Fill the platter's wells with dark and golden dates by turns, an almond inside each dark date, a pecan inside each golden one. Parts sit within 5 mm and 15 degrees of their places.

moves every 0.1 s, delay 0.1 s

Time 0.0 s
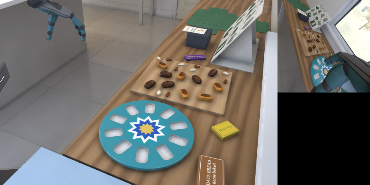C536 R446577423500600500600500509080t513490603i518589604m503590605e343515414

hold
R501500500 B502502499
B506506495
R501500500 B513511490
B520517484
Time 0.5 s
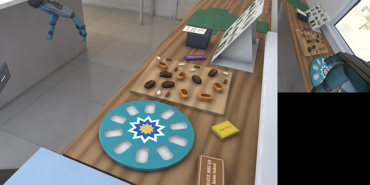C536 R447577423500600500600500508080t513490603i518589604m503590605e344515415

B527523479
B532529474
B538533470
B543537466
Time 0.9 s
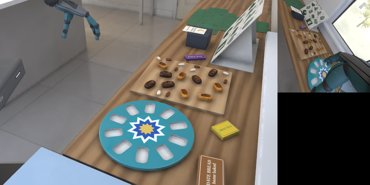C536 R458577427500600500600500502080t513490603i518589604m503590605e353515424

B547541463
B551544460
B554546458
B556547457
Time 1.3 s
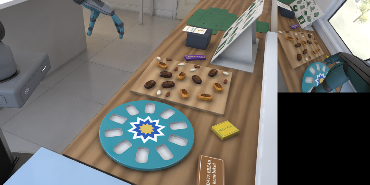C536 R477577431500600500600500491080t513490603i518589604m503590605e372515439

B557548456
B557548455
B556547456
B554546457
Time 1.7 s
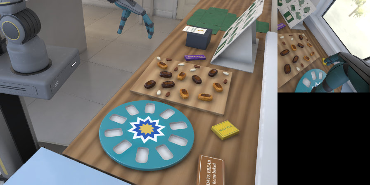C536 R500577434500600500598500479080t513490603i518589604m503590605e397515455

B552544459
B549542462
B545538465
B539534469
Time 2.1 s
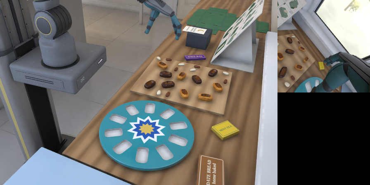C536 R521577434500600500595500468080t513490603i518589604m503590605e421515466

B534530473
B528525478
B522520482
B516514487
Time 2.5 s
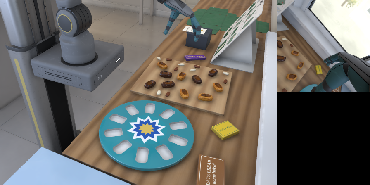C536 R535577432500600500592500461080t513490603i518589604m503590605e439515473

B509508493
hold
hold
hold
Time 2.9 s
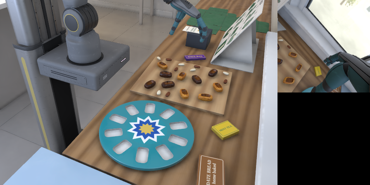C536 R538577431500600500591500459080t513490603i518589604m503590605e444515474

hold
hold
hold
hold
Ri501500500m501500500
Ri502500500m502500500
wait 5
R500501502500505500500t500504501i500492501m500495500
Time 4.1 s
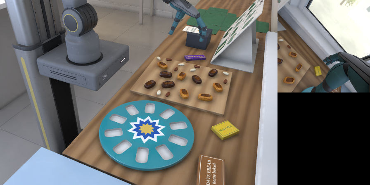C536 R538577431500600500591500459080t513490603i520589604m505590605e444515474

R499503505500511500500t500510501i500487501m500489500
R498506510500517500500t500511501i500487500m500488500
R496508514500521500500t500513500i500489500m500488500
R496510517500522500500t500511500i500489500m500488500
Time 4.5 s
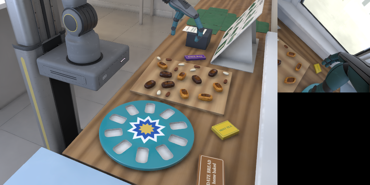C536 R537578434500600500585500447064t513500605i520575605m505578605e443515476

R495511519500523500500t500511500i500495500m500488500
R495512520500523500500t500505500i500495500m500495500
R495512521501523500500t500504500m500496500
R496512521500523500500t500499500i500499500m500499500
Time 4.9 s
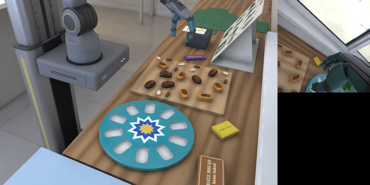C536 R535582441500600500567500426044t513510605i520567605m505567605e443515479

R495512520500523500500t500507499i500497499m500495499
R495512519500523500500t500501500i500499500m500499500
R496510518501523500500t500505500i500497500m500497500
R497508515501520500500t500499500i500501500m500501500
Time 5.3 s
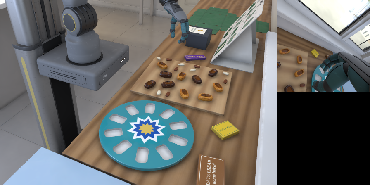C536 R534586448500600500545500410038t513514604i520565605m505564605e445515479

R498506511500516500500
R499503505500510500500t500499500
hold
hold
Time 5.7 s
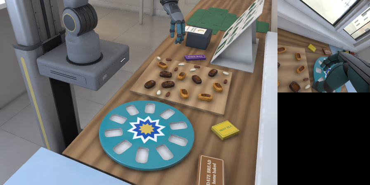C536 R533588452500600500528500404039t513513604i520565605m505565605e449515477

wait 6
R500501499
R500506499e500506500
R500514499e500514500
R500522499e500522500
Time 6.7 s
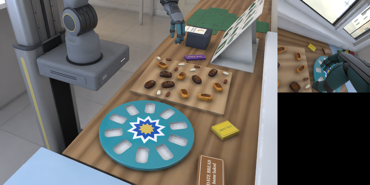C536 R533589452500600500527500404039t513514604i520565605m505565605e449515477

R500528499e501525499
R501531499e502526499
R501529499e502526499
R500526499e500526500
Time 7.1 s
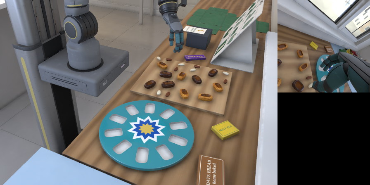C536 R533598452500600500527500404039t513514604i520565605m505565605e449524477

R500525499e499526500
R500526499e500526500
R500526499e500526500
R500526499e500526500
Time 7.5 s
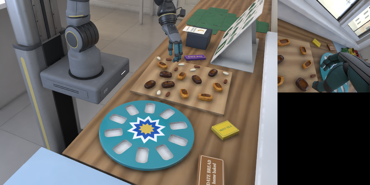C536 R533607452500600500527500404039t513514604i520565605m505565605e450533477

R500525499e500526500
R500526499e500526500
R500525499e500526500
R500522499e499526501
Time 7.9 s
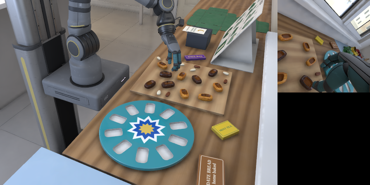C536 R533616452500600500527500404039t513514604i520565605m505565605e450542477

R500515499e498522502
hold
hold
hold
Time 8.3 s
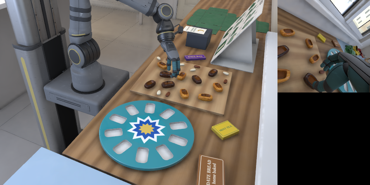C536 R533623452500600500527500404039t513514604i520565605m505565605e449550477

hold
hold
R499506499
R498512498
R496519498
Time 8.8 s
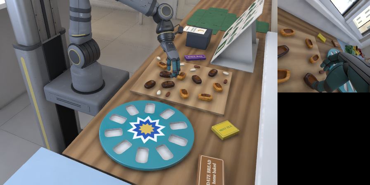C536 R533623452500600500527500404039t513514604i520565605m505565605e449550477

R496522497
R496525498
R498525498
R498520499
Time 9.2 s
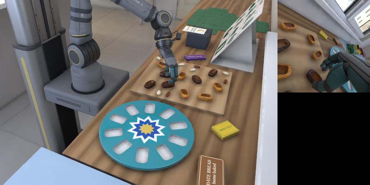C536 R531630451500600500527500404039t513514604i520565605m505565605e451550476

R500513499
hold
hold
hold
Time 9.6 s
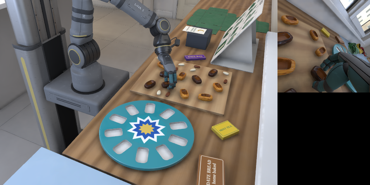C536 R531636451500600500527500404039t513514604i520565605m505565605e453550474

Rt500503500i500498500m500498500
Rt500505500i500496500m500496500
Rt500505500i500496500m500496500
Rt500505500i500496500m500496500
Rt500504500i500496500m500496500
Rt500504500i500496500m500496500
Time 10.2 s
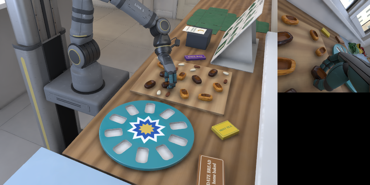C536 R531636451500600500527500404030t513518604i520561605m505561605e453550474

Rt500499500i500496500m500501500
Rt500503499i500501500m500499499
Rt500505499i500501500
Ri500501500m500498500
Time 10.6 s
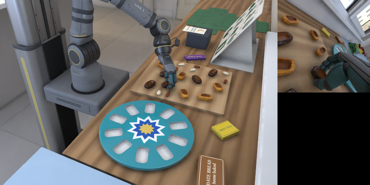C536 R531636451500600500527500404028t513519605i520559605m505560605e453550474

Ri500498500
hold
hold
R500498499m500497499
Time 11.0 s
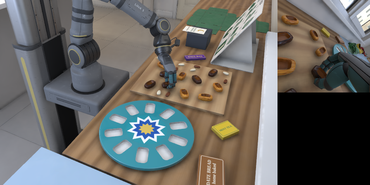C536 R531636451500600500527500404026t513521604i520560605m505559605e453550474

R500496500
R500492500
R500489498
R500485491500504500500
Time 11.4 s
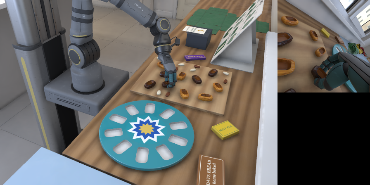C536 R531635451500600500527500404026t513521604i520559605m505559605e452550475

R500484482500508500500
R501484469500512500500
R501485456500514500500
R501489445500515500500
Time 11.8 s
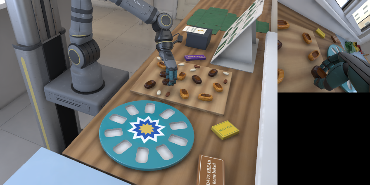C536 R531629446500600500520500402026t513521604i520559605m505559605e452550475

R501494438500516500500
R500499435500516500500
R501501435500516500500
R501500435499516500500
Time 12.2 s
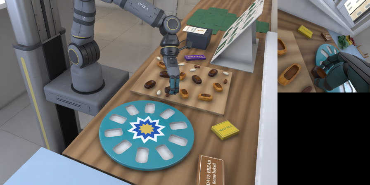C536 R531627426500600501501501400026t513521604i520559605m505559605e457551468

R501500435499516500500
R501500435499516500500
R500500435500516500500
R501501438500515500500
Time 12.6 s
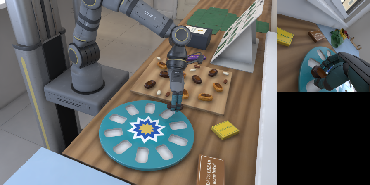C536 R532627403500600500481500402026t513521604i520559605m505559605e465554458

R500503443499515499500
R500505454499513500500
R500506466499511500500
R501504481
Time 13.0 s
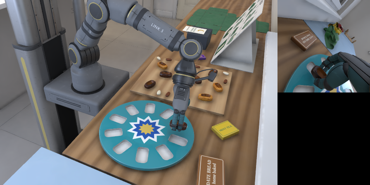C536 R532628383500600501463501407026t513521604i520559605m505559605e473562447

R500502492499503499500
R500500498
hold
hold
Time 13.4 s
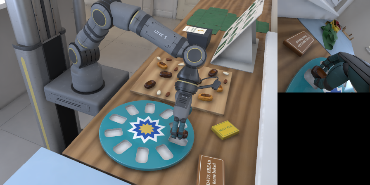C536 R532629378500600500458500409026t513521604i520559605m505559605e476565444

R501507501
R501514501
R500518501500499501500e501504495
R500516500
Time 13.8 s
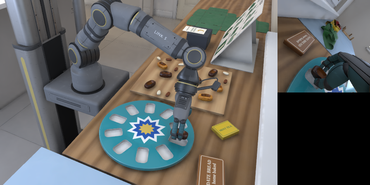C536 R532630378500600500458500409026t513521604i520559605m505559605e476565444

R500511500
R500507500t500502500m500498500
Rt500501500i500499500m500499500
Rt500499500i500501500m500501500
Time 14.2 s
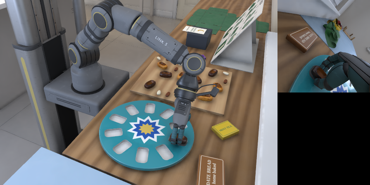C536 R532635378500600500459500409026t513520604i520559605m505559605e476566443

Rt500499500i500502500m500502500
Rt500498500i500503500m500502500
Rt500497500i500503500m500503500
hold
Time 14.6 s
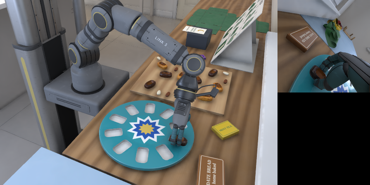C536 R532636378500600500459500409029t513519605i520561605m505561605e476566443

hold
R500499500t500498500i500501500m500501500
R500494500t500497500i500502500m500502500
R501488501
R504483506500499500500t500498500
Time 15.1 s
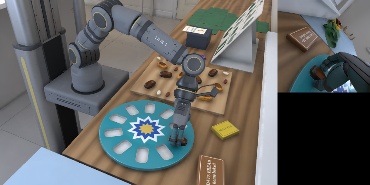C536 R532635378500600500459500409035t513516605i520564605m505564605e476566443

R509481514500497500500
R516482526500495500500
R522484537500494500500
R528490546501494500500
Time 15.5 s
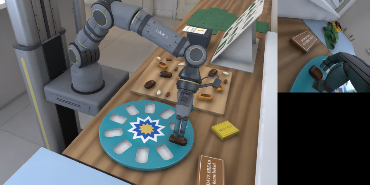C536 R535629382500600500461500408038t513514605i520565605m505565605e476564445

R531495552501494500500
R533498554500494500500
R533500555500494500500
R533500555500494500500
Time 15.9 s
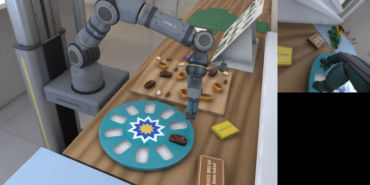C536 R545626399500600500469500405038t513514605i520565605m505565605e478563451

R534500555501494500500e517508510
R532501552500494500500e518510509
R529503548500494500500
R523505539500495500500
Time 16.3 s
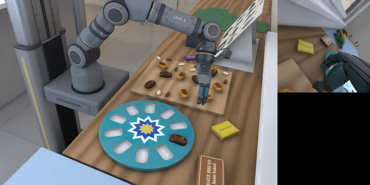C536 R557626419500600500475500403038t513514605i520565605m505565605e484565455

R517505529501496500500
R510504516
hold
hold
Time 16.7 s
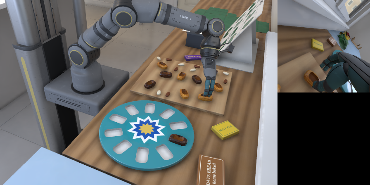C536 R564628430499600500481500402038t513514605i520565605m505565605e489568458

R500500499
hold
R500501499
R499507499500501499500
R499514499499503499500
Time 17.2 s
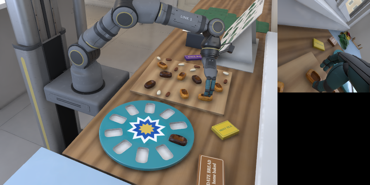C536 R564629431500600500481500402038t513514605i520565605m505565605e489568458

R499518499
R499517500500503500500
R500512499
R500507499
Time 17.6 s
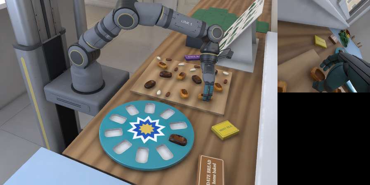C536 R564634431500600500478500402038t513514605i520565605m505565605e490570458

hold
hold
hold
Rt500506500i500495500m500495500
hold
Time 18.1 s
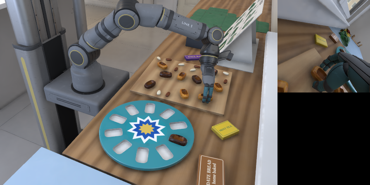C536 R564636431500600500477500403038t513514605i520565605m505565605e491570458

Ri500495500m500495500
Rt500505500i500495500m500495500
Rt500499500i500495500m500495500
Rt500501500i500499500m500499500
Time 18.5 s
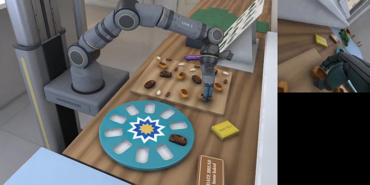C536 R564636431500600500477500403027t513519605i520559606m505559606e491570458

Rt500505499i500499499m500499499
hold
Rt501507499i500498500m500498499
Rt501505499m500497499
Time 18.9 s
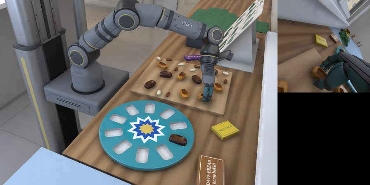C536 R564636431500600500477500403026t513520605i520558605m505559605e491570458

hold
Ri499497499
R499498500
R499496500
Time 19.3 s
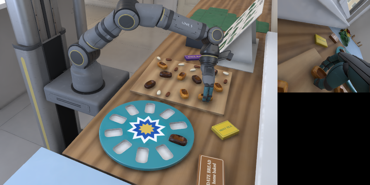C536 R564636431500600500477500403025t513520604i520558605m506558605e491570458

R500493500
R500490499
R498487496500502500500
R493485489500506500500
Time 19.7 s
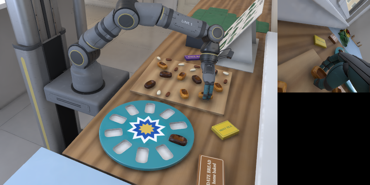C536 R564633431500600500477500403025t513520604i520558605m505558605e490570458

R485484478500511500500
R478483466500516500500
R471486456500518500500
R466491448500519500500
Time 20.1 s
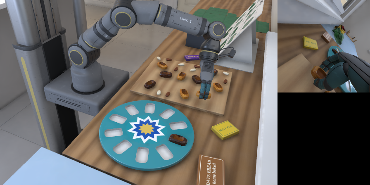C536 R558628423500600500464500407025t513520604i520558605m505558605e489568457

R463497445500518500500
R461499442500518500500e488499479
R461500442500518500500
R461500442500519501500
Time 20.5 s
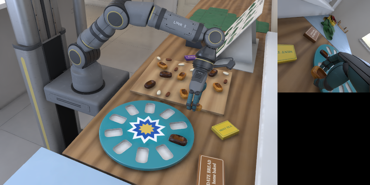C536 R546626403501600500444501417025t513520604i520558605m505558605e484567451

R462500442500519501500
R462500442500519500500t499505499i500498500m500498500
R463500444499518500500
R464502447499518500500
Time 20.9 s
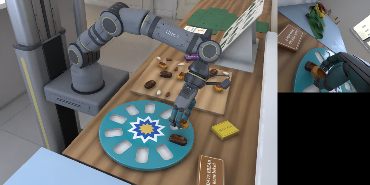C536 R532627383500600501426501433025t513520604i520558605m506558605e482570443

R469504454499517500500
R476506464500515500500
R485505477500510500500
R492503488
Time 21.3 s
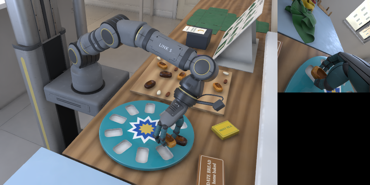C536 R522628368500600500414500449025t512520604i520558606m506559606e483577435

hold
hold
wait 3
Rt501505499
R500499501
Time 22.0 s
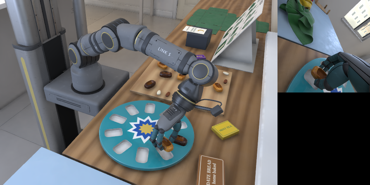C536 R520629366500600500413500451025t512520604i520558606m506559606e483579434

hold
hold
hold
R500507500
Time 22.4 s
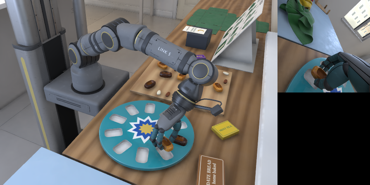C536 R520628366500600500413500451025t512520604i520558606m506559606e483579434

R500514500
R500518500
R500516499
R500511499
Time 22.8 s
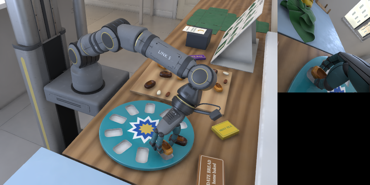C536 R520632366500600500413500451025t512520604i520558606m506559606e483579434

R500507500t501503499
R500503500t500501500i500499500m500499500
R500501500t500499500i500501500m500501500
Rt500499500i500502500m500502500
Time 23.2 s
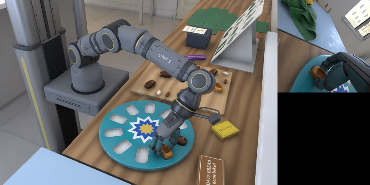C536 R521635366500600500413500451026t513519604i520558606m506559606e484580433

Rt500498500i500503500m500503500
Rt500498500i500503500m500503500
Rt500497500i500503500m500504500
hold
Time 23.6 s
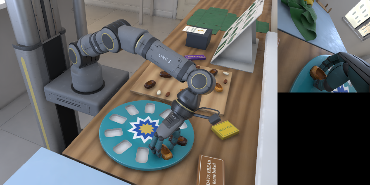C536 R521636366500600500413500451031t512518604i520561606m506561606e484580433

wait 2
R500499500t500498500i500503500m500502500
R500494500
R500488501m500501500
R500483508500497500500e493489504
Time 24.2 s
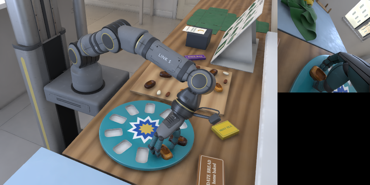C536 R521635366500600500413500451038t512515604i520565606m506565606e484580433

R501481516500493500500e489479510
R503481530500490500500e484469519
R504483541500488500500
R505490552500486500500
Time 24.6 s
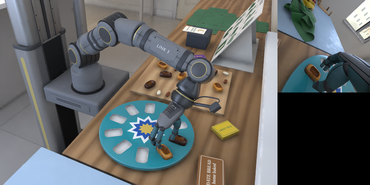C536 R521629371500600500416500445039t512514604i520565606m506566606e480574437

R505495558500486500500
R505499562501486501500
R505499563501486501500
R506500563501486501500
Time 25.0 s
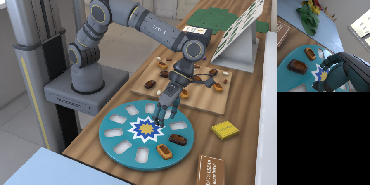C536 R523626390501600499427500432039t512514604i520565606m506566606e474561448

R506500562500486500500
R506500562500486500500
R506500562501486500500
R506500562501486500500
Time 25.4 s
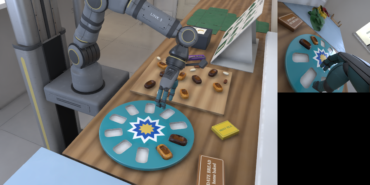C536 R525626412500600499440499420039t512514604i520566606m506566606e468555459

R506500562501487500500
R506499562500486500500
R506499562501486501500
R506500562501486501500
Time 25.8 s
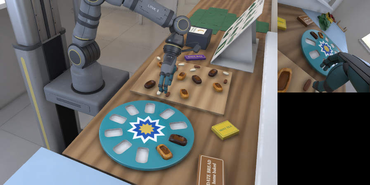C536 R527626435501600499454500411039t512514604i520566606m506566606e463552467

R506500561501486500500
R505502558500486500500
R505503554500487500500
R504504543501488500500
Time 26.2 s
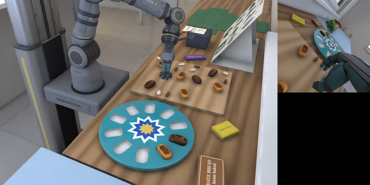C536 R529627456500600499471500404039t512514604i520566606m506566606e462552471

R504505532501490500500
R502504518
hold
hold
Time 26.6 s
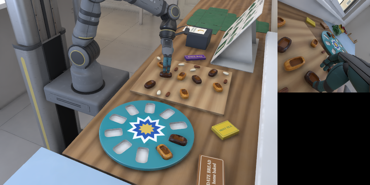C536 R530628469500600500483500401039t512514604i520566606m506566606e463552473

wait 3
R500500498
hold
R500500498
hold
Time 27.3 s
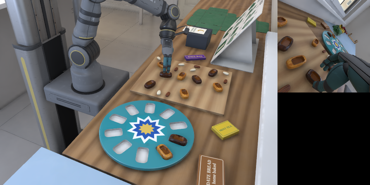C536 R530628470500600500483500401039t512514604i520566606m506566606e463552473

hold
R500507499
R499514499500501500500
R499518499
R499516499e510503494
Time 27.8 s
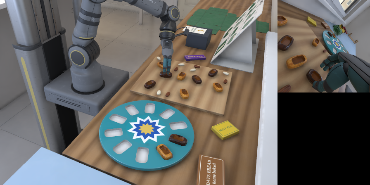C536 R530630470500600500483500402039t512514604i520566606m506566606e464552473

R500512500500501500500e508503494
R500507499
hold
R500501499
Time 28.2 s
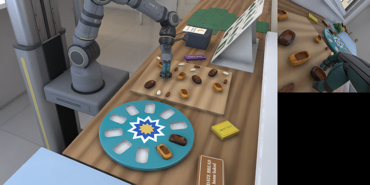C536 R530635470500600500481500402039t512514604i520566606m506566606e467553471

Rt500503500i500496500m500496500
Rt500505500i500494500m500494500
Ri500494500m500494500
Rt500504500i500494500m500494500
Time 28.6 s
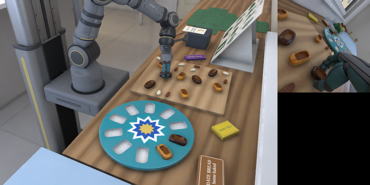C536 R530636470500600500481500402031t512517604i520561606m506561606e467553471

Rt500504500i500494500m500494500
Rt500499500i500493499m500499499
Rt501503499i500498499m500498498
Rt501505499m500498499
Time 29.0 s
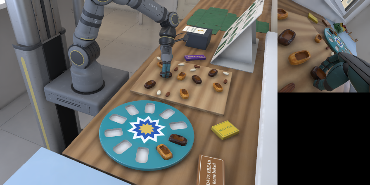C536 R530636470500600500481500402027t512517605i520556606m506557605e467553471

Rt501507499i499499500m500497500
hold
Rt500505499
hold
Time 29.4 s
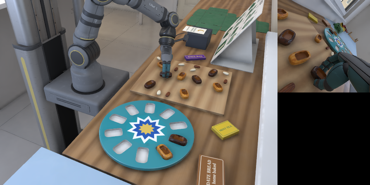C536 R530636470500600500481500402026t513519604i520557606m506557606e467553471

R500499499
R500497499
R500494499
R500491499
R500489498501499500500
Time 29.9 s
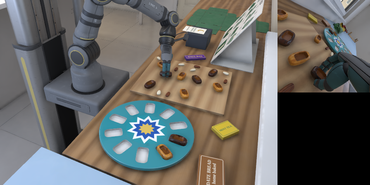C536 R530635469500600500481500402025t513519604i520557606m506557606e467553471

R499486493501494500500
R497484485500488500500
R493483472500483500500
R491484460500479500500
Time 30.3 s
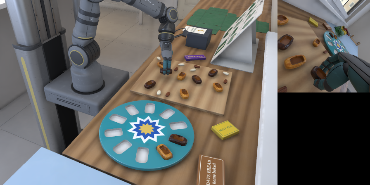C536 R530630467500600500490500401025t513519604i520557606m506557606e462552472

R488489450500477500500
R487494445500476500500
R486499442500476500500
R486500442499476500500
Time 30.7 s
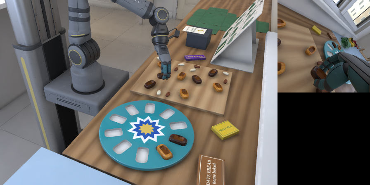C536 R526626450500600501517501402025t513519604i520557606m506557606e447550478

R486500441499476500500
R486499442499476500500
R487499441500477500500
R487500442500476500500
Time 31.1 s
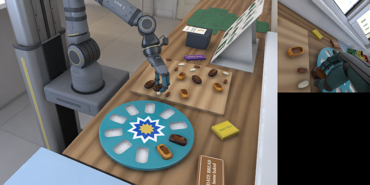C536 R521626429500600501545500411025t513519604i520557606m506557606e440550480

R487500441500476500500
R486500441499476500500
R486500441499476500500
R485501440499476500500
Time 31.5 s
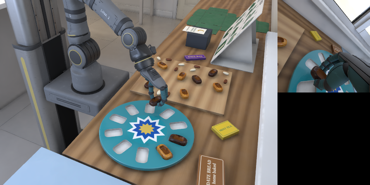C536 R516626409500600502568501427025t513519604i520557606m506557606e441550475

R485500440499476500500
R486499440499476500500
R487498440498476499500
R488499441498475499500
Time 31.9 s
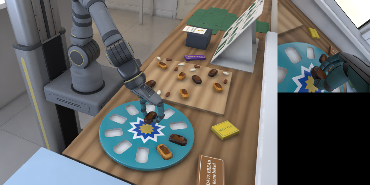C536 R511626388499600502586502449025t513519604i520557606m506557606e452550465

R488501444499475499500
R489503449499476499500
R490505459500479499500
R492506470500484500500
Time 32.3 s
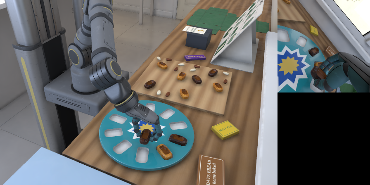C536 R506627369500600500597500476025t513519604i520557606m506557606e467558449

R496505483500490500500
hold
hold
hold
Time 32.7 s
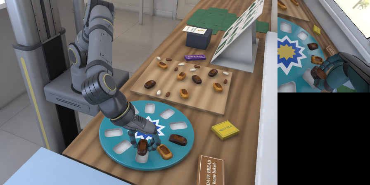C536 R505628363500600500599500488025t513519604i520557606m506557606e469565439

hold
hold
hold
R500500501
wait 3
R500507500
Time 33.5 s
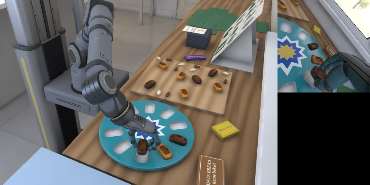C536 R505629363500600500599500488025t513519604i520557606m506557606e469565439

R500514500
R500518501
R501516500
R501511500
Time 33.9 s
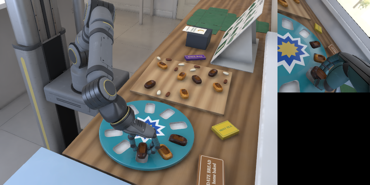C536 R505632363500600500599500488025t513519604i520557606m506557606e470565438

R501507500t500503500i500499500
Rt500501500m500499500
Rt500499500i500501500m500501500
Rt500499500m500502500
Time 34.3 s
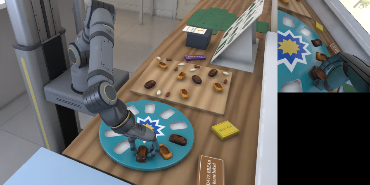C536 R505636364500600500599500488026t512518604i520557606m506557606e470566438

Rt500498500i500502500m500502500
Rt500496500i500507500m500506500
Rt500498500i500506500
Ri500504499
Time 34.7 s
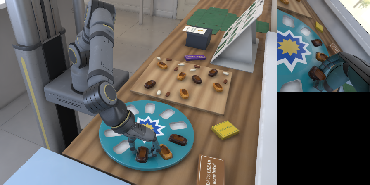C536 R505636364500600500599500488033t512515604i520561606m506561606e470566438

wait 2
R500499500t500498500i500502500m500502499
R500494500
R500488501
R504483507500499500500
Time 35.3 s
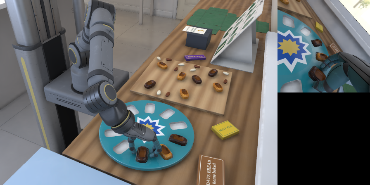C536 R505635364500600500599500488038t512514604i520565605m506565605e470566438

R508481515500498500500
R515482527500497500500
R520484536500496500500
R526489546500496500500
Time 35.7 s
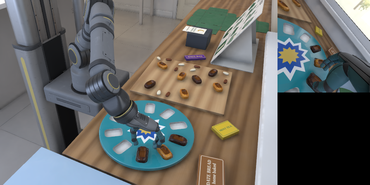C536 R507629368500600500599500490039t512513604i520565605m506565605e469562442

R529495551500496500500
R530498555500496500500
R530500556500496500500
R530500556501496500500
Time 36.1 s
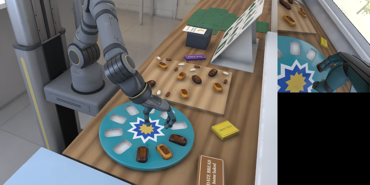C536 R517626385500600499600500494039t512513604i520565605m506566605e465556454

R531500556501496500500
R531500555501496500500
R531500555500496500500
R531500555500496500500
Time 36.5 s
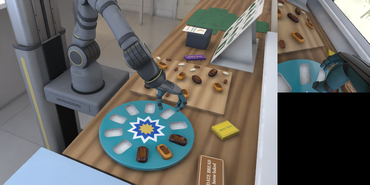C536 R528626405500600500600500499039t512513604i520565605m506566605e460552462

R530500555500496500500
R529501552501496500500
R526502548501496500500
R522504539500496500500
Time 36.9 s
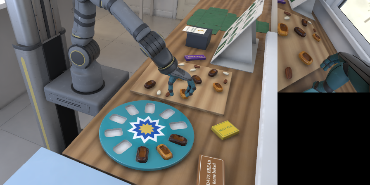C536 R538627424500600500600500504039t512513604i520565605m506566605e456551467

R516505529500497500500
R509504516
hold
R501501501
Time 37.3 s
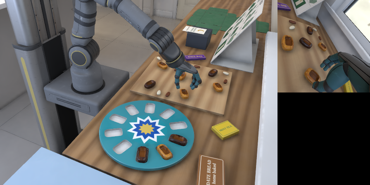C536 R545628436500600500600500508039t512513604i520565605m506566605e457551468

hold
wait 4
R500500498
hold
hold
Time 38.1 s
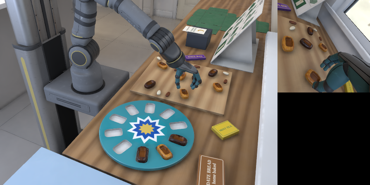C536 R545628436500600500600500508039t512513604i520565605m506566605e457551468

hold
R500507500500499500500
R500515500
R500519500
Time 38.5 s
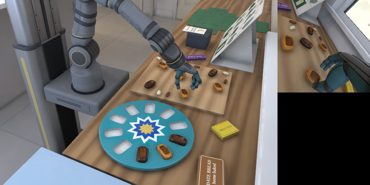C536 R545630436500600500600500508039t512513604i520565605m506566605e458551468

R500516499
R500511500
R500507500
hold
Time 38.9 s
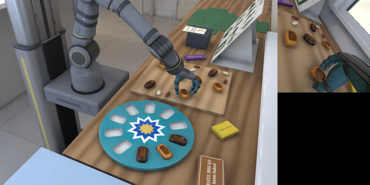C536 R545635436500600500600500509039t512513604i520565605m506566605e460552467

hold
R500500499
Rt500503500i500498500m500498500
Rt500506500i500495500m500495500
hold
Rt500505500i500495500m500496500
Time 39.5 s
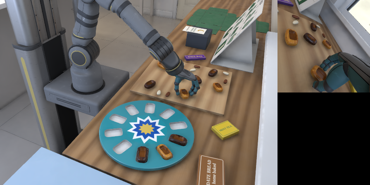C536 R545636436500600500600500509035t512516604i520563605m506564605e461552467

Rt500504500i500495500m500496500
Rt500504500i500495500m500496500
Rt500499500i500501500m500498500
Rt501504499i500499500
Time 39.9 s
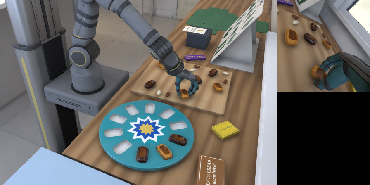C536 R545636436500600500600500509027t512519605i520558606m506559605e461552467

Rm499500500
Rt501506499i500497499m499499499
hold
Rt500504499
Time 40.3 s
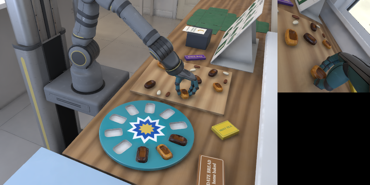C536 R545636436500600500600500509026t513520604i520559606m505559605e461552467

Rm500498500
R501498500
R501495500
R500491500
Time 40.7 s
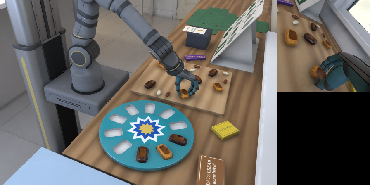C536 R545636436500600500600500509026t513520604i520558605m505559605e461552467

R499488498
R495486493500503499500
R490484486500508500500
R480483476500512500500
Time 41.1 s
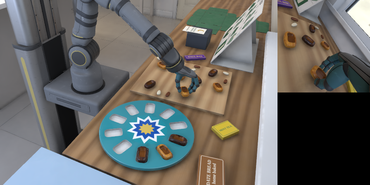C536 R545632435500600500600500508025t513521604i520558605m505558605e459551468

R472484466500515500500
R465490457500516500500
R461495452500516500500
R459499450500516500500
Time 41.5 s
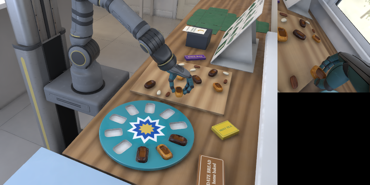C536 R536627425500600500600500492025t513521604i520558605m505558605e452550468

R458500449500517500500
R458500449500517500500
R458500449500517501500
R459500449500516501500
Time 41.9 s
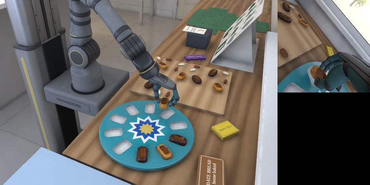C536 R521626407501600500596499472025t513521604i520558605m505558605e449550468

R459500449500516501500
R459500449500516500500
R459500450500517500500
R461501452500517500500
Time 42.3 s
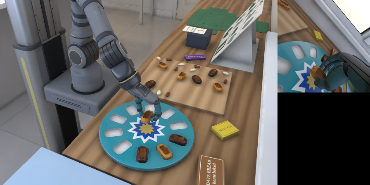C536 R506626390500600500588500453025t513521604i520558605m505558605e451550465

R464503456499516501500
R470505464499514501500e516505486
R478506473499511500500
R488505485500507500500t499503500
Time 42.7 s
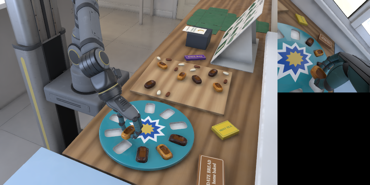C536 R493627374500600500578500437025t513521604i520558605m505558605e456552459

hold
hold
hold
hold
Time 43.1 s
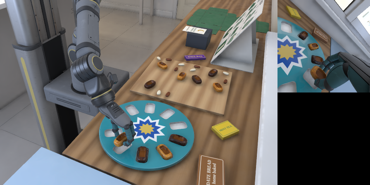C536 R490629370500600500574500432025t512520604i520558605m505558605e458553457

hold
hold
R501499500
hold
hold
R501500500
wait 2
R500508500500501500500
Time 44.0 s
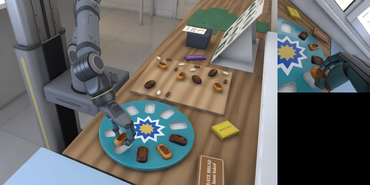C536 R490628370500600500574500432025t512520604i520558605m505558605e458553458

R500515500500502500500
R499519499500503500500
R500516499t501504499
R500511499
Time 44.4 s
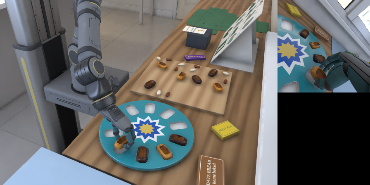C536 R490632370500600500572500431025t512520604i520558605m505558605e459553457

R500507500t501503499
Rt500501500i500499500m500499500
Rt500499500i500501500m500501500
Rt500498500i500502500m500502500
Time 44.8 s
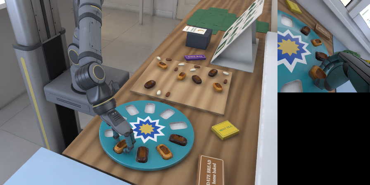C536 R490636370500600500572500430025t512520604i520558605m505558605e460554456

Rt500498500i500502500m500503500
Rt500496500i500503500m500503500
Ri500503500m500503500
hold
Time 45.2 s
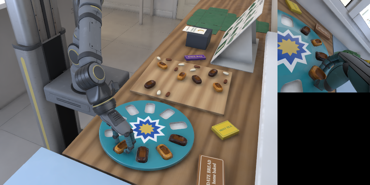C536 R490636370500600500572500430030t512518604i520560605m505561605e460554456

R501499500t501498500i500503500m500502500
R501494500t501497500i500503500m500502500
R501488501499500501500t501498500m500502500
R503483505
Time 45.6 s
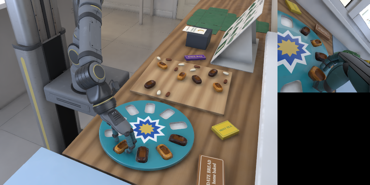C536 R490635370500600500572500430036t512515604i520564605m505564605e460554456

R507482511498500502500
R513482520497500503500
R518485529496500504500
R522490537496500505500
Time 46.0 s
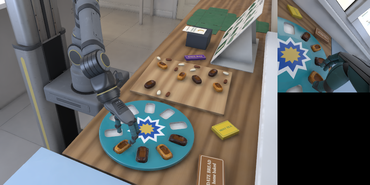C536 R493628375497600497572500430038t513514604i520565605m505565605e456552461

R523496542496499505500
R524499545496499504500
R523500547495499504500
R521499549495500504500
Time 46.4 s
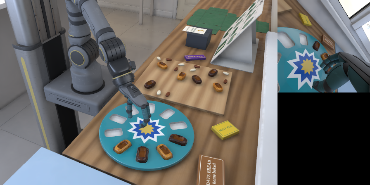C536 R501627390492599492572500431038t513514604i520565605m505565605e444550468

R519499551495500504500
R517500553496500504500
R515501555496500504500
R513501557496500505500
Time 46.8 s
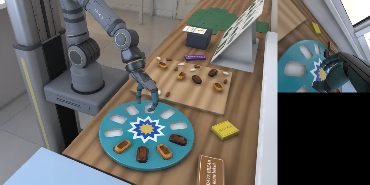C536 R507627408488598486573499431038t513514604i520565605m505565605e437550475

R512500559496500505500
R510500561496499504500
R509500562497499504500
R507502561497499504500
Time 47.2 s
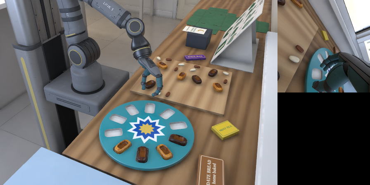C536 R511627428482596480573499432038t513514604i520565605m505565605e432551482

R506504557497500504500
R505506547497500504500
R504506534498500503500
R503505519499500502500
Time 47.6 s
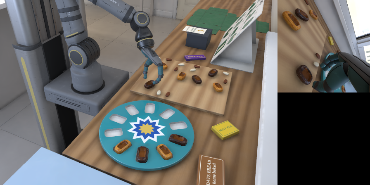C536 R513628447478594475573499432038t513514604i520565605m505565605e430552484

R501503508
hold
hold
hold
hold
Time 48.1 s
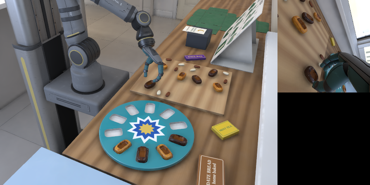C536 R513629451477594475573500432038t513514604i520565605m505565605e432552484

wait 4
R501507498
R501514498500499500500
R501518499
R500516499
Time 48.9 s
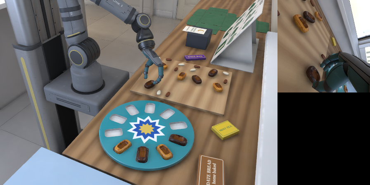C536 R513632451477594474574500433038t513514604i520565605m505565605e433552484

R500511499501499500500
R500507499
hold
R500501499500500500500
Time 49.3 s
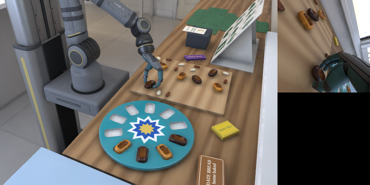C536 R513636451477594475574500433038t513514604i520565605m505565605e435551483

R500500499
Rt500503500i500498500m500497500
Rt500505500i500496500m500495500
Rt500505500i500496500m500495500
Rt500504500i500496500m500495500
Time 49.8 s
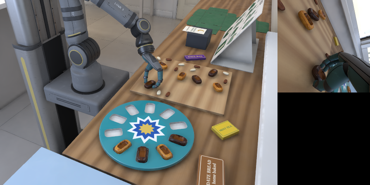C536 R513636451477594475574500433032t513517604i520562605m505562605e435551483

Rt500504500i500496500m500495500
Ri500496500m500495500
Rt500499500i500496500m500499500
Rt500503499i499500500m500499499
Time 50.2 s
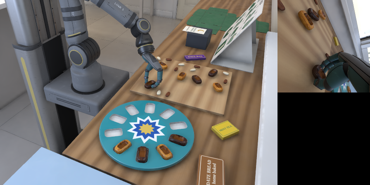C536 R513636451477594475574500433026t513519605i520559605m505557606e435551483

Rt500505499m500499499
Rt500506499m500498499
Ri500498500
Rt500503500
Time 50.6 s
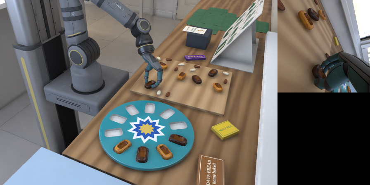C536 R513636451477594475574500433025t513520604i519559605m505558605e435551483

hold
R501498500
R501495500
R500491499t500504499m500497499
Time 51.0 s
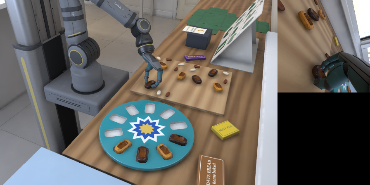C536 R513635451477594475574500433025t513520605i520558605m505557605e435551483

R500489498500501500500
R497486492500503500500
R494484484500507500500
R488483471500511500500
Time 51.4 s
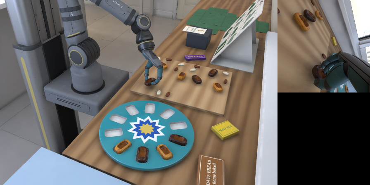C536 R513631449477594475573500432025t513520604i520558605m505557605e433552484

R483484460500513500500
R478489450500514500500
R475495444500514501500
R474499441500514501500
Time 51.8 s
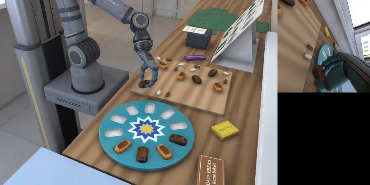C536 R507626436474594479562500421025t513520604i520558605m505557605e431552485

R474500440499515501500
R474500440499515500500
R473500440499515500500
R473500440499514500500
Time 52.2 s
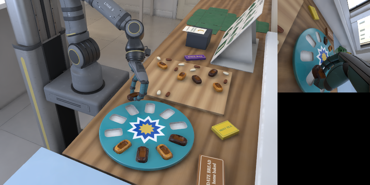C536 R497626415470594485547501411025t513520604i520558605m505557605e435551484

R474500440499514500500
R475501443499514500500
R477503447499514500500
R481505457499512500500
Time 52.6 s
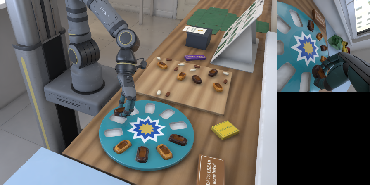C536 R488627395468594490531500405025t513520604i520558605m505557605e442550477

R486506468500510500500
R492505481
R497502491500503500500
hold
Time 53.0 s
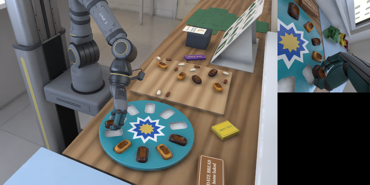C536 R483628385467594494520501402025t513520604i520558605m505557605e448550470

R501500500
hold
R501501500
R501507500
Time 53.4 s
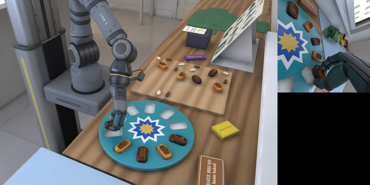C536 R483629384467594494519500402025t513520604i520558605m505557605e448550469

R500513501
R500517501499499501500
R500515500
R500511500
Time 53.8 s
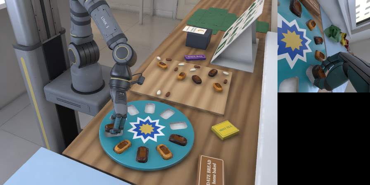C536 R483633385466594493520500402025t513520604i520558605m505557605e449550468

R500506500m500498500
R500503500t500501500i500499500m500499500
Rt500499500i500501500m500501500
Rt500498500i500502500m500501500
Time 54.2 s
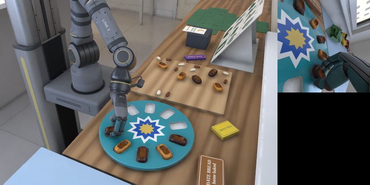C536 R483635385466594492520499402025t513520604i520558605m505557605e450550467

Rt500498500i500503500m500502500
Rt500497500i500504500m500503500
Ri500505500m500504500
hold
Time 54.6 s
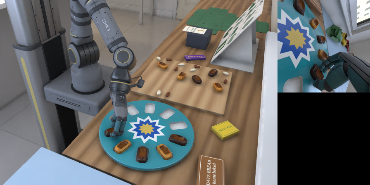C536 R483635385466594492520499402031t513517604i520561605m505560605e450550467

Ri500503500
Ri500502500
R500499499t500498500i500504500m500502500
R500494499m500503500
R501489501501500499500t500498500
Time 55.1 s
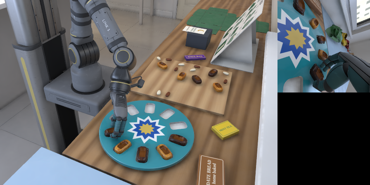C536 R483635385466594492520499402036t512515604i520566605m505563605e450550467

R505484506501497498500i500499500
R511481513501494497500
R519482523501490496500
R525486533501488496500
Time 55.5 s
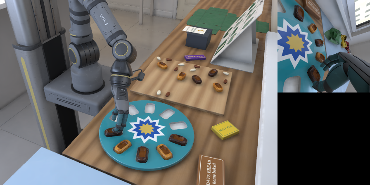C536 R485629387469595492524500403039t512514604i520566605m505565605e448550470

R532492541502487495500
R536496546502487495500
R538499549503487495500
R538500550503486495500
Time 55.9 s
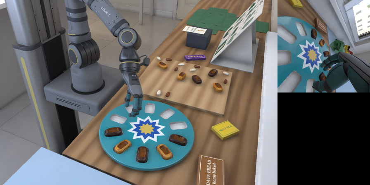C536 R496627402476596489539499408039t512514604i520566605m505565605e442550478

R538500550503486495500
R538500549504486495500
R538500549504487495500
R538500549504487495500
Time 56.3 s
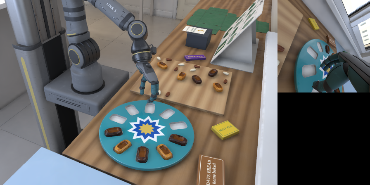C536 R510627420483598489554500416039t512514604i520566605m505565605e438550481

R539500549504487496500
R539501549504487496500
R539501549504486496500
R538501549505486496500
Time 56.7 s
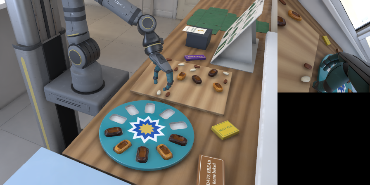C536 R523627437490599491567500425039t512514604i520566605m505565605e439550480

R538500548505486496500
R538500547505487496500
R537501546505487496500
R534503543505487496500
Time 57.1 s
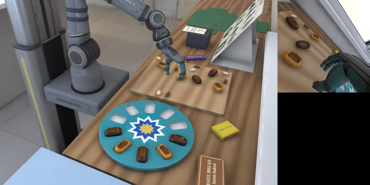C536 R537627454495600495578500437039t512514604i520566605m505565605e444550478

R527505534504488497500
R520506525504491497500
R511504513503494498500
R505502505
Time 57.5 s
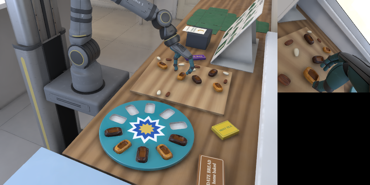C536 R546629466499600499586500448039t512514604i520566605m505565605e451550475

hold
R500500499500500500500
hold
hold
R500507499
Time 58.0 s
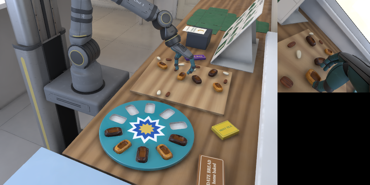C536 R547629467500600500587500450039t512514604i520566605m505565605e451550475

R500514499
R500518499
R500515500
R500511500
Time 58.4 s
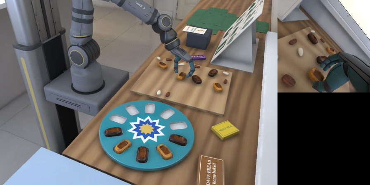C536 R547633467500600500586500450039t512514604i520566605m505565605e453550474

R500507499
hold
hold
hold
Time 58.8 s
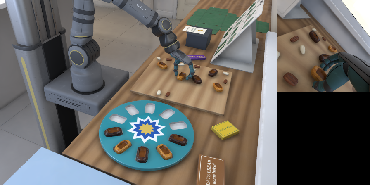C536 R547636467500600500586500450039t512514604i520566605m505565605e455550474

Rt500503500i500497500m500497500
Rt500505500i500495500m500495500
Rm500495500
Rt500505500i500495500m500495500
Rt500504500i500495500m500495500
Rt500504500i500495500m500495500
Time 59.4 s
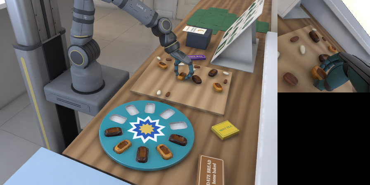C536 R547636467500600500586500450029t513519605i520560605m505560605e455550474

Rt500501500i500499500m500499500
Rt500504499m500499499
hold
Rt501506499i500497499m500497499
Rm500496499
hold
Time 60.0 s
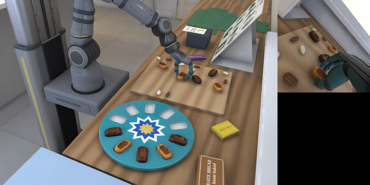C536 R547636467500600500586500450026t513520604i520559605m505558605e455550474

Rt500505499
R500498500
R500495500
R500491500
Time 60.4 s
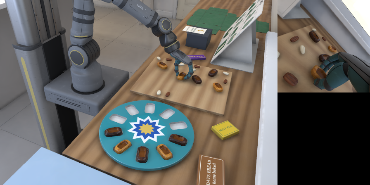C536 R547636467500600500586500450025t513520605i520558605m506557605e455550474

R500488498500501500500
R496486494500505500500
R490485488500511500500
R482484480500517500500
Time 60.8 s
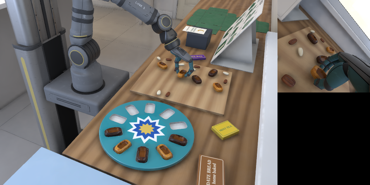C536 R547632467500600500586500448025t513520604i520558605m506557605e453550474

R475484473500521500500
R469489466500523500500
R465494462500524500500
R463498460500524501500
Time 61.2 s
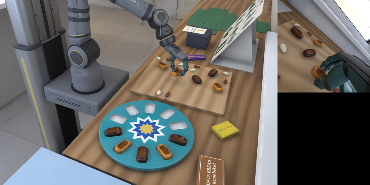C536 R539627458500600500572500430025t513520604i520558605m506557605e446550477

R462499459500524501500
R463500459500523501500
R463500459500523500500
R463500459500524500500
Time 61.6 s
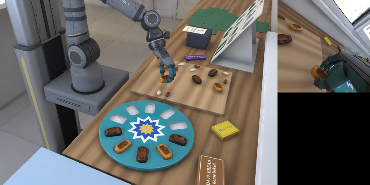C536 R526626445500600500549500413025t513520604i520558605m506557605e439550480

R463500459499524500500
R463500459499524501500
R463500460499523501500
R462499459500523501500
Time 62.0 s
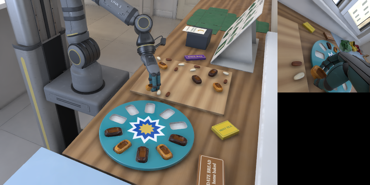C536 R513626430500600500522500402025t513520604i520558605m506557605e436551483

R462499459500523500500
R463500459500524500500
R463500460500524500500
R465501462499524501500
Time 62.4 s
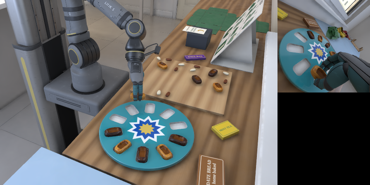C536 R499626416500600500494500400025t513520604i520558605m506557605e437551483

R467503465499523501500
R474505471499520500500
R481506478500516500500
R489504488500510500500
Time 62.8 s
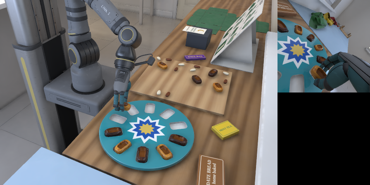C536 R487627404500600500466500406025t513520604i520558605m506557605e442550480

hold
hold
hold
R501500499
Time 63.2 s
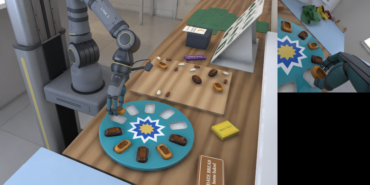C536 R484628401500600500458500409025t513520604i520558605m506557605e443550478

R501501499
R501508499500499500500
R500515500
R500518500500499500500
R500516499500499500500
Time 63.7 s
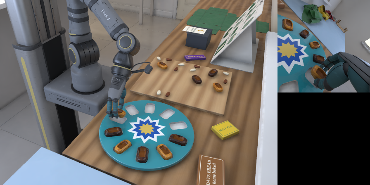C536 R484632401500600500458500409025t513520604i520558605m506557605e444550477

R500511499
R500507499t501504500i500499500m500498500
Rt500501500m500499500
R501501500t500499500i500501500m500501500
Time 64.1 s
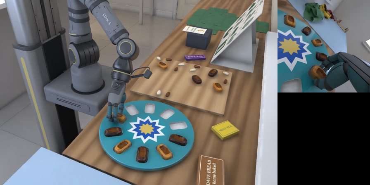C536 R484635401500600500459500409025t513520605i520558605m506558605e445550475

Rt500499500i500501500m500501500
Rt500498500i500502500m500502500
Rt500497500i500504500m500504500
Rm500504500
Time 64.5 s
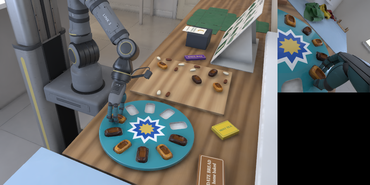C536 R484635401500600500459500409029t513518605i520560605m506559606e446550475

hold
Rm500502500
hold
R500499499t500498500i500502500m500502500
R500494499
R501489500500499500500i500502500
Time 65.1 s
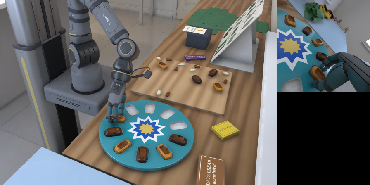C536 R484635401500600500459500409035t513515605i520563605m506564606e446550475

R507483504500495500500
R514481510500491500500
R526482519500486500500
R535485527500484500500
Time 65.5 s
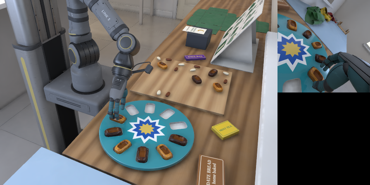C536 R486631402500600500464500407038t512514605i520565605m506565606e443550478

R544490533500482500500
R550495537500481501500
R553499539501481500500
R554501540501481500500
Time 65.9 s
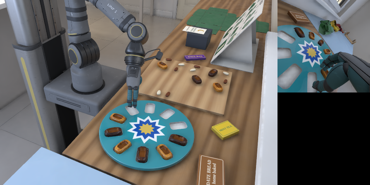C536 R500626413500600499484499401038t512514605i520565605m506565606e442550480

R553501540501481500500
R553500540500481500500
R553500540500481500500
R553500540501482499500
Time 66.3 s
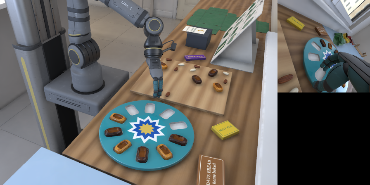C536 R519627427499600499507500400038t512514605i520565605m506565606e446550477

R553501540501482499500
R553500540501481499500
R553500540500481500500
R553500540500481500500
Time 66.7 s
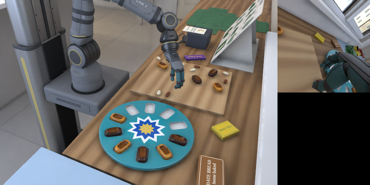C536 R538627441499600500529500404038t512514605i520565605m506565606e455550472

R553501540500481500500
R553500540501481499500
R553500540501481499500
R552500539501481499500
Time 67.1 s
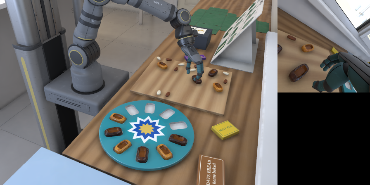C536 R557627456499600499550500414038t513514605i520565605m506565606e468554468

R550502537500481499500
R546503535500482499500
R537505528500484499500
R528505520500487499500
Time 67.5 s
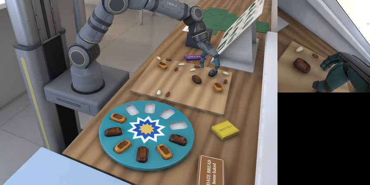C536 R574627469499600500568500427038t513514605i520565605m506565606e481560467

R516504510500492499500
R507502504
hold
hold
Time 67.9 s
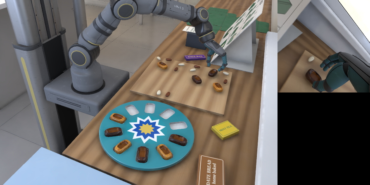C536 R582629475500600499576500436038t513514605i520565605m506565606e487564467

hold
hold
hold
R499499499
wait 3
R500506499501499500500
R500513499501498500500
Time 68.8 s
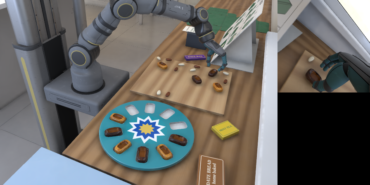C536 R582629475500600500576500436038t512514605i520565605m506565606e486564467

R500517499
R500516499
R499511500500499500500
R499507500
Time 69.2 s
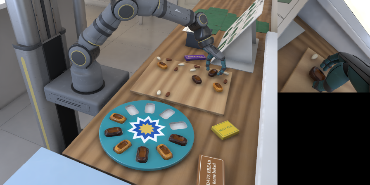C536 R582634475500600500578500437038t513514605i520565605m506565606e487565467

hold
R500501499
hold
Rt500506500i500495500m500494500
hold
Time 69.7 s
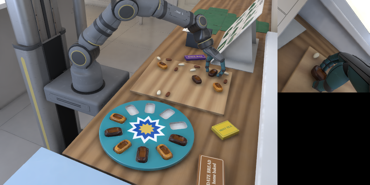C536 R582636475500600500578500437038t513514605i520565605m506565606e488565467

Rt500506500i500495500m500494500
Rt500505500i500495500m500494500
Rt500501499i500495500m500499499
Rt500502499i499500500m500498499
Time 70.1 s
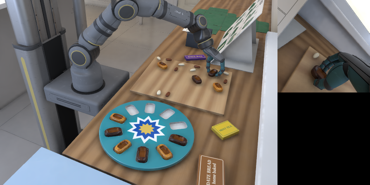C536 R582636475500600500578500437027t513519605i520559605m506559606e488565467

Rt500506499i499500500m500497499
hold
hold
Ri500498499
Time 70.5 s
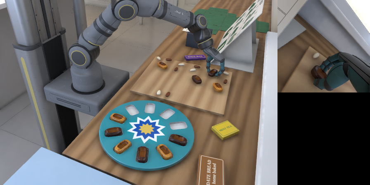C536 R582636475500600500578500437026t513520605i519559606m506558606e488565467

hold
Rt500504499
R500498499
R500496499
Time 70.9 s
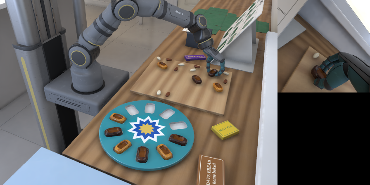C536 R582636475500600500578500437025t513520605i520559605m506558606e488565467

R500492499
R500490500
R496487497500498500500
R490485493500493500500
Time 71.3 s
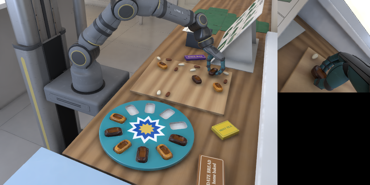C536 R582634475500600500578500437025t513520605i520559605m506558606e487565467

R481483485500488500500
R471483477500484500500
R461486470500482500500
R454491465500482501500
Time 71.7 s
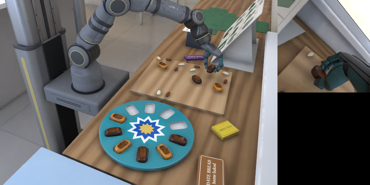C536 R576628471500600500585500447025t513520605i520559605m506558606e479559465

R450496463500482501500
R450499463501482501500
R450500463501482501500
R453500464500483501500
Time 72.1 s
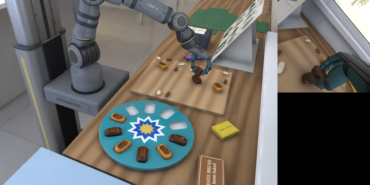C536 R559626459500600500595500467025t513520605i520559605m506558606e460552467

R454500465500483500500
R453499464500482500500
R452499463500481499500
R451498463500480499500
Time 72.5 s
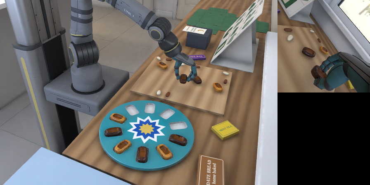C536 R542627446499600500599501487025t513520605i520559605m506558606e450550476

R450499463500480500500
R449499462500480500500
R449500462500481501500
R449500462500481501500
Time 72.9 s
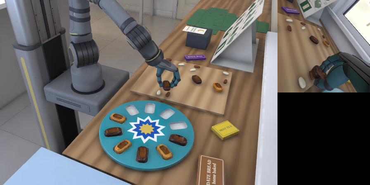C536 R527626435500600500600500507025t513520605i520559605m506558606e447550477

R449500462500480501500
R451502463500480501500
R455504466500481501500
R464506473500483501500
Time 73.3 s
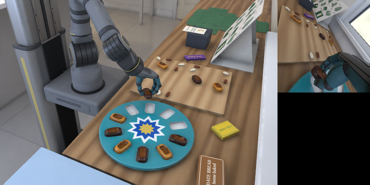C536 R509626422501600500595499530025t513520605i520559605m506558606e447550471

R474506480500487501500
R486504489500492501500
R494502495
hold
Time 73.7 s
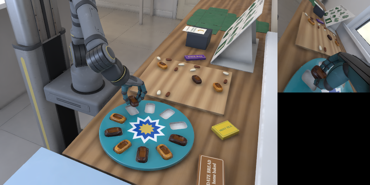C536 R496628412500600500588500548025t513520605i520559605m506558606e449550464

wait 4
R501500500
hold
hold
R501500500
hold
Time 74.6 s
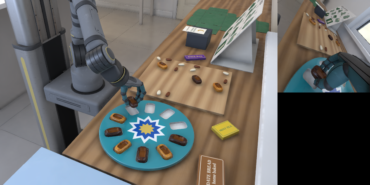C536 R496628412500600500587500549025t513520605i520559605m506558606e449550464

hold
R500508500
R499515500500499500500
R499519500
R499516500
R500511500
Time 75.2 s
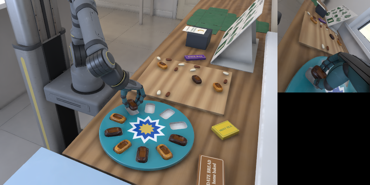C536 R496632412500600500587500550025t513520605i520559605m506558606e450551462

R500507500t500503499i500499500m499498499
Rt500501500i500499500m500499500
Rt500499500i500501500m500501500
Rt500499500i500502500m500502500
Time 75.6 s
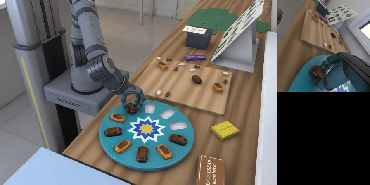C536 R496635413500600500587500550026t513520604i520559605m505558606e450551461

Rt500498500i500503500m500502500
Rt500498500i500503500m500503500
Rt500497500i500503500m500504500
Ri500501500
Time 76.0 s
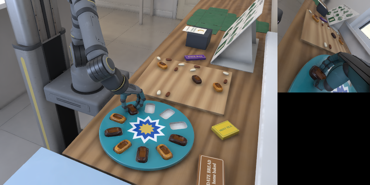C536 R496635413500600500587500550031t512518605i520561605m506560606e450551461

hold
hold
R501499499t500498500i500502500m500502499
R501494499
R501488501
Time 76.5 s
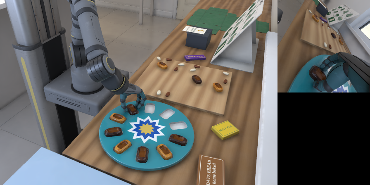C536 R496635413500600500587500550036t512515605i520564605m506564605e450551461

R503483507500499500500
R506481515500498500500
R512482527
R517484538501498500500
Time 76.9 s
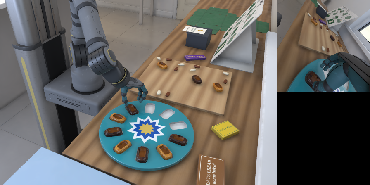C536 R497630416500600500586500551038t512514605i520565605m506565605e449550464

R521490549501498500500
R523495555501497500500e492500536
R524499557500497500500
R524500558500497500500
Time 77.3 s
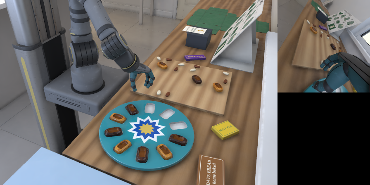C536 R504626433500600500585500553038t512514605i520565605m506565605e446550476

R525500558
R524500558501498500500
R524500558501498500500
R524500558501497500500
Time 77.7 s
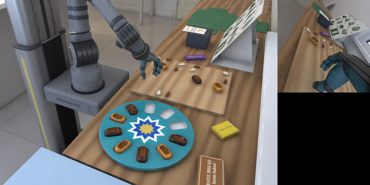C536 R513626453499600500583501555038t512514605i520565605m506565605e442551486

R525500558e491504513
R525500557500497499500e494503510
R524501555e497502506
R522502551501497499500
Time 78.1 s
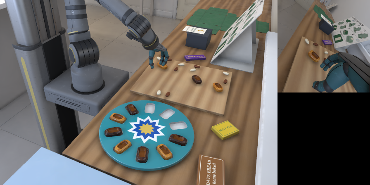C536 R522626474499600499581501558038t512514605i520565605m506565605e438552492

R518504541
R514505530501498500500
R508504517
hold
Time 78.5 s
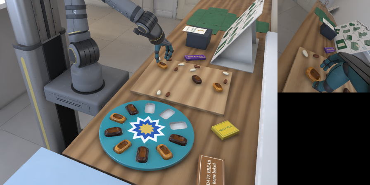C536 R527628488499600500580501560038t512514605i520565605m506565605e439552491

hold
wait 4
R500500498
hold
hold
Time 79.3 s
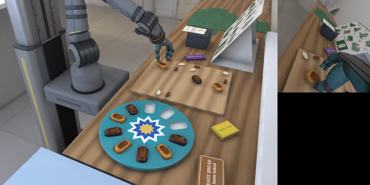C536 R528628489499600500580500560038t512514605i520565605m506565605e439552490

hold
R501507499
R501515499500499499500
R501518499
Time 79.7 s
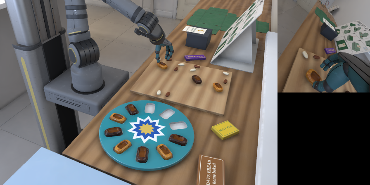C536 R528630489499600500580500560038t512514605i520565605m506565605e440552490

R500516499
R500511499
R500508499
hold
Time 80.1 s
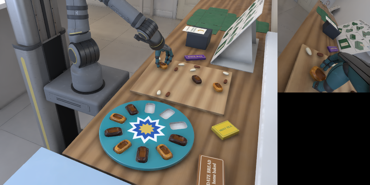C536 R528635489500600500579500561038t512514605i520565605m506565605e442551487

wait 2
Rt501504500i500498500m500498500
Rt501506500i500496500m500496500
Ri500496500
Rt500505500i500496500m500496500
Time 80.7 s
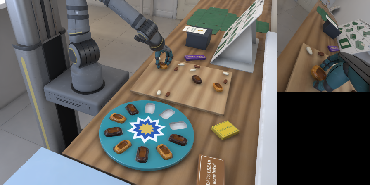C536 R528636489500600500579500561036t512516605i520564605m506564605e443551486

Rt500504500i500496500m500496500
Rt500504500i500496500m500496500
Rt500501499i500501500m500501500
Rt500504499i500499500m499500500
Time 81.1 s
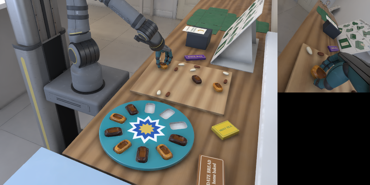C536 R528636489500600500579500561026t513520605i520559605m506559605e443551486

hold
Rm500498500
hold
Ri500498499
Rt500504499m500498499
R500497499
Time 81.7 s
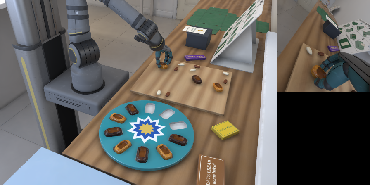C536 R528636489500600500579500561026t513521604i520560605m505560605e443551486

R500495499
R500491499
R500489498
R499486492500504500500
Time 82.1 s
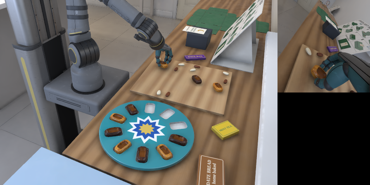C536 R528634489500600500579500561026t513521604i520560605m505560605e442551487

R497484483500508500500
R494483468500513500500e490506518
R491484456500515500500e493506517
R489489445500517501500e499504511
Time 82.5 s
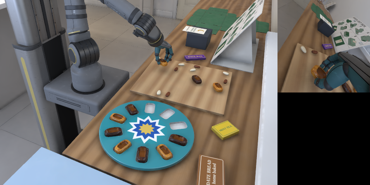C536 R527628482501600500585499552026t513521604i520560605m505560605e438552491

R487495439500517501500e504501503
R486499435500518501500e509498496
R486500434500517500500e511496491
R486500434500517500500e513495487
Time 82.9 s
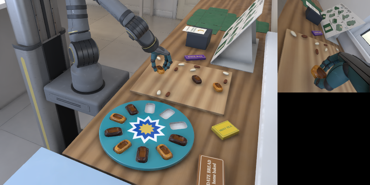C536 R522626461500600501594500534026t513521604i520560605m505560605e439553493

R487500433499517500500
R486500433499518500500
R487500434499518500500
R487502438500518500500
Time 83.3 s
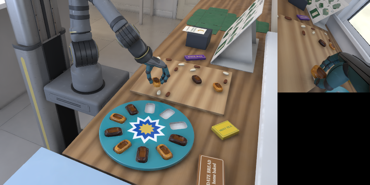C536 R517626438500600500599500513026t513521604i520560605m505560605e444551487

R488503442500517501500
R490505453500515501500
R493506465499512500500
R496504481499508500500
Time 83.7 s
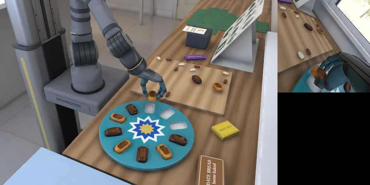C536 R513628418500600501600500493026t513521604i520560605m505560605e447550478

R498502491
hold
hold
hold
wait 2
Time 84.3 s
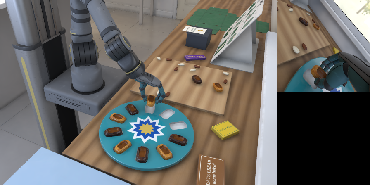C536 R512628415500600500599500488026t513521604i520560605m505560605e448550476

R501500500
R501500501
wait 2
Rt501503500i499498500
hold
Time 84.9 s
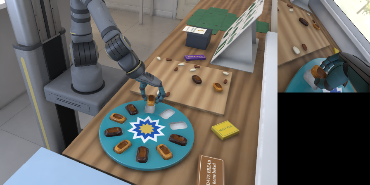C536 R512628415500600500599500488026t513521604i520560605m505560605e448550476

hold
R499507499500499500500
R499514499
R499518499500498500500
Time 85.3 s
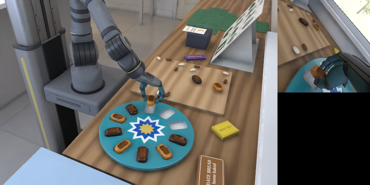C536 R512629415500600500599500488026t513521605i519560605m505560605e448550476

R499516499
R499512499
R500507499
Rt500501500i500499500m500499500
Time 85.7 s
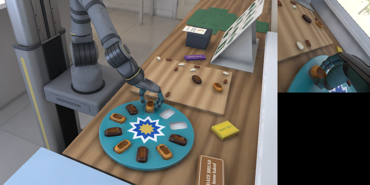C536 R511635415500600500600500490026t513521605i519560605m505560605e449550472

Rt500499500i500501500m500501500
Rt500499500i500502500m500502500
R500500500t500498500i500502500m500503500
Rt500495500i500503500m500503500
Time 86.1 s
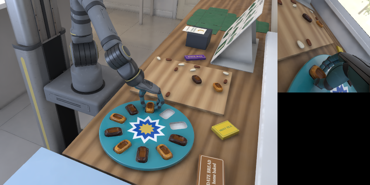C536 R511635415500600500600500490028t513520605i519560605m505560605e449550472

Ri500502500
hold
Rt500497500i501502500m500501500
R501494499m500502500
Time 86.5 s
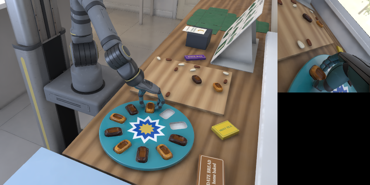C536 R511635415500600500600500490035t513516605i519563605m505563605e449550472

R501488500
R506483504500498500500i500501500
R512482511500496500500
R521483520500493500500
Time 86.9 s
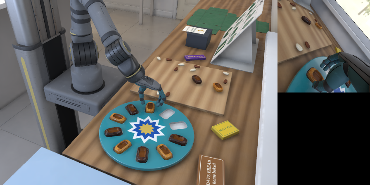C536 R512631416500600500600500491038t513514605i520565605m505565605e448550474

R529484527500491500500
R537489533501491500500
R542495537501491500500
R544499540500491500500
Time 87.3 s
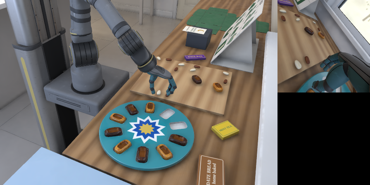C536 R523626426500600500600500501039t513514605i520565605m505565605e448550476

R544500541500491500500
R544500541500490499500
R545500540500490499500
R544500540500491499500
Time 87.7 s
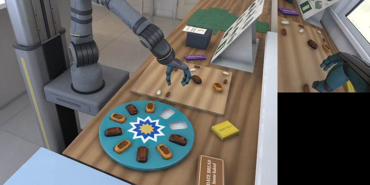C536 R538626440500600500599500513039t513514605i520565605m505565605e451550473

R544500540500491500500
R542501539501491500500
R539502536501491499500
R532504529501492499500e522509480
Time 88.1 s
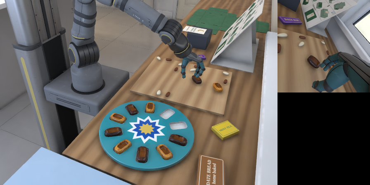C536 R554627454499600500597501524039t513514605i520565605m505565605e458551465

R523505521500494499500
R513504511500496500500
R506502505
hold
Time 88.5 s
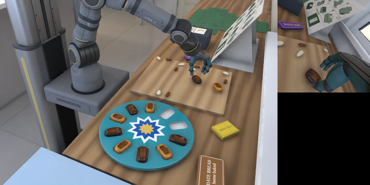C536 R561628461500600500595500531039t513514605i520565605m505565605e464554460

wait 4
R499499499
hold
hold
R500500499
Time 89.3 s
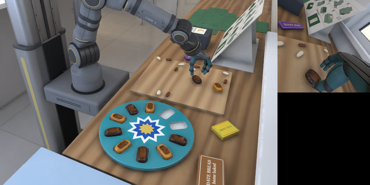C536 R561628461500600500595500531039t513514605i520565605m505565605e465554460

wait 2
R500507499
R500515499500501499500
R500519499
R500517499
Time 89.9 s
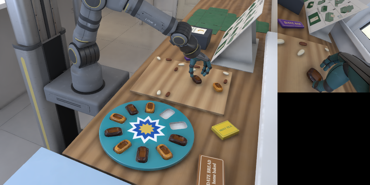C536 R561631461500600500595500530039t513514605i520565605m505565605e465554459

R500511499
R500507500
hold
hold
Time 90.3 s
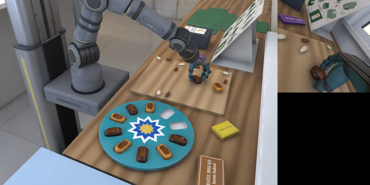C536 R561635461501600500595499530039t513514605i520565605m505565605e467555457

R500500499
Rt500506500i500495500m500495500
hold
Rt500506500i500495500
Rt500505500i500495500m500496500
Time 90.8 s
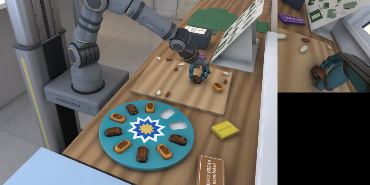C536 R561636461500600500595500530031t513518605i520562605m505562605e467555457

Rt500505500i500495500m500496500
Rt500500499i500501500m500498500
Rt500505499i499499500
hold
Ri500497499
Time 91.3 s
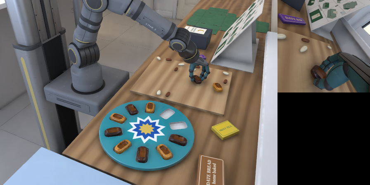C536 R561636461501600500595500530027t513520605i520560606m506559605e467555457

Rt500505499
Rm500498499
hold
R500498500
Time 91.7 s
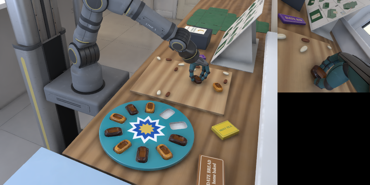C536 R561636461501600500595500530025t513521605i520559605m506559605e467555457

R500496500
R500493500
R500490499
R498487496500503500500
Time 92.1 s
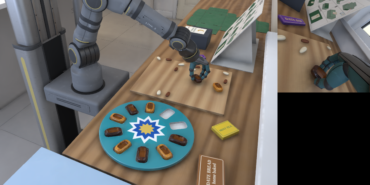C536 R561634461500600500595500530025t513521605i520559605m506559605e466555458

R495485491500509500500
R489484482500515500500
R482484473500520500500
R477486463500522500500
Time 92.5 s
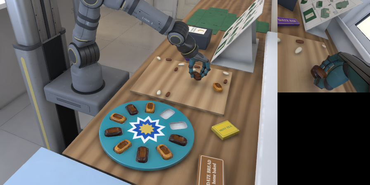C536 R559629457501600500598500519025t513521605i520559605m506559605e463553461

R472492457500523500500
R470497453500523501500
R469499453500523501500
R469500453500523500500
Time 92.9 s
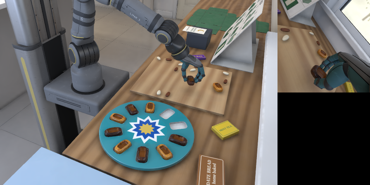C536 R549626443500600500600500491025t513521605i520559605m506559605e456551468

R469500452500524500500
R469500452500524500500
R469500452500524501500
R470500454500523500500
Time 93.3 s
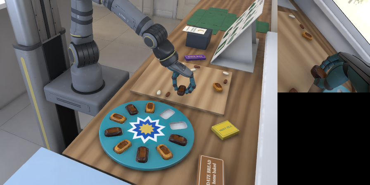C536 R539626426501600500593499463025t513521605i520559605m506559605e452550471

R472502456500523500500
R475504462500522500500
R481506470500519501500
R488505480499513501500
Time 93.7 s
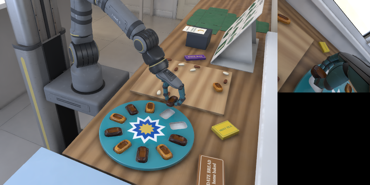C536 R529627412501600501579500439025t513521605i520559605m506559605e451550471

R494503490
hold
R499500499500501500500
hold
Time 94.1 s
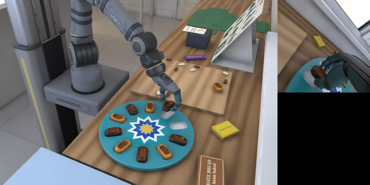C536 R526628408500600500574500432025t513521605i520559605m506559605e451550470

hold
R501500500
hold
hold
hold
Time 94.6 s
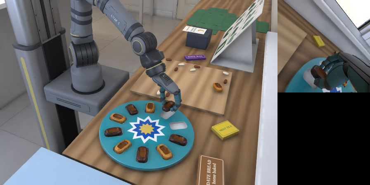C536 R526628408500600500573500432025t513521605i520559605m506559605e451550470

Rt501504499
R500501500
R499507500500499500500
R499514500
R499518499
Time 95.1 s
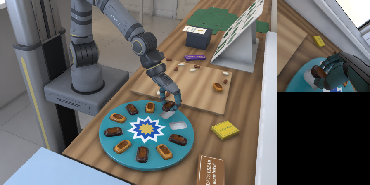C536 R526629408500600500573500432026t513521604i520559605m506559605e451550470

R499516500500499500500
R500511500
R500507500t501503500i500499500
Rt500501500m500499500
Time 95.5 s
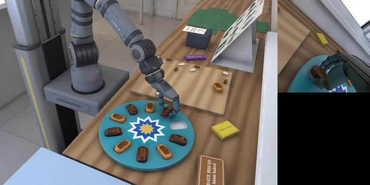C536 R526635408500600500574500433026t513521604i520559605m506559605e452550468

Rt500499500i500501500m500501500
Rt500499500i500501500m500502500
Rt500498500i500502500m500503500
Rt500497500i500503500m500503500
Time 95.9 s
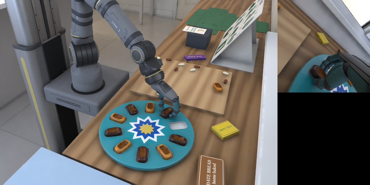C536 R526636408500600500574500433028t513519605i520560605m506560605e452550467

Rt500496500
hold
R500499499i500502500m500501500
R500494499t499497500i500502500m500502500
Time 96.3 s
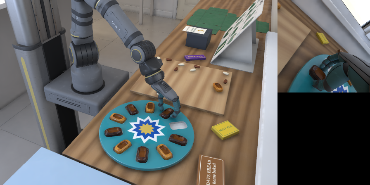C536 R526635408500600500574500433034t513516605i520563605m506563605e452550467

R501488500500499500500
R507483505500495500500
R515482511500489500500
R527483520500483500500
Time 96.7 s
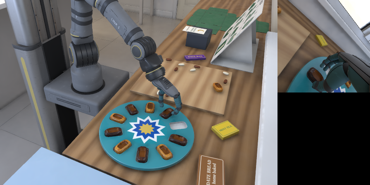C536 R527631409500600500576500436039t513513605i520565605m506565605e452550469

R538484527500479500500
R547490534500477500500
R553495539501477500500
R556499541501477500500
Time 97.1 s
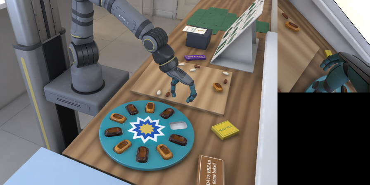C536 R540627419500600499590500457039t512513605i520565605m506565605e453550467

R557500542500477500500
R557500542500477499500e529513472
R556500541500477499500
R553501539501477499500
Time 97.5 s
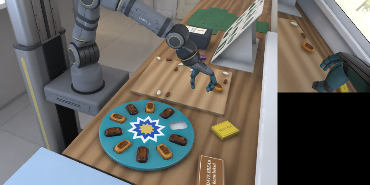C536 R560627434500600500599500483039t512513605i520565605m506565605e462553459

R549502536500477500500
R540505529500480500500
R530506521500484499500
R517505512
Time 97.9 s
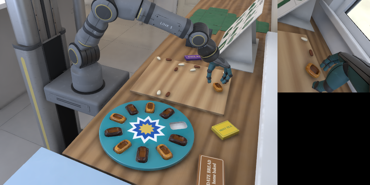C536 R577628446499600500600501510039t512513605i520565605m506565605e475561451

R507502505500496499500
hold
hold
R500507499500499500500
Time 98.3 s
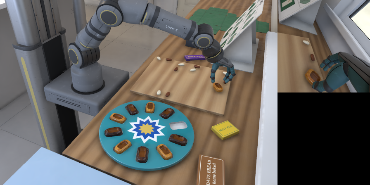C536 R580629448500600500599500515039t512513605i520565605m506565605e478564449

R500514499
R500518499501499500500
R500516499
R500511500
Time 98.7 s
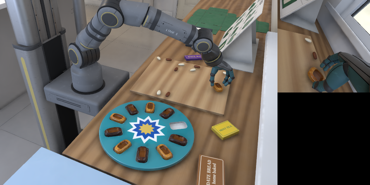C536 R580633448500600500599500516039t512513605i520565605m506565605e479565448

R500507500
hold
hold
hold
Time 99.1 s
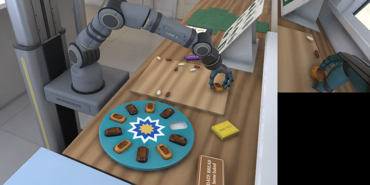C536 R580636448500600500599500516039t512513605i520565605m506565605e480566447

Rt500506500i500495500m500495500
hold
Rt500506500i500495500m500495500
Rt500505500i500495500m500495500
Rt500505500i500495500m500495500
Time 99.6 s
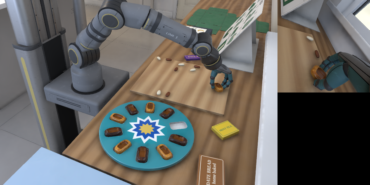C536 R580636448500600500599500516028t513519605i520560605m506560605e480566447

Rt500501500i499500500m499500500
Rt501505498i499499499m500499499
hold
Rt500506499i500497500m500497500
Ri500496500m500497500
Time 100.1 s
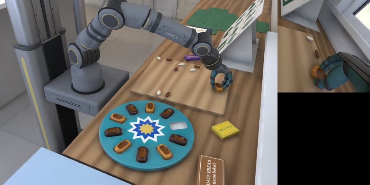C536 R580636448500600500599500516026t513520604i520559605m506559605e480566447

hold
hold
R500499499
R500497499
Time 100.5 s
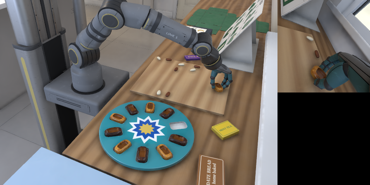C536 R580635448500600500599500516025t512520605i520558606m506558605e480566447

R500493499
R499489500
R498487498500502500500
R495485494500508500500
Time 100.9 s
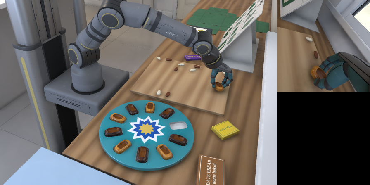C536 R580634448500600500599500516025t512520605i520558606m506558606e479565448

R491484488500514500500
R485483483500518500500
R481486477500521500500
R478491473500522500500
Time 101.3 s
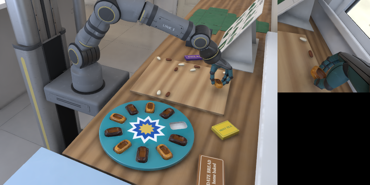C536 R577628445500600500600500503025t512520605i520558606m506558606e476561451

R476496471500522500500
R475499470500522500500
R475500470500522501500
R475500470500523501500
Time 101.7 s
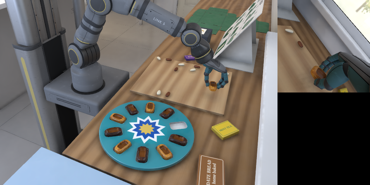C536 R569626435501600501597499477025t512520605i520558606m506558606e470557457

R475500470500523501500
R475500470499522500500
R475500470499522500500
R475500470500522500500
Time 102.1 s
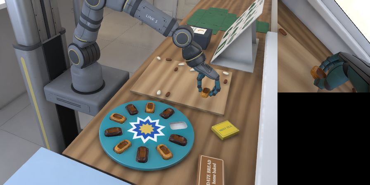C536 R560626425500600501587500451025t512520605i520558606m506558606e466554460

R475499470500522500500
R475499469500522501500
R475499470500522501500
R475500470500523501500
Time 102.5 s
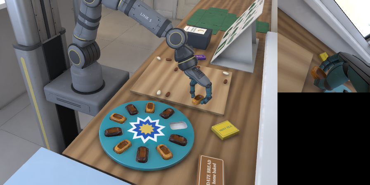C536 R551626414501600500571500430025t512520605i520558606m506558606e464553462

R475500470500523500500
R476500470500522500500
R476501471500522500500
R477502472499522500500
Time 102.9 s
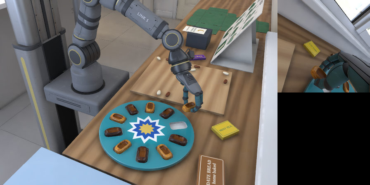C536 R544626405500600501552500415025t512520605i520558606m506558606e463553462

R480504476499521501500
R484506481500518501500
R490505488500512500500
R495503494500507500500
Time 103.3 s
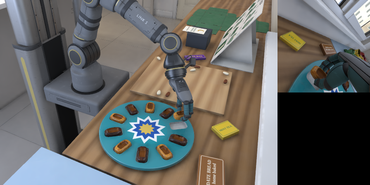C536 R535628395500600500526500403025t512520605i520558606m506558606e465554461

hold
hold
hold
hold
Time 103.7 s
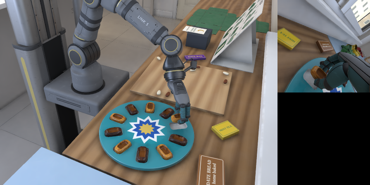C536 R534628394500600500520500402025t512520605i520558606m506558606e466554461

hold
hold
R501500500
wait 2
R500508500
R500515500
R500518500
R500515500
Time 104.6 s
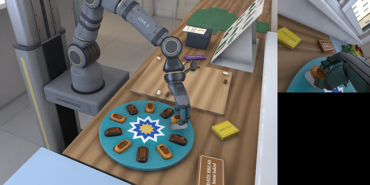C536 R534631394500600500520500402025t512520605i520558606m506558606e466554460

R499511500
R499507499t501504499i500498499
R500503499t500501500i500499500m500499500
Rt500499500i500501500m500501500
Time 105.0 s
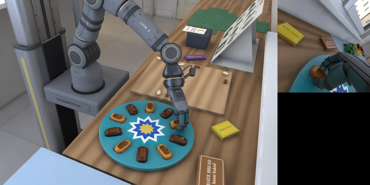C536 R534635394500600500520500402025t512520605i520558605m506558606e468555460

Rt500499500i500502500m500502500
Rt500498500i500502500m500503500
Rt500497500i500503500m500503500
Rt500496500i500504500m500504500
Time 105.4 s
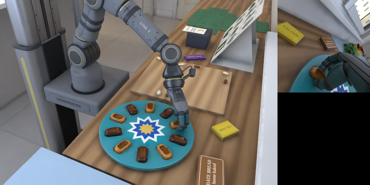C536 R534636394500600500520500402028t512519605i520559605m506560606e468555460

hold
hold
hold
R500499500t500498500i500502500m500502500
R500494500
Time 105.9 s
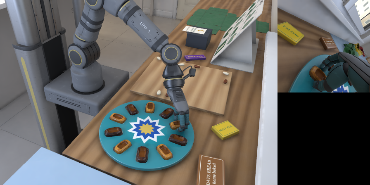C536 R534636394500600500520500402036t512515605i520563605m506564606e468555460

R500488500
R500482499t501499500
R500480499
R500482499
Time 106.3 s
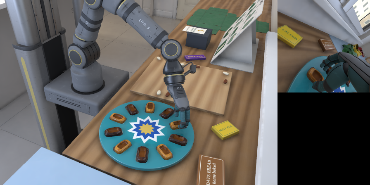C536 R534631394500600500520500402039t512513605i520565605m506565606e467555460

R500486500
R500492500
hold
hold
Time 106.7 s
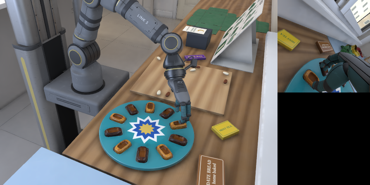C536 R534627394500600500520500402039t513513605i520565605m506565606e465554461

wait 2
Rt500498500i499504500m499496498
Rt500490501i497512501m498483489
Rt500482500i496516501m499476476
Rt500480498i495518498m500477465
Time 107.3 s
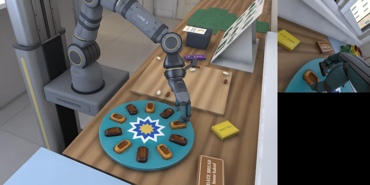C536 R534627394500600500520500402043t513508605i519573606m504554599e465554461

Rt500485498i495512497m501488470
Rm501496482
hold
Rm500500497
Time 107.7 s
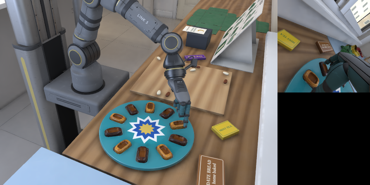C536 R534627394500600500520500402058t513490603i513585605m505537564e465554461

hold
Rm500500499
R501500503t500509501i499495500
R503501509500499500500t500513497i499489493
R506501520500498500500t500515491i500490491
R510502532500498500500t500512487i501493488
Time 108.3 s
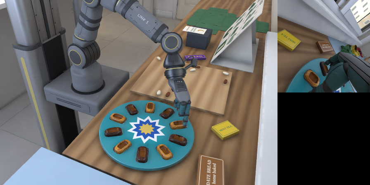C536 R534627395500600500520500402048t513497604i512579606m505537562e465554461

R514502544500497500500t500510490i501493490
R516503552500497500500t501511494i501490494
R517503556500496500500t501510498i501490497
R518503558500496500500t501511499i501491499
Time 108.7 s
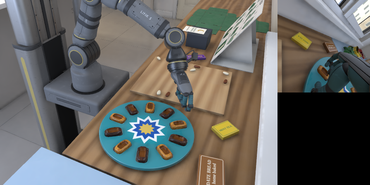C536 R539628409500600500523500403027t513512591i513567592m505537562e464553465

R518504559i500495500
R519503559500497500500i500495500
R518503559501497500500t499495499i500498499m500500499
R518503558501496500500t499495500i500499500m500499500
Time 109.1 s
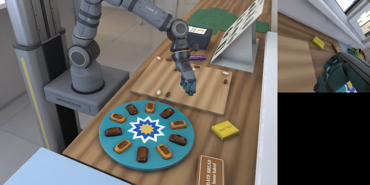C536 R545629429500600499527499404012t514523591i514558592m505537562e464552469

R518504559501496500500t500501500i500499500m500500501
R518504559500496500500t501503500m500500501
R518504559500497500500t501504500
R518503558500497500500t500501499i500497499m500500499
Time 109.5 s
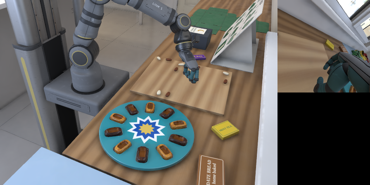C536 R551630448500600500531500405013t514520591i514557591m505536563e468553472

R518503557500497500500t500501500i500499500
R517503554500496500500i500499500
R515503547i500501500e520510508
R511502537501497500500m500500501
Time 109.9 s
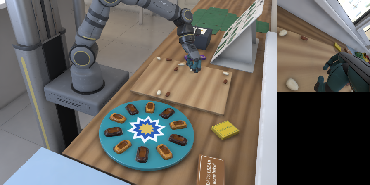C536 R558631471500600499535499406010t514523590i514555591m505536562e475557476

R508501525501498500500
hold
hold
R500500500
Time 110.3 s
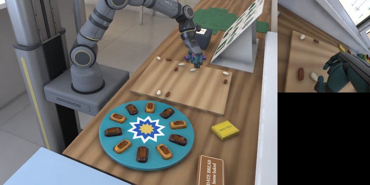C536 R561632482500600500537500407010t514523590i515556591m505536563e480559478

hold
R500500499
hold
hold
R500499498
hold
R500499498
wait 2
R499509499
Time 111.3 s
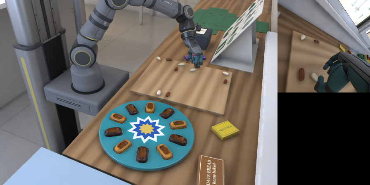C536 R561632481500600500538500407010t514523590i515556591m505536563e480559478

R499518499
R499523499
R500520499
R500514499
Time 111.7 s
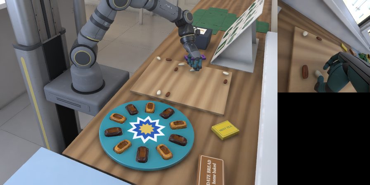C536 R561638481500600500538500407010t514523590i515556591m505536563e481560478

R500508499
R500504499
Ri500500501
hold
Rt501503500i500498501
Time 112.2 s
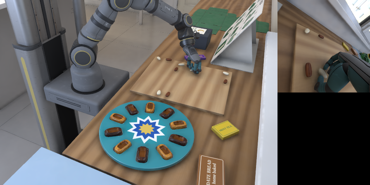C536 R561640481500600500538500407010t514523590i515556591m505536563e482561478

Rt500505500i500496501
Ri500496501
Rt500503500i500496500
Ri500496500
Ri500496501
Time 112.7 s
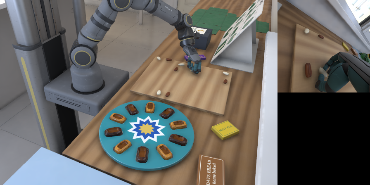C536 R561640481500600500537500407005t514527590i515552591m505536563e482561478

Rt500498500i500499500m500500499
Rt500499500m500500498
Rt500502499i500498499m500500497
Ri500498500m500500497
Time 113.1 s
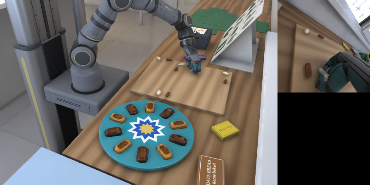C536 R561641481500600500537500407004t514527590i515551591m505536562e482561478

R499500500t501502500
R499498500
R500495500m500500498
R500492500
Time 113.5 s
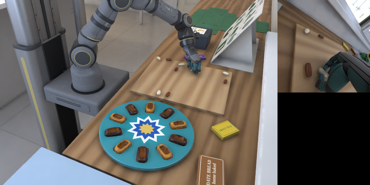C536 R561640481500600500538500407003t515527590i515550591m505536559e482561478

R500489499
R500487499
R500486498500501500500
R498485492500503500500
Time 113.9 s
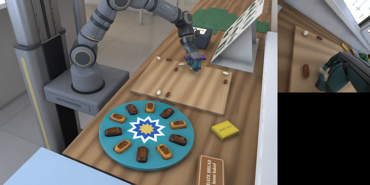C536 R561638481500600500538500407003t515527590i515550591m505536557e481560478

R495485483500506500500
R491485469501510500500
R488487457501512500500
R485491446500513500500
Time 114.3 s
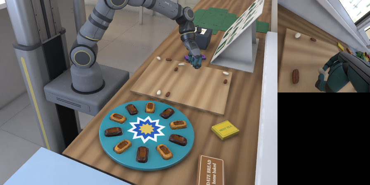C536 R560632477500600500532500405003t515527590i515550591m505536557e479558477

R483495441500513500500
R482499438500513501500
R482500437500513501500
R482500436500513500500
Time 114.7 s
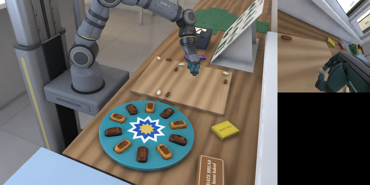C536 R555630460500600501518500402003t515527590i515550591m505536557e474556473

R482500436500513500500
R482499437500513500500
R482500437500513500500
R482500437500513500500
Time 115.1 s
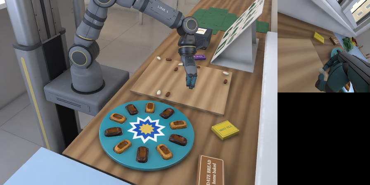C536 R548630435500600501500501400003t515527590i515550591m505536557e472555469

R482500437500513500500
R483500437500513500500
R483500437500513500500
R482500437500513500500t499502499i500497499
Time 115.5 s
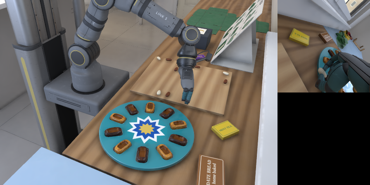C536 R541630413500600501485501401003t515527590i515550591m505536557e473556464

R482500437500513500500
R483500440500513500500
R485501445500512500500e510515474
R487502456500511500500
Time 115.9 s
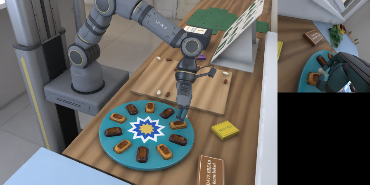C536 R535630391500600502469502405003t514527590i515550591m505536557e477560456

R490503467499509500500
R494502481
hold
hold
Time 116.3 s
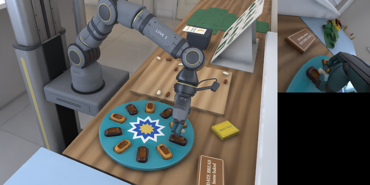C536 R531631378500600502458502409003t514527590i515550591m505536557e480565449

R500499500500500499500
hold
hold
hold
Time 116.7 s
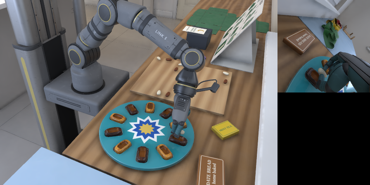C536 R531631378501600501458502409003t514527590i515550591m505536557e480564449

hold
hold
R500500501
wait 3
R500506500
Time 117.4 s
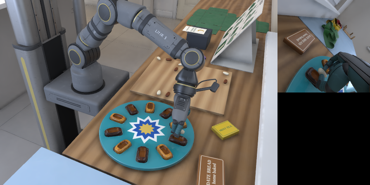C536 R531631378501600501458502409003t514527590i515550591m505536557e480564450

R500512500500501501500
R500515500
R500513500
R500509500
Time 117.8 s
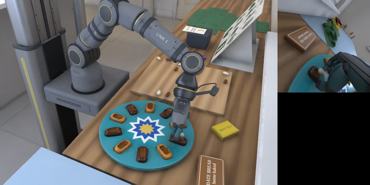C536 R531635378500600501457501410003t514527590i515550591m505536557e481565449

R500506500t501501500
Ri500499500
Rt500499500i500501500
Ri500502500
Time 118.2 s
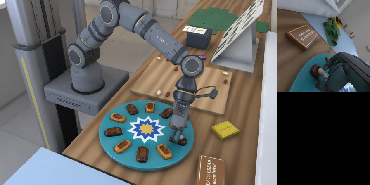C536 R531637378500600501457501410003t515527590i515550592m505536557e481566449

Rt500498500i500502500
Rt499497500i499503500
Rt499496500i499504500
Rt499498500i499504500
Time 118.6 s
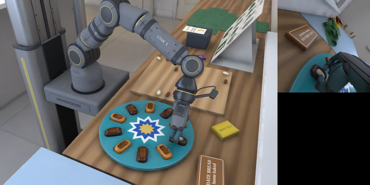C536 R531637378500600501457501410007t514525590i515552591m505536557e481566449

hold
hold
R500499501i500501500
R501494507500495500500
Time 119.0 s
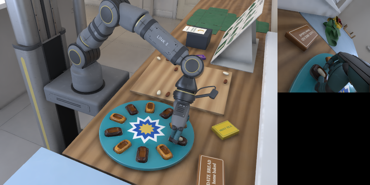C536 R531637378500600501457501410010t513523590i514555591m505536557e481566449

R502487515500490500500
R503482527500483500500t501500500m500500502
R504481537500480500500m500500504
R505487547500478500500
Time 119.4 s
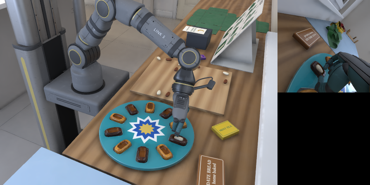C536 R532633384500600501470501405010t514523590i514556591m505536558e478562452

R505493553500478500500m500500503
R506498556501478500500
R506499556501478500500
R506500556501478500500
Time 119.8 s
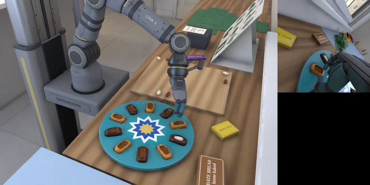C536 R534630403500600501496501400010t514523590i515556591m505536562e468555461

R506500556500478500500
R506500556500478500500
R507500557500478500500
R506500556500478500500
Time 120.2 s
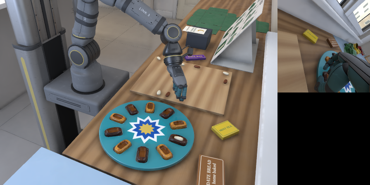C536 R536630423500600501523501403010t514523590i515556591m505536562e460551468

R506500556500477500500
R506499556501477500500
R507499557501478500500
R507499556501478500500
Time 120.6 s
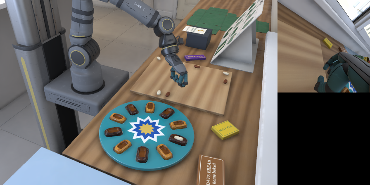C536 R538630443500600500549500413010t514523590i515556591m505536562e453550472

R507500556500478500500
R506500556500478500500
R506500556500478500500
R506501554501478500500
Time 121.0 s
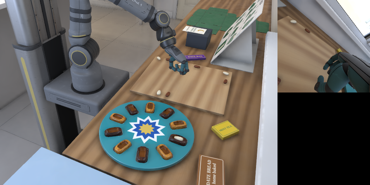C536 R541630463500600500570500429010t514523590i515556591m505536562e450550475

R506503549501478500500
R505505540501480500500
R504506529500484500500
R502504516500490500500
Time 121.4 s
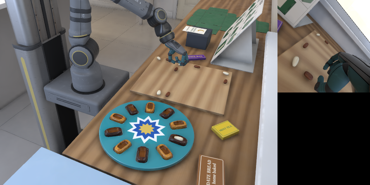C536 R543631480500600500586500449010t514523590i515556591m505536562e449550476

R501502507
hold
hold
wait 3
R500500498
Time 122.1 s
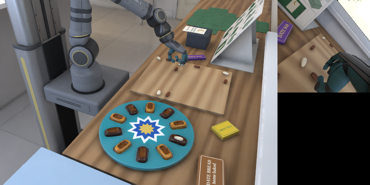C536 R543632483500600500589500455010t514523590i515556591m505536562e450550476

hold
hold
hold
R500509499
R500518499
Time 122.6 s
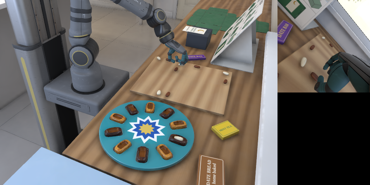C536 R543632482500600500589500455010t514523590i515556591m505536562e450550476

R500523499500501500500
R501520499
R500514499
R500508499
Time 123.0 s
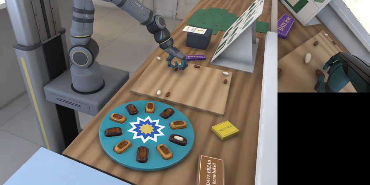C536 R543639482500600500589500454010t514523590i515556591m505536562e454550476

R500504500
hold
Ri500500501
Rt501502500i500498501
Rt500505500i500496501
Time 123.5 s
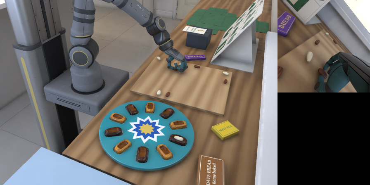C536 R543640482500600500589500454010t514523590i515556591m505536562e455550475

hold
Rt500503500i500496500
Ri500496500
Rt500498500i500500501
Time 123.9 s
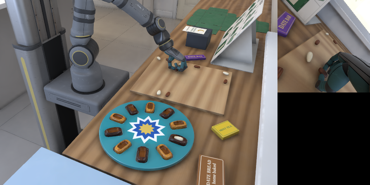C536 R543640482500600500589500454004t514527590i515552591m505536562e455550475

Rt500499500i500499500m500500499
Rt500499499m500500498
Rt501502499i500498500
Rm500500498
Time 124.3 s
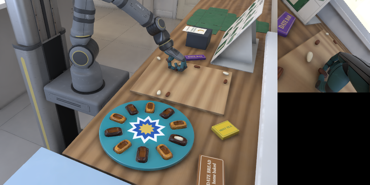C536 R543640482500600500589500454005t514526590i515551591m505536561e455550475

R500500499m500500498
R500498499
R500495499m500501498
R500491499
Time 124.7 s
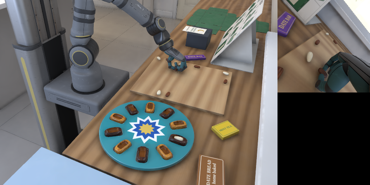C536 R543640482500600500589500454004t515527590i515551591m505536559e455550475

R500489499t500502500i500498499
R500487499
R500486498501499500500
R499486492500497500500
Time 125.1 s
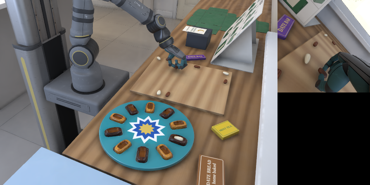C536 R543637482500600500589500454004t515527590i515550591m505537557e453550476

R497485483500493500500
R494486469500490500500
R492487457501487500500
R491491446500486500500
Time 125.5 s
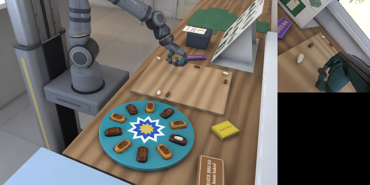C536 R542632478500600500592500460004t515527590i515550591m505537557e448550476

R490495439500486500500
R489498436499486501500
R488500435500486501500
R488500435499485501500
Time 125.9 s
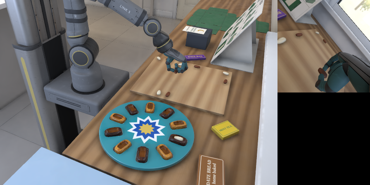C536 R538630458500600501597500475004t515527590i515550591m505537557e442550473

R488500435500485500500
R488501435499485500500
R488500435499486500500
R488500435499486500500
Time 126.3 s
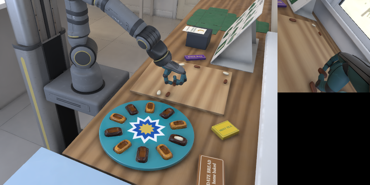C536 R534630436499600501600501493004t515527590i515550591m505537557e446550469

R488499435499486500500
R489500435499485500500
R488500435499485500500
R488501436500485500500
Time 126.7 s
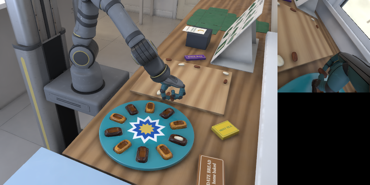C536 R530630413498600500600502510004t515527590i515550591m505537557e463552466

R488500436500486500500
R488500436500486500500
R488500436500486500500
R489501439500486500500
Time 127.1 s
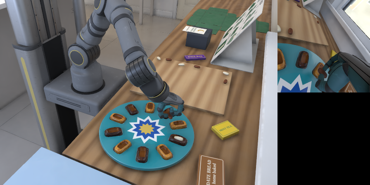C536 R525630390498600500596502527004t515527590i515550591m505537557e477562451

R490502444499486500500
R491503455499488500500
R493503467499490500500
R497502482
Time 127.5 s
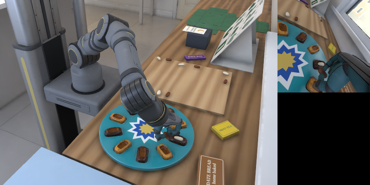C536 R522631370498600499590502543004t515527590i515550591m505537557e480578431

hold
R500499498
R500499499500500499500
hold
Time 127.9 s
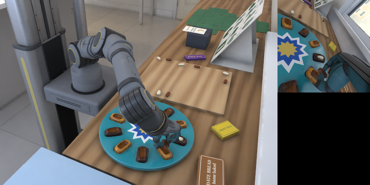C536 R521631366498600499588502548004t515527590i515550591m505537557e478584426

hold
R500506501
R500511501
R500514501
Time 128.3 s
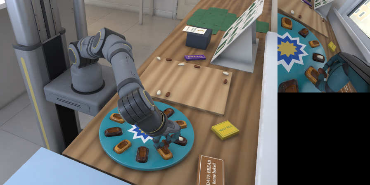C536 R521631365499600499588501548004t515527590i515550591m505537557e478584425

R500512500
R500509500
R500506500
Rt500501500i500499500
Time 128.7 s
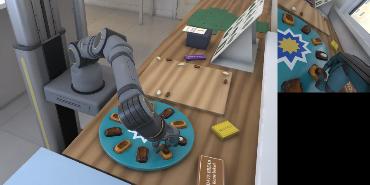C536 R521636366499600499588501548004t515527590i515550591m505537557e478584426

Rt500499500i500501500
Rt500498500i500502500
Rt500498500i500503500
Rt500497500
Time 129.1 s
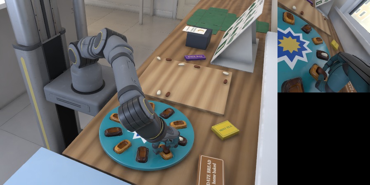C536 R521637366499600499588501548005t515526590i515551591m505537557e479584426

Ri499503500
Ri499503500
R501499501
R504493506500499500500
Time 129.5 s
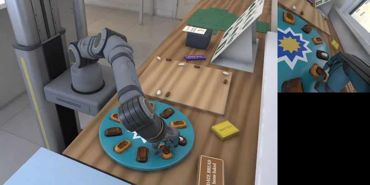C536 R521637366499600499588501548009t515524590i515554591m505537557e479584426

R510487514500498500500m500500501e507491512
R518482526m500500503
R525481537500497500500m500500504
R531486546500497500500
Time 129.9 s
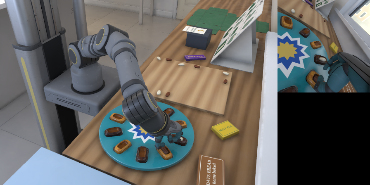C536 R523633370499600499587501549010t515523590i514556591m505537558e480581429

R535493552500497500500m500500502
R537498555501497500500
R538499555501497500500e509483536
R538499555501497500500m500500501
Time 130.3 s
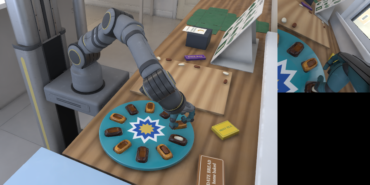C536 R535630387499600499585501552010t515523590i514556591m505537562e484572442

R538500555500497500500
R537500555500497500500
R537500555500497500500
R537499554500497500500
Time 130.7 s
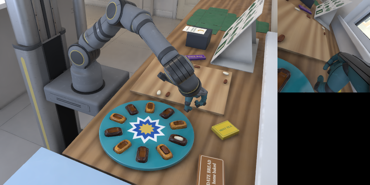C536 R548630406499600499584501555010t515523590i514556591m505537562e486568453

R538499555501497499500e507499523
R538499555501497499500
R538500555500497499500
R537500554500496500500
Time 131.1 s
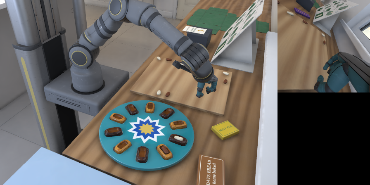C536 R562630426499600500582501558010t515523590i514556591m505537562e488567461

R537499554
R537499555501497500500
R537499555501497499500
R537500555500497499500e517516517
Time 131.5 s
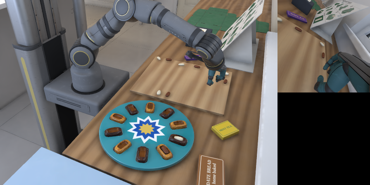C536 R575630445499600500579501561010t515523590i514556591m505537562e492569468

R537500554500497499500e518520517
R535501552500497499500e519523515
R533502547501497499500e519525511
R526504538501497499500e517524507
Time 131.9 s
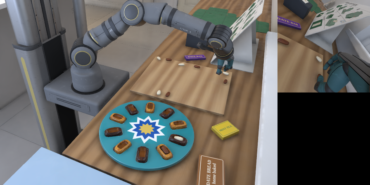C536 R588630464499600500577501564010t515523590i514556591m505537562e498575473

R519506528
R511505516
R505502507
hold
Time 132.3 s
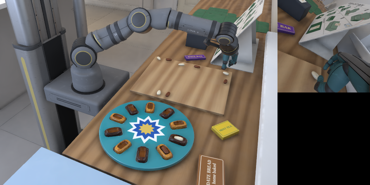C536 R596632476500600500575500566010t515523590i514556591m505537562e503583475

hold
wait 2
R499508499
R499517499
R499522499
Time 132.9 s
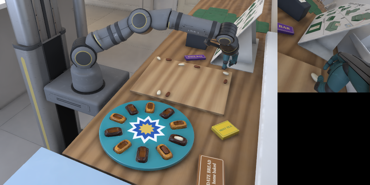C536 R596632476500600500575500566010t515523590i514556591m505537562e503583475

R499520499
R499514499
R499509499
R500504499
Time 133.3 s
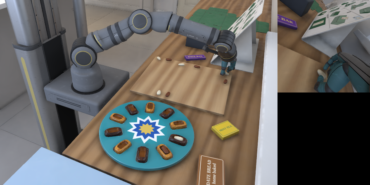C536 R596640476500600500575500566010t515523590i514556591m505537562e503584476

hold
hold
Rt500503500i500498501
Rt500505500i501496501
hold
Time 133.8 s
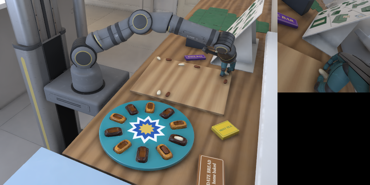C536 R596640476500600500575500566010t515524590i514555591m505537562e503584476

Ri501495500
Ri500495500
Rt500499500i500497500
Rt500499499i500499499m500500499
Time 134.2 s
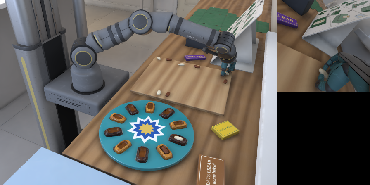C536 R596640476500600500575500566003t515528591i515550591m505537562e503584476

Rm500500497
Rt500502499i500498500
Rm500500497
Rm500500498
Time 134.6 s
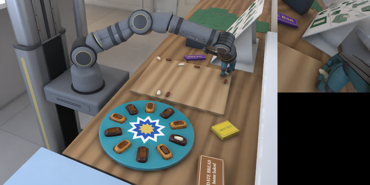C536 R596641476500600500575500566004t515527590i515550591m505537560e503584476

R499498499t500502500m500500498
R499495499
R500491499t500503499
R500488500i500498499
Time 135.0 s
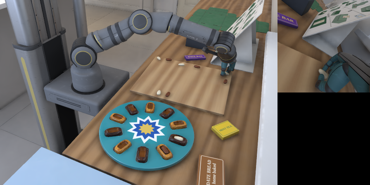C536 R596640476500600500575500566003t515527590i515549592m506537558e503584476

R500487499
R499486498499501500500
R495485493500503500500
R489485486500505500500
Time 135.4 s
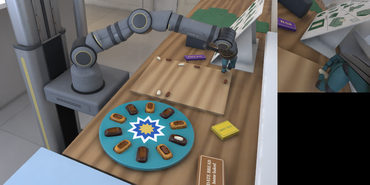C536 R596636476500600500575500566003t514527590i515549592m506537557e503583475

R480485475500507500500
R472486465500508500500
R465490456500509500500
R460494451500510501500e475471495
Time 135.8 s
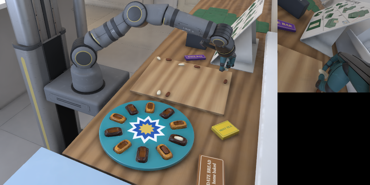C536 R591631469500600500580500560003t514527590i515549592m506537557e498575475

R458498448500510501500e476475494
R458499447500510501500
R458500447500509501500
R458500447499509501500
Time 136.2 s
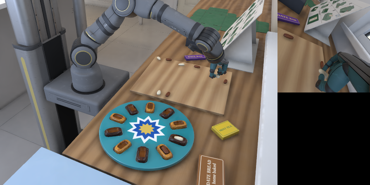C536 R576630451500600500587500550003t514527590i515549592m506537557e489566473

R458500448499509501500
R459499448499510500500
R459499447500510501500
R459499447500510501500e490495488
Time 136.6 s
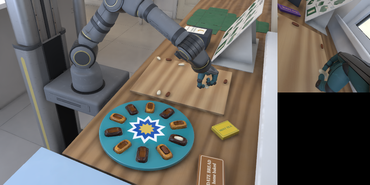C536 R562630433500600499592500540003t514527590i515549592m506537557e482560468

R458500447500509501500e493498488
R458500448500509500500
R458500448500510500500
R459499448500510501500
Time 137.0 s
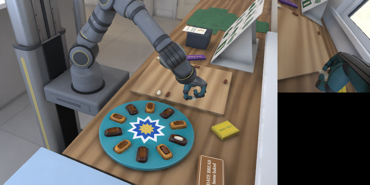C536 R547630415499600500596501529003t514527590i515549592m506537557e478559464

R459500448500510501500
R459500447500509501500
R458500447500510500500e503508478
R459499448499510500500
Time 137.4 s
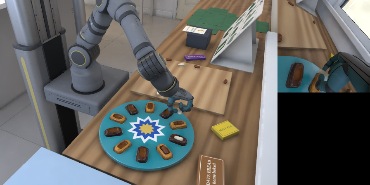C536 R532630396499600500599501517003t514527590i515549592m506537557e477560457

R459500448499510500500
R459500449500509501500
R460501450500509501500
R464501454500509501500
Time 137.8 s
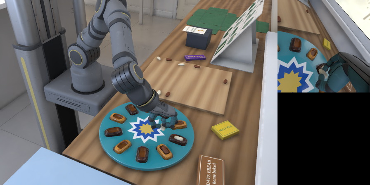C536 R518630378499600500600501505003t514527590i515549592m506537557e478564448

R471502463500509500500
R478503473500507500500
R487502485t501502500i501497499
R495501493499502500500
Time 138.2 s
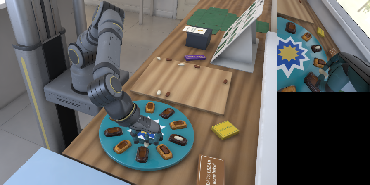C536 R506630364498600501600502495003t514527590i515549592m506537557e476568439

hold
hold
hold
hold
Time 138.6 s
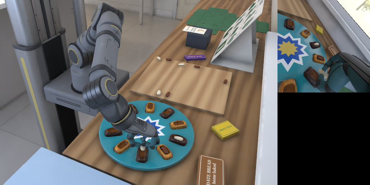C536 R505631362498600500600502493003t515527591i516549592m506537557e476569438

hold
R500500501
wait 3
R500506500e504503500
R500512500500501500500
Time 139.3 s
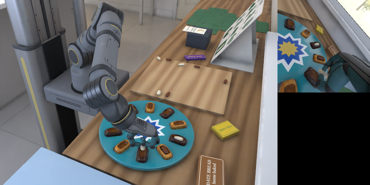C536 R505631363498600500600502493003t515527591i516549592m506537557e476569438

R500515500
R500513500500502500500
R500509500500501500500
R500506500t500502499i500498499
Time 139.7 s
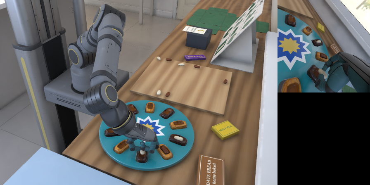C536 R505635363498600500600502492003t515527591i516549592m506537557e477570438

Rt500501500i500499500
Rt500499500i500501500
Rt500498500
Rt500498500i500502500
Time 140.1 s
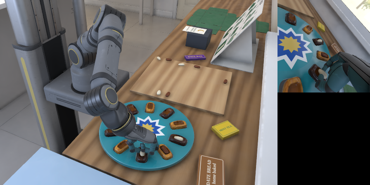C536 R505637363498600500600502492004t515526591i516549592m506537557e477570437

Rt500497500i500503500
Rt500496500i500505500
Rt500498500i499505500m500500502
Rm500500504
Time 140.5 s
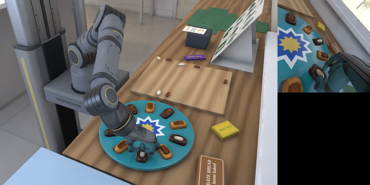C536 R505637363498600500600502492010t515523591i516553592m506537558e477570437

hold
R501499501500499500500m500500503
R504493507500496500500
R508487516500492500500
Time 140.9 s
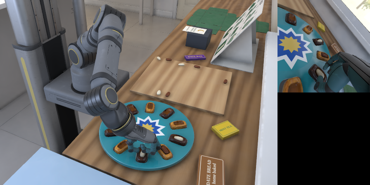C536 R505636363498600500600502492011t515523591i515556592m506537562e477570438

R514482528500489500500
R519482539500486500500
R524487548500485500500
R527493554501484500500e497482531
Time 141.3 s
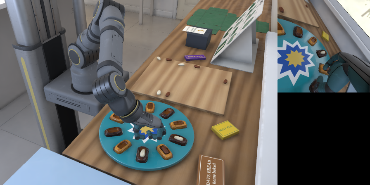C536 R510631373498600499600502506011t515523591i515556592m506537562e477566443

R529498557501484500500e496484531
R529499558501484500500e494486529
R529500558501484500500e491486527
R528500558501484500500e490488524
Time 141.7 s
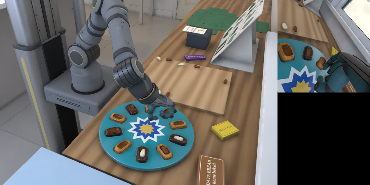C536 R520630393499600499597502525011t515523591i515556592m506537562e475560454

R528500558501484500500e490490522
R528500558501484499500
R529499558500484499500
R529499558500484500500
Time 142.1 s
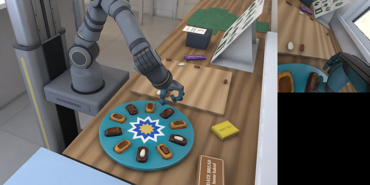C536 R529630411499600499591501541011t515523591i515556592m506537562e471556462

R529499558500484500500
R528500558501484500500
R528500557501484500500
R528500557501485500500
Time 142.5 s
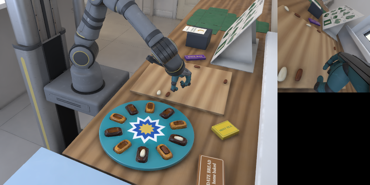C536 R540630434499600499580501560011t515523591i515556592m506537562e469554466

R529500557501485500500
R529500558501484499500
R529499558500484499500e515506514
R528500558500484499500e517508515
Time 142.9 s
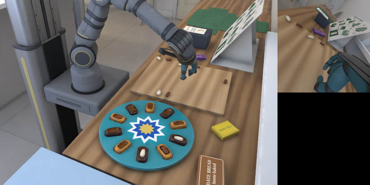C536 R550630454499600500567501574011t515523591i515556592m506537562e472555470

R528500558500484500500e519510515
R528500557501485500500e521512514
R527501554501485500500
R525502550501485499500
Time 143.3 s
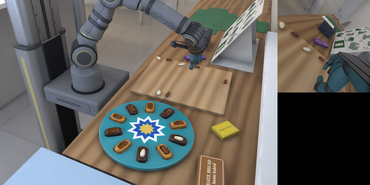C536 R560630475499600499552501586011t515523591i515556592m506537562e479559475

R520505540501486499500
R514505530501489499500
R508504517501493500500
hold
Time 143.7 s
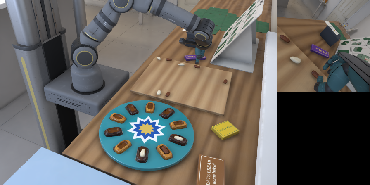C536 R567631489500600500538500593011t515523591i515556592m506537562e486564479

hold
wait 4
R500499498
hold
hold
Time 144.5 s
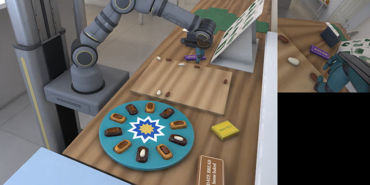C536 R568632490500600500536500593011t515523591i515556592m506537562e487565479

R499500499
hold
hold
R500509499
R500518499
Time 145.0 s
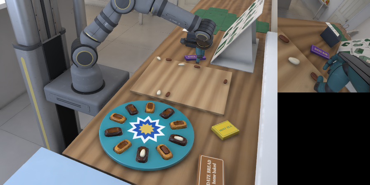C536 R568632490500600500536500593011t515523591i515556592m506537562e487565479

R500523499
R499520500
R499514500499500499500
R499509499
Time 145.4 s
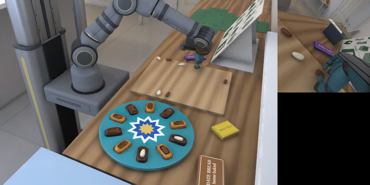C536 R568639490500600500536500593011t515523591i515556592m506537562e489566479

R500504499
hold
hold
Rt500505499i500495500
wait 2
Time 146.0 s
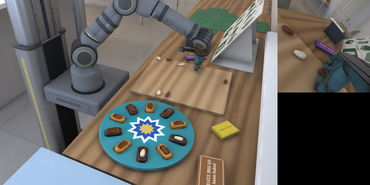C536 R568640490501600500536500593011t515523591i515556591m506537562e489566479

Rt500502500i501496500
Rt500500501i500498501
Rt500499500i500499500m500500499
Rt500499499m500500498
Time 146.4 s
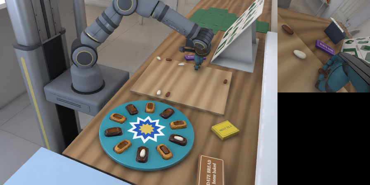C536 R568640490501600500536500593004t515527590i515551591m506537562e489566479

Rt500502499i500498500m500500497
R500499499i500498500
R500496499m500500497
R500493499
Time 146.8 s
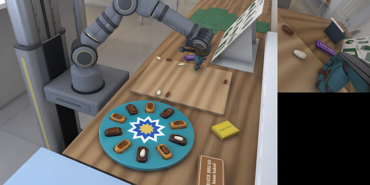C536 R568640490501600500536500593004t515527590i515550591m506537560e489566479

R500490499i500498499
R500488499
R500486499
R497485496501503500500
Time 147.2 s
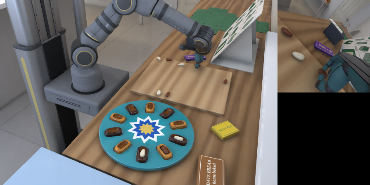C536 R568638489500600499536500593004t515527590i515550591m506537557e488566479

R493485490501508500500
R486486479500515500500
R480486468500520500500
R473488458500523501500
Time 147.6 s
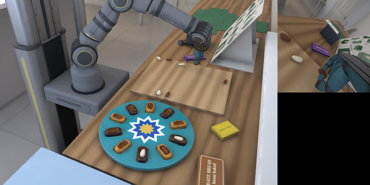C536 R566633487501600500544500590004t515527590i515550591m506537557e484562478

R469493450500524501500e464480492
R466497446500524501500
R465499445500524500500
R464499444500524500500
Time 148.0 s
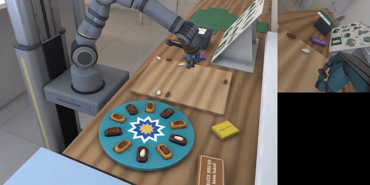C536 R556630471500600500567500574004t515527590i515550591m506537557e472555475

R464500444499524500500
R465500444499524501500
R465500444500524501500
R465500444500524501500
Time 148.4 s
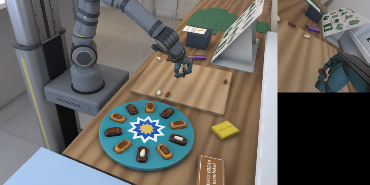C536 R543630451500600500586500551004t515527590i515550591m506537557e460551470

R465500445500524501500
R465500445500524501500
R465500445500524501500
R465500445500524501500
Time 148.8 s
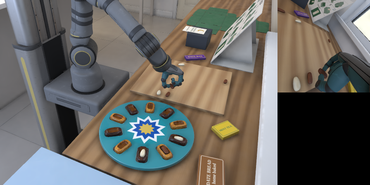C536 R530630432500600500597500524004t515527590i515550591m506537557e451550468

R465500444499524501500
R465500444499524500500
R465500445499524500500
R465500445500524500500
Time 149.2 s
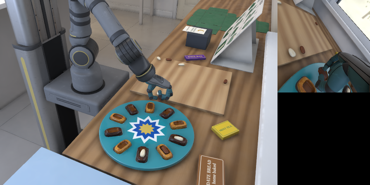C536 R518630412499600500600501495004t515527590i515550591m506537557e449550467

R465500445500524501500
R465500444500524501500
R465500445500525501500e527505490
R466500446500525501500
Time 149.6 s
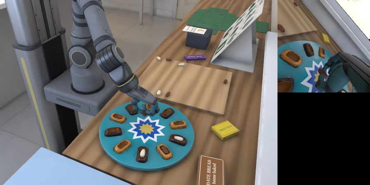C536 R505630393499600501594501466004t515527590i515550591m506537557e453551465

R468501449499524501500
R473502456499522500500
R478503466499519500500
R486503478500514500500
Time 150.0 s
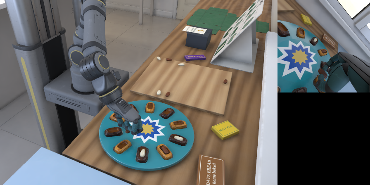C536 R494630375499600501580502440004t515527590i515550591m506537557e463553460

R493502488
hold
hold
R501499500499500500500
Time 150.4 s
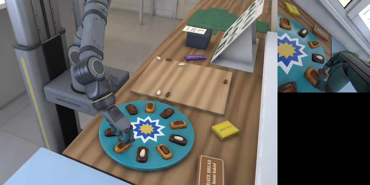C536 R490631369499600502572502431004t515527590i515550591m506537557e466555457

hold
hold
R500500500
R500504500
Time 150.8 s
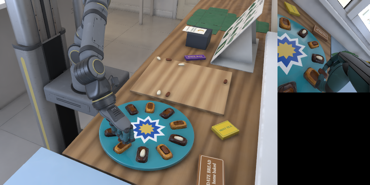C536 R490631369499600501572501431004t515527590i515550591m506537557e466555458

R500509501500501500500
R501514501501502500500
R501514501
R501511500500501501500
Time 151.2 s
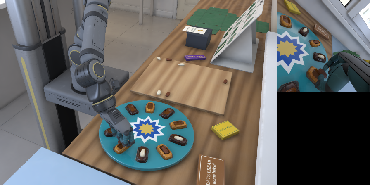C536 R490634370499600501571501430004t515527590i515550591m506537557e466555457

R500507500
R500504500i500499500
Rt500501500i500499500
Rt500499500i500501500
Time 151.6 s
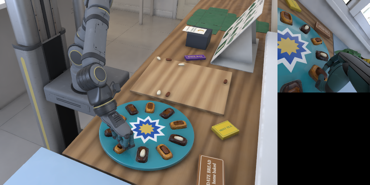C536 R490637370498600501571502429004t515527590i515550592m506537557e467556456

R500500500t500498500i500502500
Rt500497500i500503500
Rt500497500i500503500
Ri499504500
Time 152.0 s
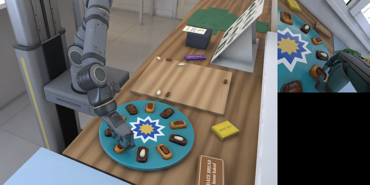C536 R490637370498600501571502429006t515525590i515551591m506537557e467556456

hold
R503497503500498500500
R507491508500495500500
R514484517500492500500i500501500m500500501
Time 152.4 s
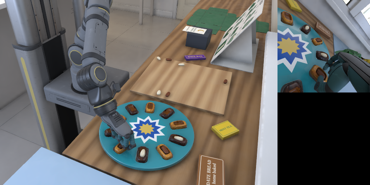C536 R490636370498600501572502430010t515523590i514555591m506537557e467555456

R521481526500489500500m500500503
R528484535501488499500m500500504
R532490541501487500500
R534496545501487500500
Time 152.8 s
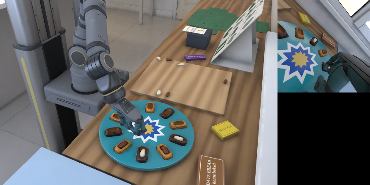C536 R498630380499600501580501440011t515523590i514556591m506537561e461552462

R534499547500487500500m500500501
R532500548500487499500
R531500549500487499500
R529500550500487500500
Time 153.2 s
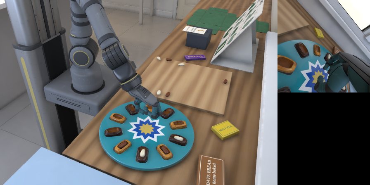C536 R510630396499600500588501453011t515523590i514556592m506537562e450550466

R527500551500487500500
R525499553500487500500
R523499554501486500500
R520499555501486500500
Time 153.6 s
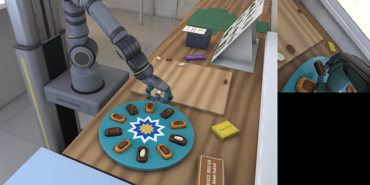C536 R518630412499600500594501466011t515523590i514556592m506537562e441550467

R518500556501487500500
R515500558501487499500
R513500559501487499500
R510500561500487500500e487502500
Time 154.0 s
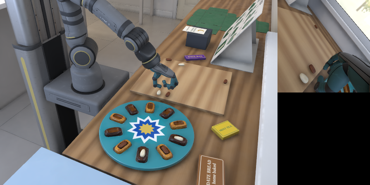C536 R525630435499600500599501483011t515523590i514556592m506537562e437550468

R507500561500487500500
R505499563501487500500
R503499564501487500500
R502500566501486500500
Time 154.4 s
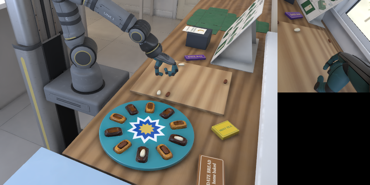C536 R528630457499600500600501499011t515523590i514556592m506537562e432551469

R499500566501486500500
R498500567501486499500
R496499567501487499500
R495501567501487500500
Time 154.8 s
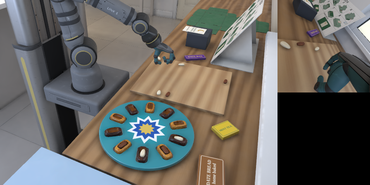C536 R528630480500600500599500516011t515523590i514556592m506537562e431551470

R495502564501487500500
R495504555501488500500
R496505543501489500500
R498505528501492500500
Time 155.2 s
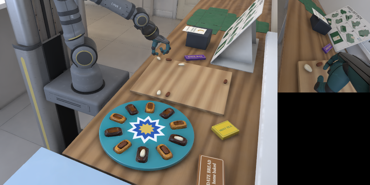C536 R526631502500600500595500530011t515523590i514556592m506537562e433551472

R499503515
R500501505
hold
hold
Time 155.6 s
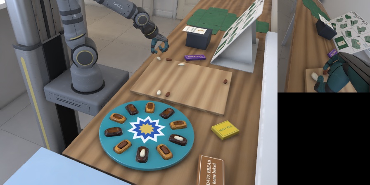C536 R525632508500600500593500536011t515523590i514556592m506537562e436550472

R501509498
R501518498500501500500
R500523498
R500520499
R500514499
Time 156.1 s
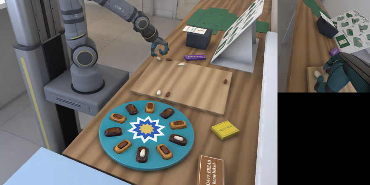C536 R526637507500600500594500535011t515523590i514556592m506537562e438550473

R501509499
hold
hold
hold
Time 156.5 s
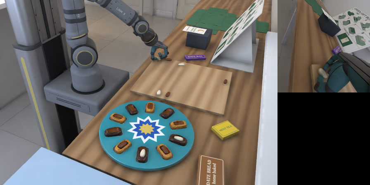C536 R526640507500600500594500535011t515523590i515556591m506537562e441550473

Rt500505500i500496501
hold
hold
Ri500496500
Ri500495500
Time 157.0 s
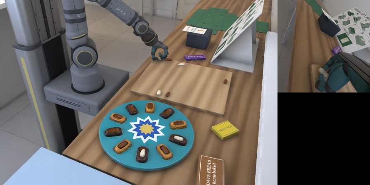C536 R526640507500600500594499535005t515527590i515552591m506537562e441550473

Rt500497500i500500501
Rt500499499i500500499m500500499
Rm500500497
Rt500502500i500498500
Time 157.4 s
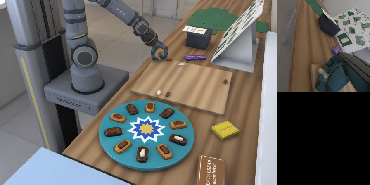C536 R526641507500600500594500535005t514526590i515551591m506537561e441550473

Rt500502500m500500497
R500499499
R500496499
R500493499i500498500
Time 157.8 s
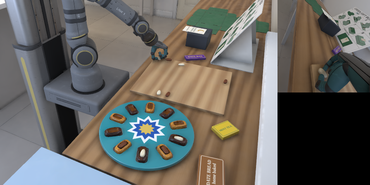C536 R526640507500600500594500535004t514527590i515550591m506537558e441550473

R500490499
R500488499t500502500m500500499
R500487499i500497499
R501486495500503500500
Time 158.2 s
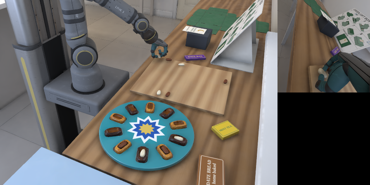C536 R525637507500600500594500535004t514527590i515550592m506537557e439550473

R501486487500508500500t501503499
R502485474500513500500
R503486461500517501500
R503489449500519501500
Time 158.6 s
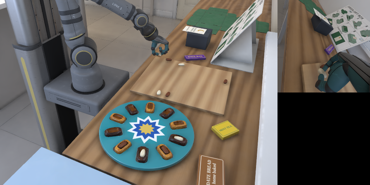C536 R526632502500600500597500525003t515527590i515549592m506537557e434550473

R503493440500520501500
R502497435500521500500
R501499433499521500500
R499500433499521500500
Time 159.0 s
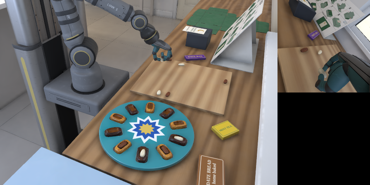C536 R527630481499600501600501501003t515527590i515549592m506537557e429551474

R497500434499520500500
R495500436500520500500
R493500437500521501500
R490500438499521501500
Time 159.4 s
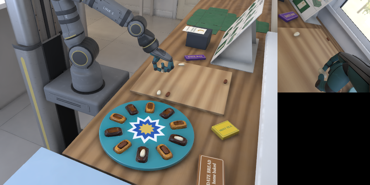C536 R525630459500600501597500477003t515527590i515549592m506537557e429552476

R487500440499521501500
R484500441499521500500
R481500443500521500500
R478501444499520500500
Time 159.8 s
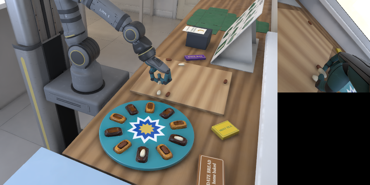C536 R520630438499600501588501453003t515527590i515549592m506537557e431551477

R475500446499520500500
R472500447499520501500
R469500449500521501500
R466500450500521501500
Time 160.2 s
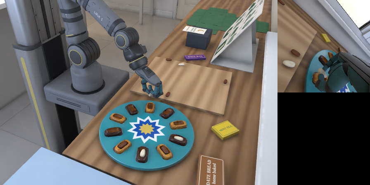C536 R511630419499600501574501433003t515527590i515549592m506537557e434551478

R464500451500521500500
R461500452500521500500
R460500453500521500500
R460500455500521501500t499502499
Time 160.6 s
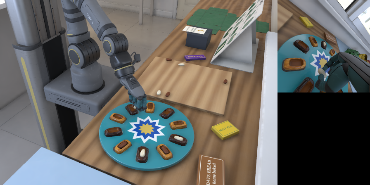C536 R498630402500600502554502416003t515527590i515549592m506537557e437550477

R461501458499520501500
R466502464499519501500
R473503471499516500500
R482503481500512500500
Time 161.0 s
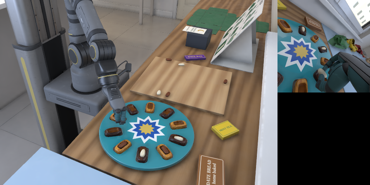C536 R485630388500600502533502405003t514527590i515549592m506537557e441550474

hold
R497500497
hold
hold
hold
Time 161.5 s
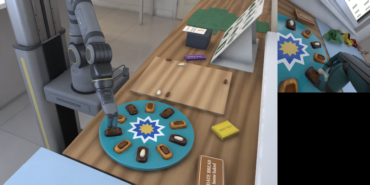C536 R482631385500600502525502403003t514527590i515549592m506537557e443549472

hold
R501501500
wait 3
R501506500500501501500
R501511500
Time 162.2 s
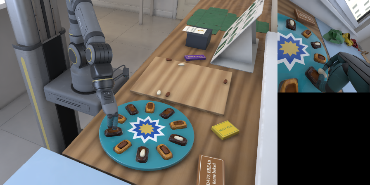C536 R482631385500600502525502403003t514527590i515549592m506537557e443549472

R501514500500502500500
R501512500
R501509500500501500500
R501506500t501501500
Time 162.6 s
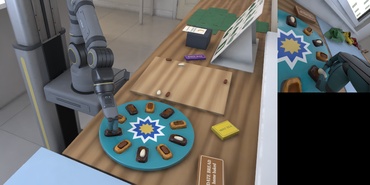C536 R482635385500600502523502403003t514527590i515549592m506537557e445549471

Rt500501500i500499500
Rt500499500i500501500
Rt500499500i500502500
Rt500498500i500502500
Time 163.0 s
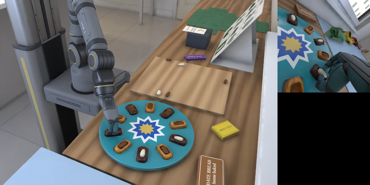C536 R482637385499600502523502403004t514526591i515550592m506537557e445550470

R500500499t500497500i500503500
Rt499496500i499504500
Rt500498500i499504500
Ri499504500
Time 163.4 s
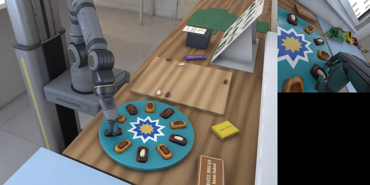C536 R482637385499600502523502403009t514523591i515553592m506537557e445550470

hold
R501499501i500501500
R507494504500497500500i500499500
R515488509500494500500
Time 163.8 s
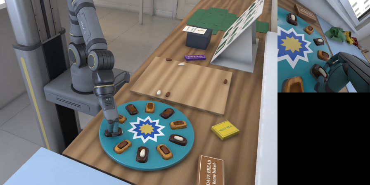C536 R482637385499600502523502403011t514523591i514556592m506537557e445550470

R526483517500491500500i500499500m500500503
R536482524500490500500i500501500m500500504
R546487531500489500500i500501500
R551493535500489500500m500500503
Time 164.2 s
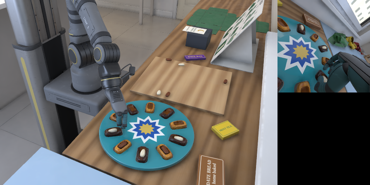C536 R488633389499600502530502405010t514523591i514555592m506537559e443549473

R554498537500488500500
R554500537500488500500
R555501537500488499500
R555501537500489499500
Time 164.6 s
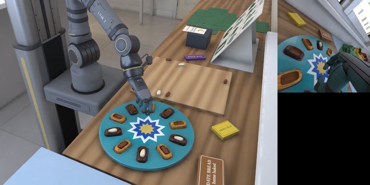C536 R508630402499600501545501410011t514523591i514556592m506537562e444549474

R555501537500489499500
R555500537500488500500
R555500537501488500500
R554500537501488500500
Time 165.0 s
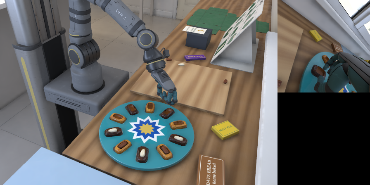C536 R527630416499600500556501417011t514523591i514556592m506537562e449550472

R554500537500489499500
R554500537500488499500
R555500537500488499500
R555500536500488499500
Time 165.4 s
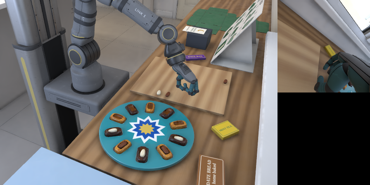C536 R546630429499600500568501426011t514523591i514556592m506537562e459551468

R554500537500488499500
R554500537500489499500
R554500537500488499500
R554500536500489499500
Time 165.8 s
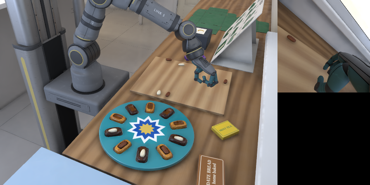C536 R565630442499600500577501437011t514523591i514556592m506537562e471555465

R551501535500488499500
R547503532500489499500
R538505526500490499500
R528506519500492499500
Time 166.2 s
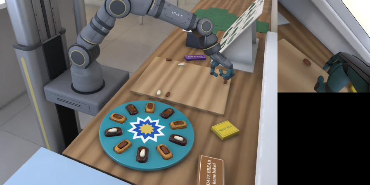C536 R584631454499600500586501448011t514523591i514556592m506537562e484563464

R516504511
hold
hold
hold
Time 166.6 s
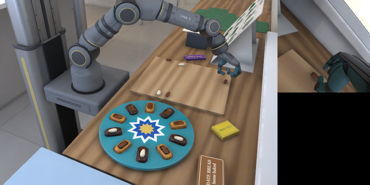C536 R591632460500600500589500454011t514523591i514556592m506537562e490568464

hold
hold
hold
R499499498
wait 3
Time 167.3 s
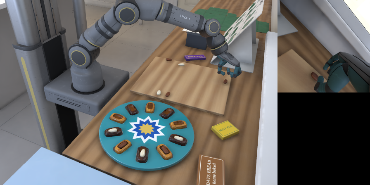C536 R591632459500600500589500454011t514523591i514556592m506537562e490568464

R500509500501499500500
R500517500
R500522500
R500519500500499500500
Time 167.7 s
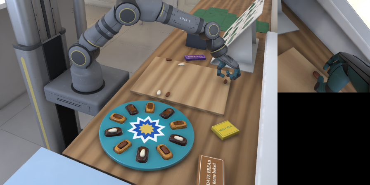C536 R591636459500600500589500455011t514523591i514556592m506537562e491568464

R499514500
R500509499
hold
hold
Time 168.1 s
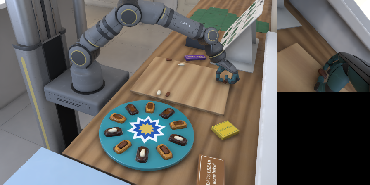C536 R591640460500600500590500456011t514523590i515556591m506537562e492569464

hold
Rt500505500i500496501
hold
Rt501504500i501496501
Ri501496501
Rt500501500i500496500
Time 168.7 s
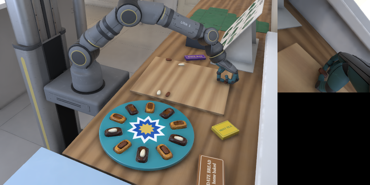C536 R591640459500600500590500456005t514527590i515552591m506537562e492569464

R499502500t500498500i499500500
Rt500499499i500499499m500500498
Rm500500497
Rt500502499i500498500
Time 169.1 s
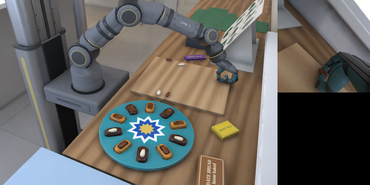C536 R591641460500600500590500456005t514526590i515551591m506537562e492569464

Rm500500497
R499499499
R499497499
R499494499
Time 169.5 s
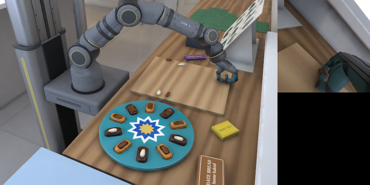C536 R591641460500600500590500456004t514527590i515550591m506537558e492569464

R500490499i500498500
R500487499
R500486500
R496485498500503500500i500498499
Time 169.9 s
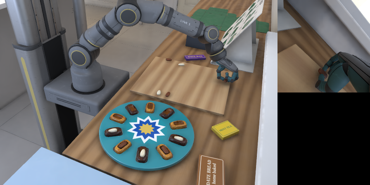C536 R591638459500600500590500456004t514527590i515550592m506537558e491569464

R489485494500508500500t501502500
R478486487500514500500
R467486481500519500500
R456488474500521501500
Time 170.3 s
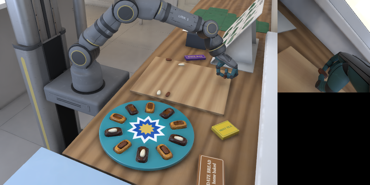C536 R588633458500600500586500449004t515527590i515550592m506537558e488566465

R448492470500522501500
R443497468500523501500
R441499467500523501500
R441500467500523501500
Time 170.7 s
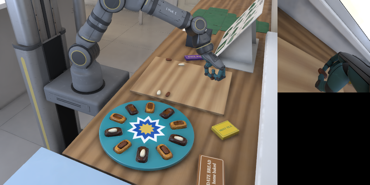C536 R571630448500600500570500428004t515527590i515550592m506537558e477558467

R441500466500523501500
R441500466500523501500
R441500466500523501500
R441500467501523501500
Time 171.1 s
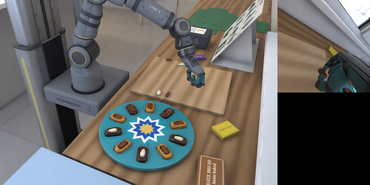C536 R551630437500600501547501412004t515527590i515550592m506537558e464552469

R441500467501523501500
R441500467500523501500t500502500i501497499
R442500467500522501500
R442500467500522501500
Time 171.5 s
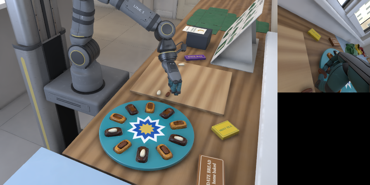C536 R530630426500600502521502402004t515527590i515550592m506537558e453550471

R442500467500522501500
R442500467500523500500
R442500467500523501500
R444500468500523500500
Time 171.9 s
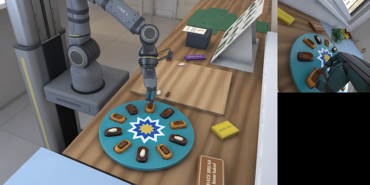C536 R509630414500600502494502400004t515526591i516549592m506537558e445549473

R447501470500523501500
R454502474500521501500
R464503480500518501500
R476502487500513500500
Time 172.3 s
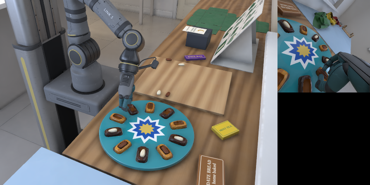C536 R490630404501600502467502406004t515526591i516549592m506537558e442550474

R488501493
hold
R500500499500500501500
hold
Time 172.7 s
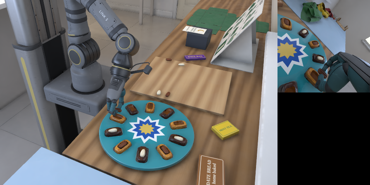C536 R484631400501600502457502410004t515526591i516549592m506537558e442550474

hold
R501506500500501500500
R501512500
R500515500500502500500
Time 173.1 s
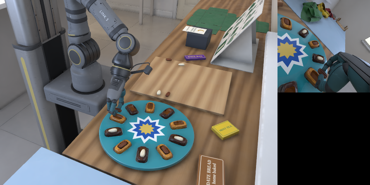C536 R484631400500600502456502410004t515526591i516549592m506537558e442550474

R500513500
R500509500
R500506499i500498499
R500503499t500501500i500499500
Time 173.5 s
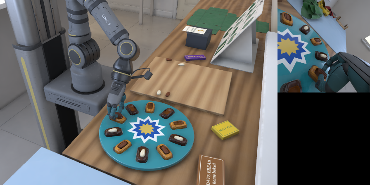C536 R484636401501600502455502411004t515526591i516549592m506537558e445549472

Rt500499500i500501500
Rt500498500i500502500
Rt500498500i500502500
Rt500497500i500503500
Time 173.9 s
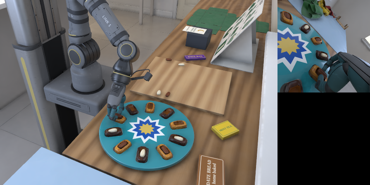C536 R484637401501600502455502411005t515525591i516550592m506537558e445549472

Rt500496500i500504500
Ri500504500
hold
Ri500501500
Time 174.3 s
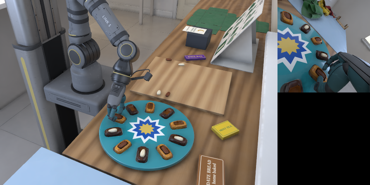C536 R484637401501600502455502411011t515522591i516554591m506537558e445549472

R501499501
R505494506500498500500t500501500i499501500m500500502
R511488514500496500500t500502500m500500503
R519482526500494500500m500500503
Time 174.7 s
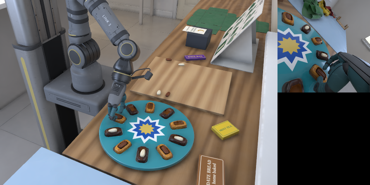C536 R485636402501600502456502410012t515522591i515555592m506537559e445549472

R527482537500493500500m499500503
R533487546500493500500
R537494552500493500500
R539498555500493500500
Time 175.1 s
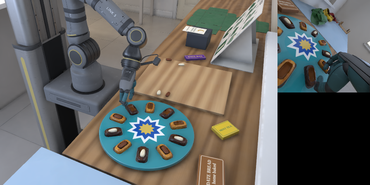C536 R494630415500600501463501407011t515523591i515556592m505536562e440550476

R540500556500493500500
R540500556501493500500
R540500555501493501500t500500499
R540500555501492500500
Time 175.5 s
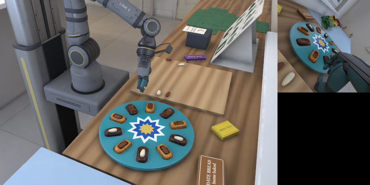C536 R508630435500600501471501404011t515523591i515556592m505536562e443550476

R540500555500492500500
R540500556500492500500
R540500556500493500500
R540501556501493500500
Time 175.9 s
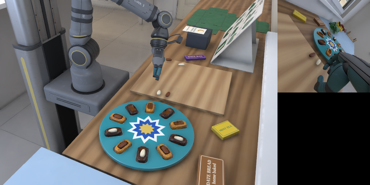C536 R522630454499600500481500402010t515523590i515556592m505536562e452550474

R539500555501493500500
R539500555500492500500
R539500554500492499500
R538502553500492499500
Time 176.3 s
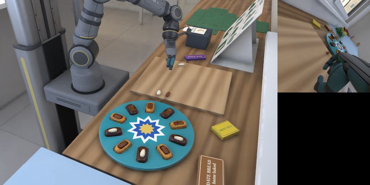C536 R536630474499600500490500401010t515523590i515556592m505536562e466553475

R535503548500493499500
R528505539500494500500
R520506528501495500500
R511504516
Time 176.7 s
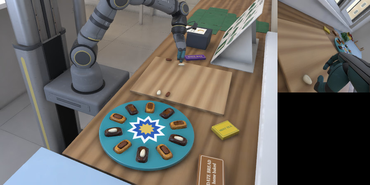C536 R548631491499600499498499400010t515523590i515556592m505536562e480559479

R505502506501498499500
R501500501
hold
R500499499500500500500
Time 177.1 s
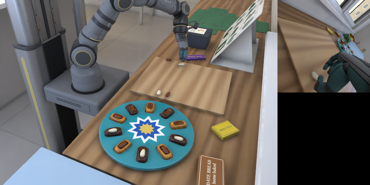C536 R550632494500600500500500400010t515523590i515556592m505536562e483562481

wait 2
R500509499
R500518499500501500500
R500523498
R500520498
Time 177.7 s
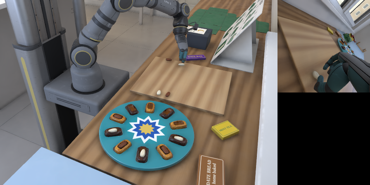C536 R550635494500600500500500400010t515523590i515556592m505536562e484562481

R500513499
R500508499
hold
hold
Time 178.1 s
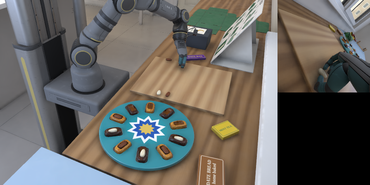C536 R550640493499600500499500400010t515523590i515556591m505536562e486564481

hold
Rt500505500i500496501
hold
Ri500496501
Ri500496500
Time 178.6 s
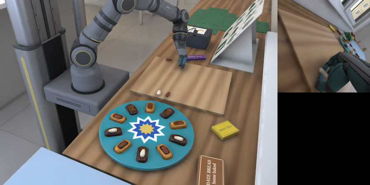C536 R550640493500600500499500400005t515527590i515553591m505536562e486564481

Ri500496500
Rt500498500i500499500
Rt500499500m500500498
hold
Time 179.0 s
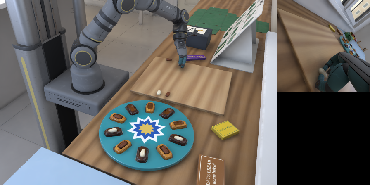C536 R550640493500600500499500400004t515526590i515551591m505536562e486564481

Rt500502499i500498500m500500497
hold
R500500500m500500498
R500497500
R500493500m500500499
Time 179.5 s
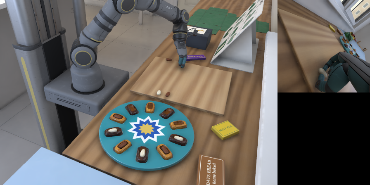C536 R550641493500600500499500400004t515527590i515550591m505536559e486564481

R500490500
R500488499i500498499
R500487499
R499485497500497500500
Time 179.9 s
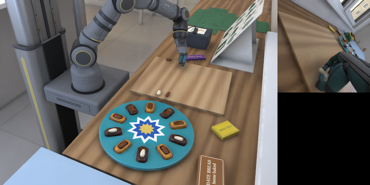C536 R550638493500600500499500400004t515527590i515550591m505536558e485563481

R497485493500492500500
R495485485500486500500
R493486477500481500500
R490488471500478500500
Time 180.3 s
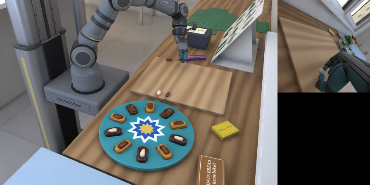C536 R549633491500600500507500400003t515527590i515550591m505536558e481560480

R488493466500477500500
R486497463501477500500
R486499462501477500500
R485499462501477500500
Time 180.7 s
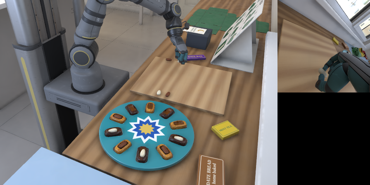C536 R545630481500600500534500406003t515527590i515550591m505536558e467553476

R484499463500477500500
R483499463500477500500
R483500463500477500500
R482500463500477500500
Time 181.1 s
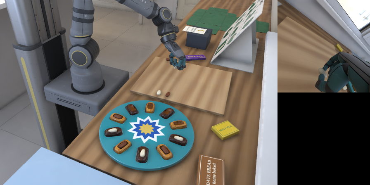C536 R540630468500600501559501419003t515527590i515550591m505536558e452550475

R482500464500477500500
R480499465500476500500
R479499465500476500500
R478500465500476500500
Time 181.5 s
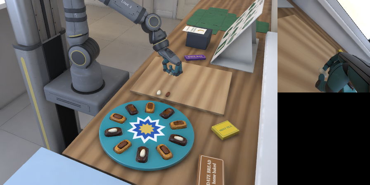C536 R533630455499600501579501439003t515527590i515550591m505536558e440550476

R477500465500477501500
R476500465499477501500
R475499465499476501500
R473500466499476501500
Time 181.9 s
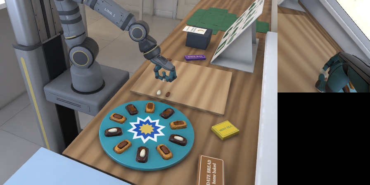C536 R525630443499600501593501463003t515527590i515550591m505536558e432551472

R472500466500476501500
R471501466500477501500
R471501466500476500500
R470501466500476500500
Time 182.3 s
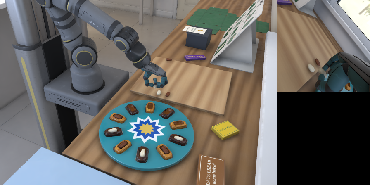C536 R515630432499600500600501491003t515527590i515550591m505536558e423554462

R469500467500476501500
R469501468499477501500
R471501470499477501500e485520473
R475503474499479501500
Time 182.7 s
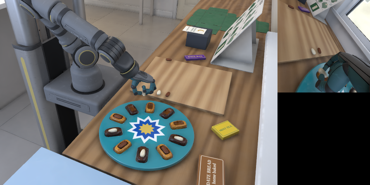C536 R506630422499600500599501517003t515527590i515550591m505536558e416561451

R480503479500482501500
R487503487500487501500
R494502493
hold
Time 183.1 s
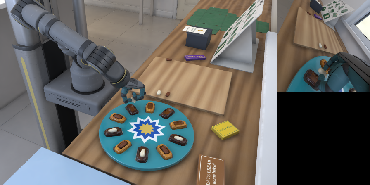C536 R497631413499600500591501542003t515527590i515550591m505536558e413567443

hold
R501500500500500500500
hold
R500503500
R500508500
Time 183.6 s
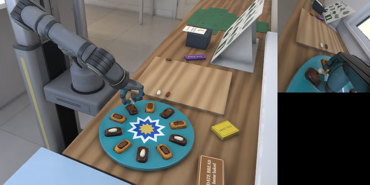C536 R496631412498600499590502544003t515527590i515550591m505536558e413567443

R499512500
R500513500
R500511500
R501508500
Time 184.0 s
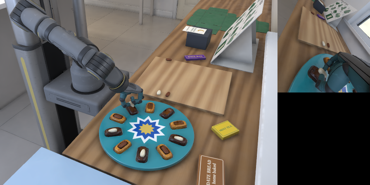C536 R496635412498600499590502544003t515527590i515550591m505536558e413568442

Rt500501500
Rt499500500i500499500
Rt500499500i500501500
R500500500t500498500i500502500
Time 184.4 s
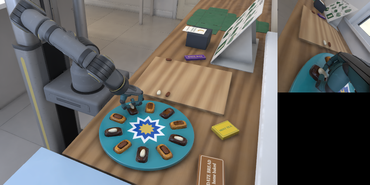C536 R496637412498600499590502544004t514527590i515550591m505536558e413568441

Rt500497501i499503500
Rt500497500i500503500
Ri499503500m500500502
Rt500499500m500500503
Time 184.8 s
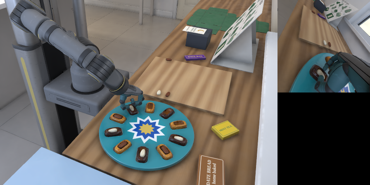C536 R496637412498600499590502544009t514524590i515553591m505536558e413568441

R502497503500498500500i500502500m500500503
R506491511500494500500
R511485523500490500500m500500502
R516481536500486500500
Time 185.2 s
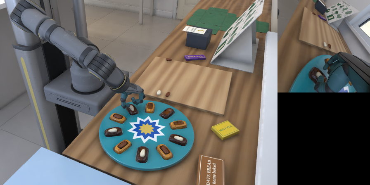C536 R497635414499600499588502548010t514523590i515556592m505536561e413568441

R521484547500484500500
R525490556500484500500
R527496560501484499500
R528499562501484499500
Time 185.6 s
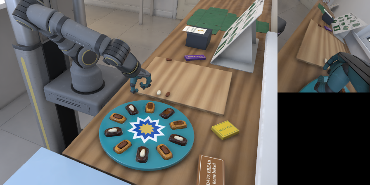C536 R504630431499600498578502563010t514523590i515556592m505536562e415566442

R528500562501484500500
R528501563501483500500
R528500563501484500500
R528500563501484499500
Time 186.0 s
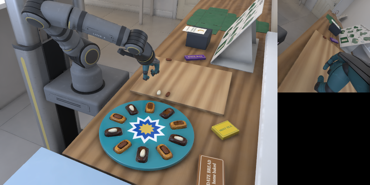C536 R514630453499600499563502577010t514523590i515556592m505536562e424563440

R528500562501484499500
R528500562501484499500
R528500562501484499500
R528500562501484499500
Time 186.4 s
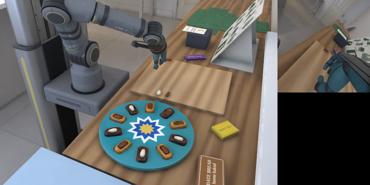C536 R524630475499600499547501588010t514523590i515556592m505536562e439560439

R528500561501484499500
R526501557501484500500
R523503549501485500500
R518505538501487499500
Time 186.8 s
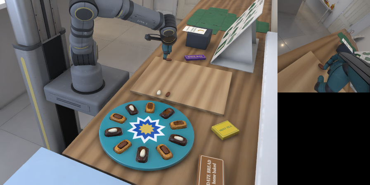C536 R533630496499600500529501596010t514523590i515556592m505536562e457558443

R512506525500491499500
R506504513500495499500
hold
hold
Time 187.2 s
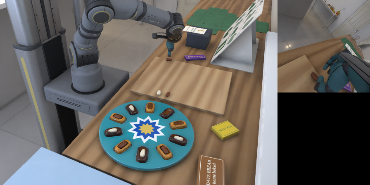C536 R537632505500600500518500598010t514523590i515556592m505536562e469561445

hold
R500509499
R500517499
R500522499
R501519499
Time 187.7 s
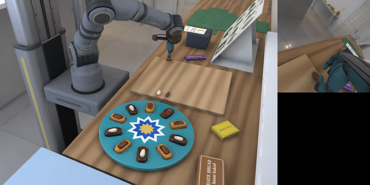C536 R537635505500600500518500598010t514523590i515556592m505536562e470561444

R500514499
R500509499
hold
hold
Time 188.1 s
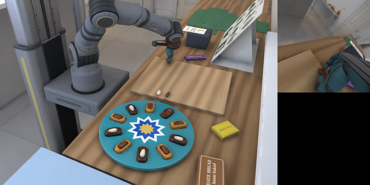C536 R537640505500600500518500598010t514523590i515556592m505536562e472563443

hold
Rt500505500i500496501
hold
R500501499i500496501
Ri500496500
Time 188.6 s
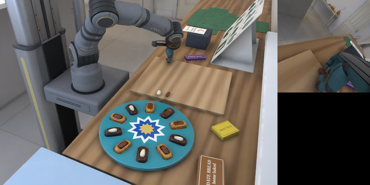C536 R537640505500600500518500598005t514527590i515553591m505536562e472563443

Ri500496500
Rt500498500i500499500
Rm500500498
Rt501500499i500498500
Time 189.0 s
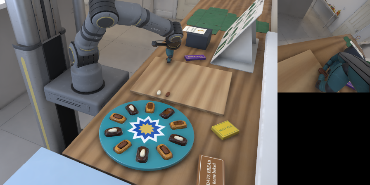C536 R537640505500600500518500598004t514527590i515551591m505536562e472563443

Rt501502499m500500497
hold
R500499499t500502500m500500498
R500496499
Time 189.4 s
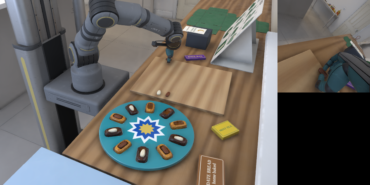C536 R537640505500600500518500598004t515527590i515550591m505536559e473563443

R500493499m500501499
R500490499
R500488499i500498499
R500487499t500502499
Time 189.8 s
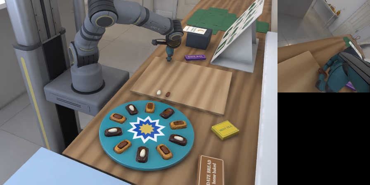C536 R537638505500600500518500598004t515527590i515550591m505537558e472563443

R499486496500504500500
R498485490500509500500
R495485479500515500500
R492486468500520500500
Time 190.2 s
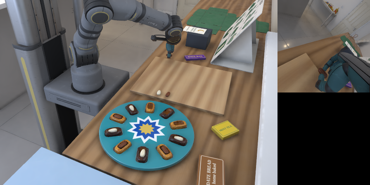C536 R537633503500600500525500597004t514527590i515550591m505537558e468561444

R489489458500523501500
R486494451500524501500
R485498447500524501500
R485500445500524500500
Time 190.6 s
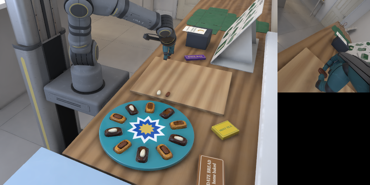C536 R533630489500600500550500587004t514527590i515550591m505537558e454556445

R485500444500524500500
R485500444500524501500
R485500444500524501500
R485500445499524501500
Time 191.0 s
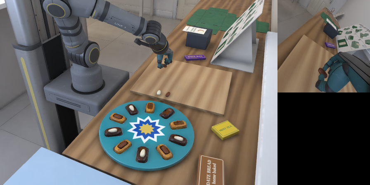C536 R527630470500600500573500569004t514527590i515550591m505537558e439557445

R485500445499524501500
R485500445499524501500
R486500445500524500500
R486499445500524500500
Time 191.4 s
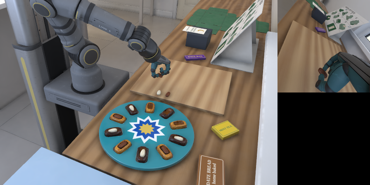C536 R522630450499600500590501545004t514527590i515550591m505537558e428557448

R486500445499524500500
R485500445499524501500
R486501447499524501500
R486501449500524501500
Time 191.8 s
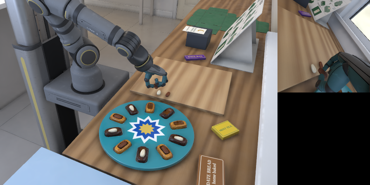C536 R517630434499600500598501520004t514527590i515550591m505537558e424557452

R489502456500523501500
R491503465500520501500
R494503477499514500500
hold
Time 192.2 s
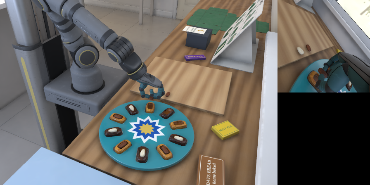C536 R512631417498600501599502490004t514527590i515550591m505537558e426555456

hold
hold
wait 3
R502500500
hold
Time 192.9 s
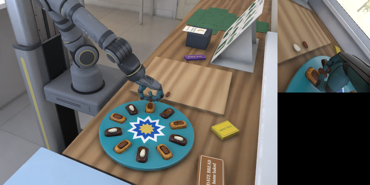C536 R512631415499600500599501486004t514527590i515550591m505537558e427555457

hold
hold
R500506500500501500500
R499512500
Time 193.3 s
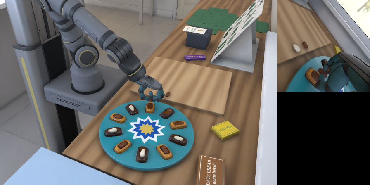C536 R512631415499600500599501486004t514527590i515550591m505537558e427555457

R499515500500501501500
R499513500
R500509499
Rt500501500
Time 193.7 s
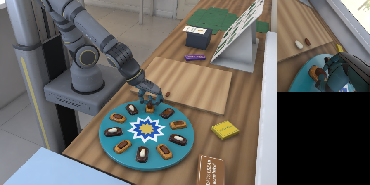C536 R512636415498600500599502485004t514527590i515550591m505537558e428554456

R500503499i500499500
Rt500499500i500501500
Rt500499500i500502500
R501500500t500498500i500503500
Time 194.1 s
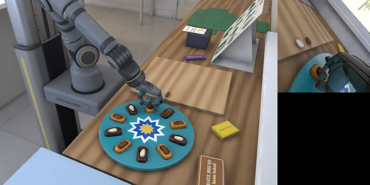C536 R512637415498600500599502485005t514526590i515551591m505537558e429554455

Rt500497501
Rt500497500i499503500
Ri499503500
R500499500
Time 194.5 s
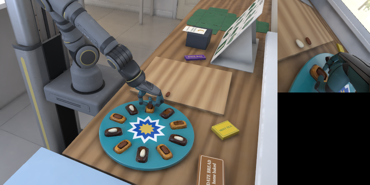C536 R512637415498600500599502485009t514524590i515554591m505537558e429554455

R500494499
R500488499m500500501
R501483499m500500503
R501480500
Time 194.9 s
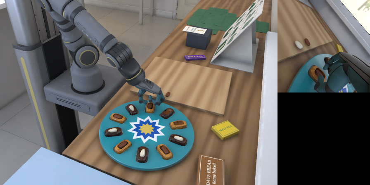C536 R512634415498600500599502485010t514523590i514556591m505537558e428554456

R501482500m500500503
R500486500
hold
R500497500m500500501
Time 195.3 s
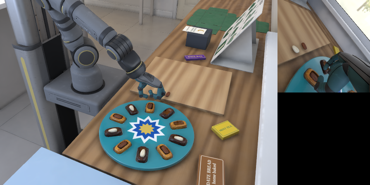C536 R512628415498600500599502485010t514523590i514556591m505537561e427554458

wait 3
Rt500499501i500501502m500500501
Rt500494507i499508509m500500508
Rt500483513i500519513m499512529
Rt500474512i502528510m499531539
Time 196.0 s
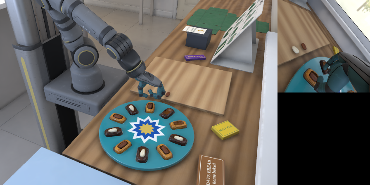C536 R512628415498600500599502485013t514522592i514558595m505536564e426554458

Rt501475506i504522504m500549532
Rt499482501i505513500m500537515
Rt498491499i504505499m501523502
Rt498496499m501511499
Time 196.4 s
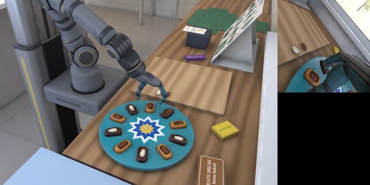C536 R512628415498600500599502485077t515493604i517587605m504578606e426554458

Rm501507500
hold
Rt500505501i501496501m500497500
R503497504500501500500t500512501i501489501m500491500
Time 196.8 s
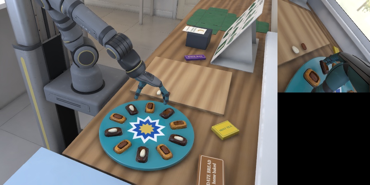C536 R512628415498600500599502485080t513490603i520589604m505590605e426554458

R506495512500502499500t500516501i500485501m500488500
R510495524500504499500t500514500i500487500m500488500
R514497534500505499500t500512500i500488500m500488500
R517500541500506499500t500514500i500488500m500488500
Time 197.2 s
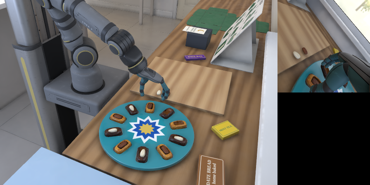C536 R514627420499600500598501482055t513506604i520573605m505576605e426554460

R518502545500505499500t500514500i500488500m500488500
R516504540501505499500t500511500i500489500m500488500
R513505531501504499500t500503500i500495500m500490500
R508505518t500502500i500496500m500495500
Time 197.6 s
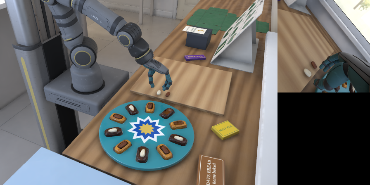C536 R520627435500600500597500476027t513521604i520559605m505561605e427553467

R504503509m500499500
R501501502500500500500t500504499i500497499m500499499
Rt500499500i500499500m500499500
Rt500503499i500498499m500497499
Rt500499500i500501500m501500500
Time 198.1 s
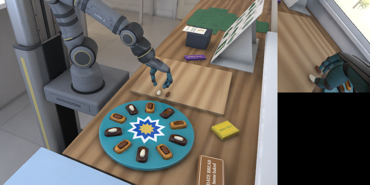C536 R521629438500600500597500474021t513522604i520555605m505557605e428552468

Rt500502500i500499500m500499500
R501503500t500502500
R501511500t500502500
R500518500500499500500t500499500i500501500
R500520500
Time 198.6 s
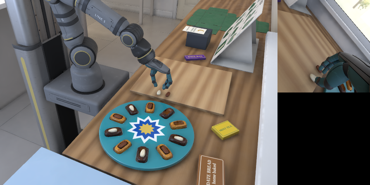C536 R521631438500600500597500474018t513524604i520554605m505556605e428552468

R500517500
R500512500
R501507499
hold
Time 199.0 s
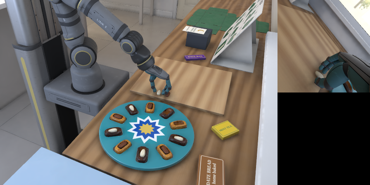C536 R521636439500600500597500475020t513523604i520556605m505556605e431551467

hold
R500500500
Rt500503500i500497500m500496500
Rt500504500i500496500
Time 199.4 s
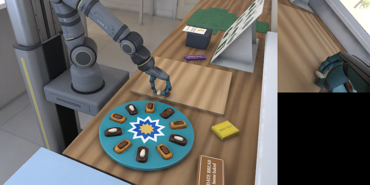C536 R521637439500600500597500475020t513523604i520556605m505556605e432551467

Ri500496500m500496500
Rt500503500i500496500m500496500
Rt500503500i500496500m500496500
Ri500496500m500495500
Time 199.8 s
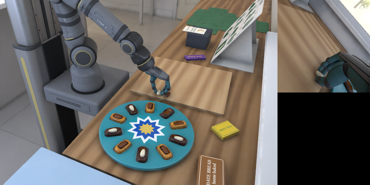C536 R521637439500600500597500475011t513527604i520551605m505551605e432551467

Rt500498500i500496500m500501500
Ri500495500
Rt500502500i499500500m500498500
Rt500504500m500497500
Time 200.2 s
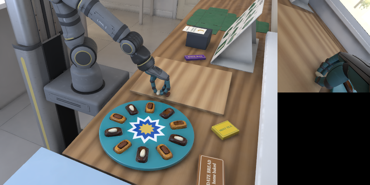C536 R521637439500600500597500475011t513525604i520547606m505550605e432551467

hold
hold
Ri500499499
hold
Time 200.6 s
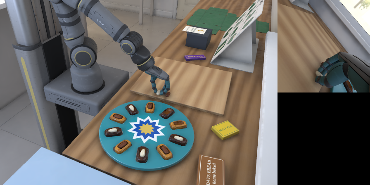C536 R521637439500600500597500475009t513527605i519549605m505549606e432551467

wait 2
R500500499
R500498499
R500495499
R501492499
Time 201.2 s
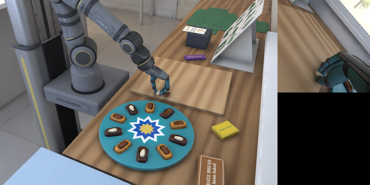C536 R521636439500600500597500475009t513527605i520548605m505549606e431551467

R501489499
R501488499i500499500m500498499
R501486498500502500500i501501501m500499500
R502486492500506500500t500505500i501497501m500495500
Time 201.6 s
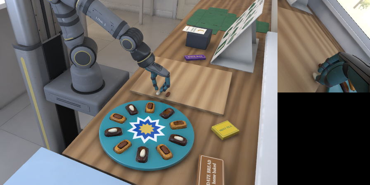C536 R521633438500600500597500475006t513529604i520547605m505547605e430552468

R503486483500511500500
R505486472500515501500t500505500i500494500m500496500
R507488463500517501500t500505500
R508492460500517501500t500502499i499498499m500499499
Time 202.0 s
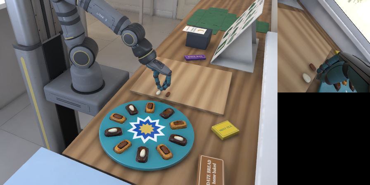C536 R522628432500600500593500462000t513534605i521544606m505542605e431551470

R505497472t500502499i499498499m500498499
Rt500502499i499498499
hold
hold
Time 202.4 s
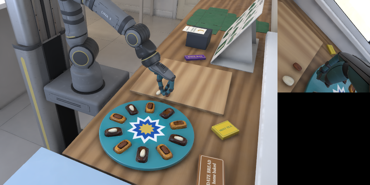C536 R524626423499600501587501451000t513533604i519540605m505541605e437550470

R498502513500497500500
R495504527500493500500t501500500i501504501m500503500
R492505539500491499500t500494500i501510502m500510501
R491506540500491499500t500490500i501515501m500510500
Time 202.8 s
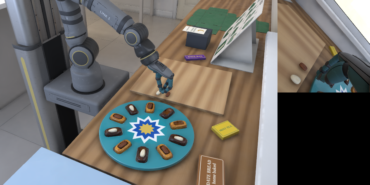C536 R523627429499600500590501456000t513533605i519541605m505543605e435550471

R494504528t500490500m500512500
R497502514500497500500t500494500i500510500
Ri500505499
hold
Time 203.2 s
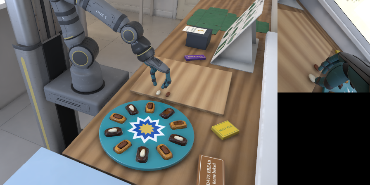C536 R521628438500600500592500461019t512523605i520555606m505556605e428552473

hold
R501509500
R501517500
R500522500
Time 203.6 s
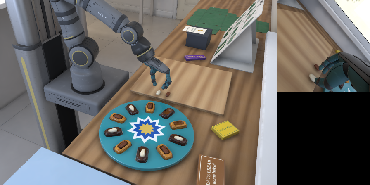C536 R521630438500600500592500462021t513523605i520556605m505557605e428552473

R500519500
R500514500
R501509500
hold
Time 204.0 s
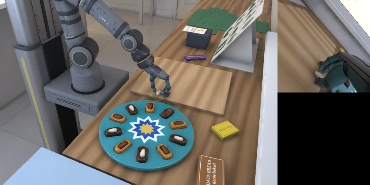C536 R521636438500600500592500462021t513523605i520556605m505557605e432551472

hold
hold
Rt500506500i500495500m500495500
hold
Ri500495500m500495500
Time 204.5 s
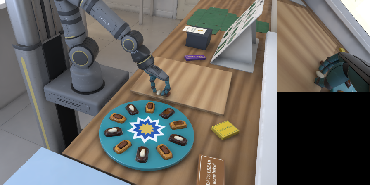C536 R521637439500600500592500462017t512524605i520554605m505554605e433551472

Rt500506500i500495500m500495500
Rt500506500i500495500m500495500
R500501499t500503500i500494500m500499500
Rt501504498i500499499m500499499
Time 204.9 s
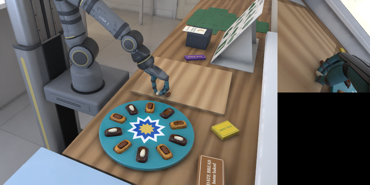C536 R521636439500600500592500462009t512528606i520549606m505550606e433551472

hold
hold
Rt500504499
hold
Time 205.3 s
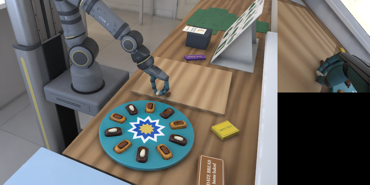C536 R521637438500600500592500462009t512528605i521549605m505551605e433551472

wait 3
R501500499
R501498499
R501495499
R500491500
R500488500
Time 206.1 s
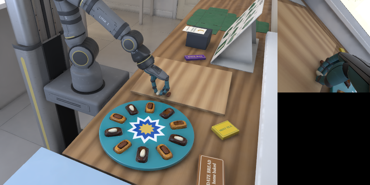C536 R521636438500600500592500462009t512528605i521549605m505551605e432551472

R500487500
R501486494501503500500
R503486486501507501500
R506486473501511501500
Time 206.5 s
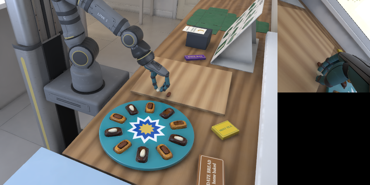C536 R521632438500600500592500461009t512528605i521549605m505551605e430551472

R509487459500514501500
R510489447500516501500
R511494441500517501500
R511500444500516501500
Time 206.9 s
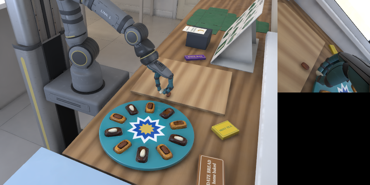C536 R523627429499600501586501450009t512528605i521549605m505551605e437550472

R509503454500514500500
R506503469499510500500
R503502484
hold
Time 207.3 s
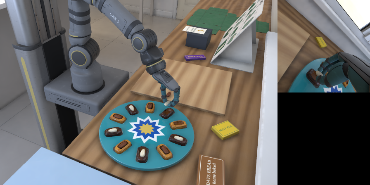C536 R526627409498600502575503433009t512528605i521549605m505551605e449550469

hold
hold
R499506500
R499511500500499500500
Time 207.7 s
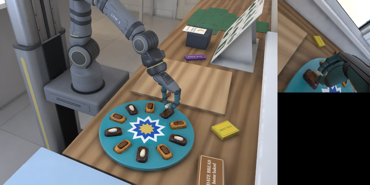C536 R527628408498600501574502432009t512528605i521549605m505551605e450550469

R499514500
R500512499
R500509500
R500506500501499500500t501502500
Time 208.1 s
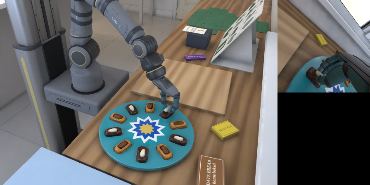C536 R526632408498600501574502433009t512528605i521549605m505551605e451550468

R500503500t500501500i500499500m500499500
Rt500499500i500501500m500501500
Ri500502500m500502500
Rt500498500i500503500m500503500
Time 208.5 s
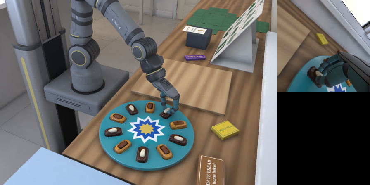C536 R526633408499600502575502433011t512527605i521550605m505551605e452550468

Rt500497500i500503500m500503500
Rt500495500i500506500m500505500
hold
Rt500498500
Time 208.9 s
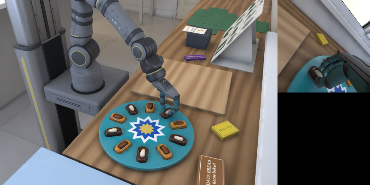C536 R526633408498600502575502433017t512524605i521553605m505554605e452550468

Ri500501500m500501500
R500499499m500499500
R500494499m500499500
R500488499
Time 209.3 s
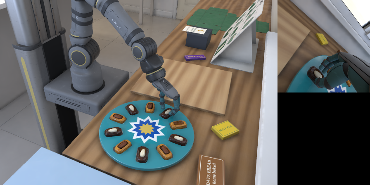C536 R526633408498600502575502434022t512522605i521557605m505556605e452550468

R500482500
R500480500
R500482500
R501486499
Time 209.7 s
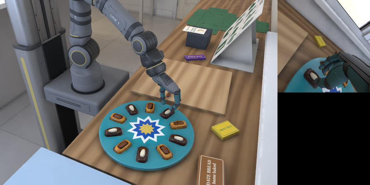C536 R526627408499600502575502434021t512522605i521557605m505556605e450550469

hold
hold
R500499500
hold
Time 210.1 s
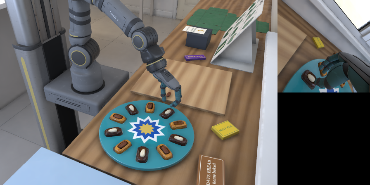C536 R526624408498600502575502434021t512522605i521557605m505556605e449550469

hold
Ri499500500
Rt500497500i499504501m500497498
Rt500487501i497515502m499487488
Rt501476501i496525501m499481473
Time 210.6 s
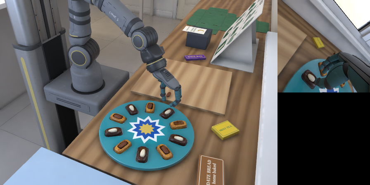C536 R526624408498600502575502434023t512521605i520559606m505554604e448550469

Rt501474499i496524499m500485464
Rt500479497i495518496m501494471
hold
Rt500494498m500500494
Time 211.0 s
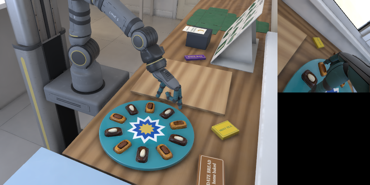C536 R526624408498600502575502434055t513493604i514585605m505536566e448550469

Ri499503499m500500498
R500500500t500502501i499497501
R501502507500498499500t500508501i500491497
R502505516499495499500t500511497i500488493
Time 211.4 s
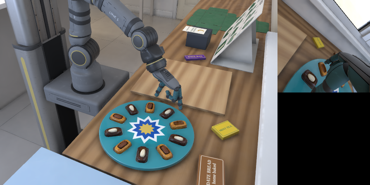C536 R526624408498600502575502434058t513490604i513586605m505537562e448550469

R504508530499491499500t500511494i500489488
R505512542499489500500i500490489
R506514550500488500500t501503495i501490493
R506514552500489499500t497498492i501490497
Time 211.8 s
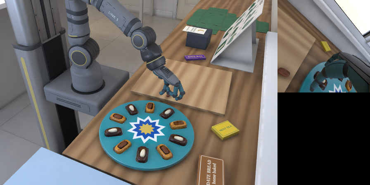C536 R527628419499600500581501442031t516509604i513569593m505537562e445550470

R505512545500490499500i501491499
R504509534500492499500t499499488i501495500
R503506519500495500500t500506492i501495500
Rt500510495
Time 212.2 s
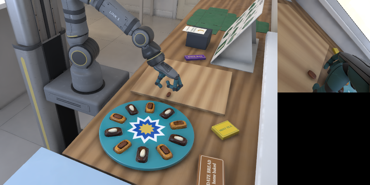C536 R529632434500600500587499451028t513507594i514559592m505537562e441550472

R501500502t501511497i500497500
Rt501510499
Rt500500499
R500500499t499497500i500499500m500500499
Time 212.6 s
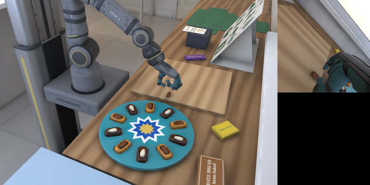C536 R529632435500600500588500452014t514520590i515556592m505537562e440550472

Rt500502500i499500500m500501500
Rt500503500i499500500m500500501
Rt501504500i500501500m500500501
R500503499500499500500t500499500i500499500
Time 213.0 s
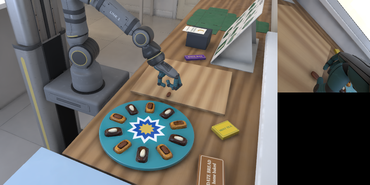C536 R529632435500600500588500452013t514520590i514556592m505537563e440550472

R501511499t500501500i500497499m500500498
R501519500501498500500t500502500i500499500m500500499
R501522500501498500500i500498499
R500519500i500501500m500500501
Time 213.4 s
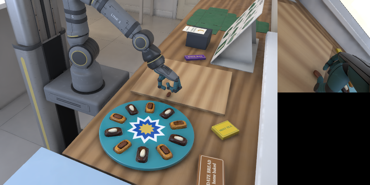C536 R530636435500600500589500454011t514522590i515555591m505537561e442550472

R500513500500499500500
R500508499
hold
hold
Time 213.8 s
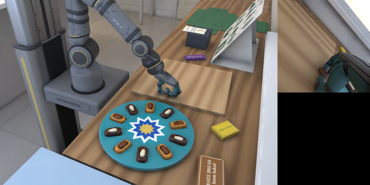C536 R530640435500600500589500455010t514523590i515555591m505537562e446549471

hold
Rt500504500i500497501
Rt500505500i500496501
hold
Ri501495500
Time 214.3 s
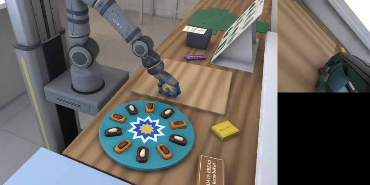C536 R530640435501600500589500455006t514526590i515552591m505537562e446549471

Ri501495500
Rt500498500i500499500
Rt501500499m500500498
Rt501502499i500499500m500500497
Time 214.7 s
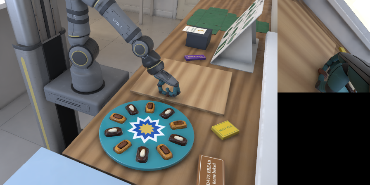C536 R530640435501600500589500455005t514526590i515550591m505537562e446549471

Rt501503499
R500498500m500500497
R500495500i500498500
R500491500
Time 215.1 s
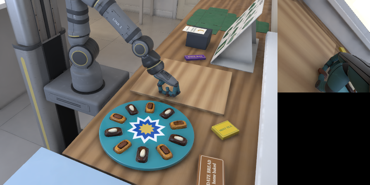C536 R530640435500600500589500455004t515527590i515550592m505537559e446550471

R500488499
R500487499t500502500i500498499
R501486498500501500500
R501486493500507500500
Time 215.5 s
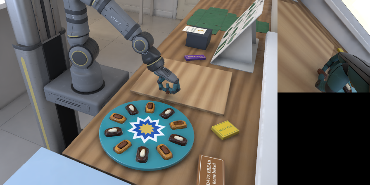C536 R529636435500600500589500455003t515527590i515549592m505537558e443550471

R502486486500513501500i500497499
R502486477500519501500
R504487468500522501500
R504492461500523500500
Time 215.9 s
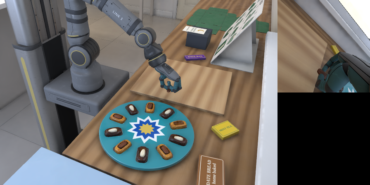C536 R530631430500600500581501441003t515527591i515549592m505537558e443550473

R505497457500524500500
R505500456500524500500
R505500456500524500500
R504500456500524501500
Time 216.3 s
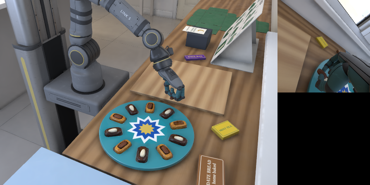C536 R532630416499600501560501420003t515527591i515548592m505537558e451550470

R504500456500524500500
R504501458500524500500
R504502462500523500500
R503502470500520500500
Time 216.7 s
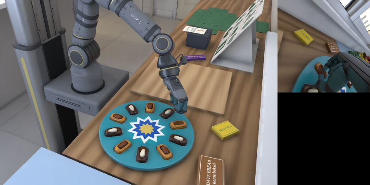C536 R533630402500600502538502408003t515527591i515548592m505537558e461552465

R502503479500515500500
R501502489500509500500
R501501495
hold
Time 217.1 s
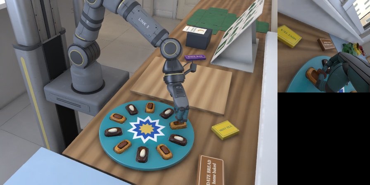C536 R534631394500600502518502402003t515527591i515548592m505537558e468554462

hold
hold
R499506500499503500500
R499512500499507500500
R499515500500508500500
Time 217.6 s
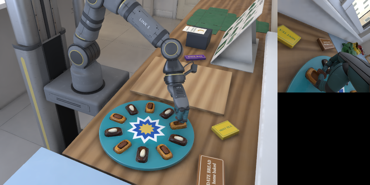C536 R534632394500600502516502401003t515527591i515548592m505537558e468555461

R499512500500507500500e510504502
R499508500
R500505500i500498499
R500503499t500501500i500499500
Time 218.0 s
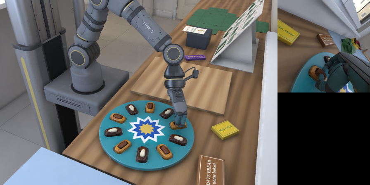C536 R533636394500600502508502400003t515527591i515548592m505537558e471556462

Rt500499500i500501500
Rt500498500i500502500
R500500500t500497500i500503500
Rt500497500i500503500
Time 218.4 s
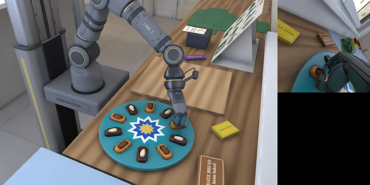C536 R533637394500600502508502400004t515526591i515549591m505537558e472556462

Rt500496500i499507500m500500501
Rt500498500m500500503
Ri499505500
Ri500502500m500500503
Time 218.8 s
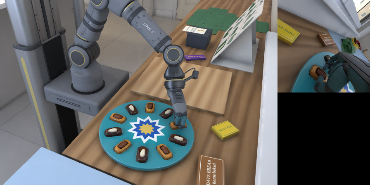C536 R533637394500600502508502400011t515523591i515556591m505536560e472556462

R500499499i500499500
R500494499i500499500
R500488500m500500501
R500482500
R500480500
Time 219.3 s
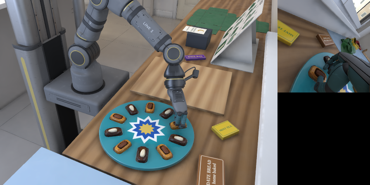C536 R533635394500600502508502400011t515523591i514556591m505536562e471556462

R500482499
R500486499
hold
R500497500
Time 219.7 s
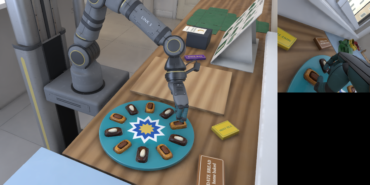C536 R533629394500600502508501400011t515522591i514556591m505536562e469555463

hold
hold
R494500497500505500500t500505500i500495501
R488501493500511500500
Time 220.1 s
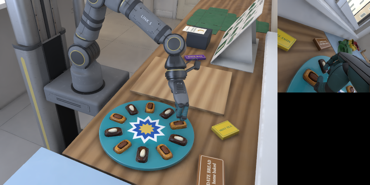C536 R533628394500600502508502400011t515523591i514556591m505536562e469555463

R478501488500517500500i501495500
R470502483500520501500i501494500
R462502479500521501500t500501500i501494500
R457503477499522501500t500501500i501494500
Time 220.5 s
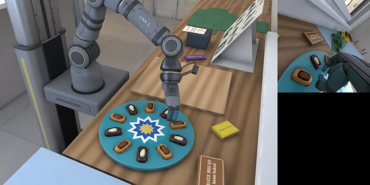C536 R527628390500600502492502400003t515527591i515550592m505536562e469555462

R454503476499522500500t500502500i501494499
R454503475499522500500t500504500
R454503475500522500500t500504499
R455503475500522501500t500505500
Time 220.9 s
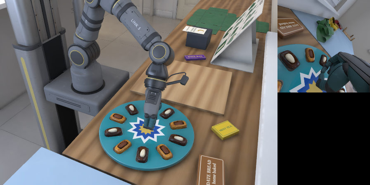C536 R512629382501600501466501406000t515529591i516543592m505536562e467555461

R457503477500521501500t500505500
R460502478499521501500
R468502482499519501500t500501499i500498499
R476501487499516501500t500502498i500497498m500500498
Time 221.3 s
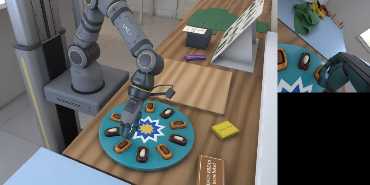C536 R494631373500600500440500420000t514534591i516543592m505536562e468556458

R487501493m500500497
R494500497500504500500
R499500499m500500497
Rt501502499
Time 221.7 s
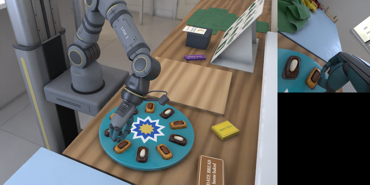C536 R490631371499600500431500427000t514533590i516542591m505537560e470557456

hold
R501501500
R500506500
R500511500
R500513500
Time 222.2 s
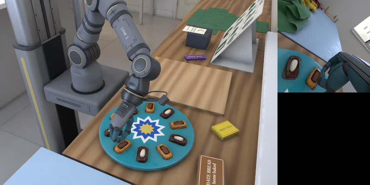C536 R490631371500600500431500427000t515533591i516542591m505537558e470557455

R501512500
R501508499t500501499
R501505499
R500503500i500499499
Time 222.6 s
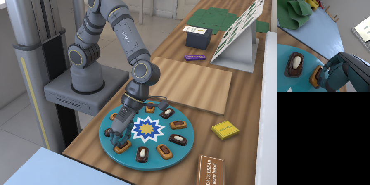C536 R490635371500600500431500427000t515533591i516542591m505537558e471558455

R500503500
hold
hold
Ri500498499
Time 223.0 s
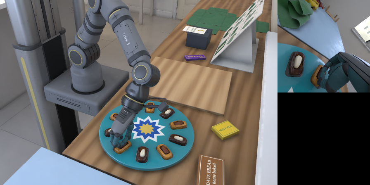C536 R490637371500600500431500427000t514533590i516542591m505537558e472558454

R501500498t500502499
R502500498
R502500497
hold
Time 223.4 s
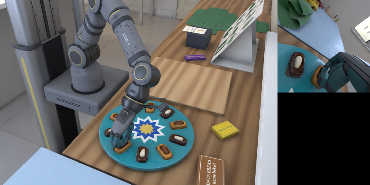C536 R490637370500600500431500427000t514533590i516542591m505537558e472558454

R501499499
R501495500
R501488501
R502480506500497500500
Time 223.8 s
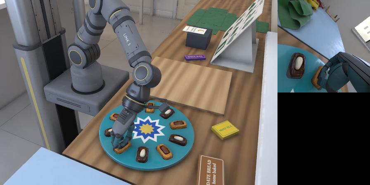C536 R491636370500600500431500427000t514533590i516542591m505537558e472558454

R504477512500493500500t500502500i500498500
R508486523500490500500t501495507i499506507m500500501
R511496532500488500500t499480514i496524515m500500502
R514494540500487500500t498466513i496535513m500499503
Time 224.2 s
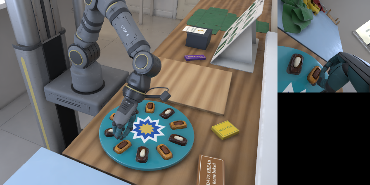C536 R492630374500600500436500423000t514532592i516543593m505536558e468555458

R516483545501487500500t500471508i498532506m500499503
R517474547501487500500t499481501i500519499m500500503
R517471548501487500500t500491499i501508499
R516471548500486500500t499496499
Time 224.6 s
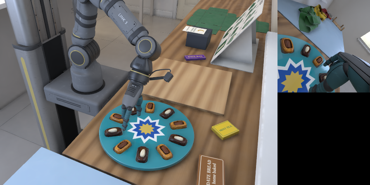C536 R497625389500600500449500414045t514500605i512580606m505536561e457551466

R516470548500486500500
R517470548501487500500
R517470548501487501500
R516472546501487501500
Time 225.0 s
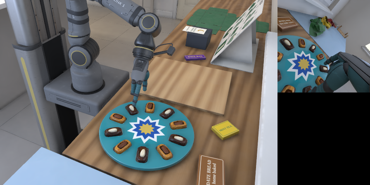C536 R502616404500600499462499407051t513496604i513583605m505536562e444550471

R515474542501487501500
R512479534501488500500
R509485525501491500500
R505491514500494500500
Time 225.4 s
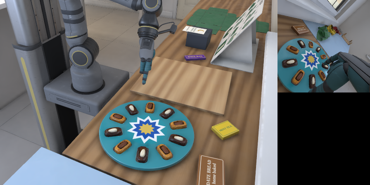C536 R508606421499600500479500402051t513496604i513583605m505536563e437550473

hold
hold
R501500499
hold
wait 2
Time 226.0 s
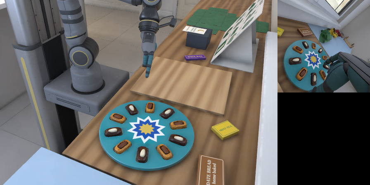C536 R509603425500600500484500401051t513496604i513583605m505536563e436550473

R501508496t500504498i500496497
R501518493t500506494
R502532488501499500500t500506494i500495494
R503543485501498500500t500504494i500496494
R504551482t500505493i500496494
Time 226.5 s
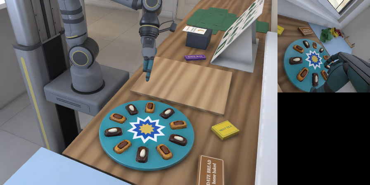C536 R510609423499600500485500401042t513502600i513578602m505536563e437550473

R504553481500498499500t500505493i500496494
R503545483t500505494i500496494
R501534487t500505497i500496495
R501519493500499500500t500505498i500495497
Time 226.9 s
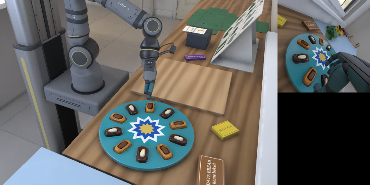C536 R511626417500600501487501401033t513508592i513572594m505536563e445550471

R500509497t500504499i500495499
Rt501506500i501495500
Ri501495500
Ri501495500
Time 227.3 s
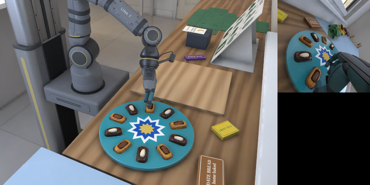C536 R511631415500600501488501401025t513514590i513566591m505536563e448550471

Ri500495500
Ri500495500
Rt500501500i500495500
Rt500502500i501495500
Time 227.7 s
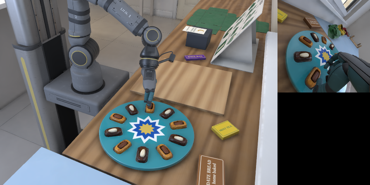C536 R511631415500600501488500401018t514517591i514560591m505536563e448550471

Rt500504500i500495500
Rt501504500i501495500
R501501499t501504499i501495500
R501505499t501504499i501495500
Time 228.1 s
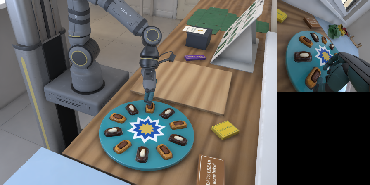C536 R511631415500600501488500401012t514520591i515554592m505536563e448550471

R501510499t500504500i500495500
R500513499t500503500i500495500
R500512500t500503500i501495500
R500508500t500504500i501495500
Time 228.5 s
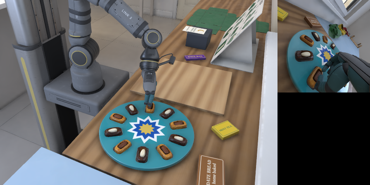C536 R511634415500600500488500401004t515525591i515548592m505536563e449550470

R500505500
R500503499t500504500
R500503499t500504500
Rt500504500
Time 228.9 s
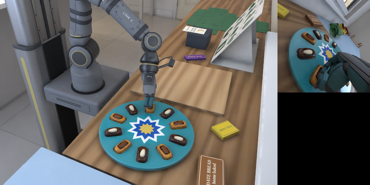C536 R511636415500600501488500401000t515529591i516543592m505536563e450550470

Rt500505500
R501501499
R502501499t500504500
Rt500501499i500498499m500500499
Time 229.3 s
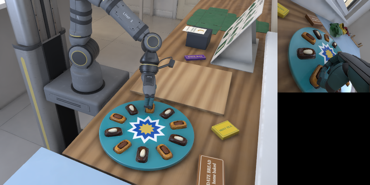C536 R511637415500600500488500401000t515533591i516543592m505536563e451550470

R502501499t500501499i500497498m500500498
Rm500500497
R501500500
R501496500m500500498
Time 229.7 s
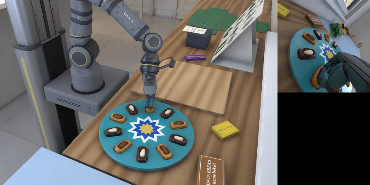C536 R512637415500600501488500401000t514534590i516543591m506536561e451550470

R501492500m500500498
R501485499
R500482499
R500486500m500500499
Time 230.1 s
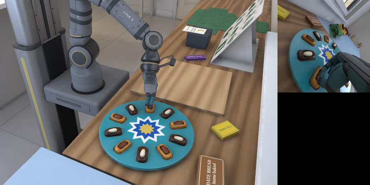C536 R512634415500600500488500401000t514533590i516543591m506536558e450550470

hold
R500498500499500500500
R500500499
hold
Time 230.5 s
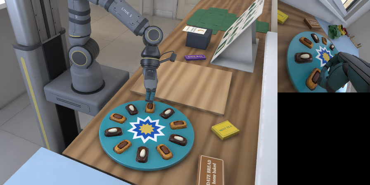C536 R512631415500600500488500401000t514533590i516543591m506536557e448550471

hold
hold
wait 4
Re502500504
hold
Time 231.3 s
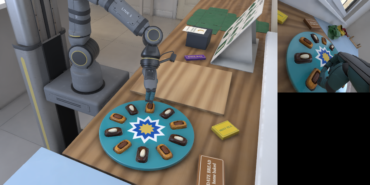C536 R512631415500600500488500401000t514533590i516543591m506536557e448550471

hold
Re502500505
hold
R499499499500498500500
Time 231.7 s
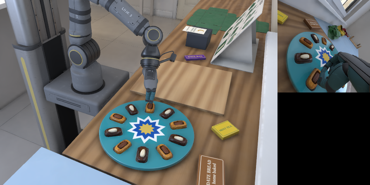C536 R512631415500600500488500401000t514533590i516543591m506536557e449550472

R497497498500492500500e494499510
R493496495500486500500t501501499
R488497492500481500500
R485499491501478500500t500501499
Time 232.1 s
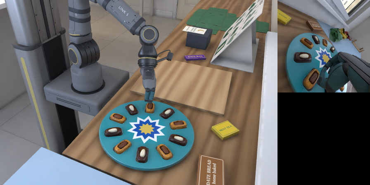C536 R510630414500600499498499400000t515533590i516542591m506536557e447549475

R482500490501477500500t500501499
R480500489500476500500
R479500489500476500500
R479500488500476500500
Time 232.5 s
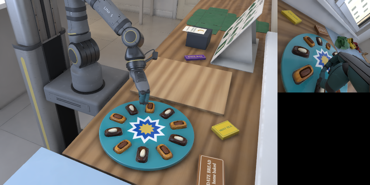C536 R504630411500600500526500404000t515533590i516542591m506536557e441550480

R480500488500476500500
R480500488500476500500
R480500489500476500500
R479500488500476500500
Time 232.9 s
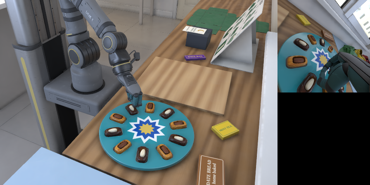C536 R497630407501600500553500415000t515533590i516542591m506536557e434551481

R479500488500476501500
R479500488500476501500
R481501489500476501500
R483503491500478500500
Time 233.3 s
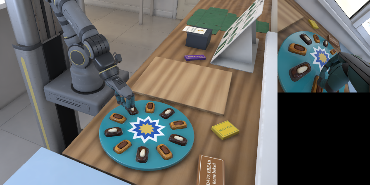C536 R489630403500600501575500434000t515533590i516542591m506536557e424553475

R487505492500481500500
R491505495500486500500
hold
hold
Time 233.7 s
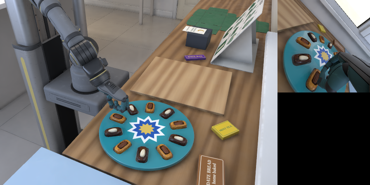C536 R485631401501600501587500452000t515533590i516542591m506536557e416557468

R500500499
hold
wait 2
R500505499
R500510499499499501500
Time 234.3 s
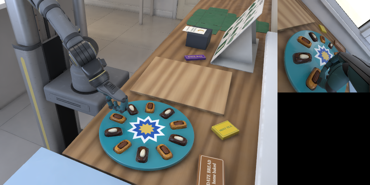C536 R485631401500600501588500452000t515533590i516542591m506536557e415557468

R501512499
R501511500
R501508500
R501506500
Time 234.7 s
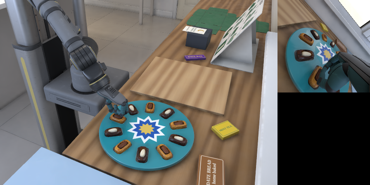C536 R485635400500600500588500453000t515533590i516542591m506536557e416557466

hold
R501503499
hold
hold
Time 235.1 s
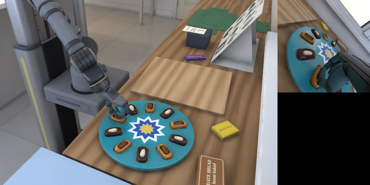C536 R485637400500600500588500453000t515533590i516542591m506536557e416557465

R500500499
Rt500503499
R499500498
R499500497
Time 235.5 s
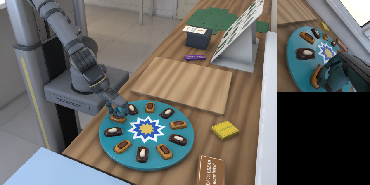C536 R485637400500600500588500453000t514533590i516542591m506536557e416557465

hold
hold
R501497500
R501492500
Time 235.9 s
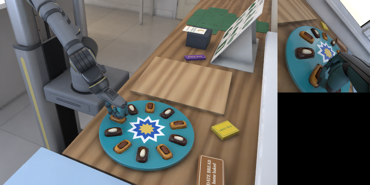C536 R484637399500600500588500453000t514533590i516542591m506536557e416557465

R501485500
R500482500
R500486500
hold
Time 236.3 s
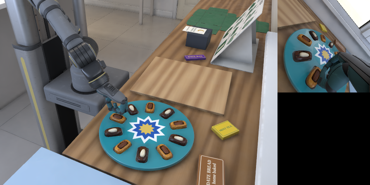C536 R484632400500600500588500453000t514533590i516542591m506536557e415557467

R501498499
hold
Rt500501499
R502500499500501500500
R506499495500504500500
R513497488500508500500
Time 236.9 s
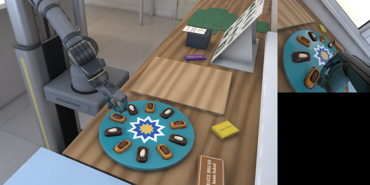C536 R484631400500600500588500453000t514533590i516542591m506536557e415557468

R523497479501512500500
R530499472501514500500
R531501471500513500500t501502500
R528501473499511500500
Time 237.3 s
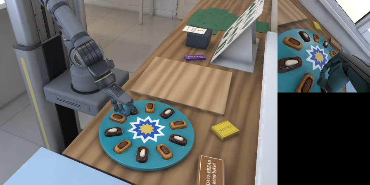C536 R491630394500600501582501443000t514533590i516542591m506536557e425553464

R525499476499510499500
R524498477499509499500
R526498476499509500500
R529499474500510500500e511508470
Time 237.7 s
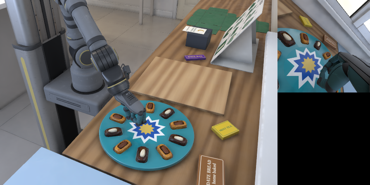C536 R500630385500600501574500432000t515533590i516542591m506536557e440551460

R532501471500511500500
R535503468500513500500
R537503466499514501500e520517461
R534504470499514501500e519517465
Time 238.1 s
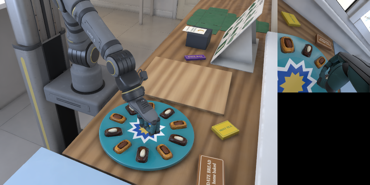C536 R510630375500600501564501423000t515533590i516542591m506536557e445554449

R526504476499512500500e515516472
R516504486499508500500
hold
Rt500501499
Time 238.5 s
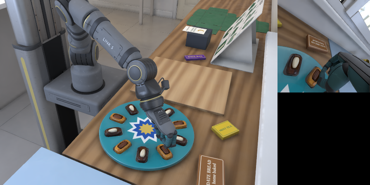C536 R520631366500600501552501415000t515533590i516542591m506536557e450560438

hold
Ri500499499
hold
R500504500
R500509500
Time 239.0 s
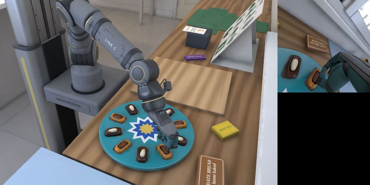C536 R521631366500600500552500414000t515533590i516542591m506536557e451560438

R500513500e497504494
R500512501e496504493
R500508500
R500505500
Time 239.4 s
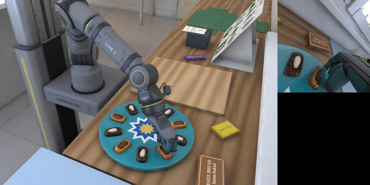C536 R520635366500600500552500414000t515533590i516542591m506536557e450561436

R500503500e496503496
R500503500t500502499
hold
hold
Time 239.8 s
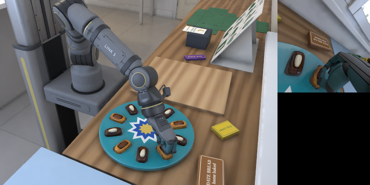C536 R520637366500600500552500414000t514533590i516542591m506536557e449562435

Ri500498500
R499500499
Re494502496
hold
R499501500
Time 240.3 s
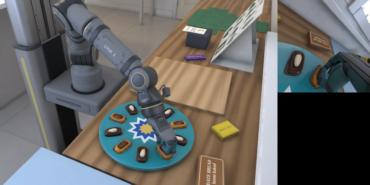C536 R520637365500600500552500414000t514533590i516542591m506536557e449562434

R500500500
R500496500
R499489500500499500500
R497481505500497499500
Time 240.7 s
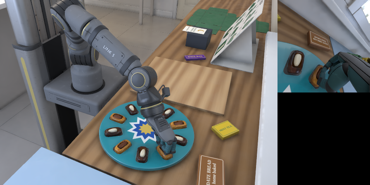C536 R520636365500600500552500414000t514533590i516542591m506536557e448563434

R494476510500494499500
R494481510e484497506
Re484504496
Re484511488
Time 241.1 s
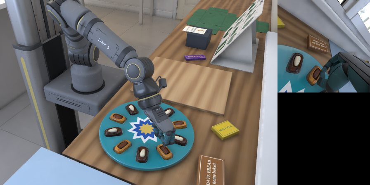C536 R518629368501600500556499417000t514533590i516542591m506536557e444561437

R498500503500498500500t500501501i500499500e483510488
R491502515500494500500t501492509i498509509m500500502e479502500
R482499528500491500500t499476514i496528514m500499503e473493515
R475488540500488500500t498467512i497539511e466489529
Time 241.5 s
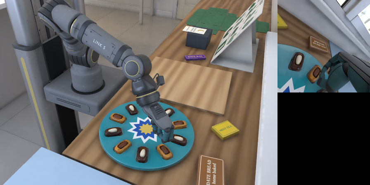C536 R517629370500600500558500419000t514531593i516544594m506536558e437563434

R472475545500487500500t500474506m500500502e459491534
R471468548501487500500t499484501m499501503e453499533
R471465548501487500500t499492500e449508528
R470464548501487501500m500501501e448517524
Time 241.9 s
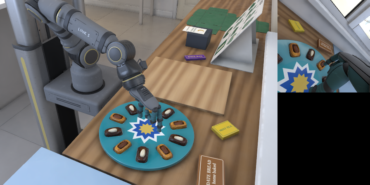C536 R508623385501600499569499428046t514500605i512582605m505536561e424560445

R470464547501487501500e450523520
R472466545501487501500e453531509
R475470541501487500500e459536498
R480476532501489500500e469533493
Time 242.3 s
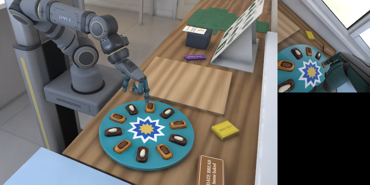C536 R498610401500600499580499440051t512495605i512583605m505537562e406567452

R486483523501491500500e480526491
R493491512e491515493
R498496505
hold
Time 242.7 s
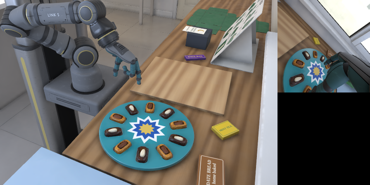C536 R492603411501600499586499449052t512495605i512583605m505537562e397577450

hold
hold
hold
hold
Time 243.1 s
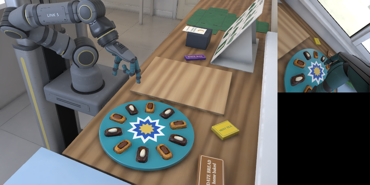C536 R492603411501600500586499449052t512495605i512583605m505537562e397577450

hold
hold
hold
hold
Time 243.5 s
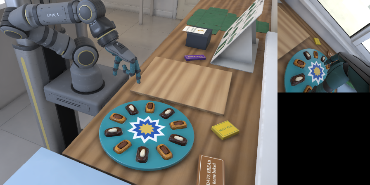C536 R492603411501600500586500449052t512495605i512583605m505537562e397577450

done
